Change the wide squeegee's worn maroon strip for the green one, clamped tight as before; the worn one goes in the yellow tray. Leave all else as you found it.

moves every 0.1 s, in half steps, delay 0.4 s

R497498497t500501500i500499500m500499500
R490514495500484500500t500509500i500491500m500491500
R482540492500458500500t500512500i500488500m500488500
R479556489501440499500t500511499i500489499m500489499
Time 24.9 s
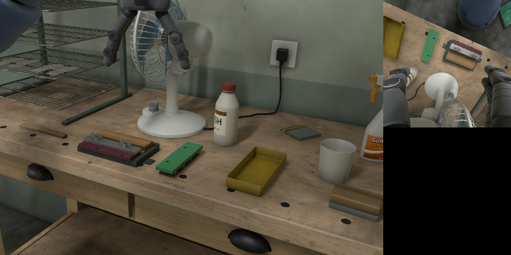C523 R474555476500600499401500516152t500408677i515590678m485590678e512435377

R478556488501432499500t500508499i500490499m500490499
R478550488500430500500t500506500i500489500m500489500
R476546489500430500500t500506500i500488500m500488500e516522523
R478546488500430500500t500506500i500488500m500488500e539548524
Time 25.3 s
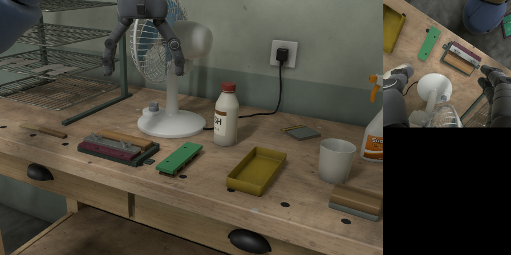C523 R472562475500600499400500495138t500419677i515579679m485579679e513436379

R478548488501430501500t500507500i500488500m500488500e536546524
R476552487503430500500t500508500i500488500m500488500e518528525
R472554488501430499500t500509500i500488500m500488500e508520531
R468554486500444500500t500509500i500488500m500488500e506522536
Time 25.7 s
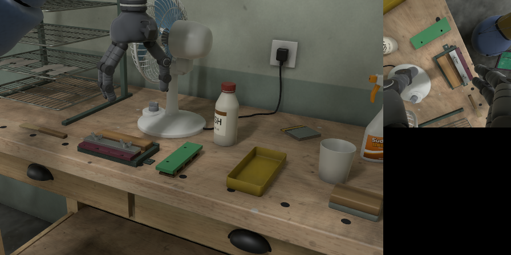C523 R467573473501600499418500443116t500427677i515565678m485565678e514438384

R469554485500468500500t500509500i500488500m500488500
R476540487501486501500t500510500i500488500m500488500
R489516494501496501500t500510500i500488500m500488500
Rt500511500i500495500m500495500
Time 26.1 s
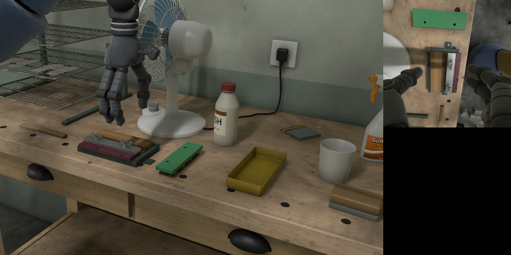C523 R462586470501600500459500409091t500437677i515551678m485551678e517445392

R497496497t500512500i500495500m500495500
Rt500512500i500496500m500496500
Rt500512500
Rt500506499i500494499m500494499
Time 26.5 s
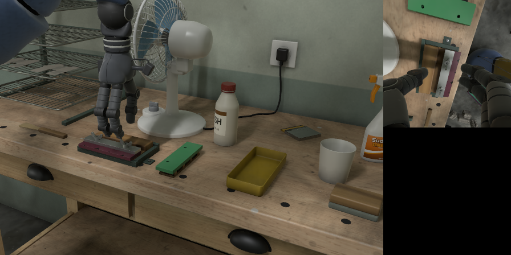C523 R459594469500600500468500405065t500449677i515537678m485537678e517447398

R496494498t500503500i500499500m500499500
Rt500506499i500496499m500496499
Rt500501500i500502500m500502500
hold
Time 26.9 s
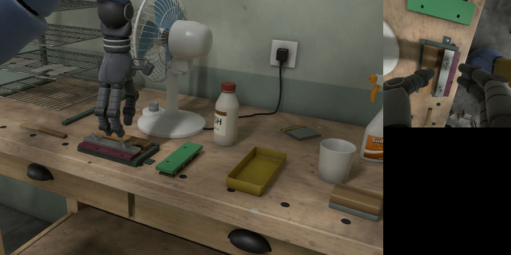C523 R459593468500600500468500405046t500464677i515532678m485532678e517447398

hold
R499502499t500505501i500496501m500496501
R499506499t500511500i500489500m500489500
R499508499t500512500i500488500m500488500
R499510499t500503499i500498499m500498499
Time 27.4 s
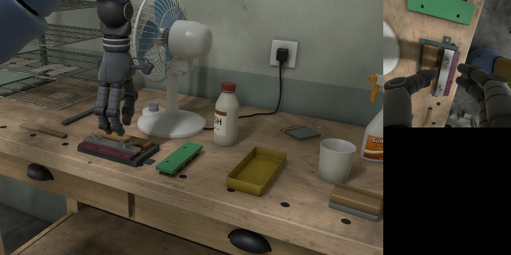C523 R458593468500600500468500405041t500467676i515531677m485531678e517447397

R500512497t500509497i500493498m500493498
R500512497t500501500i500499500m500499500
R500514497500498500500t500509497i500493498m500493498
R499516499t500515494i500488496m500488496
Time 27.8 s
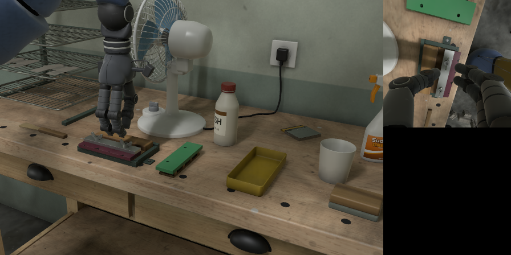C523 R459595468500600500468500405024t500476677i515523678m485523678e518448398

R499516499t500498501i500501501m500501501
R499514499501500499500t500501500i500498500m500498500
R499510499t500492504i500505503m500505503
R499508499500498500500t500501500i500499500m500499500
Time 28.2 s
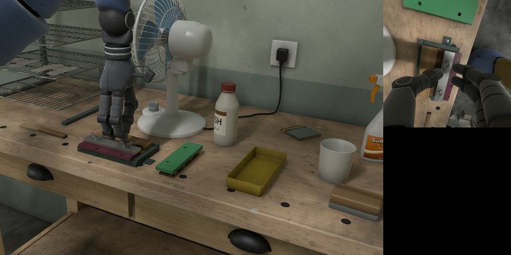C523 R459598468500600500469500405015t500481675i515519677m485519677e518450400

R497506497500482500500t500506499i500496499m500496499
R497500497500462500500t500497502i500501501m500501501
R497496494500442500500
R496498493501428499500t500493503i500503502
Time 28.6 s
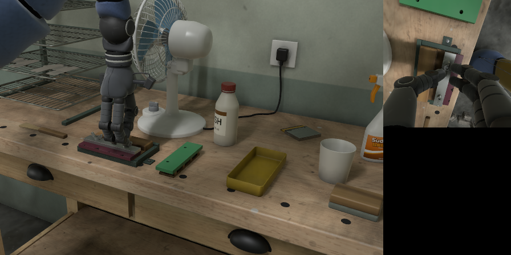C523 R459602468500600500469500405008t500485674i515515676m485515676e519451403

R497498494501424499500t500497501i500502501
R500498494500422500500
R500498494499422499500m500501500
R502498496499422499500
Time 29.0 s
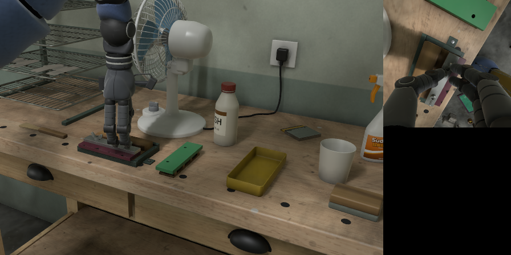C523 R459603468500600500496500400011t500483676i515517678m485516677e518451403

R502496496500422500500t500501499i500499499e509508492
R502496496500426500500i500498499
R500498497501456499500
Rt500502499
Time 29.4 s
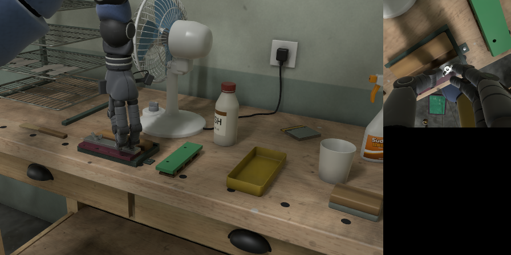C523 R459603467500600500553500415016t500480677i515519679m485517678e517450403

R499496499500498500500i500497499
R499496499
Rt500502500
R497496497500506500500t500497500i500502499m500505500
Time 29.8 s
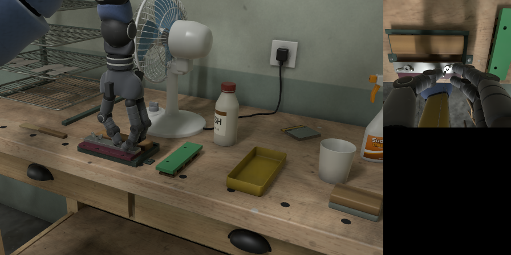C523 R460603466500600500587500451016t500480677i515519678m485518678e518450402

R495496491500540500500t500486499i500512499m500513500
R495498486500574500500t500483499i500516499m500514500
R491498481500586500500t500490500i500511500e539544486
R482498478500586500500m500504500e541550489
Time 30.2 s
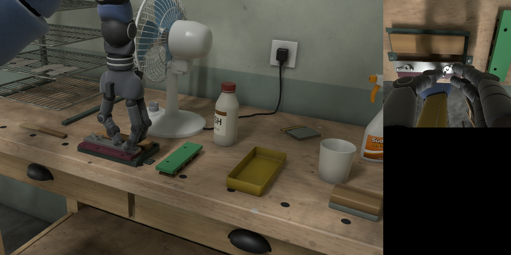C523 R460603466500600500587500452015t500480677i515519678m485518678e518450402

R479500481500586500500t500501501i500500501
R476498489500586500500i500500501
R473498495500586500500t500501500
R473498501500586500500
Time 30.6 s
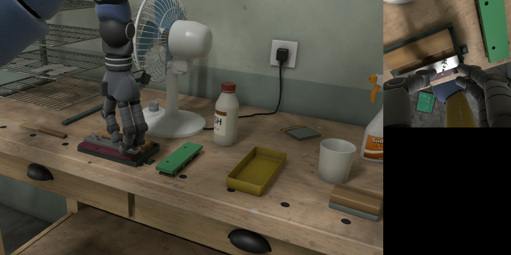C523 R459603464500600500556500417043t500465676i515532677m485531678e521453400

R477496505501582501500
R486496502501554501500
R494498500500520500500
hold
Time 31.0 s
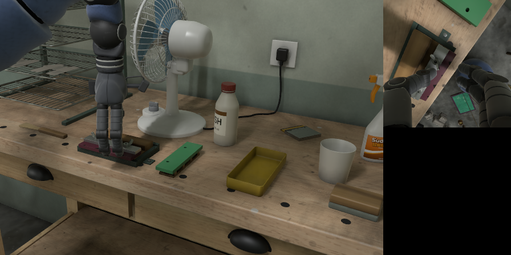C523 R455603461500600500492500400043t500466677i515532678m485532678e521455402

hold
R496498479
R500496459
R524496455
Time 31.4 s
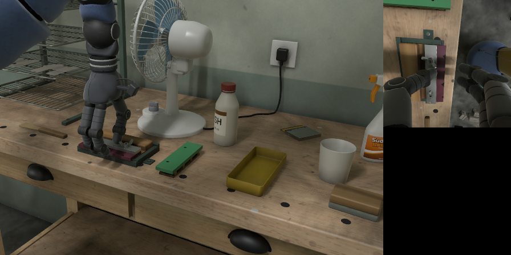C523 R452603462501600500453501412043t500467677i515532678m485532678e519453405

R549496468e552540429
R557498502e541538450
R547498538e516518488
R511498558e488494534
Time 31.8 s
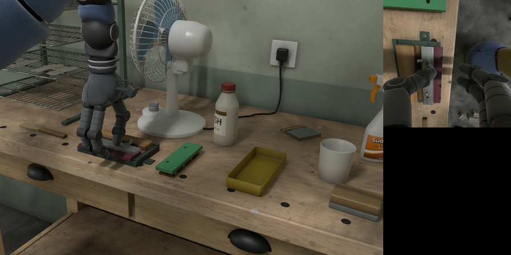C523 R452603458500600500454501411044t500465677i515532678m485532678e521454402

R471496557t500497501
R444496534t500496501
R435496504
R453496465
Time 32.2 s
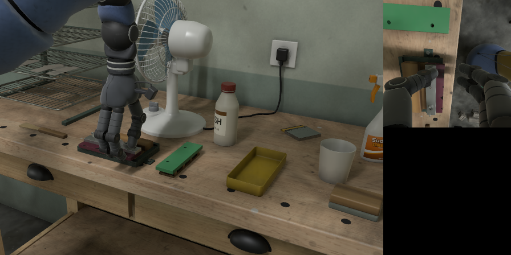C523 R463603458499600500454500411040t500469676i515532678m485532678e528460392

R479496437
R516498435t500503500
R545498455t500504499
R557498493t500504499
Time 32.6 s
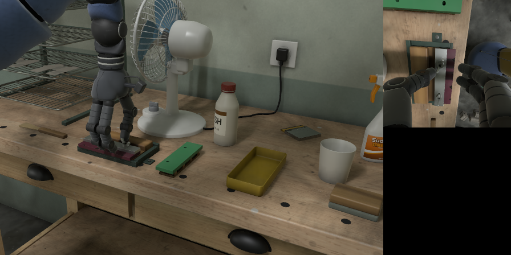C523 R454603466501600500453500412046t500464677i515532678m485532678e519454406

R553498530t500502500
R521498554
R483496560t500498501
R452496542t500496501
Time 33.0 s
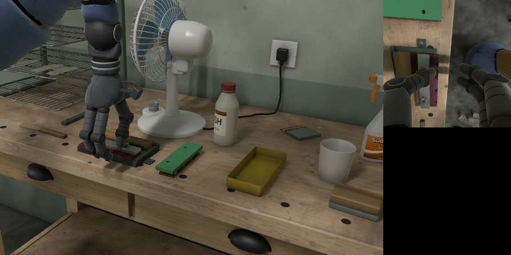C523 R456602454500600501454501411043t500466677i515532678m485532678e525456395

R436496514t500496501
R446496474t500497500
R463496447
R484496454t500502499
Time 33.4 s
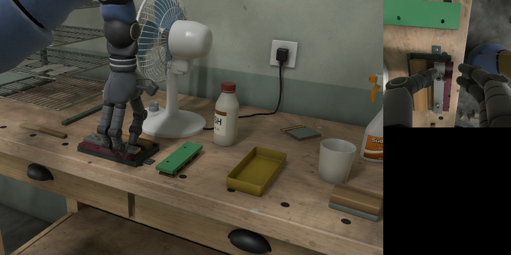C523 R461603464500600500454500411039t500470676i515532678m485532678e524456398

R499498476
R505500490t500504499
R504498493
R506498492t500503499
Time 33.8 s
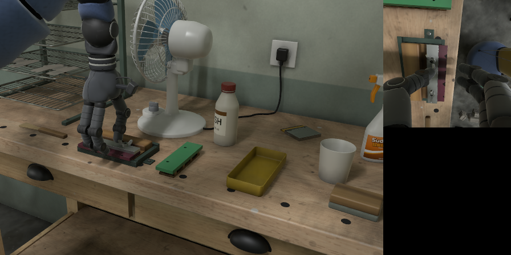C523 R451602461501600500454501411047t500463677i515532678m485532678e519452404

R507498490t500503500
R507498490
R506496492500500500500
R505498490
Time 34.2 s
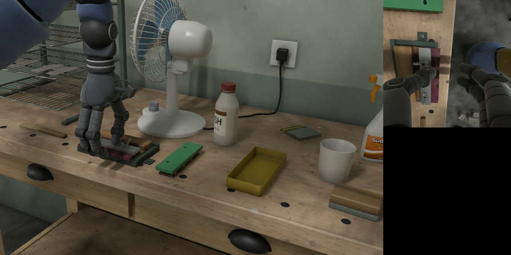C523 R451602458500600500454501411044t500465676i515532678m485532678e521453402

R499502490499498501500e484478498
R495506491t500499500e439426514
R497502494e405398518
R507494493t500498500e395396508
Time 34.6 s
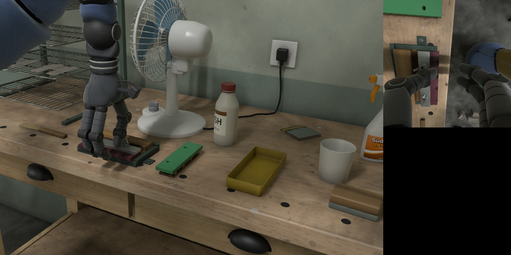C523 R453602456500600500454500411042t500468676i515532678m485532678e522454399

R523486495501502499500e414416493
R546488509e497484470
R556494527501502501500t500497501e566546462
R532500549e575568492
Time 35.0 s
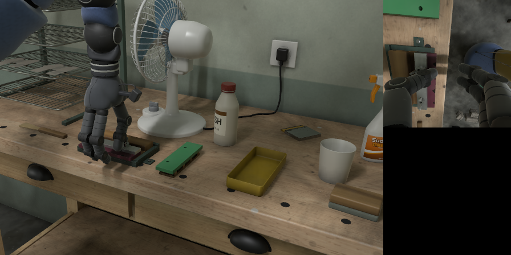C523 R454604454500600499455499411041t500468676i515532678m485532678e509440402

R494500561t500496501e546560531
R453496549t500496501e504528554
R433494522e480502552
R437494482t500498500e487496524
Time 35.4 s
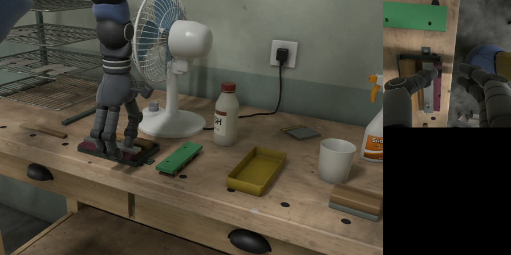C523 R462602457500600500454500411041t500469676i515532678m485532678e505434397

R458496452
R486498453t500503499
R505498470t500504499
R512498481t500505499
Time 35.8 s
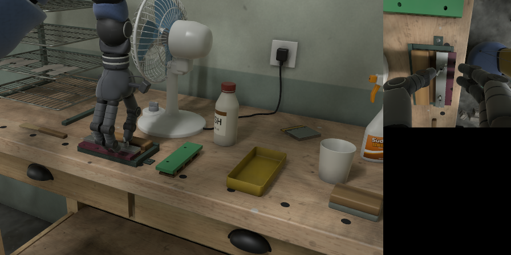C523 R456602466500600500454500411046t500464677i515532678m485532678e507439406

R512498483
R509500483t500505500e478474491
R510498482e422428505
R526494490t500502500e446446493
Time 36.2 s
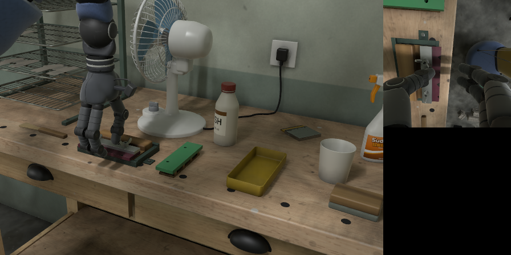C523 R451602458500600501454501411047t500463677i515532678m485532678e508439404

R551494504e534516460
R552498526t500498500e580562463
R528500550e559562505
R488498560t500495501e513530546
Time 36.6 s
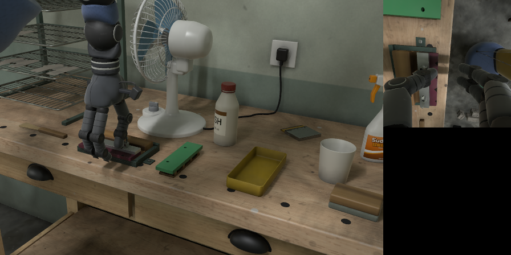C523 R454603455500600500454500411041t500468677i515532678m485532678e501432402

R452496548t500494501e477502563
R434494515e473492547
R437494477t500497501e485494519
R462496456
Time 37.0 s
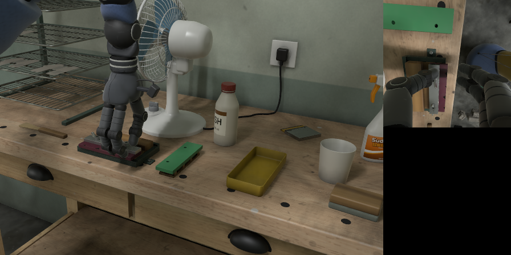C523 R463602460499600500454500411038t500471676i515532678m485532678e510439397

R490498460t500502500
R509498472t500502499
R512500478e513504476
R509500478e464464490
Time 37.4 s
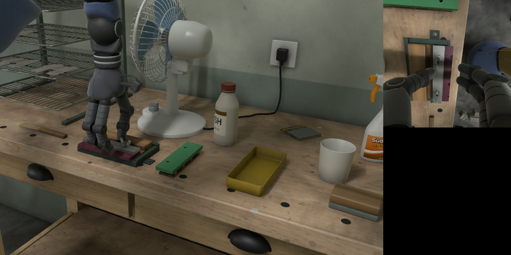C523 R452602464501600500454500411046t500463677i515532678m485532678e504437407

R516496479t500501500e441442492
R533492488e505492468
R545496501e574550453
R542502515e576564470
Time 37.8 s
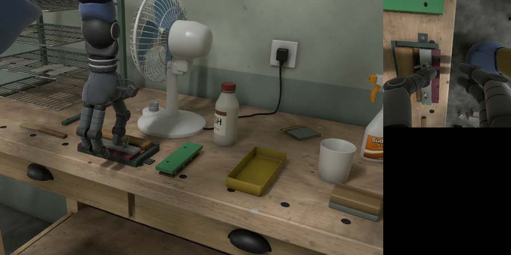C523 R453602457500600500454500411044t500466677i515532678m485532678e506437402

R523500525e550548494
R502496517e521524505
Re506508503
hold
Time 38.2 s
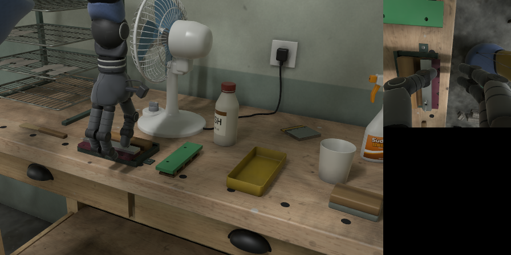C523 R459602455500600500454500411043t500467677i515532678m485532678e506435396

hold
hold
hold
R499498499
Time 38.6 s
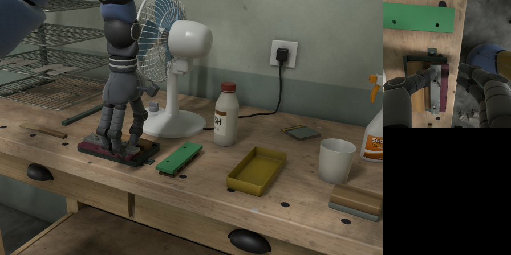C523 R462602459500600500454500411043t500467677i515532678m485532678e512440396

R499498499
hold
hold
R493498501500534500500e548552493
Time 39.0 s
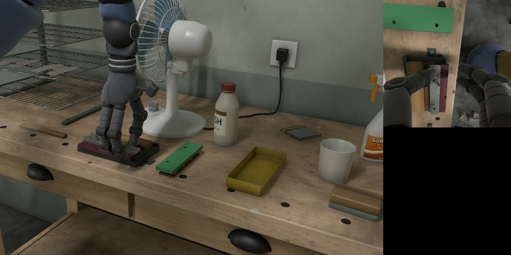C523 R463602459500600500454500411043t500467677i515532678m485532678e512440395

R488496508500570500500e568578496
R495498521500582500500e536548510
R496498534500582500500
R492498544500580500500
R489498544500574500500
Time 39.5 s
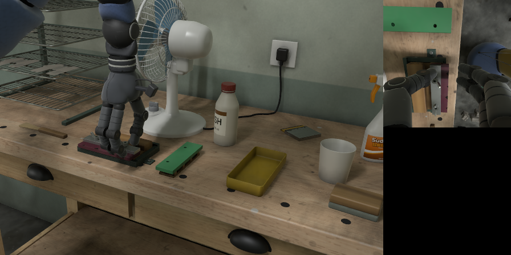C523 R462602459500600500444500417043t500467677i515532678m485532678e516445395

R493498528501546499500
R498498507501516499500
hold
hold
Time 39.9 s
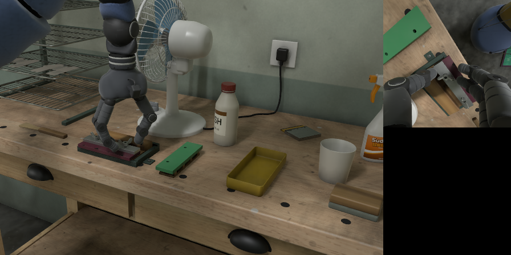C523 R461602466500600500406500465043t500467677i515532678m485532678e519450400

hold
hold
R497496500
R494496500
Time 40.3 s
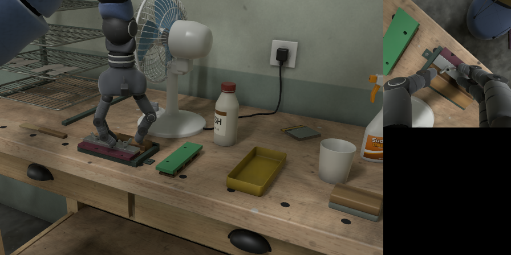C523 R461602470501600500401501486043t500467677i515532678m485532678e517450403

R496496498
hold
hold
hold
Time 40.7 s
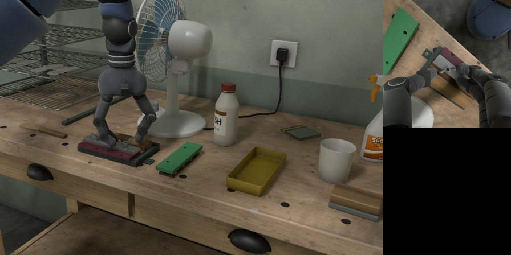C523 R461602470501600500401501486043t500467677i515532678m485532678e517450403

Rt500505500i500495500m500495500
hold
Rt500505500i500495500m500495500
Rt500505500i500495500m500495500
Rt500503499i500498499m500498499
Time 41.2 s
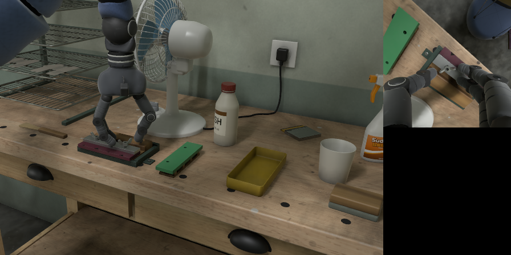C523 R460602470501600500401501486042t500467677i515532678m485532678e517450404

Rt500505498i500496498m500497499
Rt500507498i500494498m500496499
hold
R496490498
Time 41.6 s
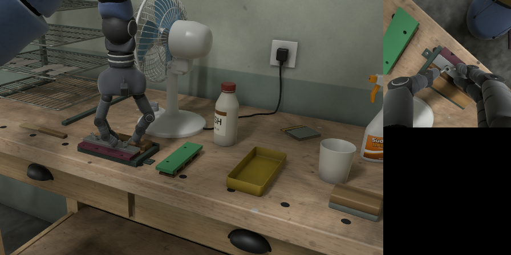C523 R460602470501600500401501486031t500473677i515527678m485525678e517450404

R496476498t500507498i500493498m500498499
R497472497
Ri500492498
Ri500491498m500499500
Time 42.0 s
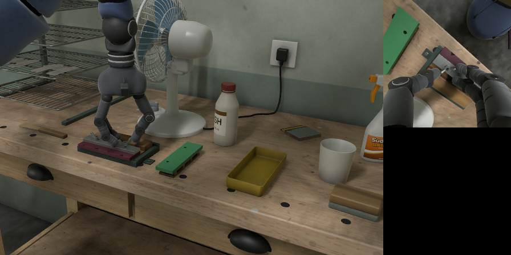C523 R461602470501600500401501486028t500474676i515527678m485522677e517450404

R497498500
hold
R490492507500496500500e513514502
R480482522501492501500e514524512
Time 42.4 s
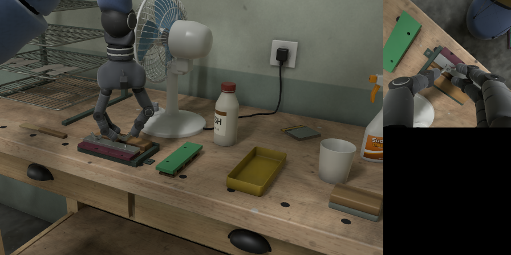C523 R460598470501600500401501486026t500475676i515527678m485520676e517448401

R468480539500486500500e502518534
R456488552500478500500e492522559
R446496568500470500500e486528576
R440498576500464500500e485536583
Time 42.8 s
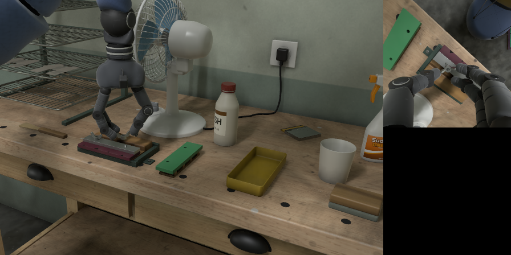C523 R459597471500600500401500483026t500475676i515527678m485520676e517449401

R435498580500460500500e483544587
R434496581500456500500e472536587
R434498581503458500500e459522582
R434500579503462500500e464530578
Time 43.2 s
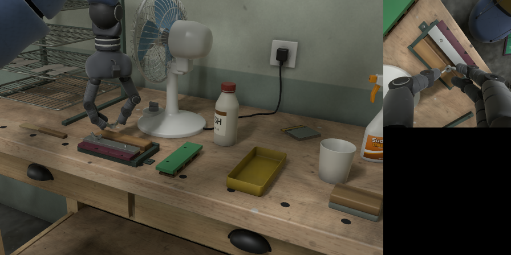C523 R449596485500600500406500465026t500475676i515527678m485519676e515452414

R446516565501470501500e472538570
R468544539501480501500e483538555
R485556517503488500500e495536538
R496554501
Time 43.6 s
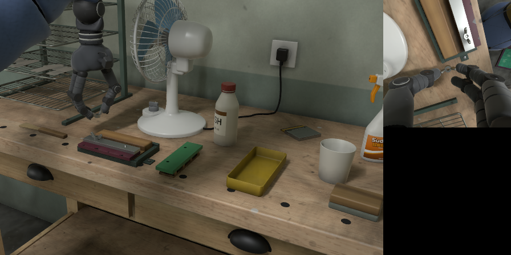C523 R435596503501600500422500437026t500475676i515527678m485519676e506458434

R497540497
R497526497501500501500
R499516499
hold
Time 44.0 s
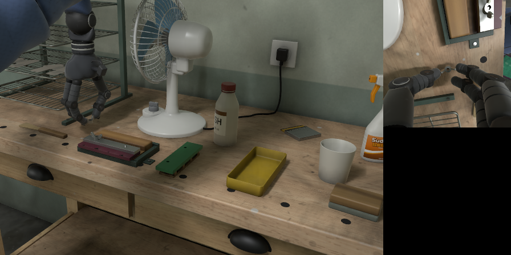C523 R429606511500600499432500427026t500475676i515527678m485519676e500465447

hold
hold
hold
hold
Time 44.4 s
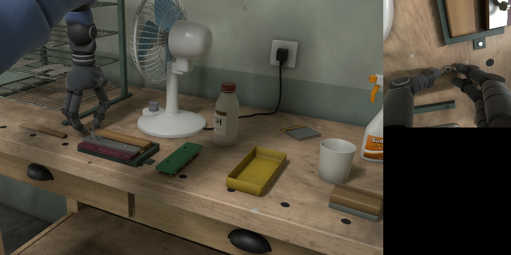C523 R429612511500600500432500427026t500475676i515527678m485519676e500469450

R500496497
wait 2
R497498497
hold
Rt500504499i500493498
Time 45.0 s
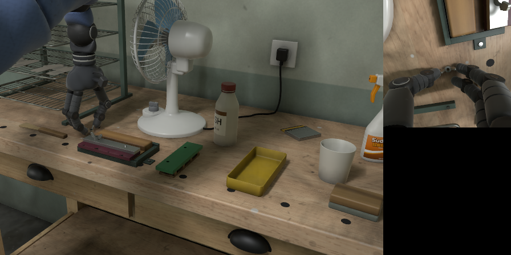C523 R429612511500600500432500427026t500475676i515527678m485519676e501469450

Rt500501500i500498500
Rt500499500i500501500m500501500
Rt500498500i500502500m500502500
Rt500497500i500503500m500504500
Rt500496500i500504500m500505500
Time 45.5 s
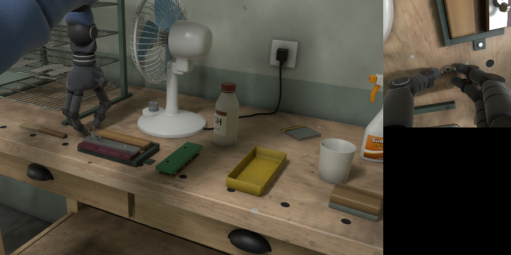C523 R429612511500600500432500427026t500475676i515527678m485519676e501469450

Rt500495500m500508501
Ri500501500m500508502
hold
Rt500499500m500504501
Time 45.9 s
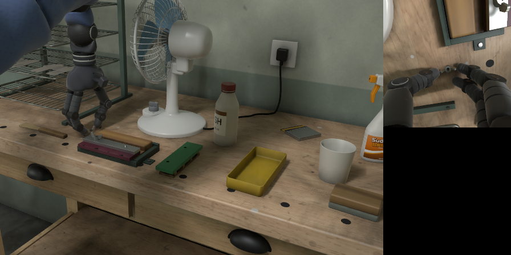C523 R429612511500600500432500427032t500472676i515530678m485522676e501469450

R499494499500498500500t500499500
R499476499500488500500
R499454496501474499500
R499434484501454499500e504464466
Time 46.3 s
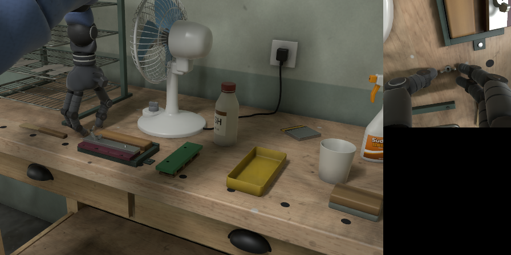C523 R429612511500600500432500427041t500467676i515532678m485530678e501469450

R505426468499442499500e513460452
R517450440499456499500
R524482414500478500500
R530498403
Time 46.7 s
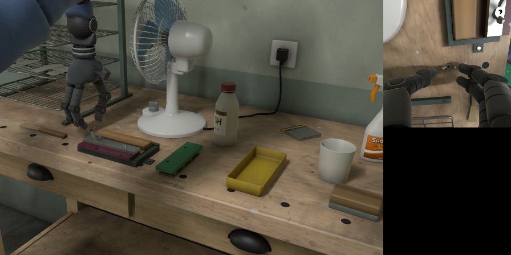C523 R429605510500600501444500417043t500467676i515532678m485532678e501466447

R528498405e553512437
R522498419e544514448
R516498435e532512459
R507498463e515508478
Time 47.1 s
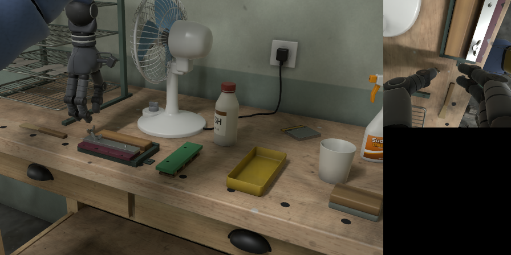C523 R434596495500600501469501405043t500467676i515532678m485532678e507459434

Re504506496
hold
hold
R499502496t500504500i500495500m500496500
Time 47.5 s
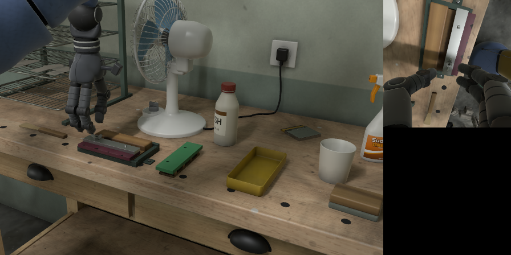C523 R439596479499600501469501405043t500467676i515532678m485532678e517460421

R499506496499498499500t500512500i500487500m500488500
R499508499i500487500m500488500
R497510500t500501500i500498499m500499500
R497514500t500507498i500494498m500494498
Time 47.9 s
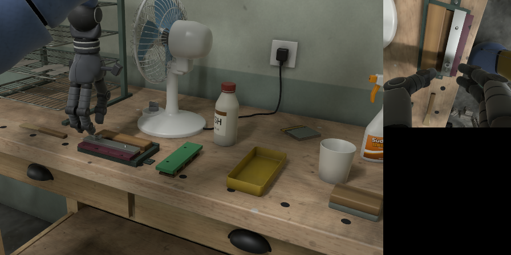C523 R439597479500600501469500405043t500467676i515532678m485532678e517460421

R499514499t500503500i500497500m500496500
R497512497t500504500
R497510497500496500500t500501500i500499500m500499500
R497506497500480500500t500510496i500492497m500493497
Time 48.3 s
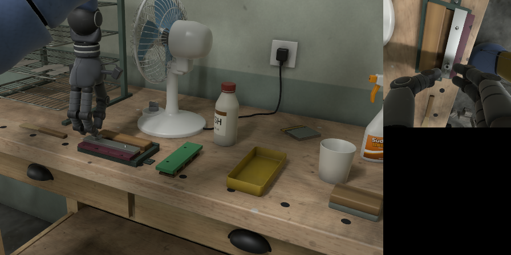C523 R439599479500600500469500405024t500475676i515521678m485523678e516461422

R499500496500462500500t500502499i500498499m500498499e509508495
R497496494501444499500t500504499i500496499m500496499
R497496494501430499500
R497496494500424500500e507504493
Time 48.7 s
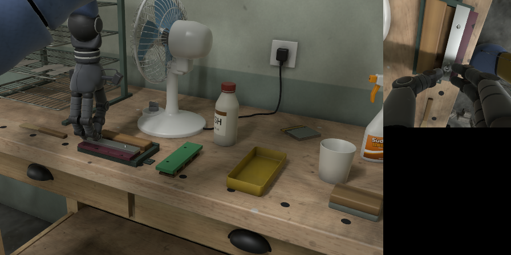C523 R439603479500600500473500404015t500481676i515517678m485518678e516462424

R499498493500422500500
R500498494500422500500t500501500m500500501
R500496494500420500500i500499500m500501501e504502493
R500498494500420500500t500500501
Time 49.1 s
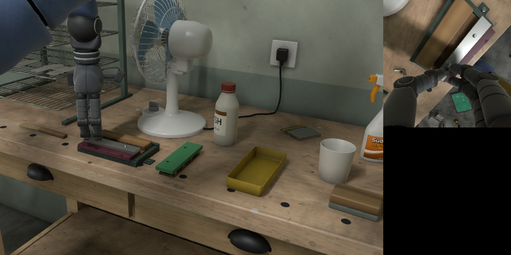C523 R439603478500600500519500402007t500484675i515515677m485513676e516462424

R502498496500426500500t500499500i500499500
R500498497501454499500t500499500
Rt500499500m500502500
Ri500500501m500502501
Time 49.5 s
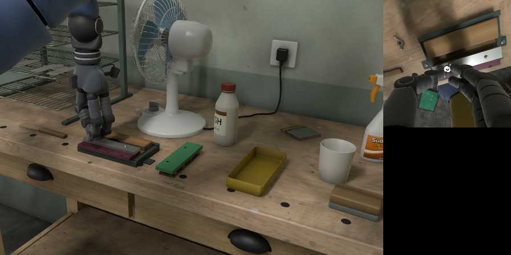C523 R440603477500600500571500430008t500484675i515515677m485514677e516461423

Rt500499501
R497498497500506500500e511520500
R496498490500540500500t500501500i500499499m500499499e533548497
R496498484500574500500t500500499i500500499m500500499e531544495
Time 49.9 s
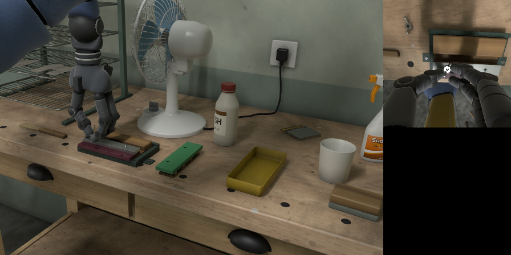C523 R440603477500600501588500452010t500482675i515515678m485515677e516460422

R492498480500586500500t500496500i500506500m500505500e516520496
R482498478500584500500t500494499i500509500m500508500e504506502
R478498480500584500500t500486500i500515500m500515501e500504506
R476496489499586501500t500485500e495502510
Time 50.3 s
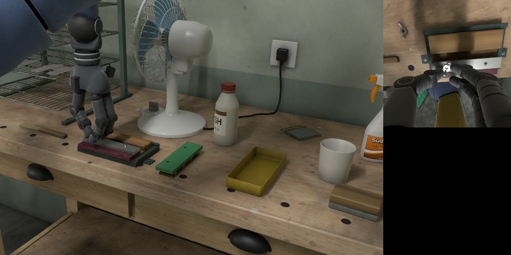C523 R440603476500600501576500435011t500482676i515515678m485515677e519464422

R476496495499588501500t500491500e494502514
R476498501500588500500t500499500m500504500e491502517
R476500503500586500500e494504517
R483498502500556500500
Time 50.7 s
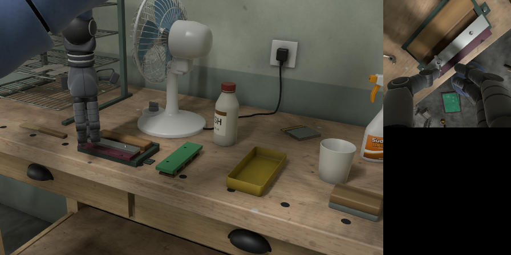C523 R437603472500600500520500402034t500470676i515527678m485526678e519466423

R492496500500520500500
hold
hold
R499498479
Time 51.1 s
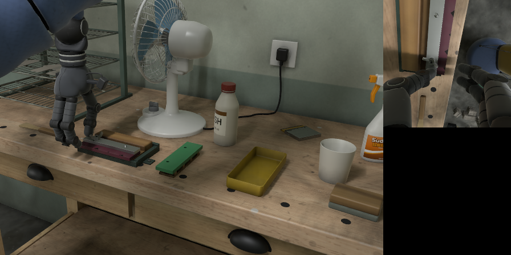C523 R432603472500600500457500410044t500466676i515532678m485532678e516465427

R504498461
R525496460
R549498470t500502500
R558498503t500502500e547532448
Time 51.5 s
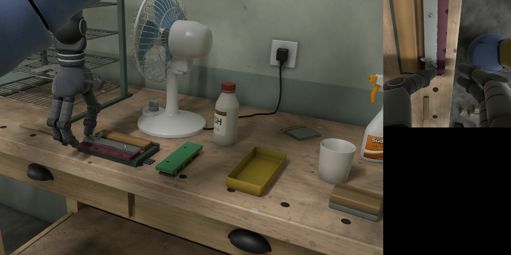C523 R432603472500600500454500411043t500466676i515532678m485532678e516465428

R547498538
R511498558
R471498557t500497501
R444496534t500496501
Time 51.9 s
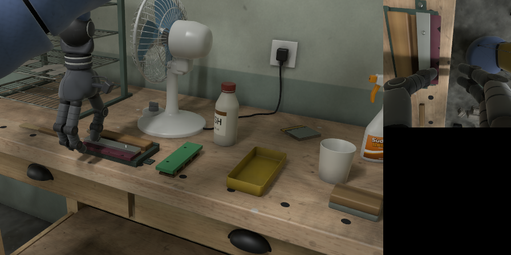C523 R439603465500600500454500411041t500468676i515532678m485532678e522467419

R435494504e470492544
R450496464t500499500
R478498438501500501500
R517496437
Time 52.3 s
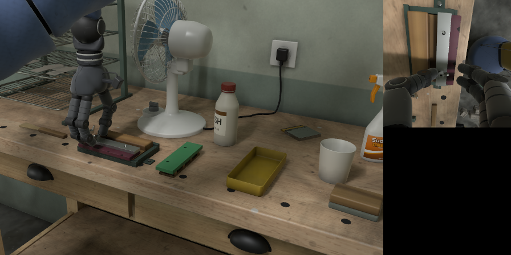C523 R439603476500600499454499411042t500468677i515532678m485532678e521468422

R547498456t500504499
R558498495
R553498530t500502500e534528466
R520498553e503514509
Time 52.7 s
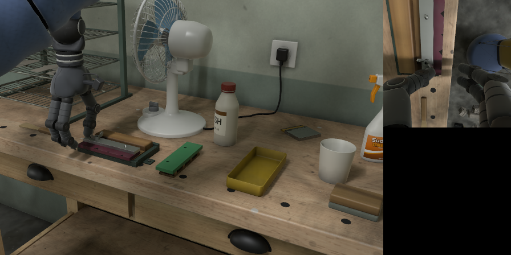C523 R432602468500600500454501411047t500463677i515532678m485532678e516465427

R483498560t500497501e476496545
R449496542e461486558
R436496514t500495501e463486551
R446496474e479492525
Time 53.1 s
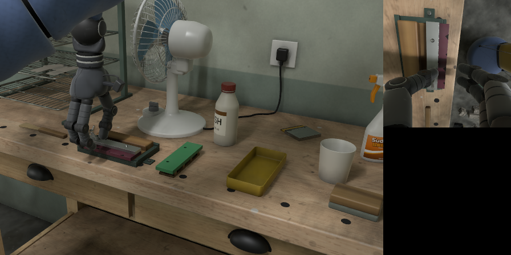C523 R443602471499600500454500411039t500471676i515532678m485532678e525470417

R469496444e502498493
R505496435e531510460
R540498449t500504499e551524438
R559498483t500504499e551530438
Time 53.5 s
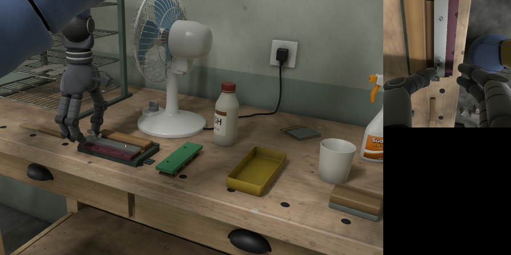C523 R434602476500600500453500412045t500464677i515532678m485532678e517466427

R557498520t500502499e538526456
R528498548e507512499
R492498562t500498501e479498536
R457498551t500497501e463488557
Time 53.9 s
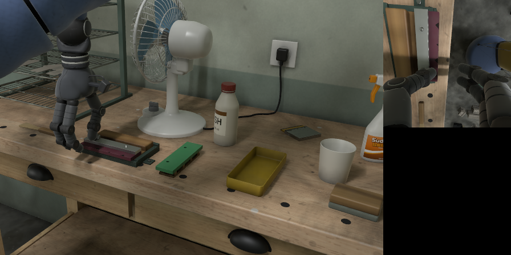C523 R437602465500600501454500411043t500467676i515532678m485532678e521467420

R438496522t500496501e462486553
R443494483e476490530
R459496451e496496504
R495496436t500502500e522508471
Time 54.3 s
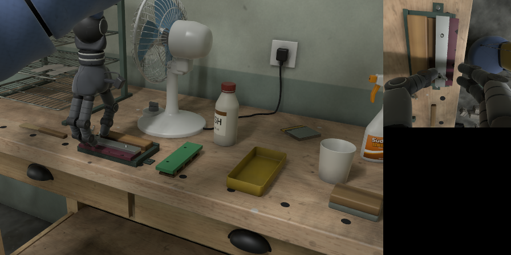C523 R441602475500600500453499411041t500469676i515532678m485532678e523469419

R531498443t500503500
R555498473t500504500
R561498509t500503500
R537498542
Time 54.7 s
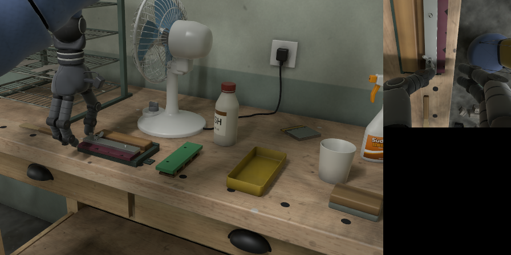C523 R431602470501600500454500411046t500463677i515532678m485532678e516465427

R504498562t500498500e489504527
R467498556e470496553
R444496531t500496500e463488554
R438494492t500496500e470488539
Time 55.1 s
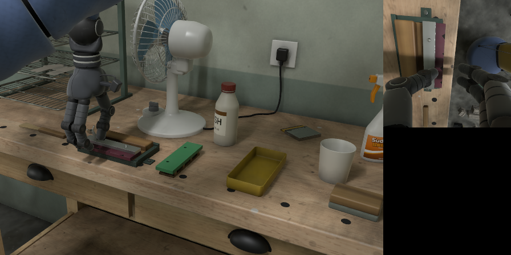C523 R443602467499600500454500411040t500470676i515532678m485532678e525469415

R449496457
R485498440t500501500
R522498441
R545498466t500502500
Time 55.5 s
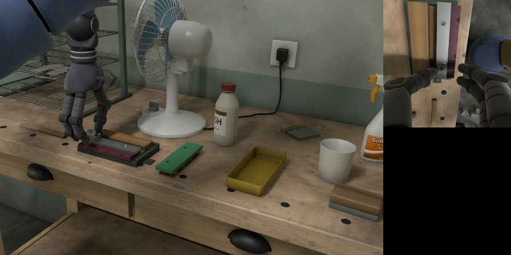C523 R436602477500600500453500412044t500465677i515532678m485532678e519467425

R550498494e544530448
R538498517
R520498525
R505496517
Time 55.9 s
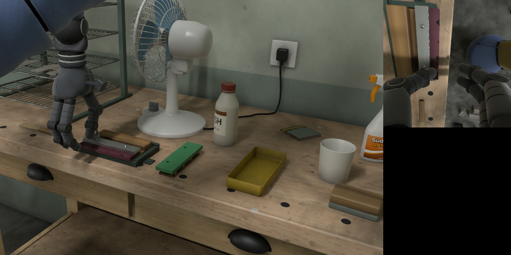C523 R437602465500600501454501411044t500466677i515532678m485532678e522467419

hold
hold
hold
R493498501500536500500
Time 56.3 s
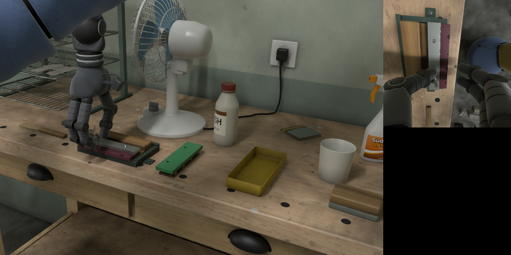C523 R443602469499600500454500411043t500466677i515532678m485532678e525470416

R488498508500572500500e500506511
R492498521500584500500e498508516
R499498534500586500500e497508514
R496498542500584500500e492506521
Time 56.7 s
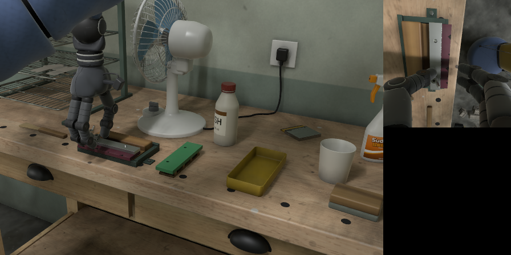C523 R443602469500600500450500413043t500466677i515532678m485532678e525469416

R492498544501578501500e489506524
R493498528501548499500e497506517
R497498508501516499500e503508503
hold
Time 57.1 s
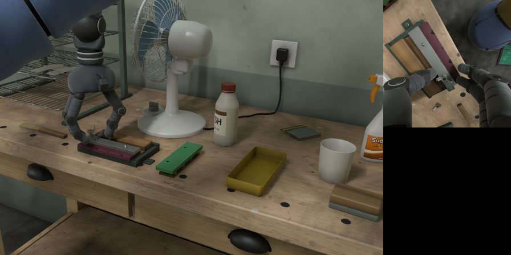C523 R442602475500600500408500460043t500466677i515532678m485532678e523469420

hold
Rt500504500i500496500m500496500
R497498500500500500500t500505500m500495500
Rt500505500i500496500
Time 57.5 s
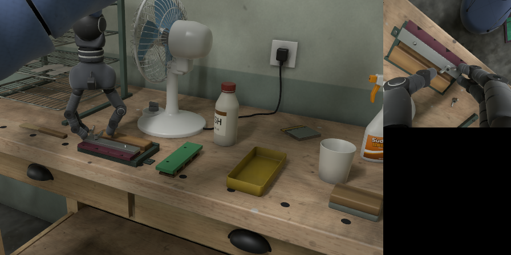C523 R441602480500600500401500489043t500466677i515532678m485532678e521469424

R497496497t500505500i500496500m500495500
Rt500504500i500496500m500496500
Rt500502500i500499500m500499500
Rt500504498i500496499m500498499
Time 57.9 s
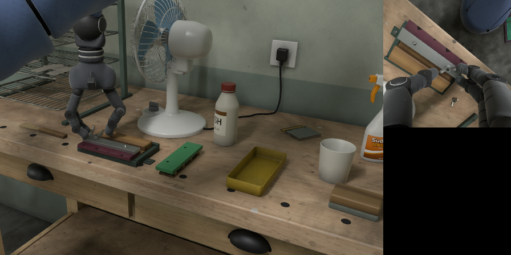C523 R441602480500600500401500489036t500470677i515529678m485529678e521470424

Rt500507497i500494498m500497498
R499496499m500497499
R499484499t500506498i500492498m500497499
R496472498
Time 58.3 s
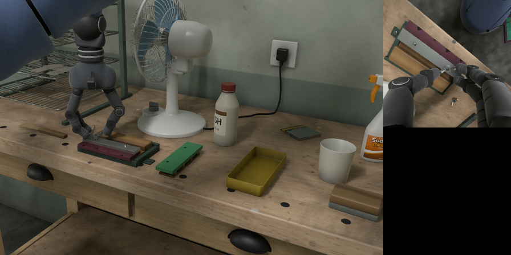C523 R441602480500600500401500489031t500473677i515527678m485525678e521469423

R496478498m500498500
hold
hold
R499498499
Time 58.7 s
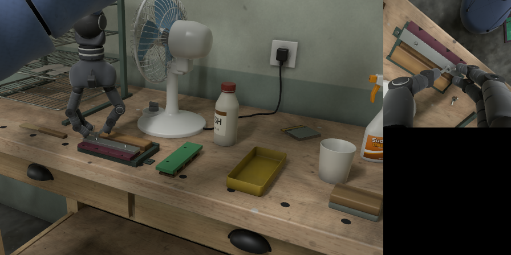C523 R441600480500600500401500489027t500475675i515527678m485522676e521469423

hold
R489490502500494500500
R474480513500482500500
R458480526500464500500
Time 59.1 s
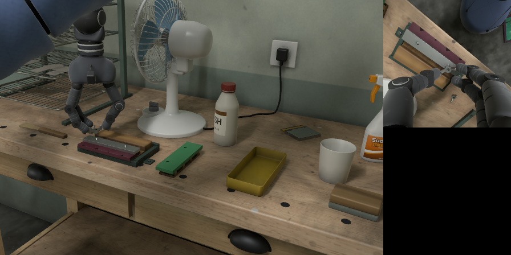C523 R441598480500600500401500489026t500475675i515527678m485520676e521467422

R444490534500448500500e459486550
R438500539501440499500e453490561
R434506543501436499500e448492565
R445522535500442500500e457504560
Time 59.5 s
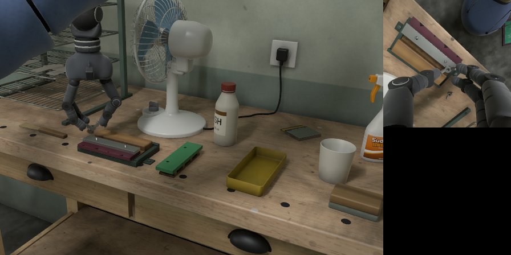C523 R438596483500600500402500479026t500475675i515527678m485520676e519466423

R468544519500460500500e479524547
R487554507501478501500
R496550498501492501500
R497538497
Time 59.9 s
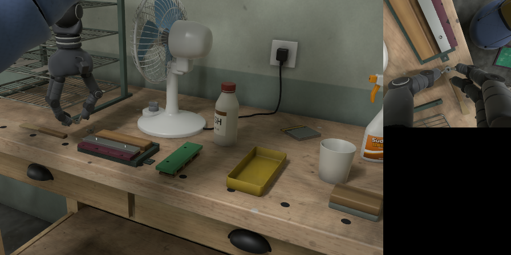C523 R424597492501600500422501438026t500475675i515527678m485520676e507461437

R496524498
R497512497
R499504499
hold
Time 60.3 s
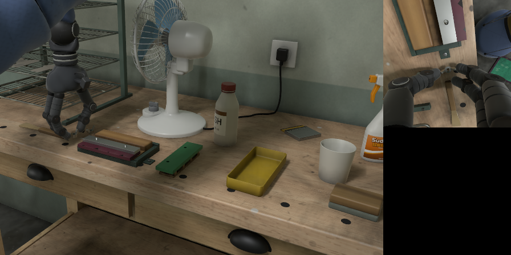C523 R422609493500600500432500427026t500475675i515527678m485520676e502466446

hold
hold
Rt500503500i500495499
Rt500501500i500499500
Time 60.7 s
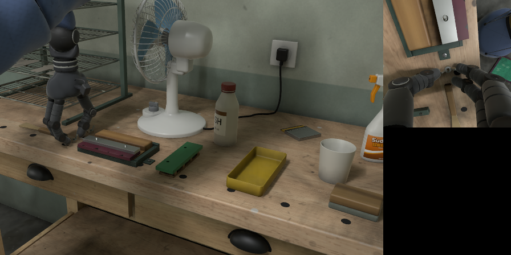C523 R421612493500600500432500427026t500475675i515527678m485520676e502468448

Rt500499500i500502500m500502500
Rt500497500i500503500m500503500
Rt500496499i500504499m500505500
Rt500492500i500507500m500511501
Rt500492500i500505500m500511501
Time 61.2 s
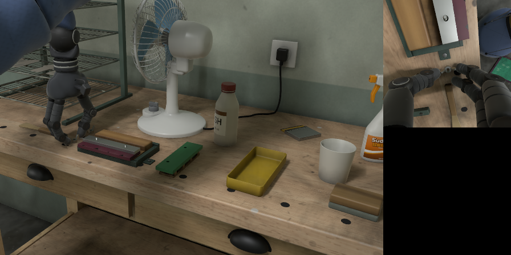C523 R422612493500600500432500427027t500474676i515528678m485520676e502468448

Rt500494501m500509501
Rm500505501
hold
R497482497t500499500
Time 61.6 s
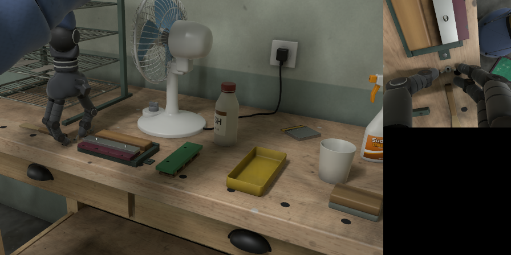C523 R422612493500600500432500427037t500470676i515533678m485526677e502468448

R497458497m500501500
R510436490500516500500e521478458
R529428475500548500500e542482436
R551442461500576500500e558494424
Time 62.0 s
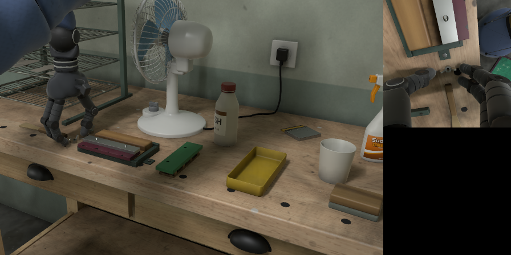C523 R422612493500600500432500427049t500464676i515535678m485535678e502468448

R567472451500592500500e567514423
R574494447499600501500e572528422
R575500446499600501500e569534419
R570504448499592499500e563538424
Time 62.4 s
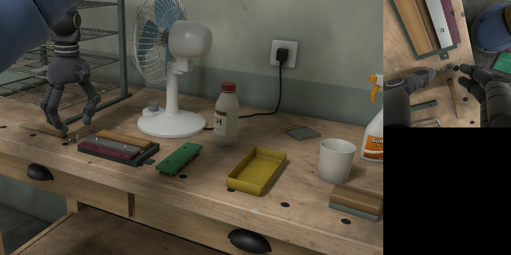C523 R425600491500600500420500439050t500463676i515535678m485535678e507463438

R561512454499576499500
R541514467499550499500
R516506485499520499500
R502500496
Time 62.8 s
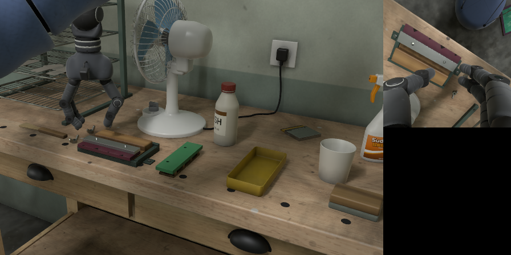C523 R441597480499600501400499509050t500463676i515535678m485535678e522468420

hold
hold
Rt500496501i500505501m500504501
Rt500475503i500525502m500525502
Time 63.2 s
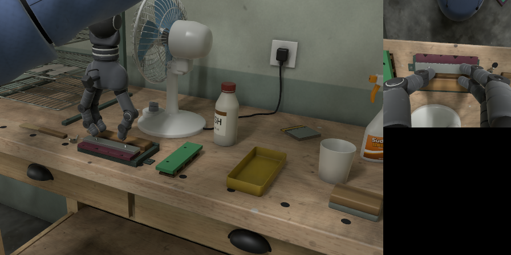C523 R451599473499600501412499547050t500463676i515535678m485535678e530473410

Rt500447497i500550498m500547498
Rt500434486i500566486m500562490
Rt500446479i500549485m500551485
Ri500535483m500536483
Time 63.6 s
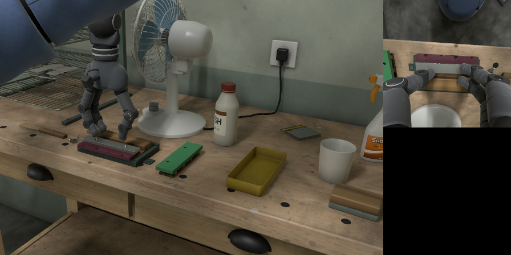C523 R451599473500600500411500546052t500462677i515536678m485536678e529473410

Rt500486490m500520488
hold
Rt500498497
Ri500501499
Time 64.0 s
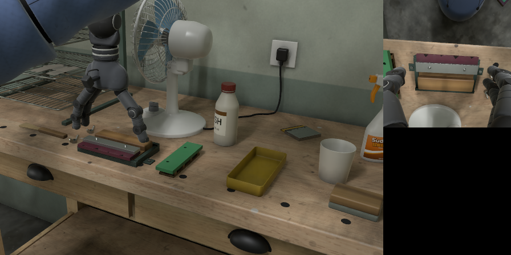C523 R451599473500600500411500546152t500395667i515601671m485599672e529473410

Rt500500499
R497504500t500511509i500491505m500491505
R497514500t500511510i500487508m500487508
R499524499t500511510i500488508
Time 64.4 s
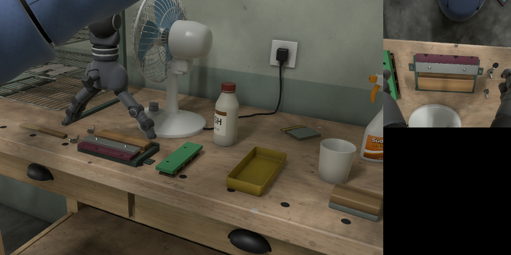C523 R451599473500600500411500546152t500381657i515618661m485618661e529473410

R499528499t500510508i500493506m500492506
R497524497t500506504i500494504m500494504
R497518497501498499500t500504503i500494504m500494504
R497510497t500504502i500496502m500497501
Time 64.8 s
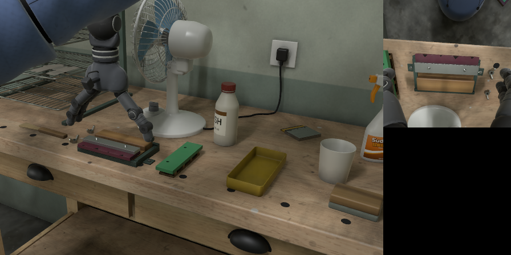C523 R451601473500600500411500546152t500389664i515611665m485611665e529474411

R497502497500500500500t500507503i500495502m500497501
Rt500501500i500499501m500498501
Rt500498499m500499501
hold
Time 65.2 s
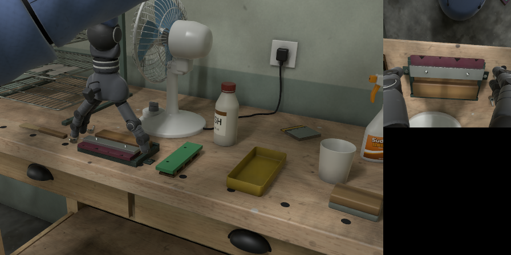C523 R451607473500600500411500546152t500398671i515602671m485602671e529476414

Rt500505504i500493505m500495504
Rt500511505i500487505m500490506
Rt500511504i500490504m500489505
Rt500503502i500494502m500495503
Rt500492497m500496501
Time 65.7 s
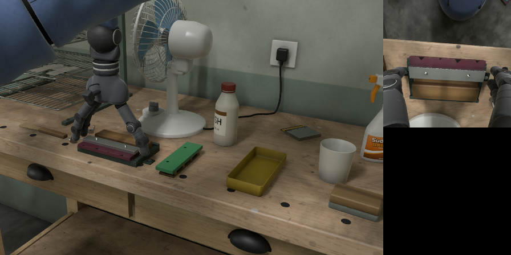C523 R451608473500600500411500546152t500400672i515600673m485600672e529476414

Rt500495497i500496501m500497501
Rt500500499i500494502m500494502
Rt500504501m500495502
Rt500508504i500491501m500491501
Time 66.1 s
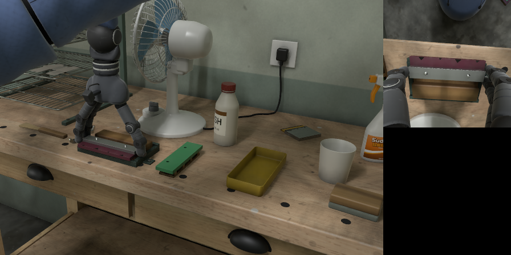C523 R451608473500600500411500546152t500409676i515590677m485590678e529476414

R499498499
hold
Rt500506503
Rt500505502m500495501
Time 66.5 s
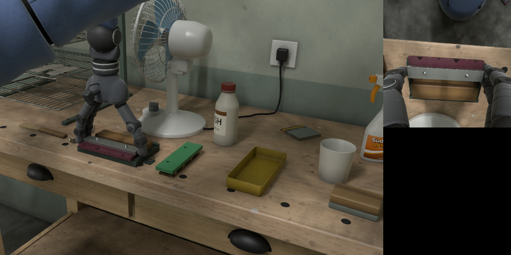C523 R451608473500600500411500546152t500405674i515586679m485587679e529476414

Rt500504501i500495501m500496501
Rt500503501i500496501
R499494499t500502501m500497501e510514490
R499486499t500501501
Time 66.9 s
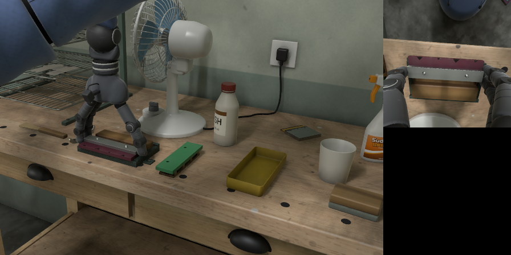C523 R451607473501600500411501546152t500406675i515585678m485585678e529476415

R499478499i500497501
R497472497m500497501
R497476497m500498501
Rt500505501i500501501m500502501
R499494499
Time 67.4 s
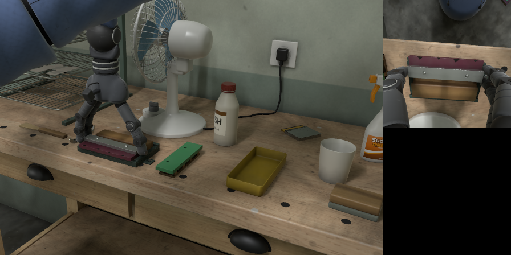C523 R451607473500600500411500546152t500406675i515585677m485585678e529476414

Ri500502501
Ri500501500
Rm500499500
Rt500491497i500509497m500509497
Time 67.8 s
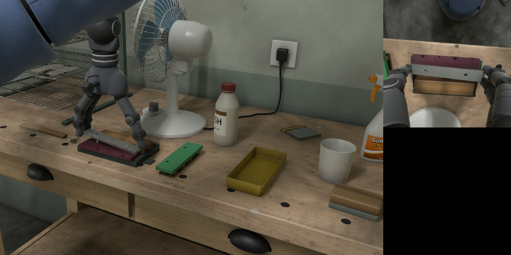C523 R451603473500600500411500546152t500408676i515585678m485586678e529474412

Rt500487494i500513494m500513494
hold
Rt500495497i500505497m500505497
hold
hold
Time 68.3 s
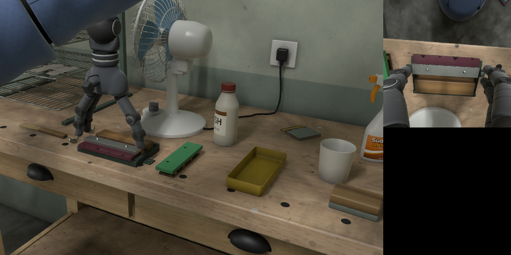C523 R451602473500600500411500546152t500410676i515589678m485589678e529474412

hold
hold
R499504499
R501514499
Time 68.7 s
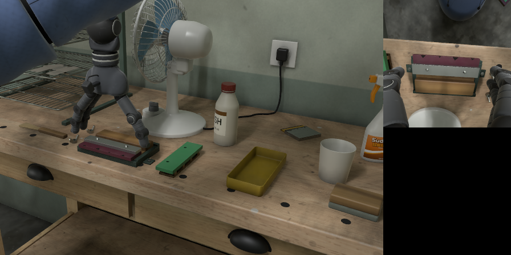C523 R451602473500600500411500546152t500399671i515599673m485599673e529474412

R501520499
R501520499
R499512499
hold
hold
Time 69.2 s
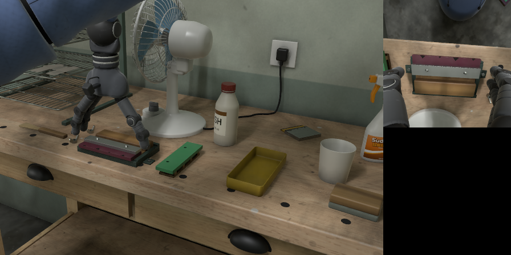C523 R451604473500600500411500546152t500399671i515599673m485599673e529475413

hold
Rt500508505i500493504m500491505
R499498499t500512505i500490505m500487505
Rt500512504i500490504m500488504
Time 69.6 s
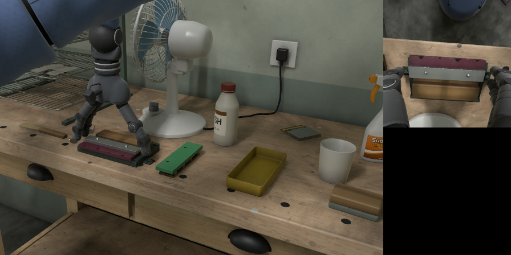C523 R451608473500600500411500546152t500399671i515599673m485599673e530476414

Rt500508502i500491503m500492502
Rt500493497i500497501m500498501
Rt500496499i500496502m500495502
Rt500499500i500495502m500494502
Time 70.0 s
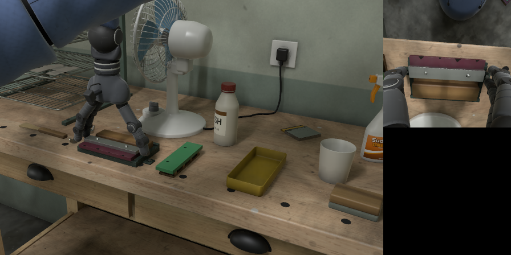C523 R451608473500600500411500546152t500406675i515594676m485592677e530476414

Ri500494502m500494502
Rt500507504i500490502m500490502
hold
hold
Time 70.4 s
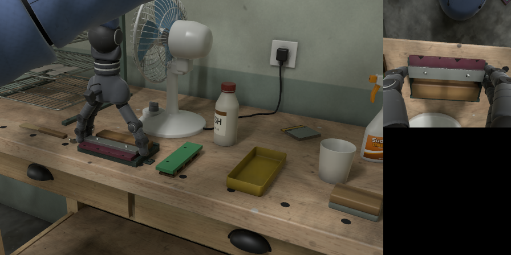C523 R451608473500600500411500546152t500405674i515588678m485588678e530477414

hold
R499498499
Ri500491502m500491502
hold
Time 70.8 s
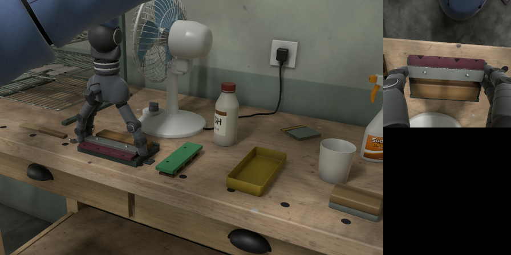C523 R451607473500600500411500546152t500407676i515586678m485586678e529476414

hold
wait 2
R500500497
Ri500491502m500491502
hold
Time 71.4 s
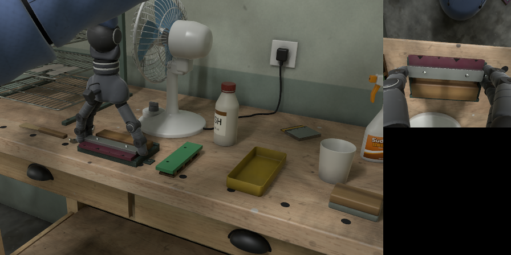C523 R451607473501600500411501546152t500407676i515585678m485585677e529476415

hold
R500496497
R500492497
R500488497
R500484497
R499478496
R499476496
R500484497t500503501i500492503m500492503
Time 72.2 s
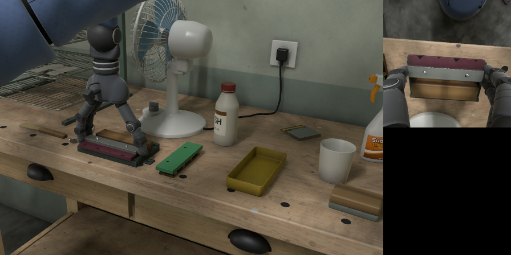C523 R451607473501600500411501546152t500407676i515585677m485585677e529476414

Rt500503501i500494502m500493502
hold
hold
R497500497499500496500
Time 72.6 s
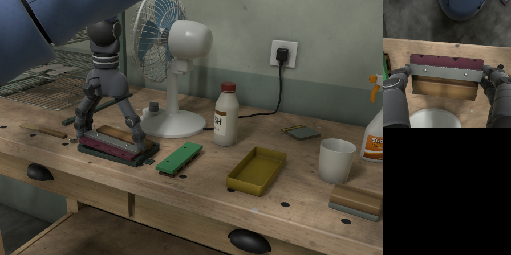C523 R451603473500600500411500546148t500412678i515583678m485582678e529474412

R496504498496500493500
R494506500495500491500
R494506500495500491500
R496504498495500491500t500502501i500493501m500493501
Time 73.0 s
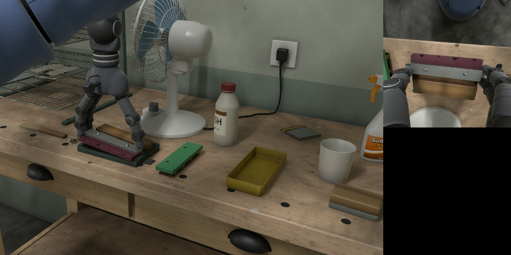C523 R451603474500600500411500546146t500414679i515582678m485582678e529474412

R497502497496500493500
hold
R499500496500500497500
hold
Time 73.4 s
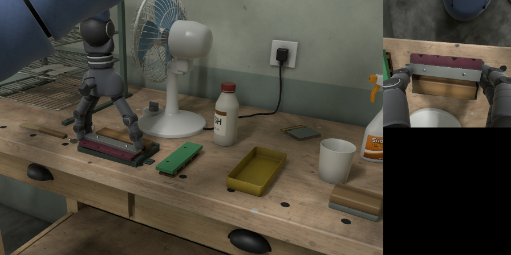C523 R450605474506600497411507545144t500414679i515581679m485581678e524471419

hold
hold
R502498496t500499499i500497501m500497501
Rt500492496i500506499m500506499
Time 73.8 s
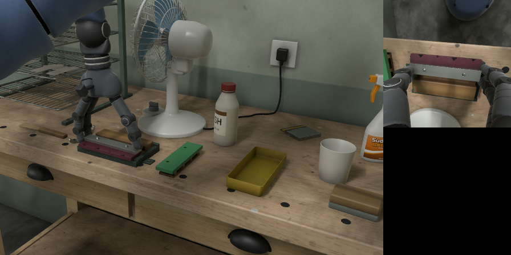C523 R450605474509599496411510545142t500416680i515580678m485580678e521469423

Rt500485493i500515496m500514496
Rt500486493i500516495m500517495
Ri500513496m500513496
Rt500496498
hold
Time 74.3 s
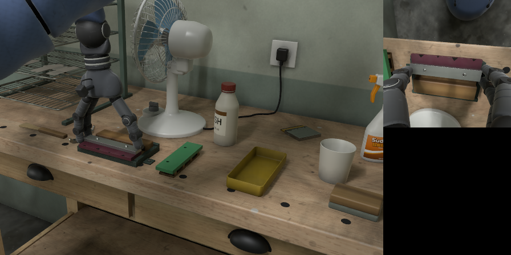C523 R450605474509599496411510545150t500411677i515584678m485584678e520469424

hold
hold
hold
hold
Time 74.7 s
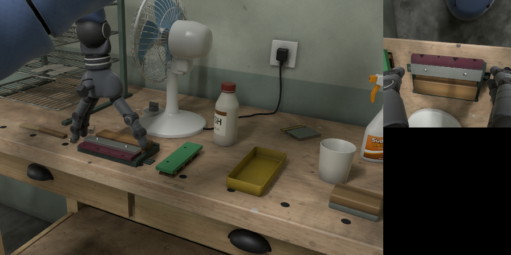C523 R450605474509599496411510545152t500399671i515600673m485599673e521469423

hold
R499498499501500501500
R500502497503502506500
R502504496505502509500
R502504496505500509500
R502504496505500509500
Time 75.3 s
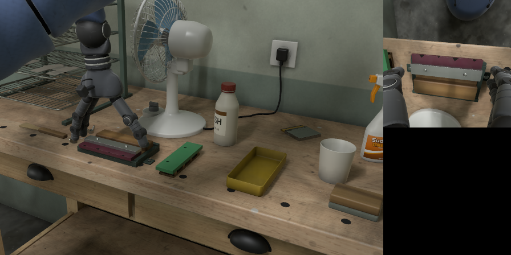C523 R450605474509599496411510545152t500399671i515600673m485599673e521469424

R500506497504500510500
R500504497504500507500e531534468
R499500499503500503500
hold
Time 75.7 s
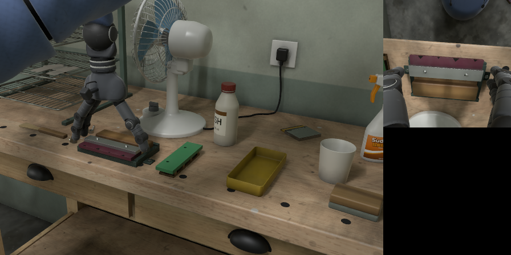C523 R451607473502600499411502546152t500399671i515600673m485599673e527474416

hold
hold
Rt500510505i500488505m500491505
Rt500513505i500486505m500488505
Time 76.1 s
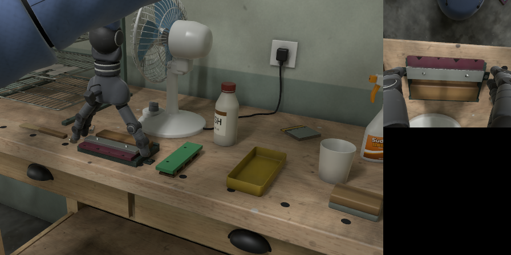C523 R451608473499600501411498546152t500399671i515600673m485599673e530478413

Rt500503501i500498501m500499500
Rt500500501i500501500m500502499
Rt500501501i500501500m500502499
Rt500507503i500494503m500495503
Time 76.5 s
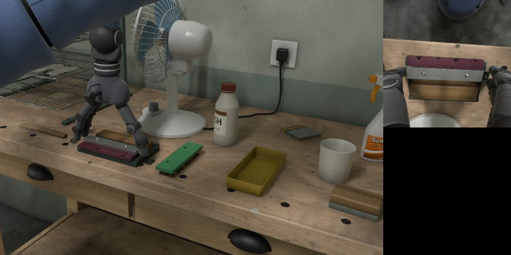C523 R451608473499600501411498546152t500404674i515594676m485595676e530477413

Rt500503501i500500501m500500501
Rt500499500i500496501m500497502
Rt500502501i500497501m500496501
Rt500506502i500495501m500493502
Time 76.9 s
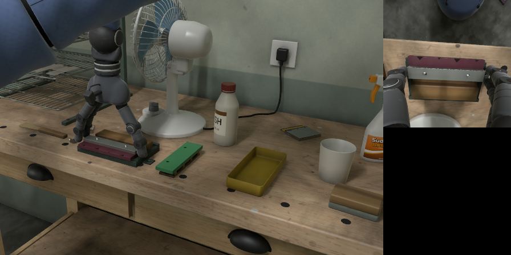C523 R451608473499600501411498546152t500407676i515592677m485594676e530477413

Rt500509503i500496502m500494502
Ri500495502
hold
Rm500494502
hold
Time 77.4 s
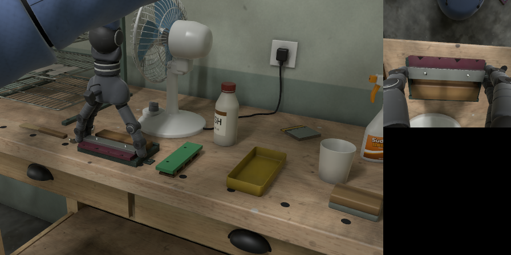C523 R451608473499600501411498546152t500409677i515589678m485589678e530477413

hold
R499494499
R499488499
R497484497
R497482497
R497480497
R497478500
R497484500
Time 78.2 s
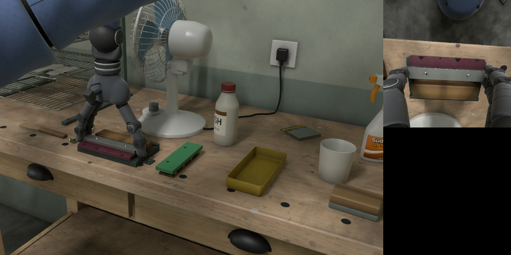C523 R451607473499600501411498546152t500410677i515589678m485589678e530477412

hold
hold
hold
hold
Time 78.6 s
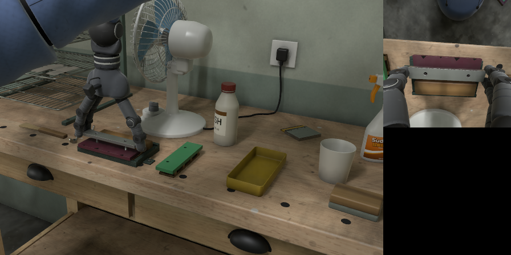C523 R451603473499600501411498546152t500410677i515589678m485589678e530475411

R504496510
R512496524
R519496535
R520496539
R517502536e505516509
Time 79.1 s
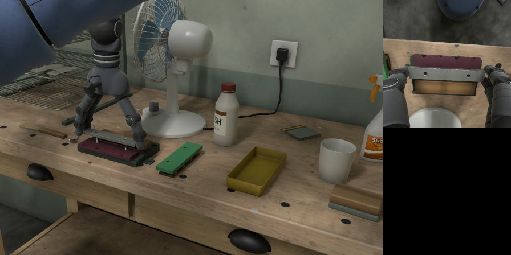C523 R451603474499600501411498546152t500410677i515589678m485589678e530475410

R512508527e507520510
R508514514e504514507
R501514501
R496506498
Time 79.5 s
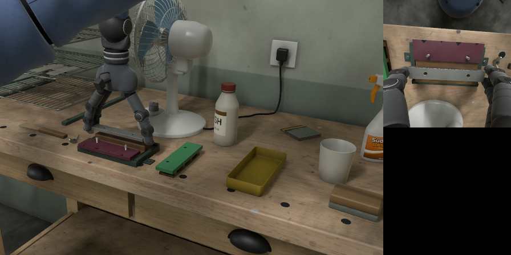C523 R456603482498600501411498546152t500410677i515589678m485589678e529475412

hold
R499496499
hold
R499496499500502500500t500505502i500496502m500496502
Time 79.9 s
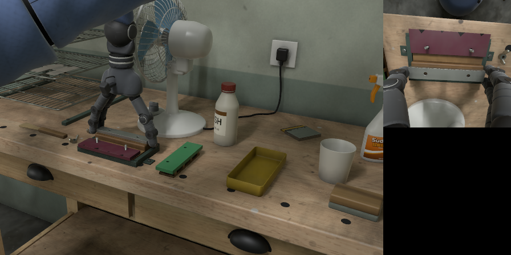C523 R457606485499600501411498546152t500410677i515589678m485589678e530477414

Rt500502501i500499501m500499501
Rt500499500i500501500m500501500
Rt500498499i500502499m500502499
Rt500497499i500503499m500503499
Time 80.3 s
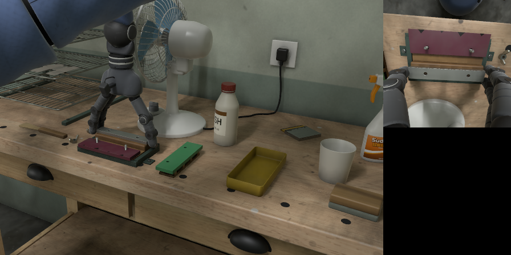C523 R457606485499600501411498546152t500410677i515589678m485589678e530477414

Rt500496498i500504498m500504498
Rt500492495i500508495m500508495
Rt500493496
hold
Rm500502499
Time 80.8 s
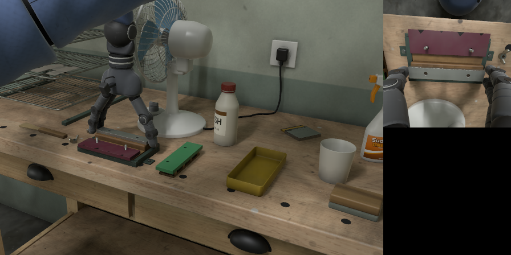C523 R457606485499600501412498547152t500407676i515592678m485592677e530477414

hold
hold
R497496497
R495482494
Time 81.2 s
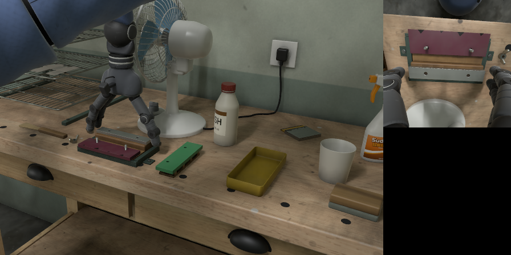C523 R457606485499600501412498547152t500399671i515599673m485599673e530477414

R489470486499500499500
R477472464
R468484445
R469492444e505500485
R473496454499498499500e507508493
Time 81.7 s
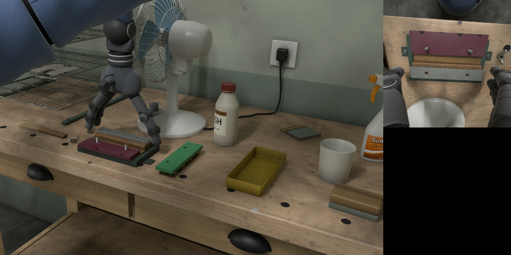C523 R457604484499600501412498547152t500399671i515600673m485600673e530476414

R482498473e506508497
Re504504496
hold
hold
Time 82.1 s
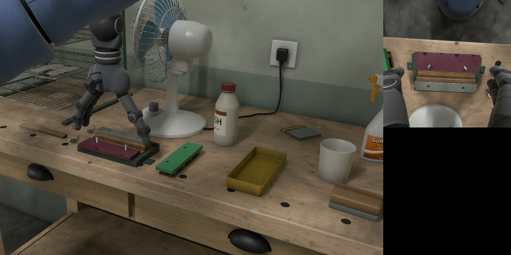C523 R451601473500600501412499547152t500399671i515600673m485600673e529473411

R497514497
R496530498
R496530498
R497522500
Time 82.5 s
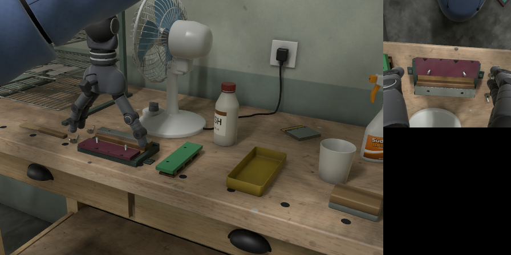C523 R450601471500600500411500546152t500399671i515600673m485600673e529473411

R497512497
hold
hold
hold
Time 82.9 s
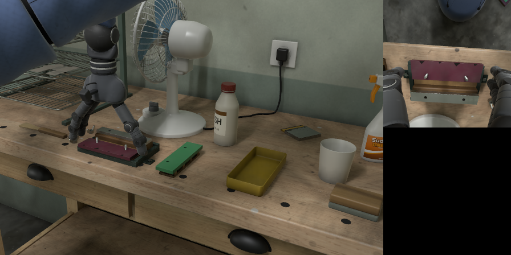C523 R450607471500600500411500546152t500399671i515600673m485600673e529475414

hold
hold
hold
R497496500
hold
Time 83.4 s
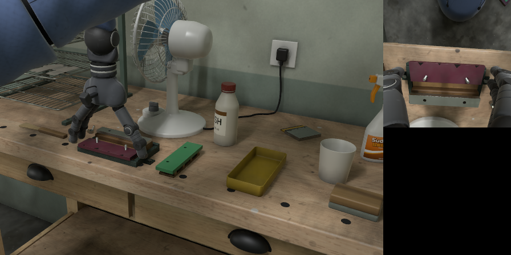C523 R449608471500600500411500546152t500399671i515600673m485600673e529476414

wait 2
Rt500510505i500492505m500492505
Rt500513505i500488505m500488505
Rt500511504i500488504m500488504
Rt500498500i500501500m500501500
Rt500499500i500503499m500503499
Rt500503502i500498502m500497502
Rt500508504i500493504m500493504
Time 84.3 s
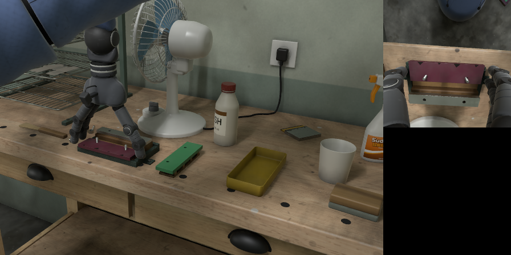C523 R449608471500600500411500546152t500407675i515593676m485593676e529476414

Rt500508503i500492503m500492503
hold
hold
Ri500496501
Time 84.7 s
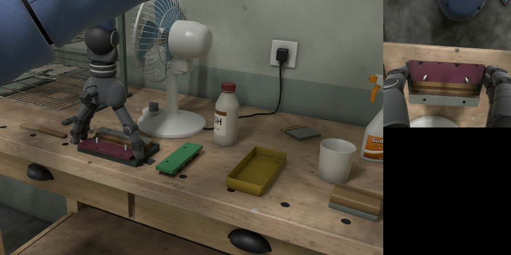C523 R449608471500600500411500546152t500408676i515591677m485591677e529476415

R499492499
R499480499
R497468497
R497458497e505492479
R496464498e506496483
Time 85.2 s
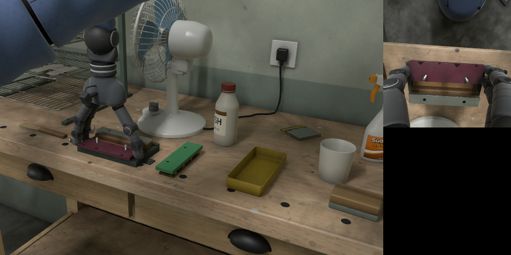C523 R449608471500600500411500546152t500409677i515588678m485588678e529476415

R496482498
hold
hold
R524486494500494500500
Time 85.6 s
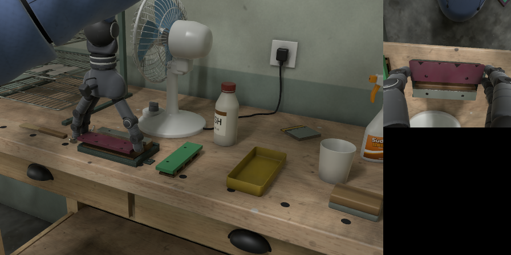C523 R449601471500600500411500546152t500410677i515588678m485588678e529473411

R554478485500484500500
R580482477500472500500e548538411
R600490475500460497500e554556403
R608494475500450497500
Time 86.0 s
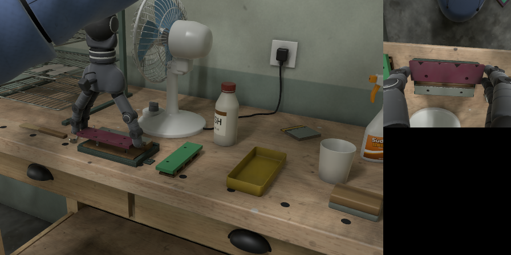C523 R449601471500600500411500546152t500410677i515588678m485588678e529473411

R607496474500444497500
R603498475499442496500
R603498475499440496500e531572422
R590498479499448496500e523562434
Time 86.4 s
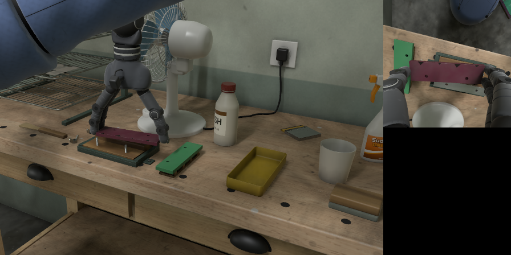C523 R467597467499600500404499527152t500410677i515588678m485588678e539481392

R573500481499458496500e512530448
R563498485499462496500e503502456
R560496485499462496500e500494459
R564496484500464497500e500498453
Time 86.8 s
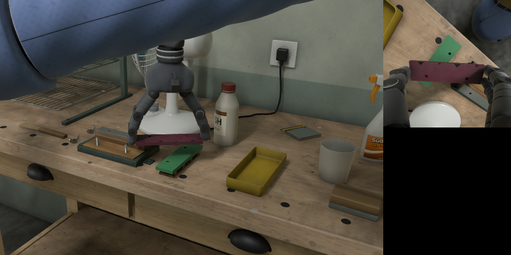C523 R490597462499600500402499482152t500410677i515588678m485588678e547496371

R566496482500464497500e500502456
R564496484500464497500e500502462
R567498484500466497500e497498467
R570496484499466496500e495486466
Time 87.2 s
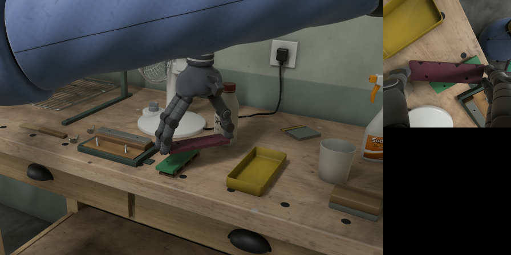C523 R506598459499600500412499452152t500410677i515588678m485588678e549499361

R571496482499466496500e487456471
R573496481500468497500e475424474
R577494480500472497500e468408481
R556494483501480499500e476436489
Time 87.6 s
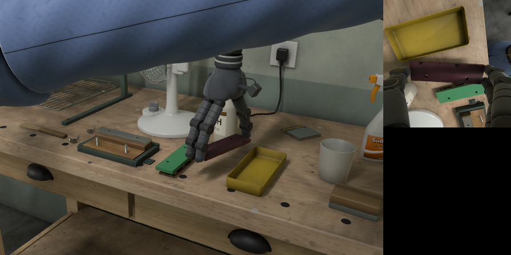C523 R521598455498600500429499430152t500410677i515588678m485588678e548499351

R523494492e490476495
hold
hold
R496498498
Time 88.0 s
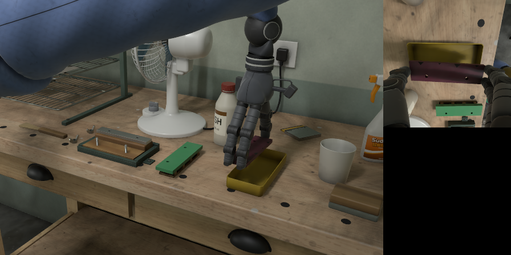C523 R538598451499600499449499414152t500410677i515588678m485588678e543484347

R492506494491502503500e511522523
R489516488481504509500e514524544
R491524487481504509500
R493522493489502505500e502498537
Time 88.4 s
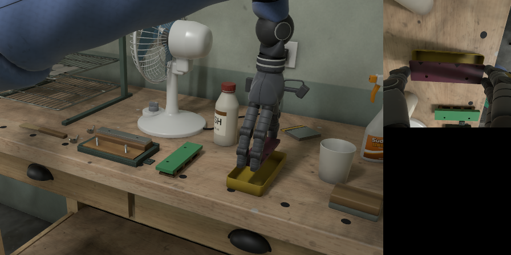C523 R541598450499600500452500412152t500410677i515588678m485588678e542481346

R494518497e498492521
R497514497e497488514
R500510500e495486515
R500508503e494486517
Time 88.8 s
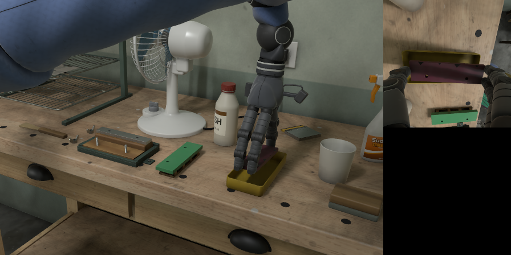C523 R540602448495599490450489414152t500410677i515588678m485588678e543483353

R500506503e495488513
Re498494507
hold
hold
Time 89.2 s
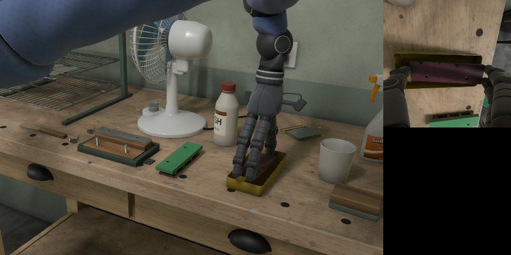C523 R540606448494599488450486414152t500410677i515588678m485588678e542479357

Rt500504501i500497501m500497501
Rt500501500i500499500m500499500
Rt500499500i500501500m500501500
Rt500498500i500502500m500502500
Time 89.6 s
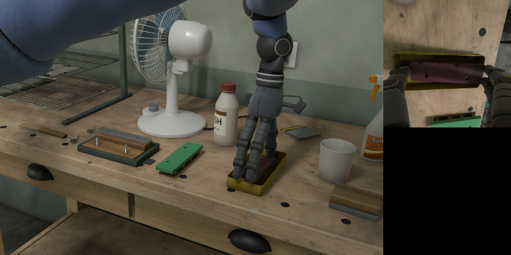C523 R540607449494599488450486414152t500410677i515588678m485588678e541477359

Rt500497499i500504499m500504499
Rt500497499
Rt500496498
hold
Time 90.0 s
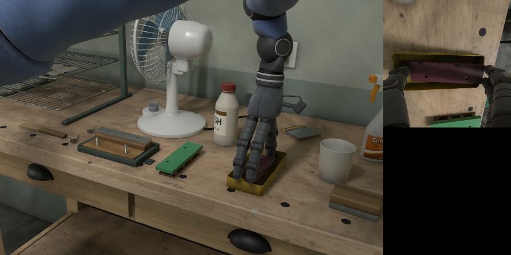C523 R540607449494599488450486414152t500409676i515590678m485590678e541477359

hold
Rt500498499
Rt500498499
hold
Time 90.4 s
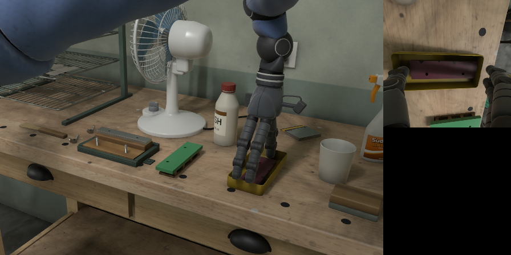C523 R540607449494599488450486414152t500406675i515593677m485593677e541477359

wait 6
Rt500499500
hold
hold
hold
R496494498
R495486494t500500499e493486501
R489474494e483464502
R476458501501500499500t500501500e477452502
R457456510504498499500e483466499
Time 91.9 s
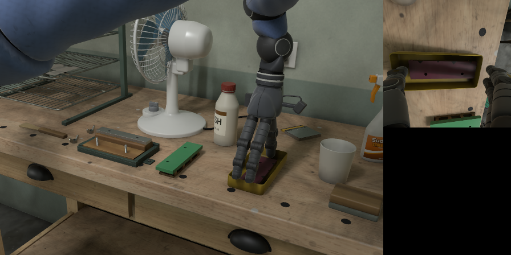C523 R540607449494599488450486414152t500405675i515593677m485593677e541477359

R429472520506498497500
R406490528507498496500
R396498535509498495500
R393498535510496496500
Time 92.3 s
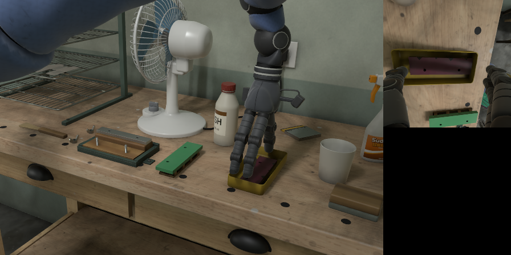C523 R537603449494599489450487414152t500405674i515593677m485593677e537469359

R393498532509496497500
R400500531509498497500
R419508524507498499500
R443514518
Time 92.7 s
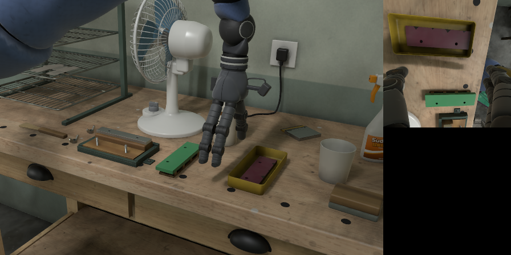C523 R519599455498600494451494413152t500405675i515593677m485593677e536466362

R471510508
hold
hold
hold
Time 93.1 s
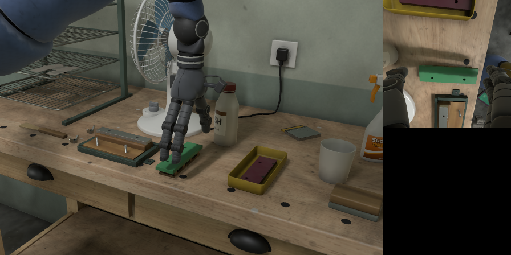C523 R498601462501600499453500412152t500405675i515593677m485593677e534463373

R497504500t500497499i500504498m500504498
R496514498t500494497i500507496m500507496
R497520497m500506496
R499522496503500500500
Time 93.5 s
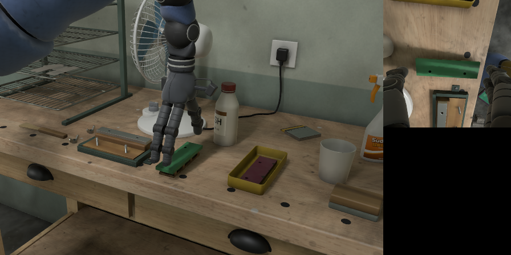C523 R495602463500600500453500412152t500405675i515593677m485593677e533463375

R499520496
R496514496
R496506498
hold
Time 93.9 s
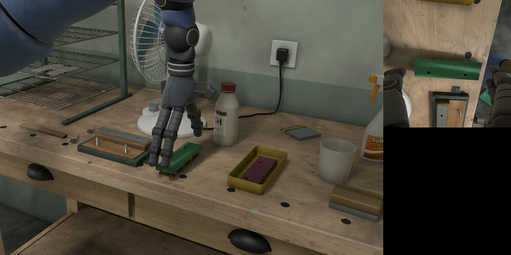C523 R495605463500600500453500412152t500401672i515598674m485598674e534465377

hold
hold
Rt500508505i500490505m500492505
Ri500487505m500488505
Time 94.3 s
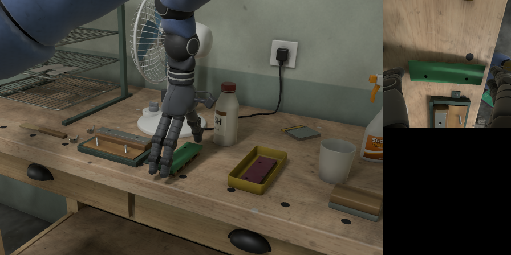C523 R495609462500600501453501412152t500399672i515600673m485599673e535467377

Rt500507504m500488504
Rt500504502i500497502m500497502
Ri500499501m500498501
Rt500500499i500497501m500496501
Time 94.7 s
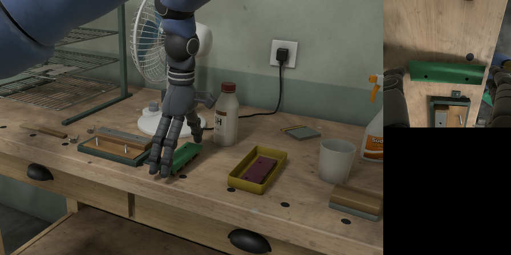C523 R495609462500600501453501412152t500403674i515595675m485596675e536468377

Rt500503501i500493502m500493502
Rt500504501
Rt500507503i500495501m500495501
Rt500507503
hold
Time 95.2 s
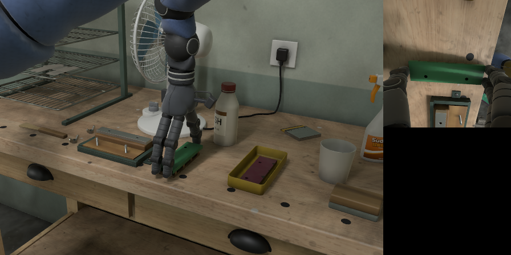C523 R495609462500600501453501412152t500407676i515588678m485588678e535468377

hold
R497486497
R494472500500502500500
R480454505500514500500
R464446512500530500500
R447460520500550500500
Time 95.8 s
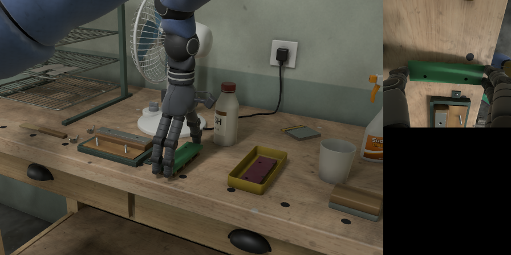C523 R495609462500600501453501412152t500407676i515586678m485586678e536468377

R434480523499566501500
R433494525499574501500
R437498523501574501500
R438498522501574501500
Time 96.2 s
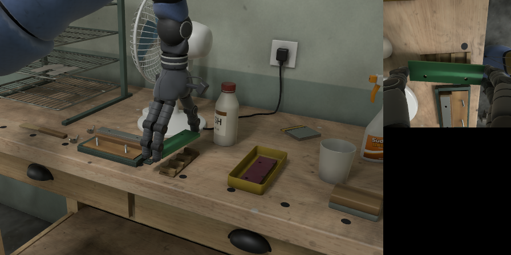C523 R489600464501600501439501421152t500408676i515586678m485586678e533463376

R440498521501574501500
R437498524503574503500
R434498523501572504500
R433498525500570503500
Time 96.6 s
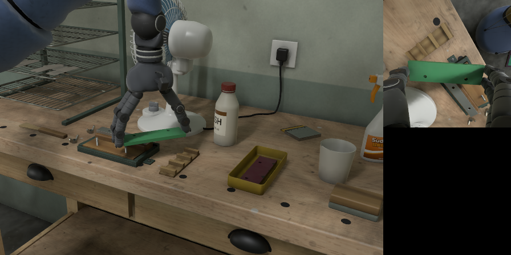C523 R475599470501600500406501466152t500408676i515586678m485586678e527457389

R431498526501562501500
R446496518501544501500
R476496506
R496496498
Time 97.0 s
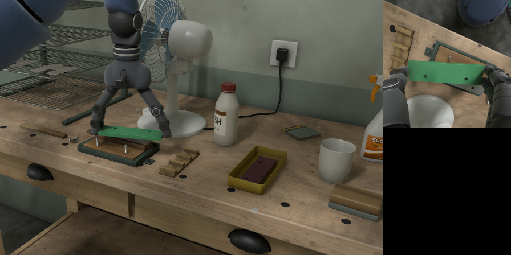C523 R462599475501600500402501522152t500408676i515586678m485586678e521454403

hold
hold
R491498487
R480502467
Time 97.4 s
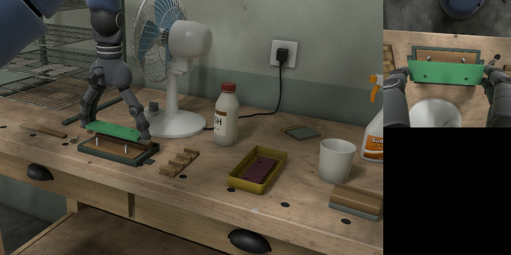C523 R453599479501600500412501547152t500408676i515586678m485586678e514452412

R480506461
R485510470
R489510483
R495510494
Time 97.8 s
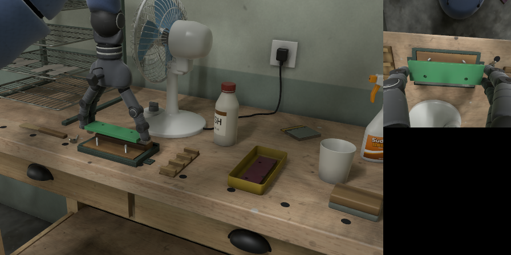C523 R452600477500600500411500546152t500408676i515586678m485586678e515452412

R499512499
R499514499
R497514497e514522506
R497514497e513522507
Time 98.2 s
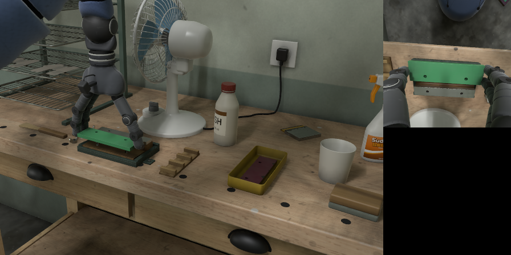C523 R449602471500600501411500546152t500408676i515586678m485586678e516453412

R499514499e510516507
R497512500e507512507
R496506498e507510504
R497500497e507506499
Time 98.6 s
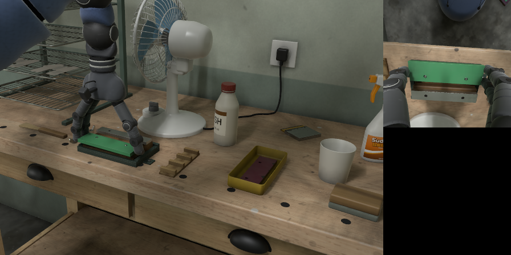C523 R449606471500600500411500546152t500408676i515586678m485586678e516455414

Re507506496
hold
Rt500507503i500496501
Rt500503501i500498500m500498500
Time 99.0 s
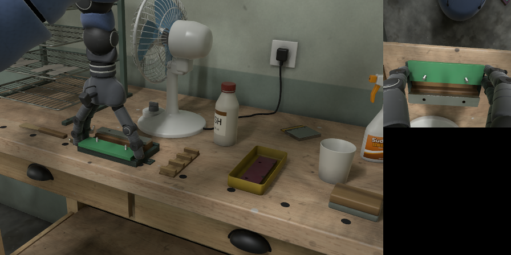C523 R449608471500600500411500546152t500408676i515586678m485586678e517457416

Rt500499500i500501500m500501500
Rt500498499i500502500m500502500
Rt500497498i500503500m500503500
Rt500496498i500503500m500504500
Rt500492495i500509496m500510496
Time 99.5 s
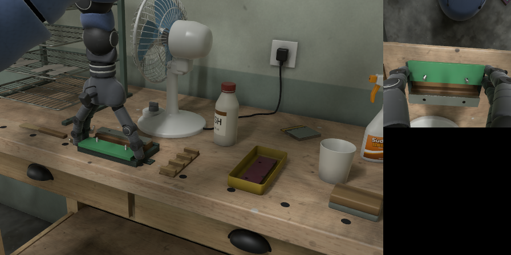C523 R449608471501600500411500546152t500407676i515587678m485587677e517457416

Rt500494496i500509495m500509495
Rt500497498
Rm500503498
hold
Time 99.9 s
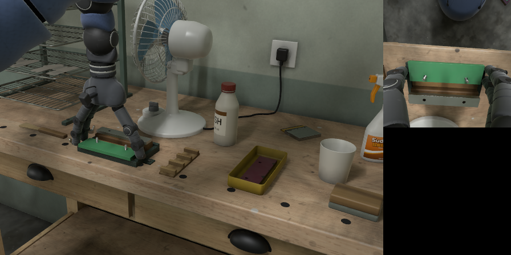C523 R449609471500600500411500546152t500403674i515591677m485592677e517457416

hold
hold
R499484499
R499462499
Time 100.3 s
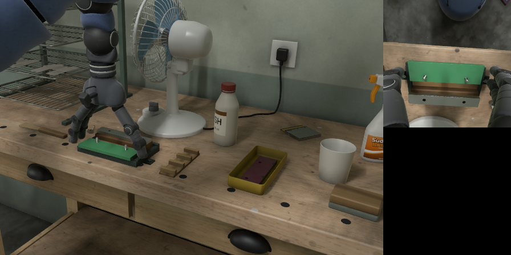C523 R449609471500600500411500546152t500399671i515599673m485599673e517457416

R507452516
R520452542
R529466558
R532484560
R523496542
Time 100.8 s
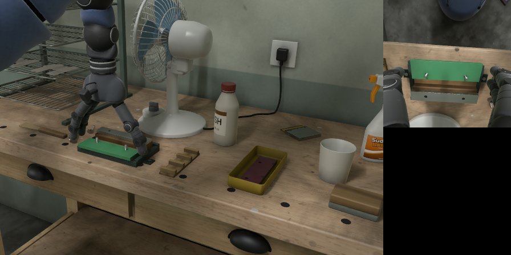C523 R450605471500600501411500546152t500399671i515599673m485599673e517455413

hold
R497496500
hold
hold
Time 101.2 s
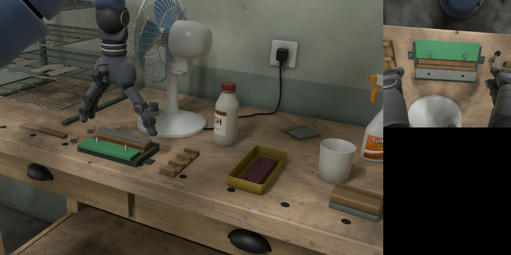C523 R456598483500600500411500546152t500399671i515599673m485599673e515453412

R499498499
R499500499
R499510499
R497520497500502500500
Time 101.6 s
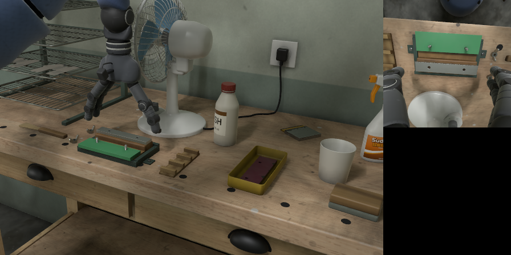C523 R457598485500600500411500546152t500399671i515599673m485599673e515453413

R499526499
R497526500
R496520498
R497514497
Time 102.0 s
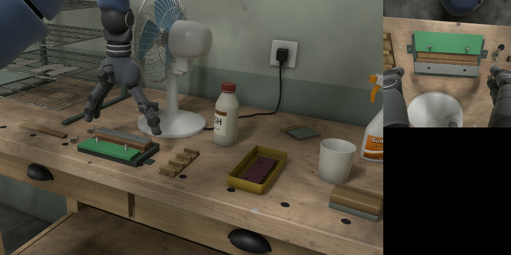C523 R457600485500600500411500546152t500399671i515599673m485599673e515453414

hold
hold
Rt500504502i500501500
R499498499t500512505i500492505m500492505
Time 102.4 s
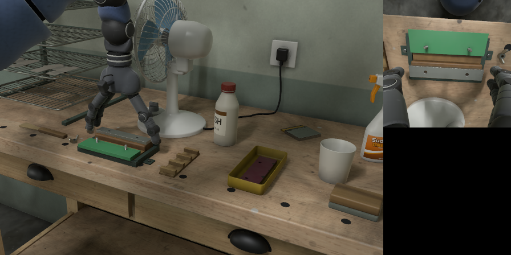C523 R457606485500600500412500547152t500399671i515599673m485599673e515456417

Rt500512505i500489506m500489506
Ri500488504m500488504
Rt500496498i500501499m500501499
Rt500498500i500502499m500503499
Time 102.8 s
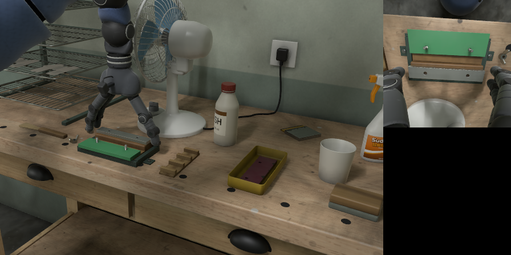C523 R457606485500600500412500547152t500401673i515600673m485599673e516456417

Rt500501501i500501500m500502500
Rt500508504i500493504m500493504
Rt500509504i500491504m500490504
hold
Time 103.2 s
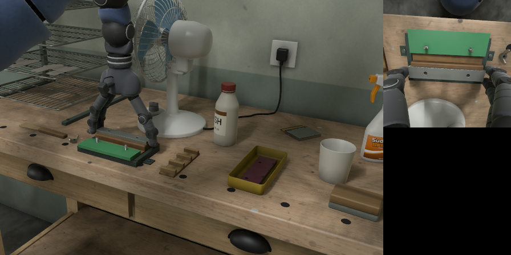C523 R457606485500600500412500547152t500407675i515591677m485591677e516457417

Rt500507502m500494502
Rm500495501
R499494499
R497486497
R495482491
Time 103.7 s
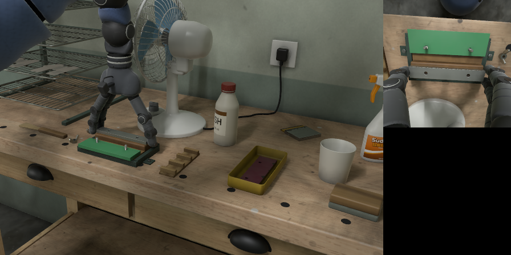C523 R457606485500600500412500547152t500409677i515589678m485589678e516456417

R489480483
R485484475
R483488470
R485492475
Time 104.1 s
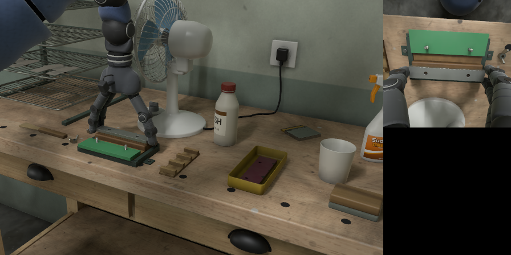C523 R457605485500600500412500547152t500410677i515589678m485589678e516456417

R492496488
hold
hold
R497496497
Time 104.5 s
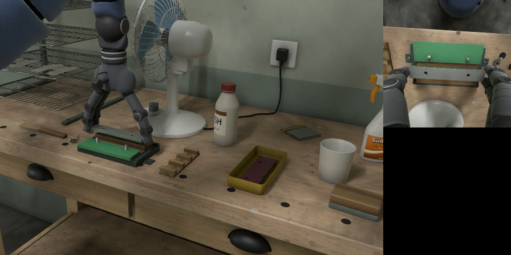C523 R454602479500600501412500547152t500410677i515589678m485589678e516454413

R491496484
R482496473
R484496474
R488500481i500495501m500495502
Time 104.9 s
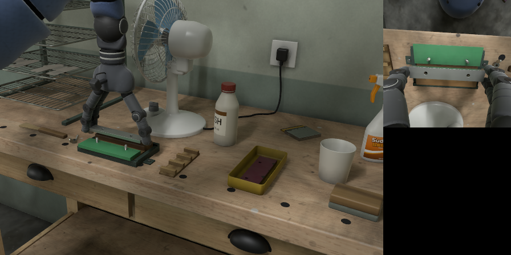C523 R454602479500600500412500547152t500410677i515589678m485589678e516454413

R493506490
R497508497
R499510499
R499512499
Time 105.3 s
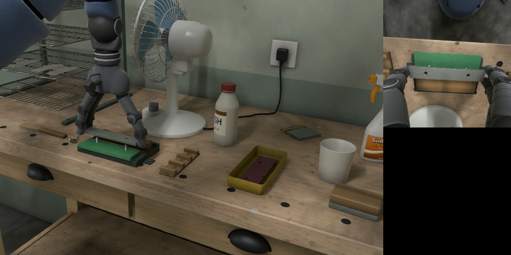C523 R451602474500600500412500547152t500410677i515589678m485589678e516453412

R497512500
R497508500
hold
R497498497
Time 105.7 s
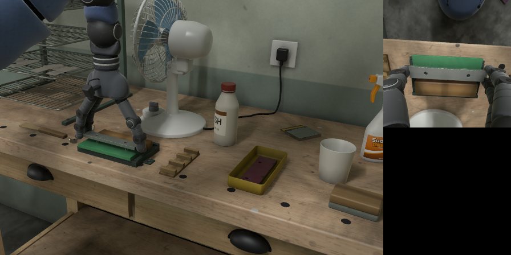C523 R451605473500600500412500547152t500410677i515589678m485589678e516454413

hold
hold
R499498499t500505502i500496502m500496502
Rt500502501i500499501m500499501
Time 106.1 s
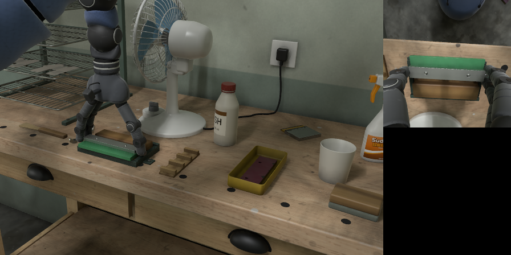C523 R451607473500600500412500547152t500410677i515589678m485589678e516456415

Rt500499500i500501500m500501500
Rt500498500i500502500m500502500
Rt500497499i500503499m500503499
Rt500496498i500504498m500504498
Rt500494496i500506496m500506496
Rt500495497i500505497
Rm500503498
hold
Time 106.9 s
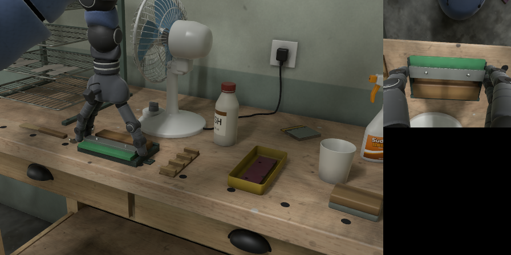C523 R451607473500600500412500547152t500407676i515592677m485592678e516456415

hold
hold
hold
R496486498
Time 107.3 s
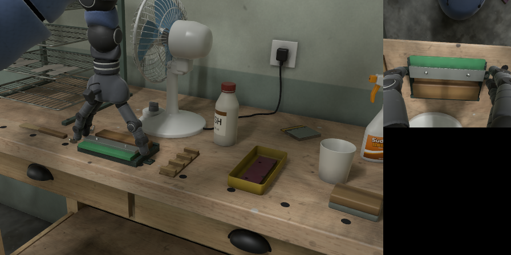C523 R451607473500600500412500547152t500401673i515598674m485597674e516456415

R497476497e510502482
R499468499e509498478
R499468499e505492479
R497478500e503494489
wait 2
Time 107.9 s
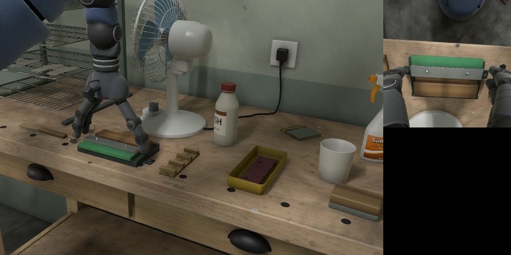C523 R451605473500600500412500547152t500401673i515598674m485597674e517455413

hold
R489482502500486500500t500508504i500496502m500496502
R478468509500472500500t500516504i500488504m500489504e503504500
R467474517500464500500t500514503m500489504e505518517
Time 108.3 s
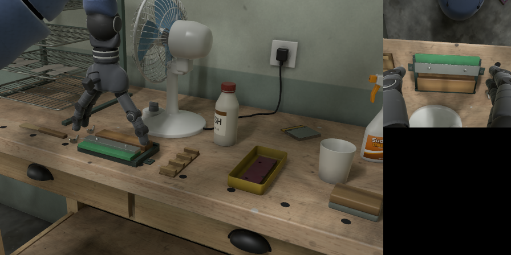C523 R451601473500600500412500547152t500401673i515598674m485597674e517453411

R460488524500456500500t500505501i500491502m500492502e493516537
R455496528499450499500t500494500i500488501m500488501e496526548
R454496530500448500500t500494500i500487500m500487500e491522546
R455498528500446500500t500504500i500488500m500488500e483510543
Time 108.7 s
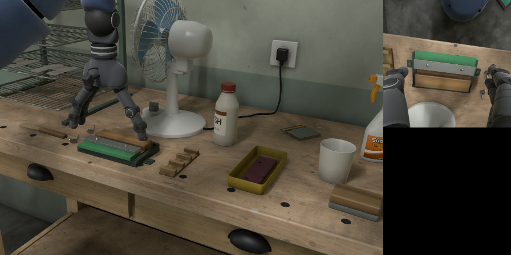C523 R449598475500600500407500537152t500409676i515593676m485593676e516453411

R454496527501444499500t500512500i500489500m500489500e490522545
R453498525500444500500t500512500i500488500m500488500e492524544
R457498527501444501500t500510499i500488500m500488500e478506538
R455498528501446501500t500509500i500488500m500489500e469494537
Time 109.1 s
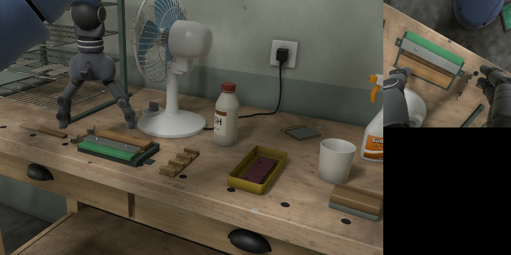C523 R440596481500600500400500501145t500410677i515577678m485577678e514456421

R455500526500450500500t500509500i500488500m500488500e479514542
R460512524500454500500t500510500i500488500m500488500e493538545
R468528519501460501500t500511500i500488500m500488500e493538542
R481538509503472500500t500511500i500488500m500488500e493530534
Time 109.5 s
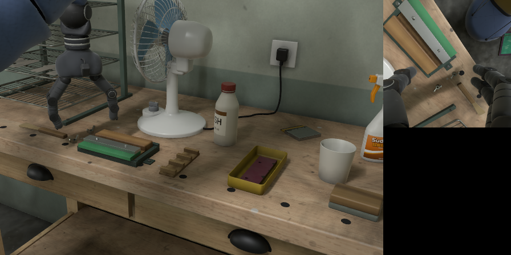C523 R431596487500600500409500458116t500424677i515562678m485563678e508457431

R491540503501484499500t500511500i500488500m500488500e499528525
R496526498500492500500t500510500i500488500m500488500e502520514
Rt500510500i500495500m500495500
Rt500511500i500495500m500495500
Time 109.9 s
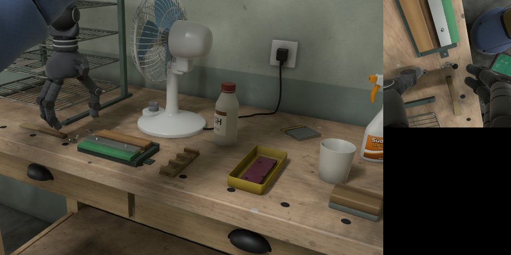C523 R422600493500600500430500429089t500436677i515548678m485549678e503462441

Rt500512500m500496500
Rt500512500
Rt500502500i500498500
Rt500503499i500496499m500496499
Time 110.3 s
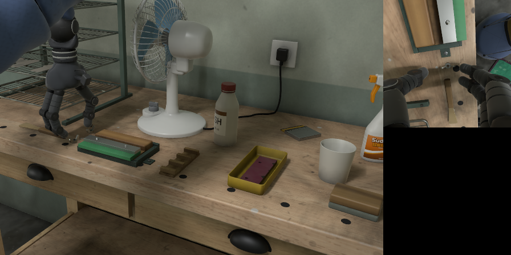C523 R421606493500600500436500423063t500449677i515535678m485536678e502465445

Ri500499500m500499500
Rt500506499i500498499m500498499
Rt500504500i500502500m500502500
Rt500501500i500500501m500499500
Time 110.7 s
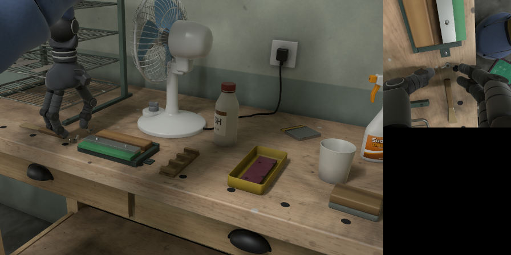C523 R421606493500600500436500423048t500462677i515532678m485532678e502465445

Rt500501501i500502501m500502501
hold
Rt500501500
R497502497
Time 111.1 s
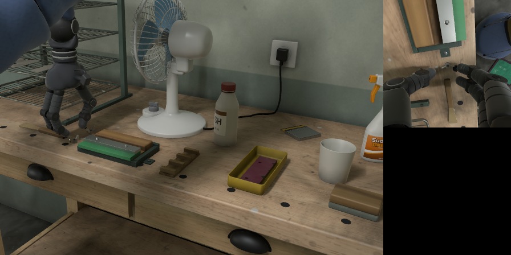C523 R421606493500600500436500423042t500466676i515530677m485530678e502465445

R499514499500506500500
R499524499500510500500
R497524500
R497518500
R497508497
hold
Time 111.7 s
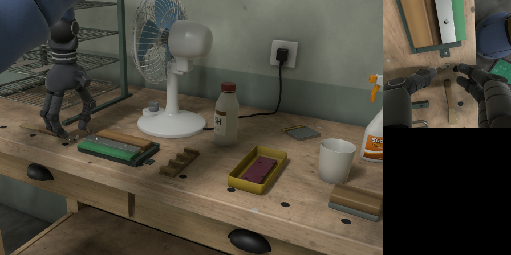C523 R421607493500600500434500425042t500467676i515532678m485532678e502466446

hold
hold
Rt500505500i500494500m500494500
hold
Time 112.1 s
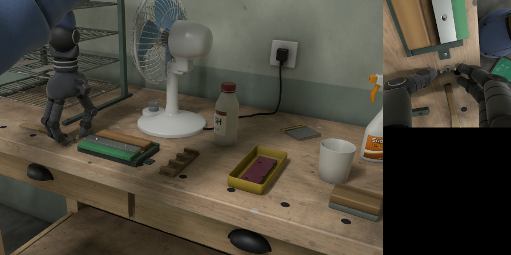C523 R421612493500600500432500426043t500467676i515532678m485532678e502468448

Ri500494500m500494500
Rt500504501i500496500m500496500
Rt500502499i500498499m500498499
Rt500504498i500496498m500497498
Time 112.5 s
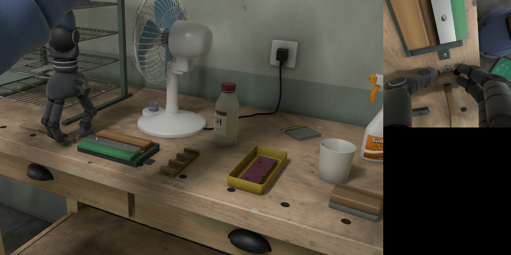C523 R421612493500600500432500426037t500469676i515529678m485529679e502468448

R499494499t500507497i500494498m500495498
R499476499
R499464499i500493499e509490483
R497472497i500492498m500498500
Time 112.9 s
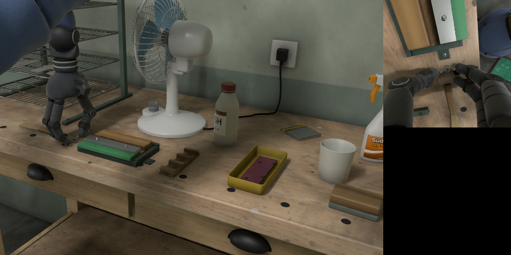C523 R421612493500600500432500426030t500472676i515526678m485524677e502468448

hold
hold
hold
hold
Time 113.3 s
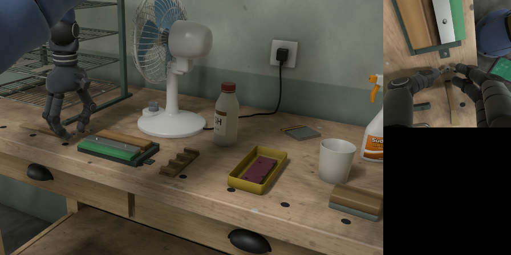C523 R421607493500600500432500426027t500474675i515526678m485520676e502466446

R504464493501512499500
R516436485501522499500
R546442465500532500500e552490427
R574466447500538500500e575512410
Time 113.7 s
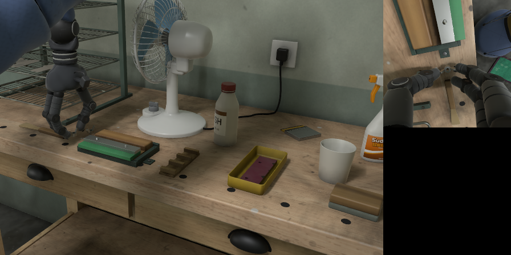C523 R421607493500600500432500426026t500474675i515526678m485519676e502466445

R575486449499532501500e569520419
R558494459497524500500e553518439
R528498480499512499500
hold
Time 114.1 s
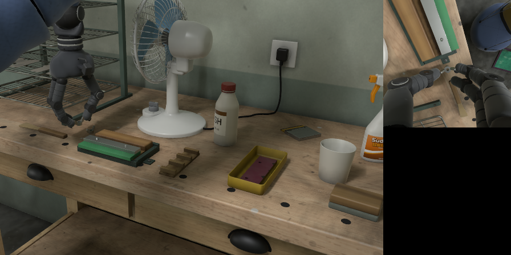C523 R431596486500600501417501444026t500474675i515526678m485519676e512463430

R496498498
hold
hold
hold
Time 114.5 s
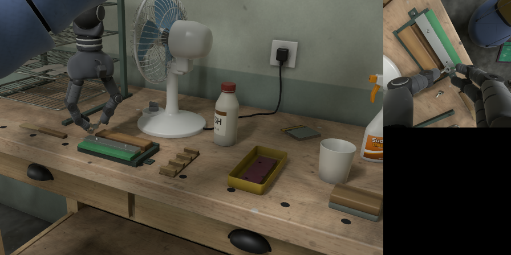C523 R440596481499600501412500453026t500474675i515526678m485519676e519465421

R500498497
hold
hold
R497496497
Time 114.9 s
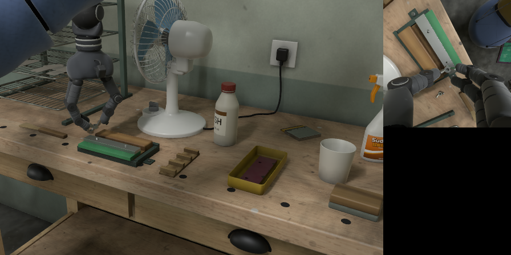C523 R440596481500600500412500453026t500474675i515526678m485519676e519464421

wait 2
R499510496
R500522492
R502522493
R500516497
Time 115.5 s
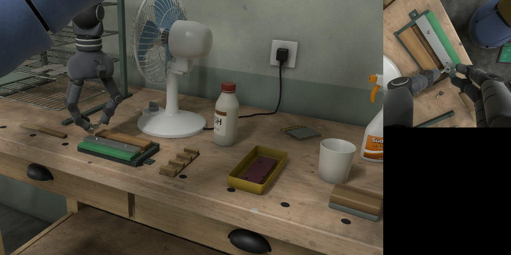C523 R440596481500600500412500453026t500474675i515526678m485519676e519464421

R499510499
R496506498
R496504498
Rt500505499i500491497
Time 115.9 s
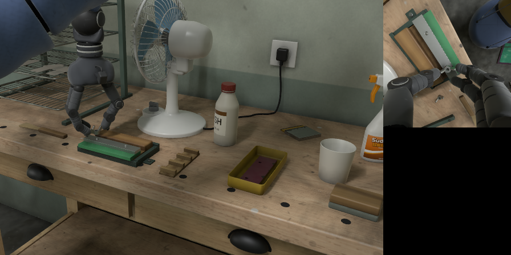C523 R440600480500600500412500453026t500474675i515526678m485519676e520466422

R499500499
hold
hold
Rt500504499i500493498
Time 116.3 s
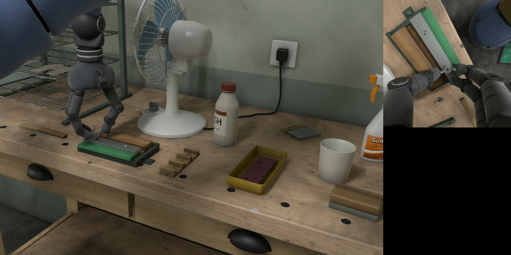C523 R440602480500600500412500453026t500474676i515526678m485519676e520467424

Rt500501500i500498500
Rt500499500i500501500m500501500
Rt500498500i500502500m500502500
Rt500497500i500503500m500504500
Rt500496500i500504500m500505500
Rt500496500i500504500m500509501
Rt500497500m500509501
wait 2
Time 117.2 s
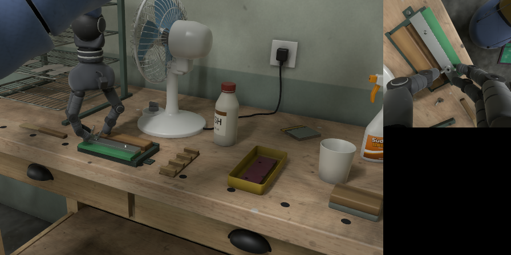C523 R441602480500600500412500453031t500472676i515529678m485521676e520467424

R496498498500496500500m500502501
R494496497500472500500
R490494495501446499500t500499501e500502500
R481494488501424499500e496500504
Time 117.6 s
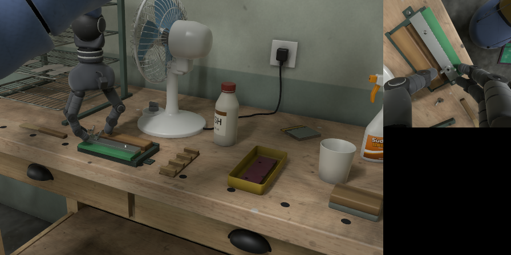C523 R441602480500600500412500453041t500467676i515532678m485530677e520468424

R472496482499416499500e490494510
R479498487499444499500
R492498494500482500500
hold
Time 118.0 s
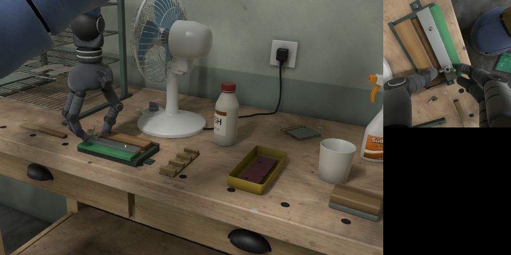C523 R440602480500600501424500435043t500467676i515533678m485532678e519467424

hold
R517498492
R535498481
R538496462
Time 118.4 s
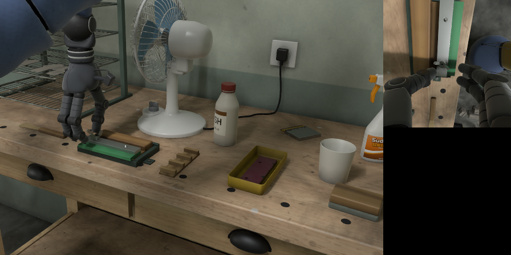C523 R436602477500600500456500410044t500466677i515533678m485532678e517465426

R526498446
R489498444t500501499e516510479
R453498456t500502499e491496517
R435498489t500503499e466484551
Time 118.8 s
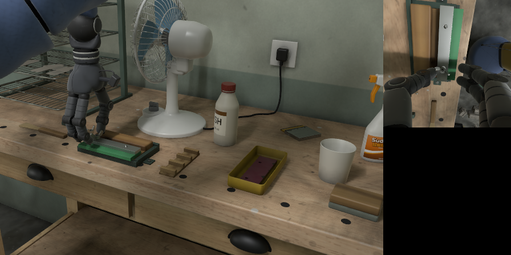C523 R440602476500600500456500410044t500466677i515533678m485532678e520467421

R437498523t500504499e458484561
R467498550t500503499e473498542
R502498561e495510515
R537498542i500499500e523518481
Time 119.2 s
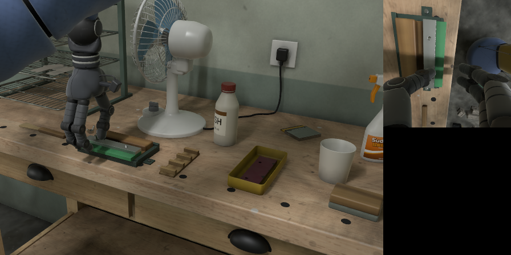C523 R439602465500600501456501410046t500464677i515533678m485532678e523467417

R558498512t500496501e542524455
R556498478e548524441
R538498453t500495502e543520440
R500498442e522510468
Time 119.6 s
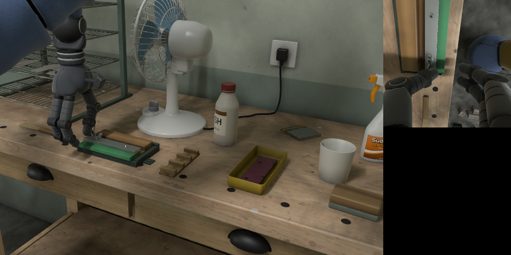C523 R432602474501600500456500410039t500471675i515533678m485532678e515464427

R463498446
R441498478t500503500
R436498514t500504499
R456498544t500504499
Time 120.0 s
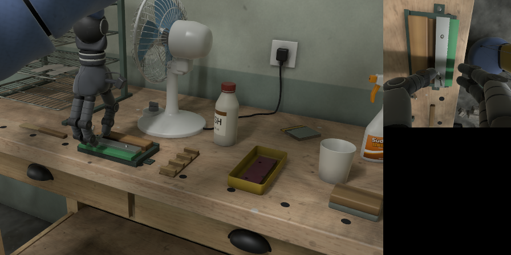C523 R444602471499600500456500410045t500465677i515532678m485532678e524468416

R487498559e486508529
R525498547t500499500e519522493
R553498524e539526463
R560498490t500497501
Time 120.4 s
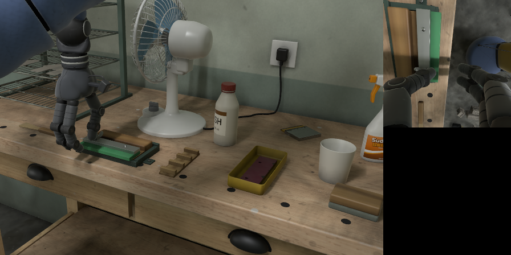C523 R434602466501600500455501411043t500466677i515532678m485532678e518464423

R548498460t500496501
R513498444
R475498441
R446496466t500502499e481490526
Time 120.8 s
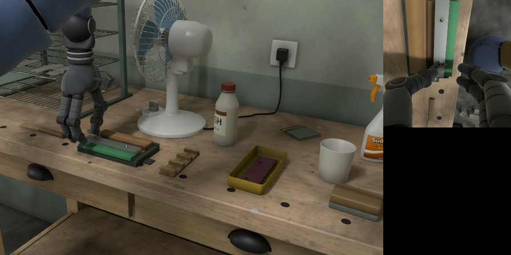C523 R437602476500600500456500410040t500469676i515532678m485532678e519466424

R434498499t500503499e467488553
R447498534t500504499
R474498557
R515498554
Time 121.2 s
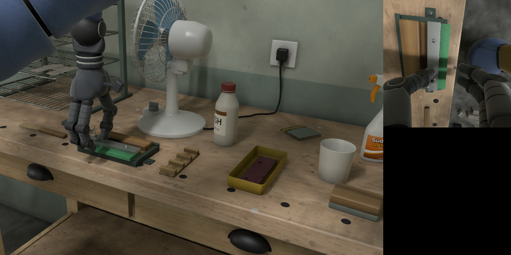C523 R442603466500600501456500410046t500463677i515532678m485532678e524467416

R548498534
R561498500t500496501e548528449
R552498470e551528441
R524498447501500499500t500497501e535518450
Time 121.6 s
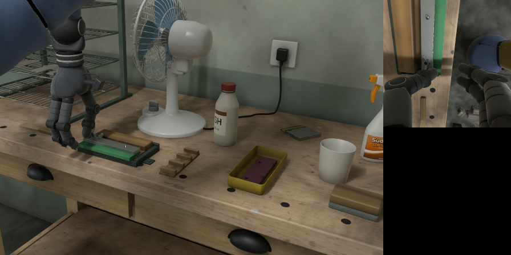C523 R431603472501600500455500410040t500469676i515532678m485532678e514463428

R491498437t500499500e518508472
R456498456
R435498487t500503499
R440498524
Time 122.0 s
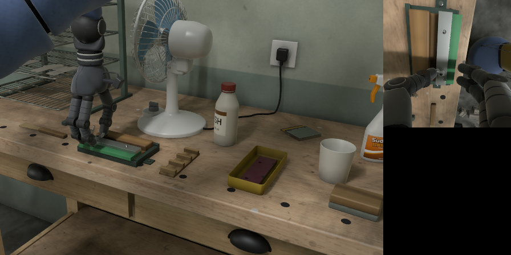C523 R443603474499600500456500410044t500466677i515532678m485532678e523468418

R462498550t500504499
R498498554t500501500e498512516
R530498541e522522488
R539498515t500498501
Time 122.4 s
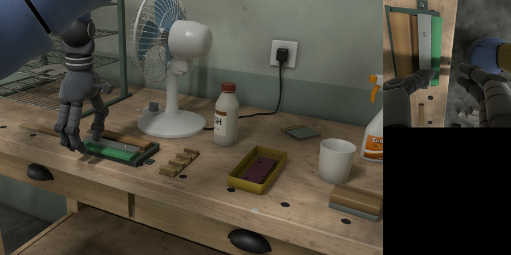C523 R436603465500600501456501410046t500463677i515532678m485532678e520465421

R533498500t500496501
R516498496
Rt500496501
hold
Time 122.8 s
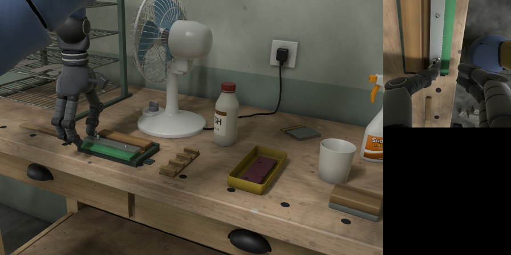C523 R434603475500600500456500410039t500470676i515532678m485532678e516465426

hold
R501496507t500504500i500495500m500495500
R501496516500498500500t500512500i500487500m500488500
R499496517500492500500t500513500i500487500m500487500
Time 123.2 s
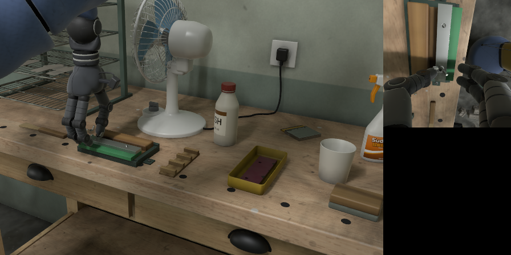C523 R439603476500600500456500410043t500466677i515532678m485532678e519466423

R500496511500486500500t500502499i500498499m500498499
Rt500508497i500494498m500494498
R499496499501500499500t500504500i500497500m500496500
R500498500501516499500t500505499i500496499m500496499
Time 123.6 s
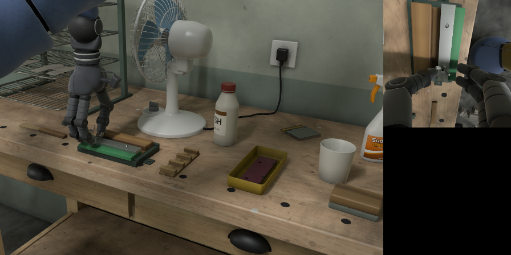C523 R439603478500600500457500410034t500470677i515527678m485527678e519466423

R500498500500536500500t500511496i500491497m500491497e509514497
R501498501500556500500t500500501i500500501m500500501
R501498501500568500500t500502500i500498500m500498500
R501496501500572500500t500504499i500497499m500497499e511512498
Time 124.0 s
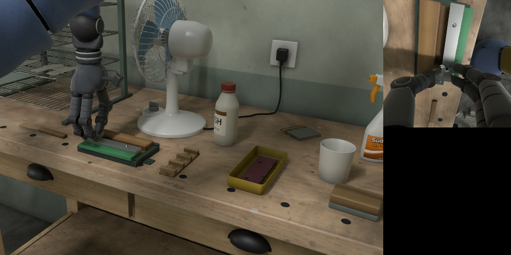C523 R440603479500600500462500408016t500480675i515518677m485519677e518465424

R503498500500576500500t500504499i500496499m500496499
R503498500500576500500t500502500i500498500m500499500
R501496499501574501500t500499500i500500501m500502501e510514493
R501498499501574501500t500498501i500502500m500503501
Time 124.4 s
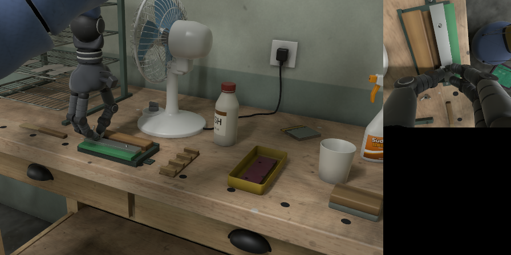C523 R440603480500600500429500429009t500484675i515515677m485515677e519466424

R501498499500574500500t500498501i500502500
R501498499500576500500t500498501m500502501e510514496
R501498499500570500500t500498501i500502501
R503498497500544500500t500498501
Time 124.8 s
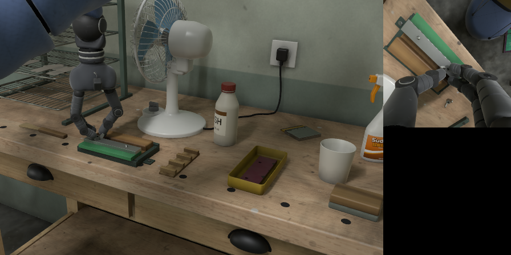C523 R441603480500600500401500487006t500485675i515514677m485513677e521468423

Rm500501500
Rt500497501i500502501
hold
R497498500500498500500m500501500
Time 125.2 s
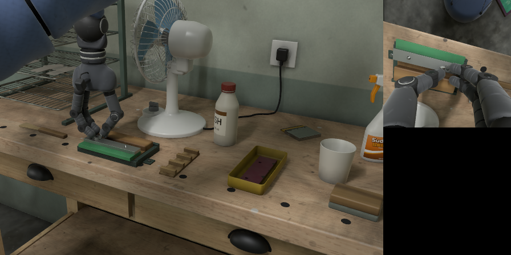C523 R442603480500600500406500535008t500485675i515514677m485515677e521469423

R496498498500482500500t500494501i500506501m500504501
R494494500500466500500t500488501i500513501m500511501
R494478505501464499500t500485501i500516501m500514501e502496496
R490462515501466499500t500488500i500512500m500512500
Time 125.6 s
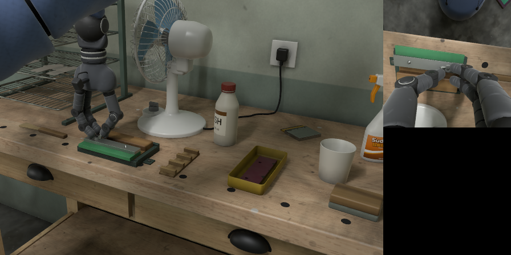C523 R443603480500600500409500540009t500484675i515515677m485516677e521469423

R478466540500452500500
R467478567500432500500
R462490582499422499500e449484562
R461498584499418499500e448492565
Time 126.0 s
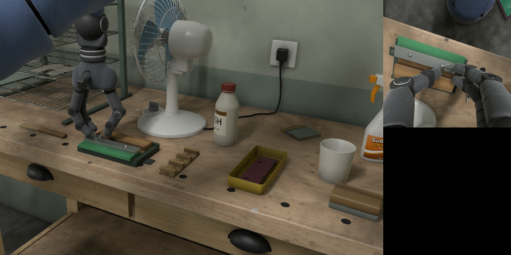C523 R442601481500600500402500521030t500473677i515526678m485525679e521468423

R462506582501418499500e447496563
R465516577503424500500e450502561
R476536547503446500500e470516547
R491548517503470500500e492528532
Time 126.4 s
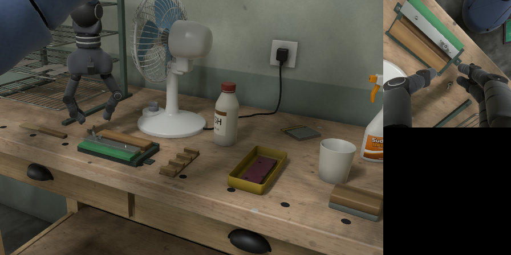C523 R436596494500600500403500474043t500466676i515532678m485532678e511463432

R499534501503488500500
R500510497
hold
hold
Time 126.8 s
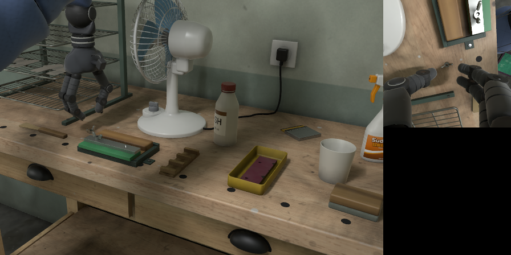C523 R429601510501600499431500428043t500466676i515532678m485532678e500462445

R497498500500500500500
hold
R499506499
R497518497500504500500
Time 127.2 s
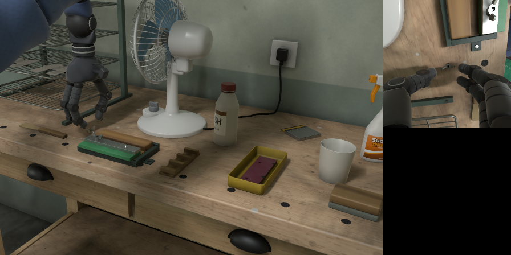C523 R429606511501600500435501424043t500466676i515532678m485532678e500465447

R497524497
R496522498
R496514498
hold
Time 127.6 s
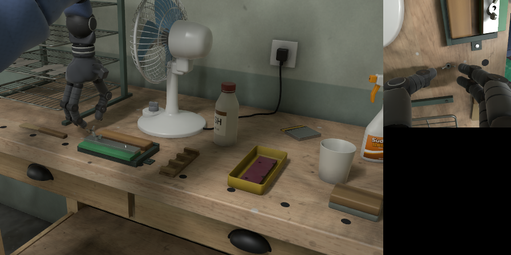C523 R429607511500600500435500424043t500466676i515532678m485532678e500465448

hold
hold
R499498499
hold
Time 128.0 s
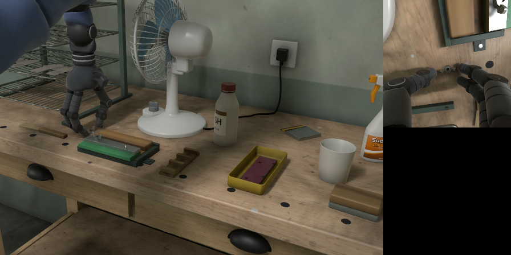C523 R429612511500600500434500425043t500466676i515532678m485532678e499468450

R497498500
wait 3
Rt500504500i500495500m500495500
hold
Rt500504500i500495500m500495500
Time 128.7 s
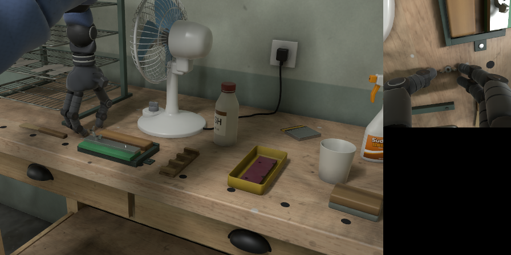C523 R429612511500600500434500425043t500466676i515532678m485532678e499468450

Rt500504500i500495500m500495500
Rt500504500m500496500
Rt500501500i500499500m500499500
Rt500503499i500497499m500498499
Rt500506498i500495498m500496498
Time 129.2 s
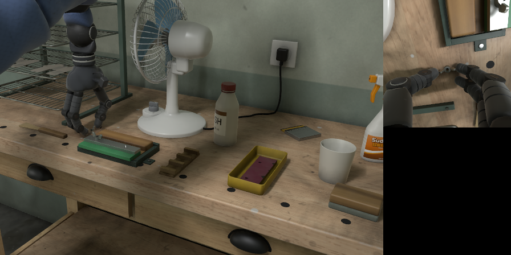C523 R429612511500600500434500425034t500471676i515527678m485527678e499468450

R499488499i500494498
R497468497t500507498i500493498m500496499
R496466498i500492498
R496482498
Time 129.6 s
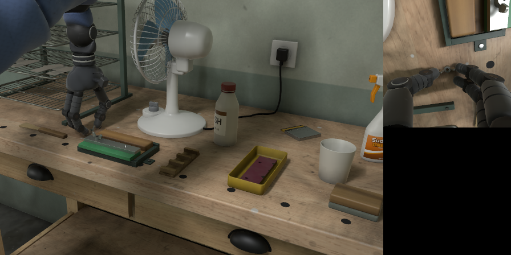C523 R429612511500600500434500425030t500472676i515526678m485524678e499468450

Rm500499500
hold
R499498499
R499482496500502500500
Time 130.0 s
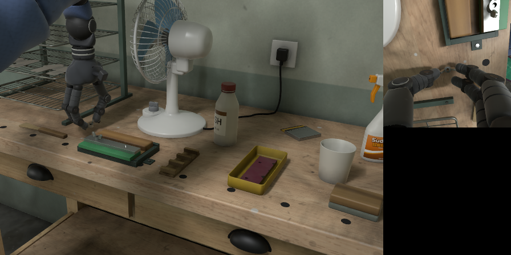C523 R429607511500600500434500425027t500474676i515526678m485520676e499465448

R503454492500506500500e513488476
R515442475500510500500
R536452450500514500500
R550468431500518500500
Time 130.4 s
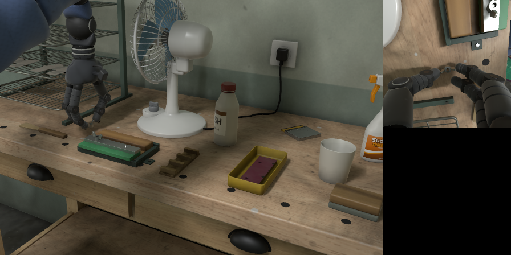C523 R429607511500600500434500425026t500474676i515526678m485519676e499465448

R559484423500520500500
R560496421499520499500e569522421
R561500418499520499500
R561500418499520499500
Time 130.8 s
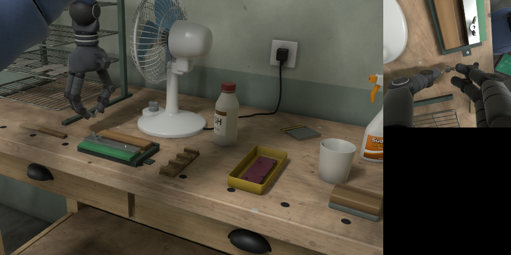C523 R435596503500600501427500431026t500474676i515526678m485519676e505461438

R558496421499518499500
R550498428497514500500
R539498445497510500500e544534436
R524498464
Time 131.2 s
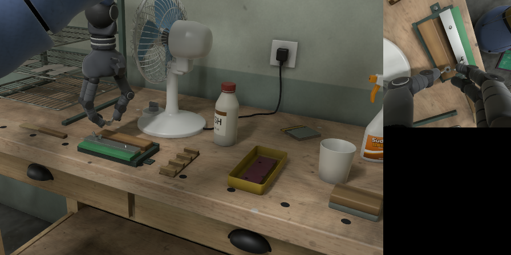C523 R449596486500600501418500443026t500474676i515526678m485519676e520464419

R509498486499502499500
hold
hold
hold
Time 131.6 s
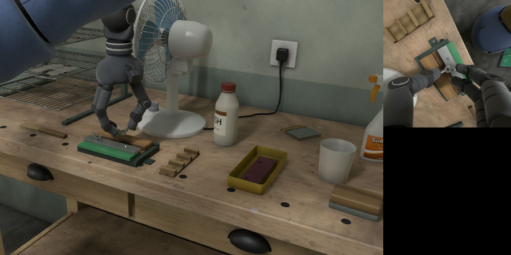C523 R460596471499600501412500452026t500474676i515526678m485519676e532471400

hold
R497496497
R497496497
hold
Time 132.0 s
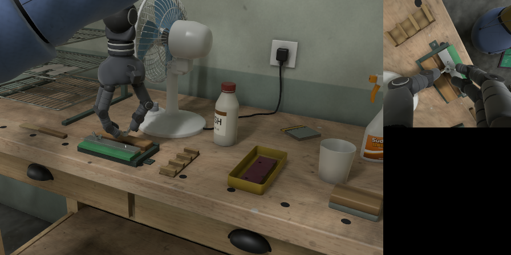C523 R460596471500600500412500452026t500474676i515526678m485519676e532471399

R499496499
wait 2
R499510493
R499520490
R499520493
R499516496
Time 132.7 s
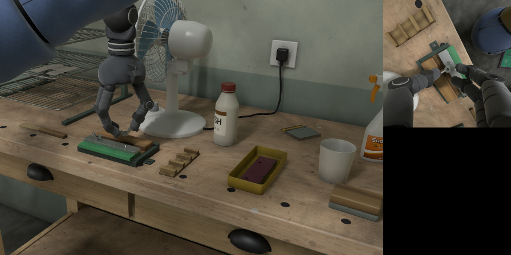C523 R460596471500600500412500452026t500474676i515526678m485519676e532471399

R497510497
R497506500
R497504500
R499502499
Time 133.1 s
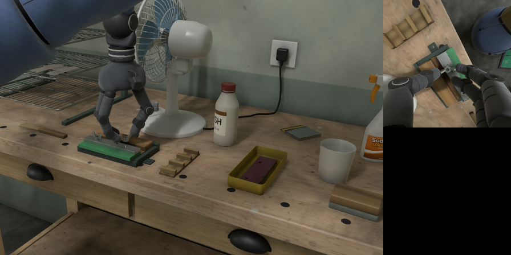C523 R460599470500600500412500452026t500474676i515526678m485519676e533472400

R497500497
Ri500491498m500499500
hold
hold
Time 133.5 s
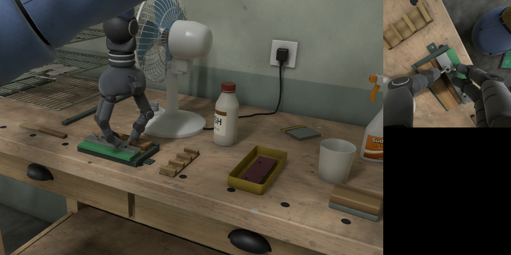C523 R460602470500600500412500452026t500474676i515526678m485519676e533473401

Rt500503499i500495499
Rt500501500i500500499m500501500
Rt500499500i500502500m500502500
Rt500497500i500503500m500504500
Rt500496500i500504500m500505500
Rt500494500i500504500m500509501
Rt500496500m500509501
Rm500507501
Rm500504501
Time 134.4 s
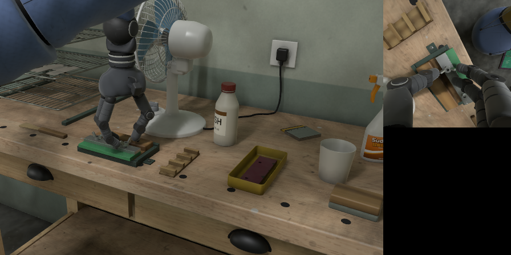C523 R460602469500600500412500452031t500471676i515529678m485521676e533473401

hold
R496496498501484499500m500502501
R493494498500456497500
R485494492499432499500m500501500e500500503
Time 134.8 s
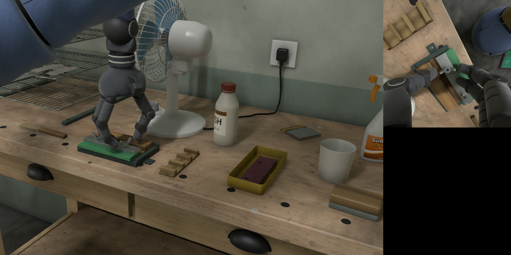C523 R460602469500600500412500452042t500467676i515532678m485530677e533474401

R474496484500412500500e500502500
R475498482500426500500
R486498488500464500500
R496498496500492500500
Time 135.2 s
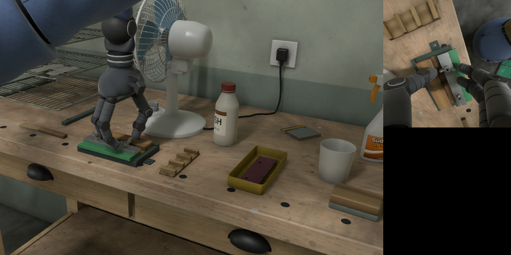C523 R460602469500600500425500433043t500467676i515532678m485532678e532472402

hold
hold
R516496493
R534496484
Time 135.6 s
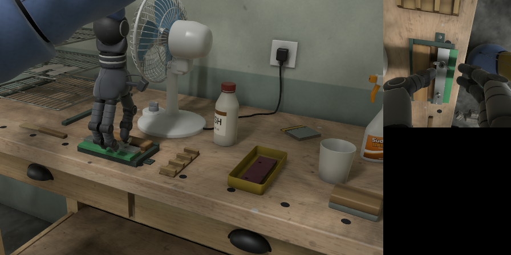C523 R456602467500600500459500409043t500467676i515532678m485532678e531471403

R538498464e537540437
R527498447e536542436
R493498443e518520464
R458498455t500502500e494490505
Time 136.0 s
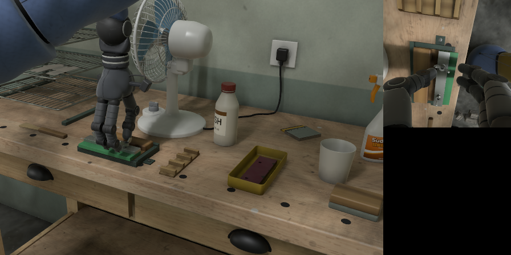C523 R460602465500600500459500409043t500467676i515532678m485532678e534473398

R437498488e474472549
R437498523t500503500e467470570
R464498550t500502500e471480557
R500498561e489500529
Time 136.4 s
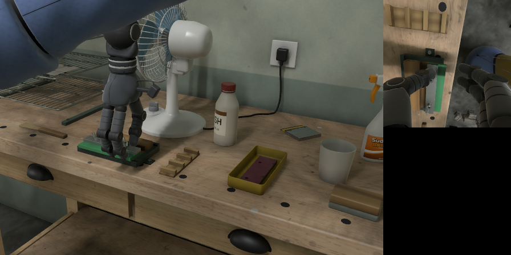C523 R461602455499600501459501409045t500464677i515532678m485532678e538478389

R535498544t500498501e513520488
R558498514t500497501e533534453
R557498479t500496501e542542431
R540498455e538540429
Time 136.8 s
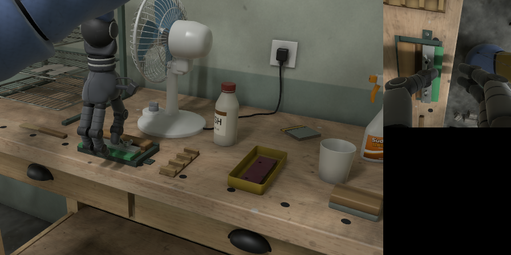C523 R452602462501600500459500409040t500470676i515532678m485532678e531470403

R503498442t500499500e521522453
R465496445e503502489
R440498474e483480535
R435498509t500503499e467468564
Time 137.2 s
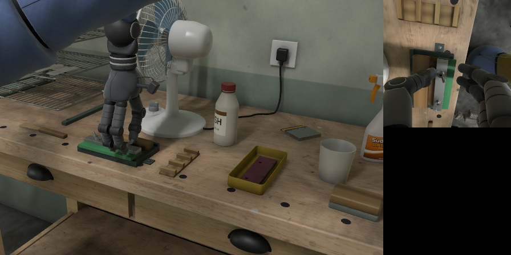C523 R463602463499600500459500409044t500465677i515532678m485532678e535475395

R453498544t500504499e468476563
R483498560e480492543
R524498549e506510500
R554498526t500497501e529530461
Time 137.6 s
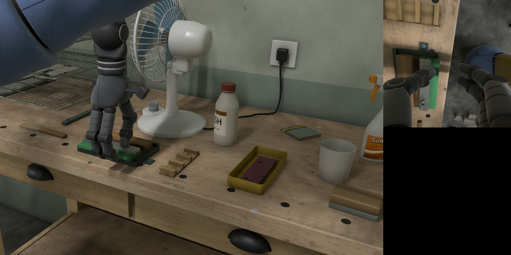C523 R456602455500600501459501409045t500465677i515532678m485532678e536475394

R561498492t500496501e542542436
R549498462t500496501e540542429
R516498444e527530444
R482496440e514514468
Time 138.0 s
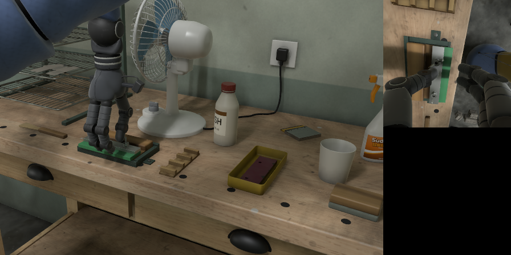C523 R455602465500600500459500409040t500470676i515532678m485532678e530470404

R476498462e503502489
R483498488t500503499e499500501
R489498500e501504504
R490498501t500504499e503506503
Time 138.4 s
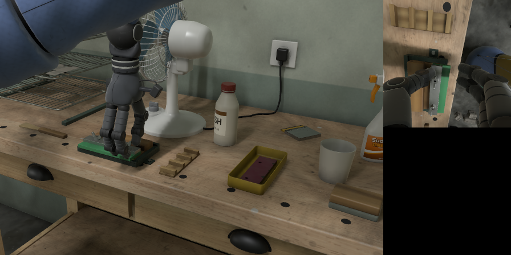C523 R463603457499600501459500409046t500463677i515532678m485532678e538477390

R490498498
R489496497
R489496500
R489498500t500502500
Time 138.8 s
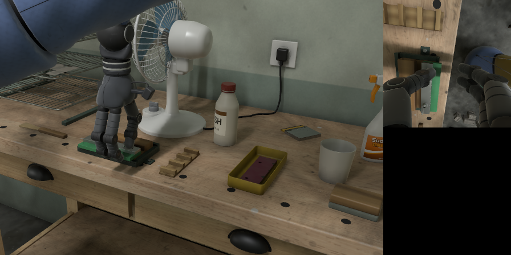C523 R460602454500600500459500409045t500465677i515532678m485532678e537476391

R489498500
R489496500
R489496500
R490498498
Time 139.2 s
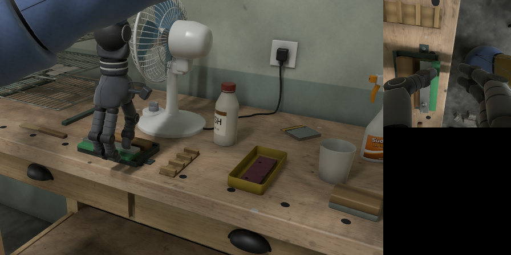C523 R459602454500600500459500409043t500467676i515532678m485532678e537475392

R487500501500498500500e497494506
R476504503499496501500t500499500e468448522
R467506503499494501500e435404533
R473504501499494501500t500498500e418388527
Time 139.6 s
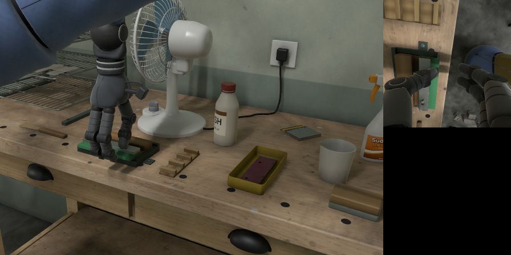C523 R457602454500600500459500409042t500468676i515532678m485532678e536474394

R487500498499498501500e410386516
R502494496500502500500e407392503
R511486498503506500500e401394494
R507484516e439440500
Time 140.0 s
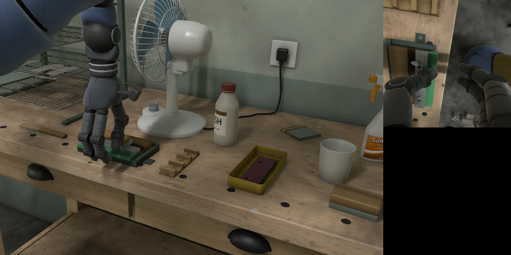C523 R452604455500600499462499408041t500468676i515532678m485532678e527461400

R490490545503502500500e502510520
R504500557t500498501e553558516
R535500549t500496501e562558493
R556500519e546530470
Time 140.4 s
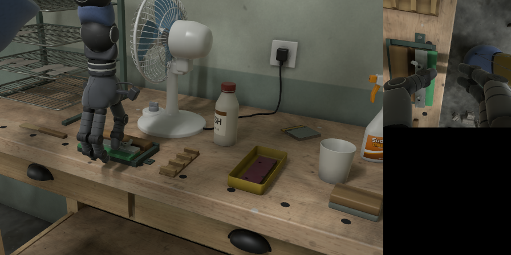C523 R453603455501600500460500409042t500468676i515532678m485532678e503435404

R557496485t500495501e538516450
R535496456e534512443
R506498437
R486498447
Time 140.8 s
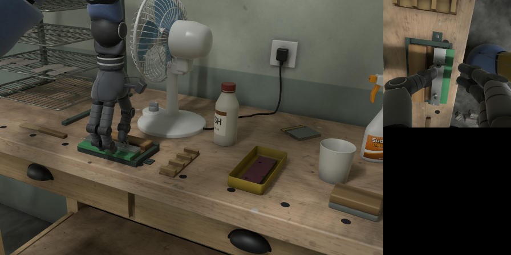C523 R457603466500600500459500409041t500468676i515532678m485532678e508440406

R480498475t500503500
R478498494t500504500
R477498496t500505500
R479498495t500505499
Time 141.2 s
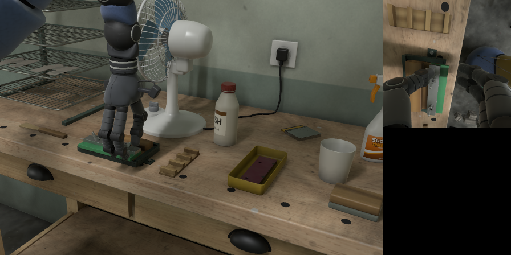C523 R463603456500600501459501409048t500462677i515532678m485532678e514442394

R477498496e480484516
R477498499t500504499e435448531
R477496502e407428535
R471496519e449468534
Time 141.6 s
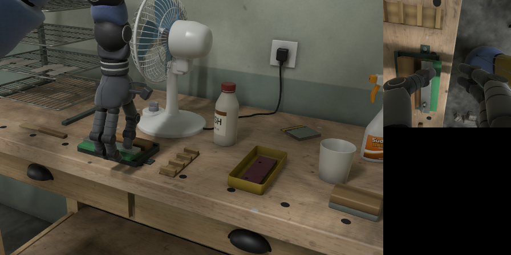C523 R459603455501600500459501409045t500465678i515532678m485532678e513441396

R469496543t500499500e513526534
R494500552e562560516
R525500547t500496500e582574494
R539498527t500493501e581570476
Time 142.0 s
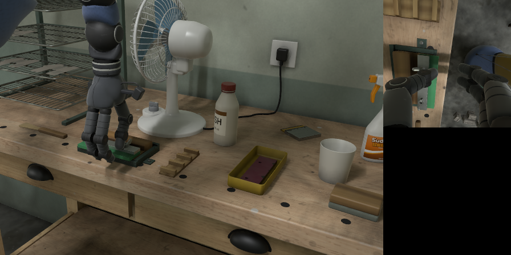C523 R454603455501600500459501409040t500470676i515532678m485532678e499430403

R541500503t500490502e573562467
R524502491t500495501e549544476
R507498493t500496501
hold
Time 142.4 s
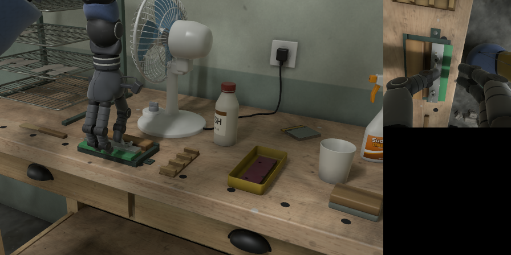C523 R454602466500600501460500408038t500472675i515532678m485532678e506439406

Rt500499501
hold
Rt500502500
Rt500503499
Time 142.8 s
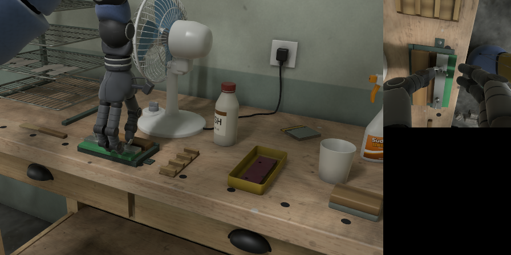C523 R459603465500600501460500409045t500464677i515532678m485532678e516447402

Rt500503499
Rt500503499
hold
Rt500503500
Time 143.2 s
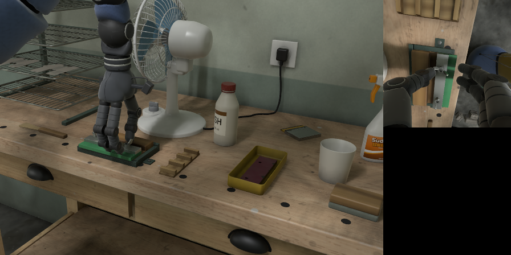C523 R459603465500600500459500409046t500464677i515532678m485532678e516447402

hold
hold
Rt500503499
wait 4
R497496508t500506500i500495500m500495500e511514503
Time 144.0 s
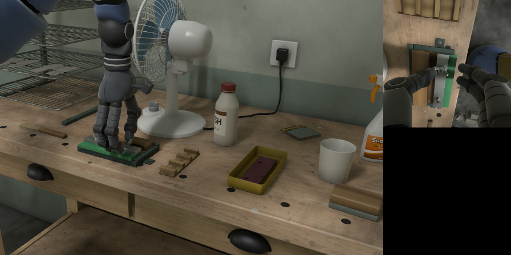C523 R459603465500600500459500409044t500466677i515532678m485532678e516447402

R497496517500498500500t500512500i500488500m500488500e518524508
R499498517500490500500t500511500i500488500m500488500e524532505
R500498511500482500500t500501500i500499500m500499500e518526502
R500498503500486500500t500507498i500494498m500495498
R499496499501498499500t500503500i500496500m500496500
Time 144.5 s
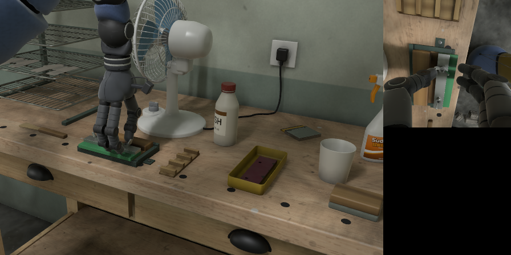C523 R459603466500600500459500409040t500469676i515531678m485531678e516448402

R499496499501518499500t500505499i500495499m500495499
R500496500500536500500t500511496i500490497m500490497
R501498501500554500500t500501500i500499500m500499500
R503498503500570500500t500505499i500496499m500496499
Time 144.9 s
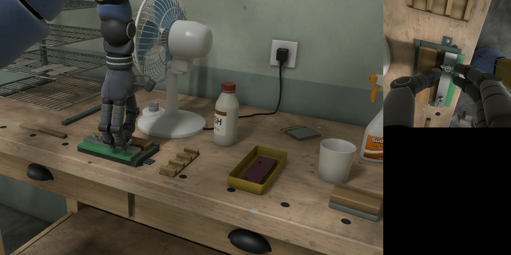C523 R459603469500600500468500405022t500478676i515522678m485523678e519452403

R501496501500574500500t500501500i500498500m500500501
R501498501501576501500t500501500i500498500
R501498501501576501500t500499501i500500501
R501498501500576500500t500498501m500501500
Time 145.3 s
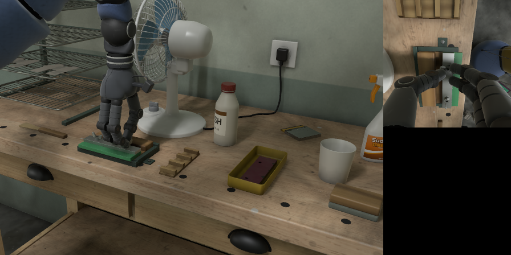C523 R460603469500600500445500417006t500486674i515515676m485514676e519452403

R501498501500576500500t500498501i500501500
R503498500500576500500t500497501m500502501e514518495
R503498500500576500500i500502500
R501498499500570500500i500502501
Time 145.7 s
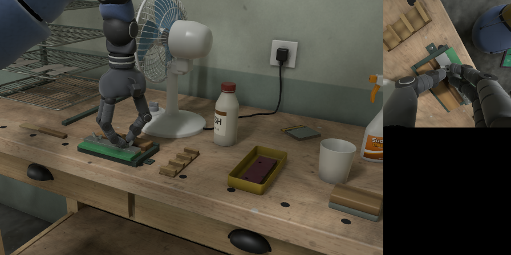C523 R461603470500600500408500461006t500486675i515514677m485514677e521454402

R500498497500544500500
R499498499t500498501
hold
Rm500501500
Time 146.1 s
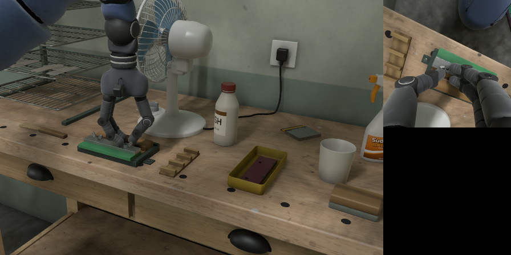C523 R462603470500600500402500519008t500485675i515515677m485516677e522456402

R497498500501498499500t500497501i500503501
R497498500501482499500t500487502i500513502m500511502
R496494498500468500500t500472503i500525503m500528502
R496474498500476500500t500466501i500541500m500540500
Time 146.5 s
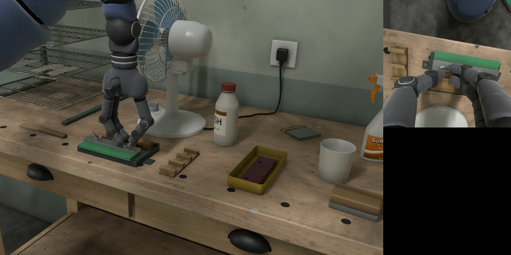C523 R462603470500600500407500537009t500484676i515515677m485516678e522456402

R497450497t500468499i500533499m500532499
R498426486i500522498m500519498
R497410473
R499406455t500496499
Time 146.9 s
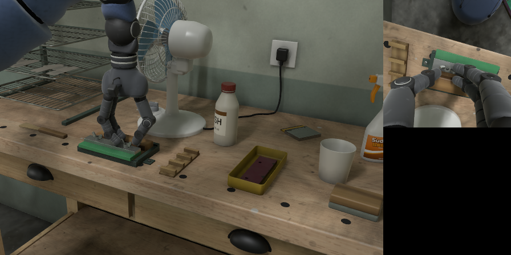C523 R462603470500600500403500525034t500471678i515526679m485528679e522455402

R499412443e511490407
R502426446e511496418
R500442456
R499466476
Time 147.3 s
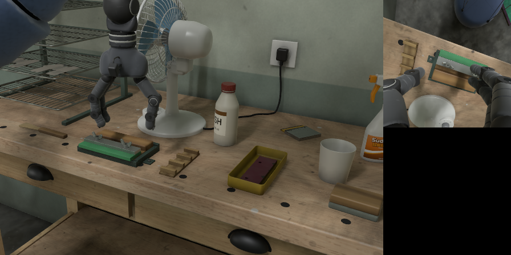C523 R462588467500600501402500521097t500440677i515559678m485559678e521449390

R496488493
hold
hold
hold
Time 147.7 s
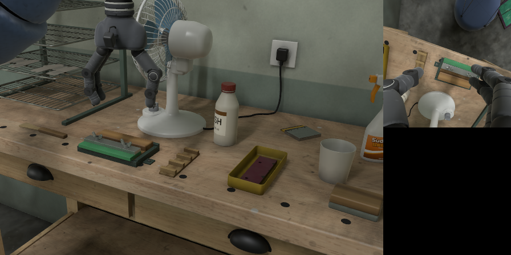C523 R463572456500600501402500521100t500438676i515560678m485560678e523447372

hold
hold
hold
hold
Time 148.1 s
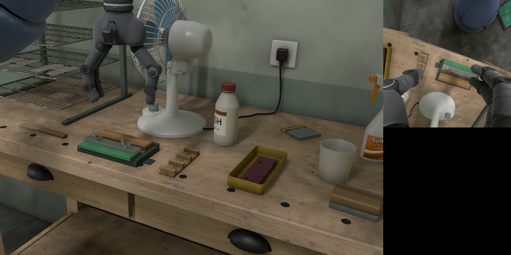C523 R462570456500600500402500521100t500438676i515560678m485560678e522446371

hold
hold
hold
hold
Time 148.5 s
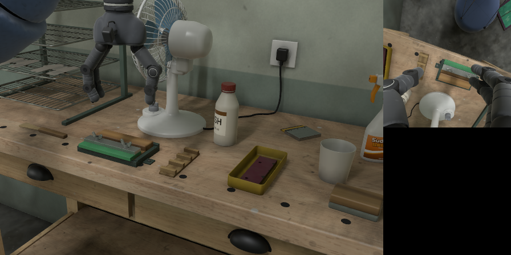C523 R462570455500600500402500521100t500438676i515560678m485560678e522446371

hold
hold
hold
hold
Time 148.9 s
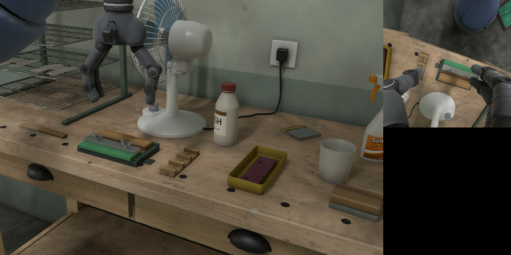C523 R462570455500600500402500521100t500438676i515560678m485560678e522446371

hold
hold
hold
hold
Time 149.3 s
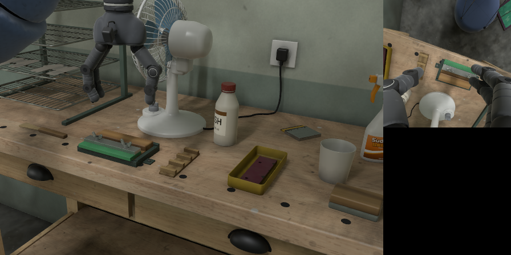C523 R462570455500600500402500521100t500438676i515560678m485560678e522446371

done
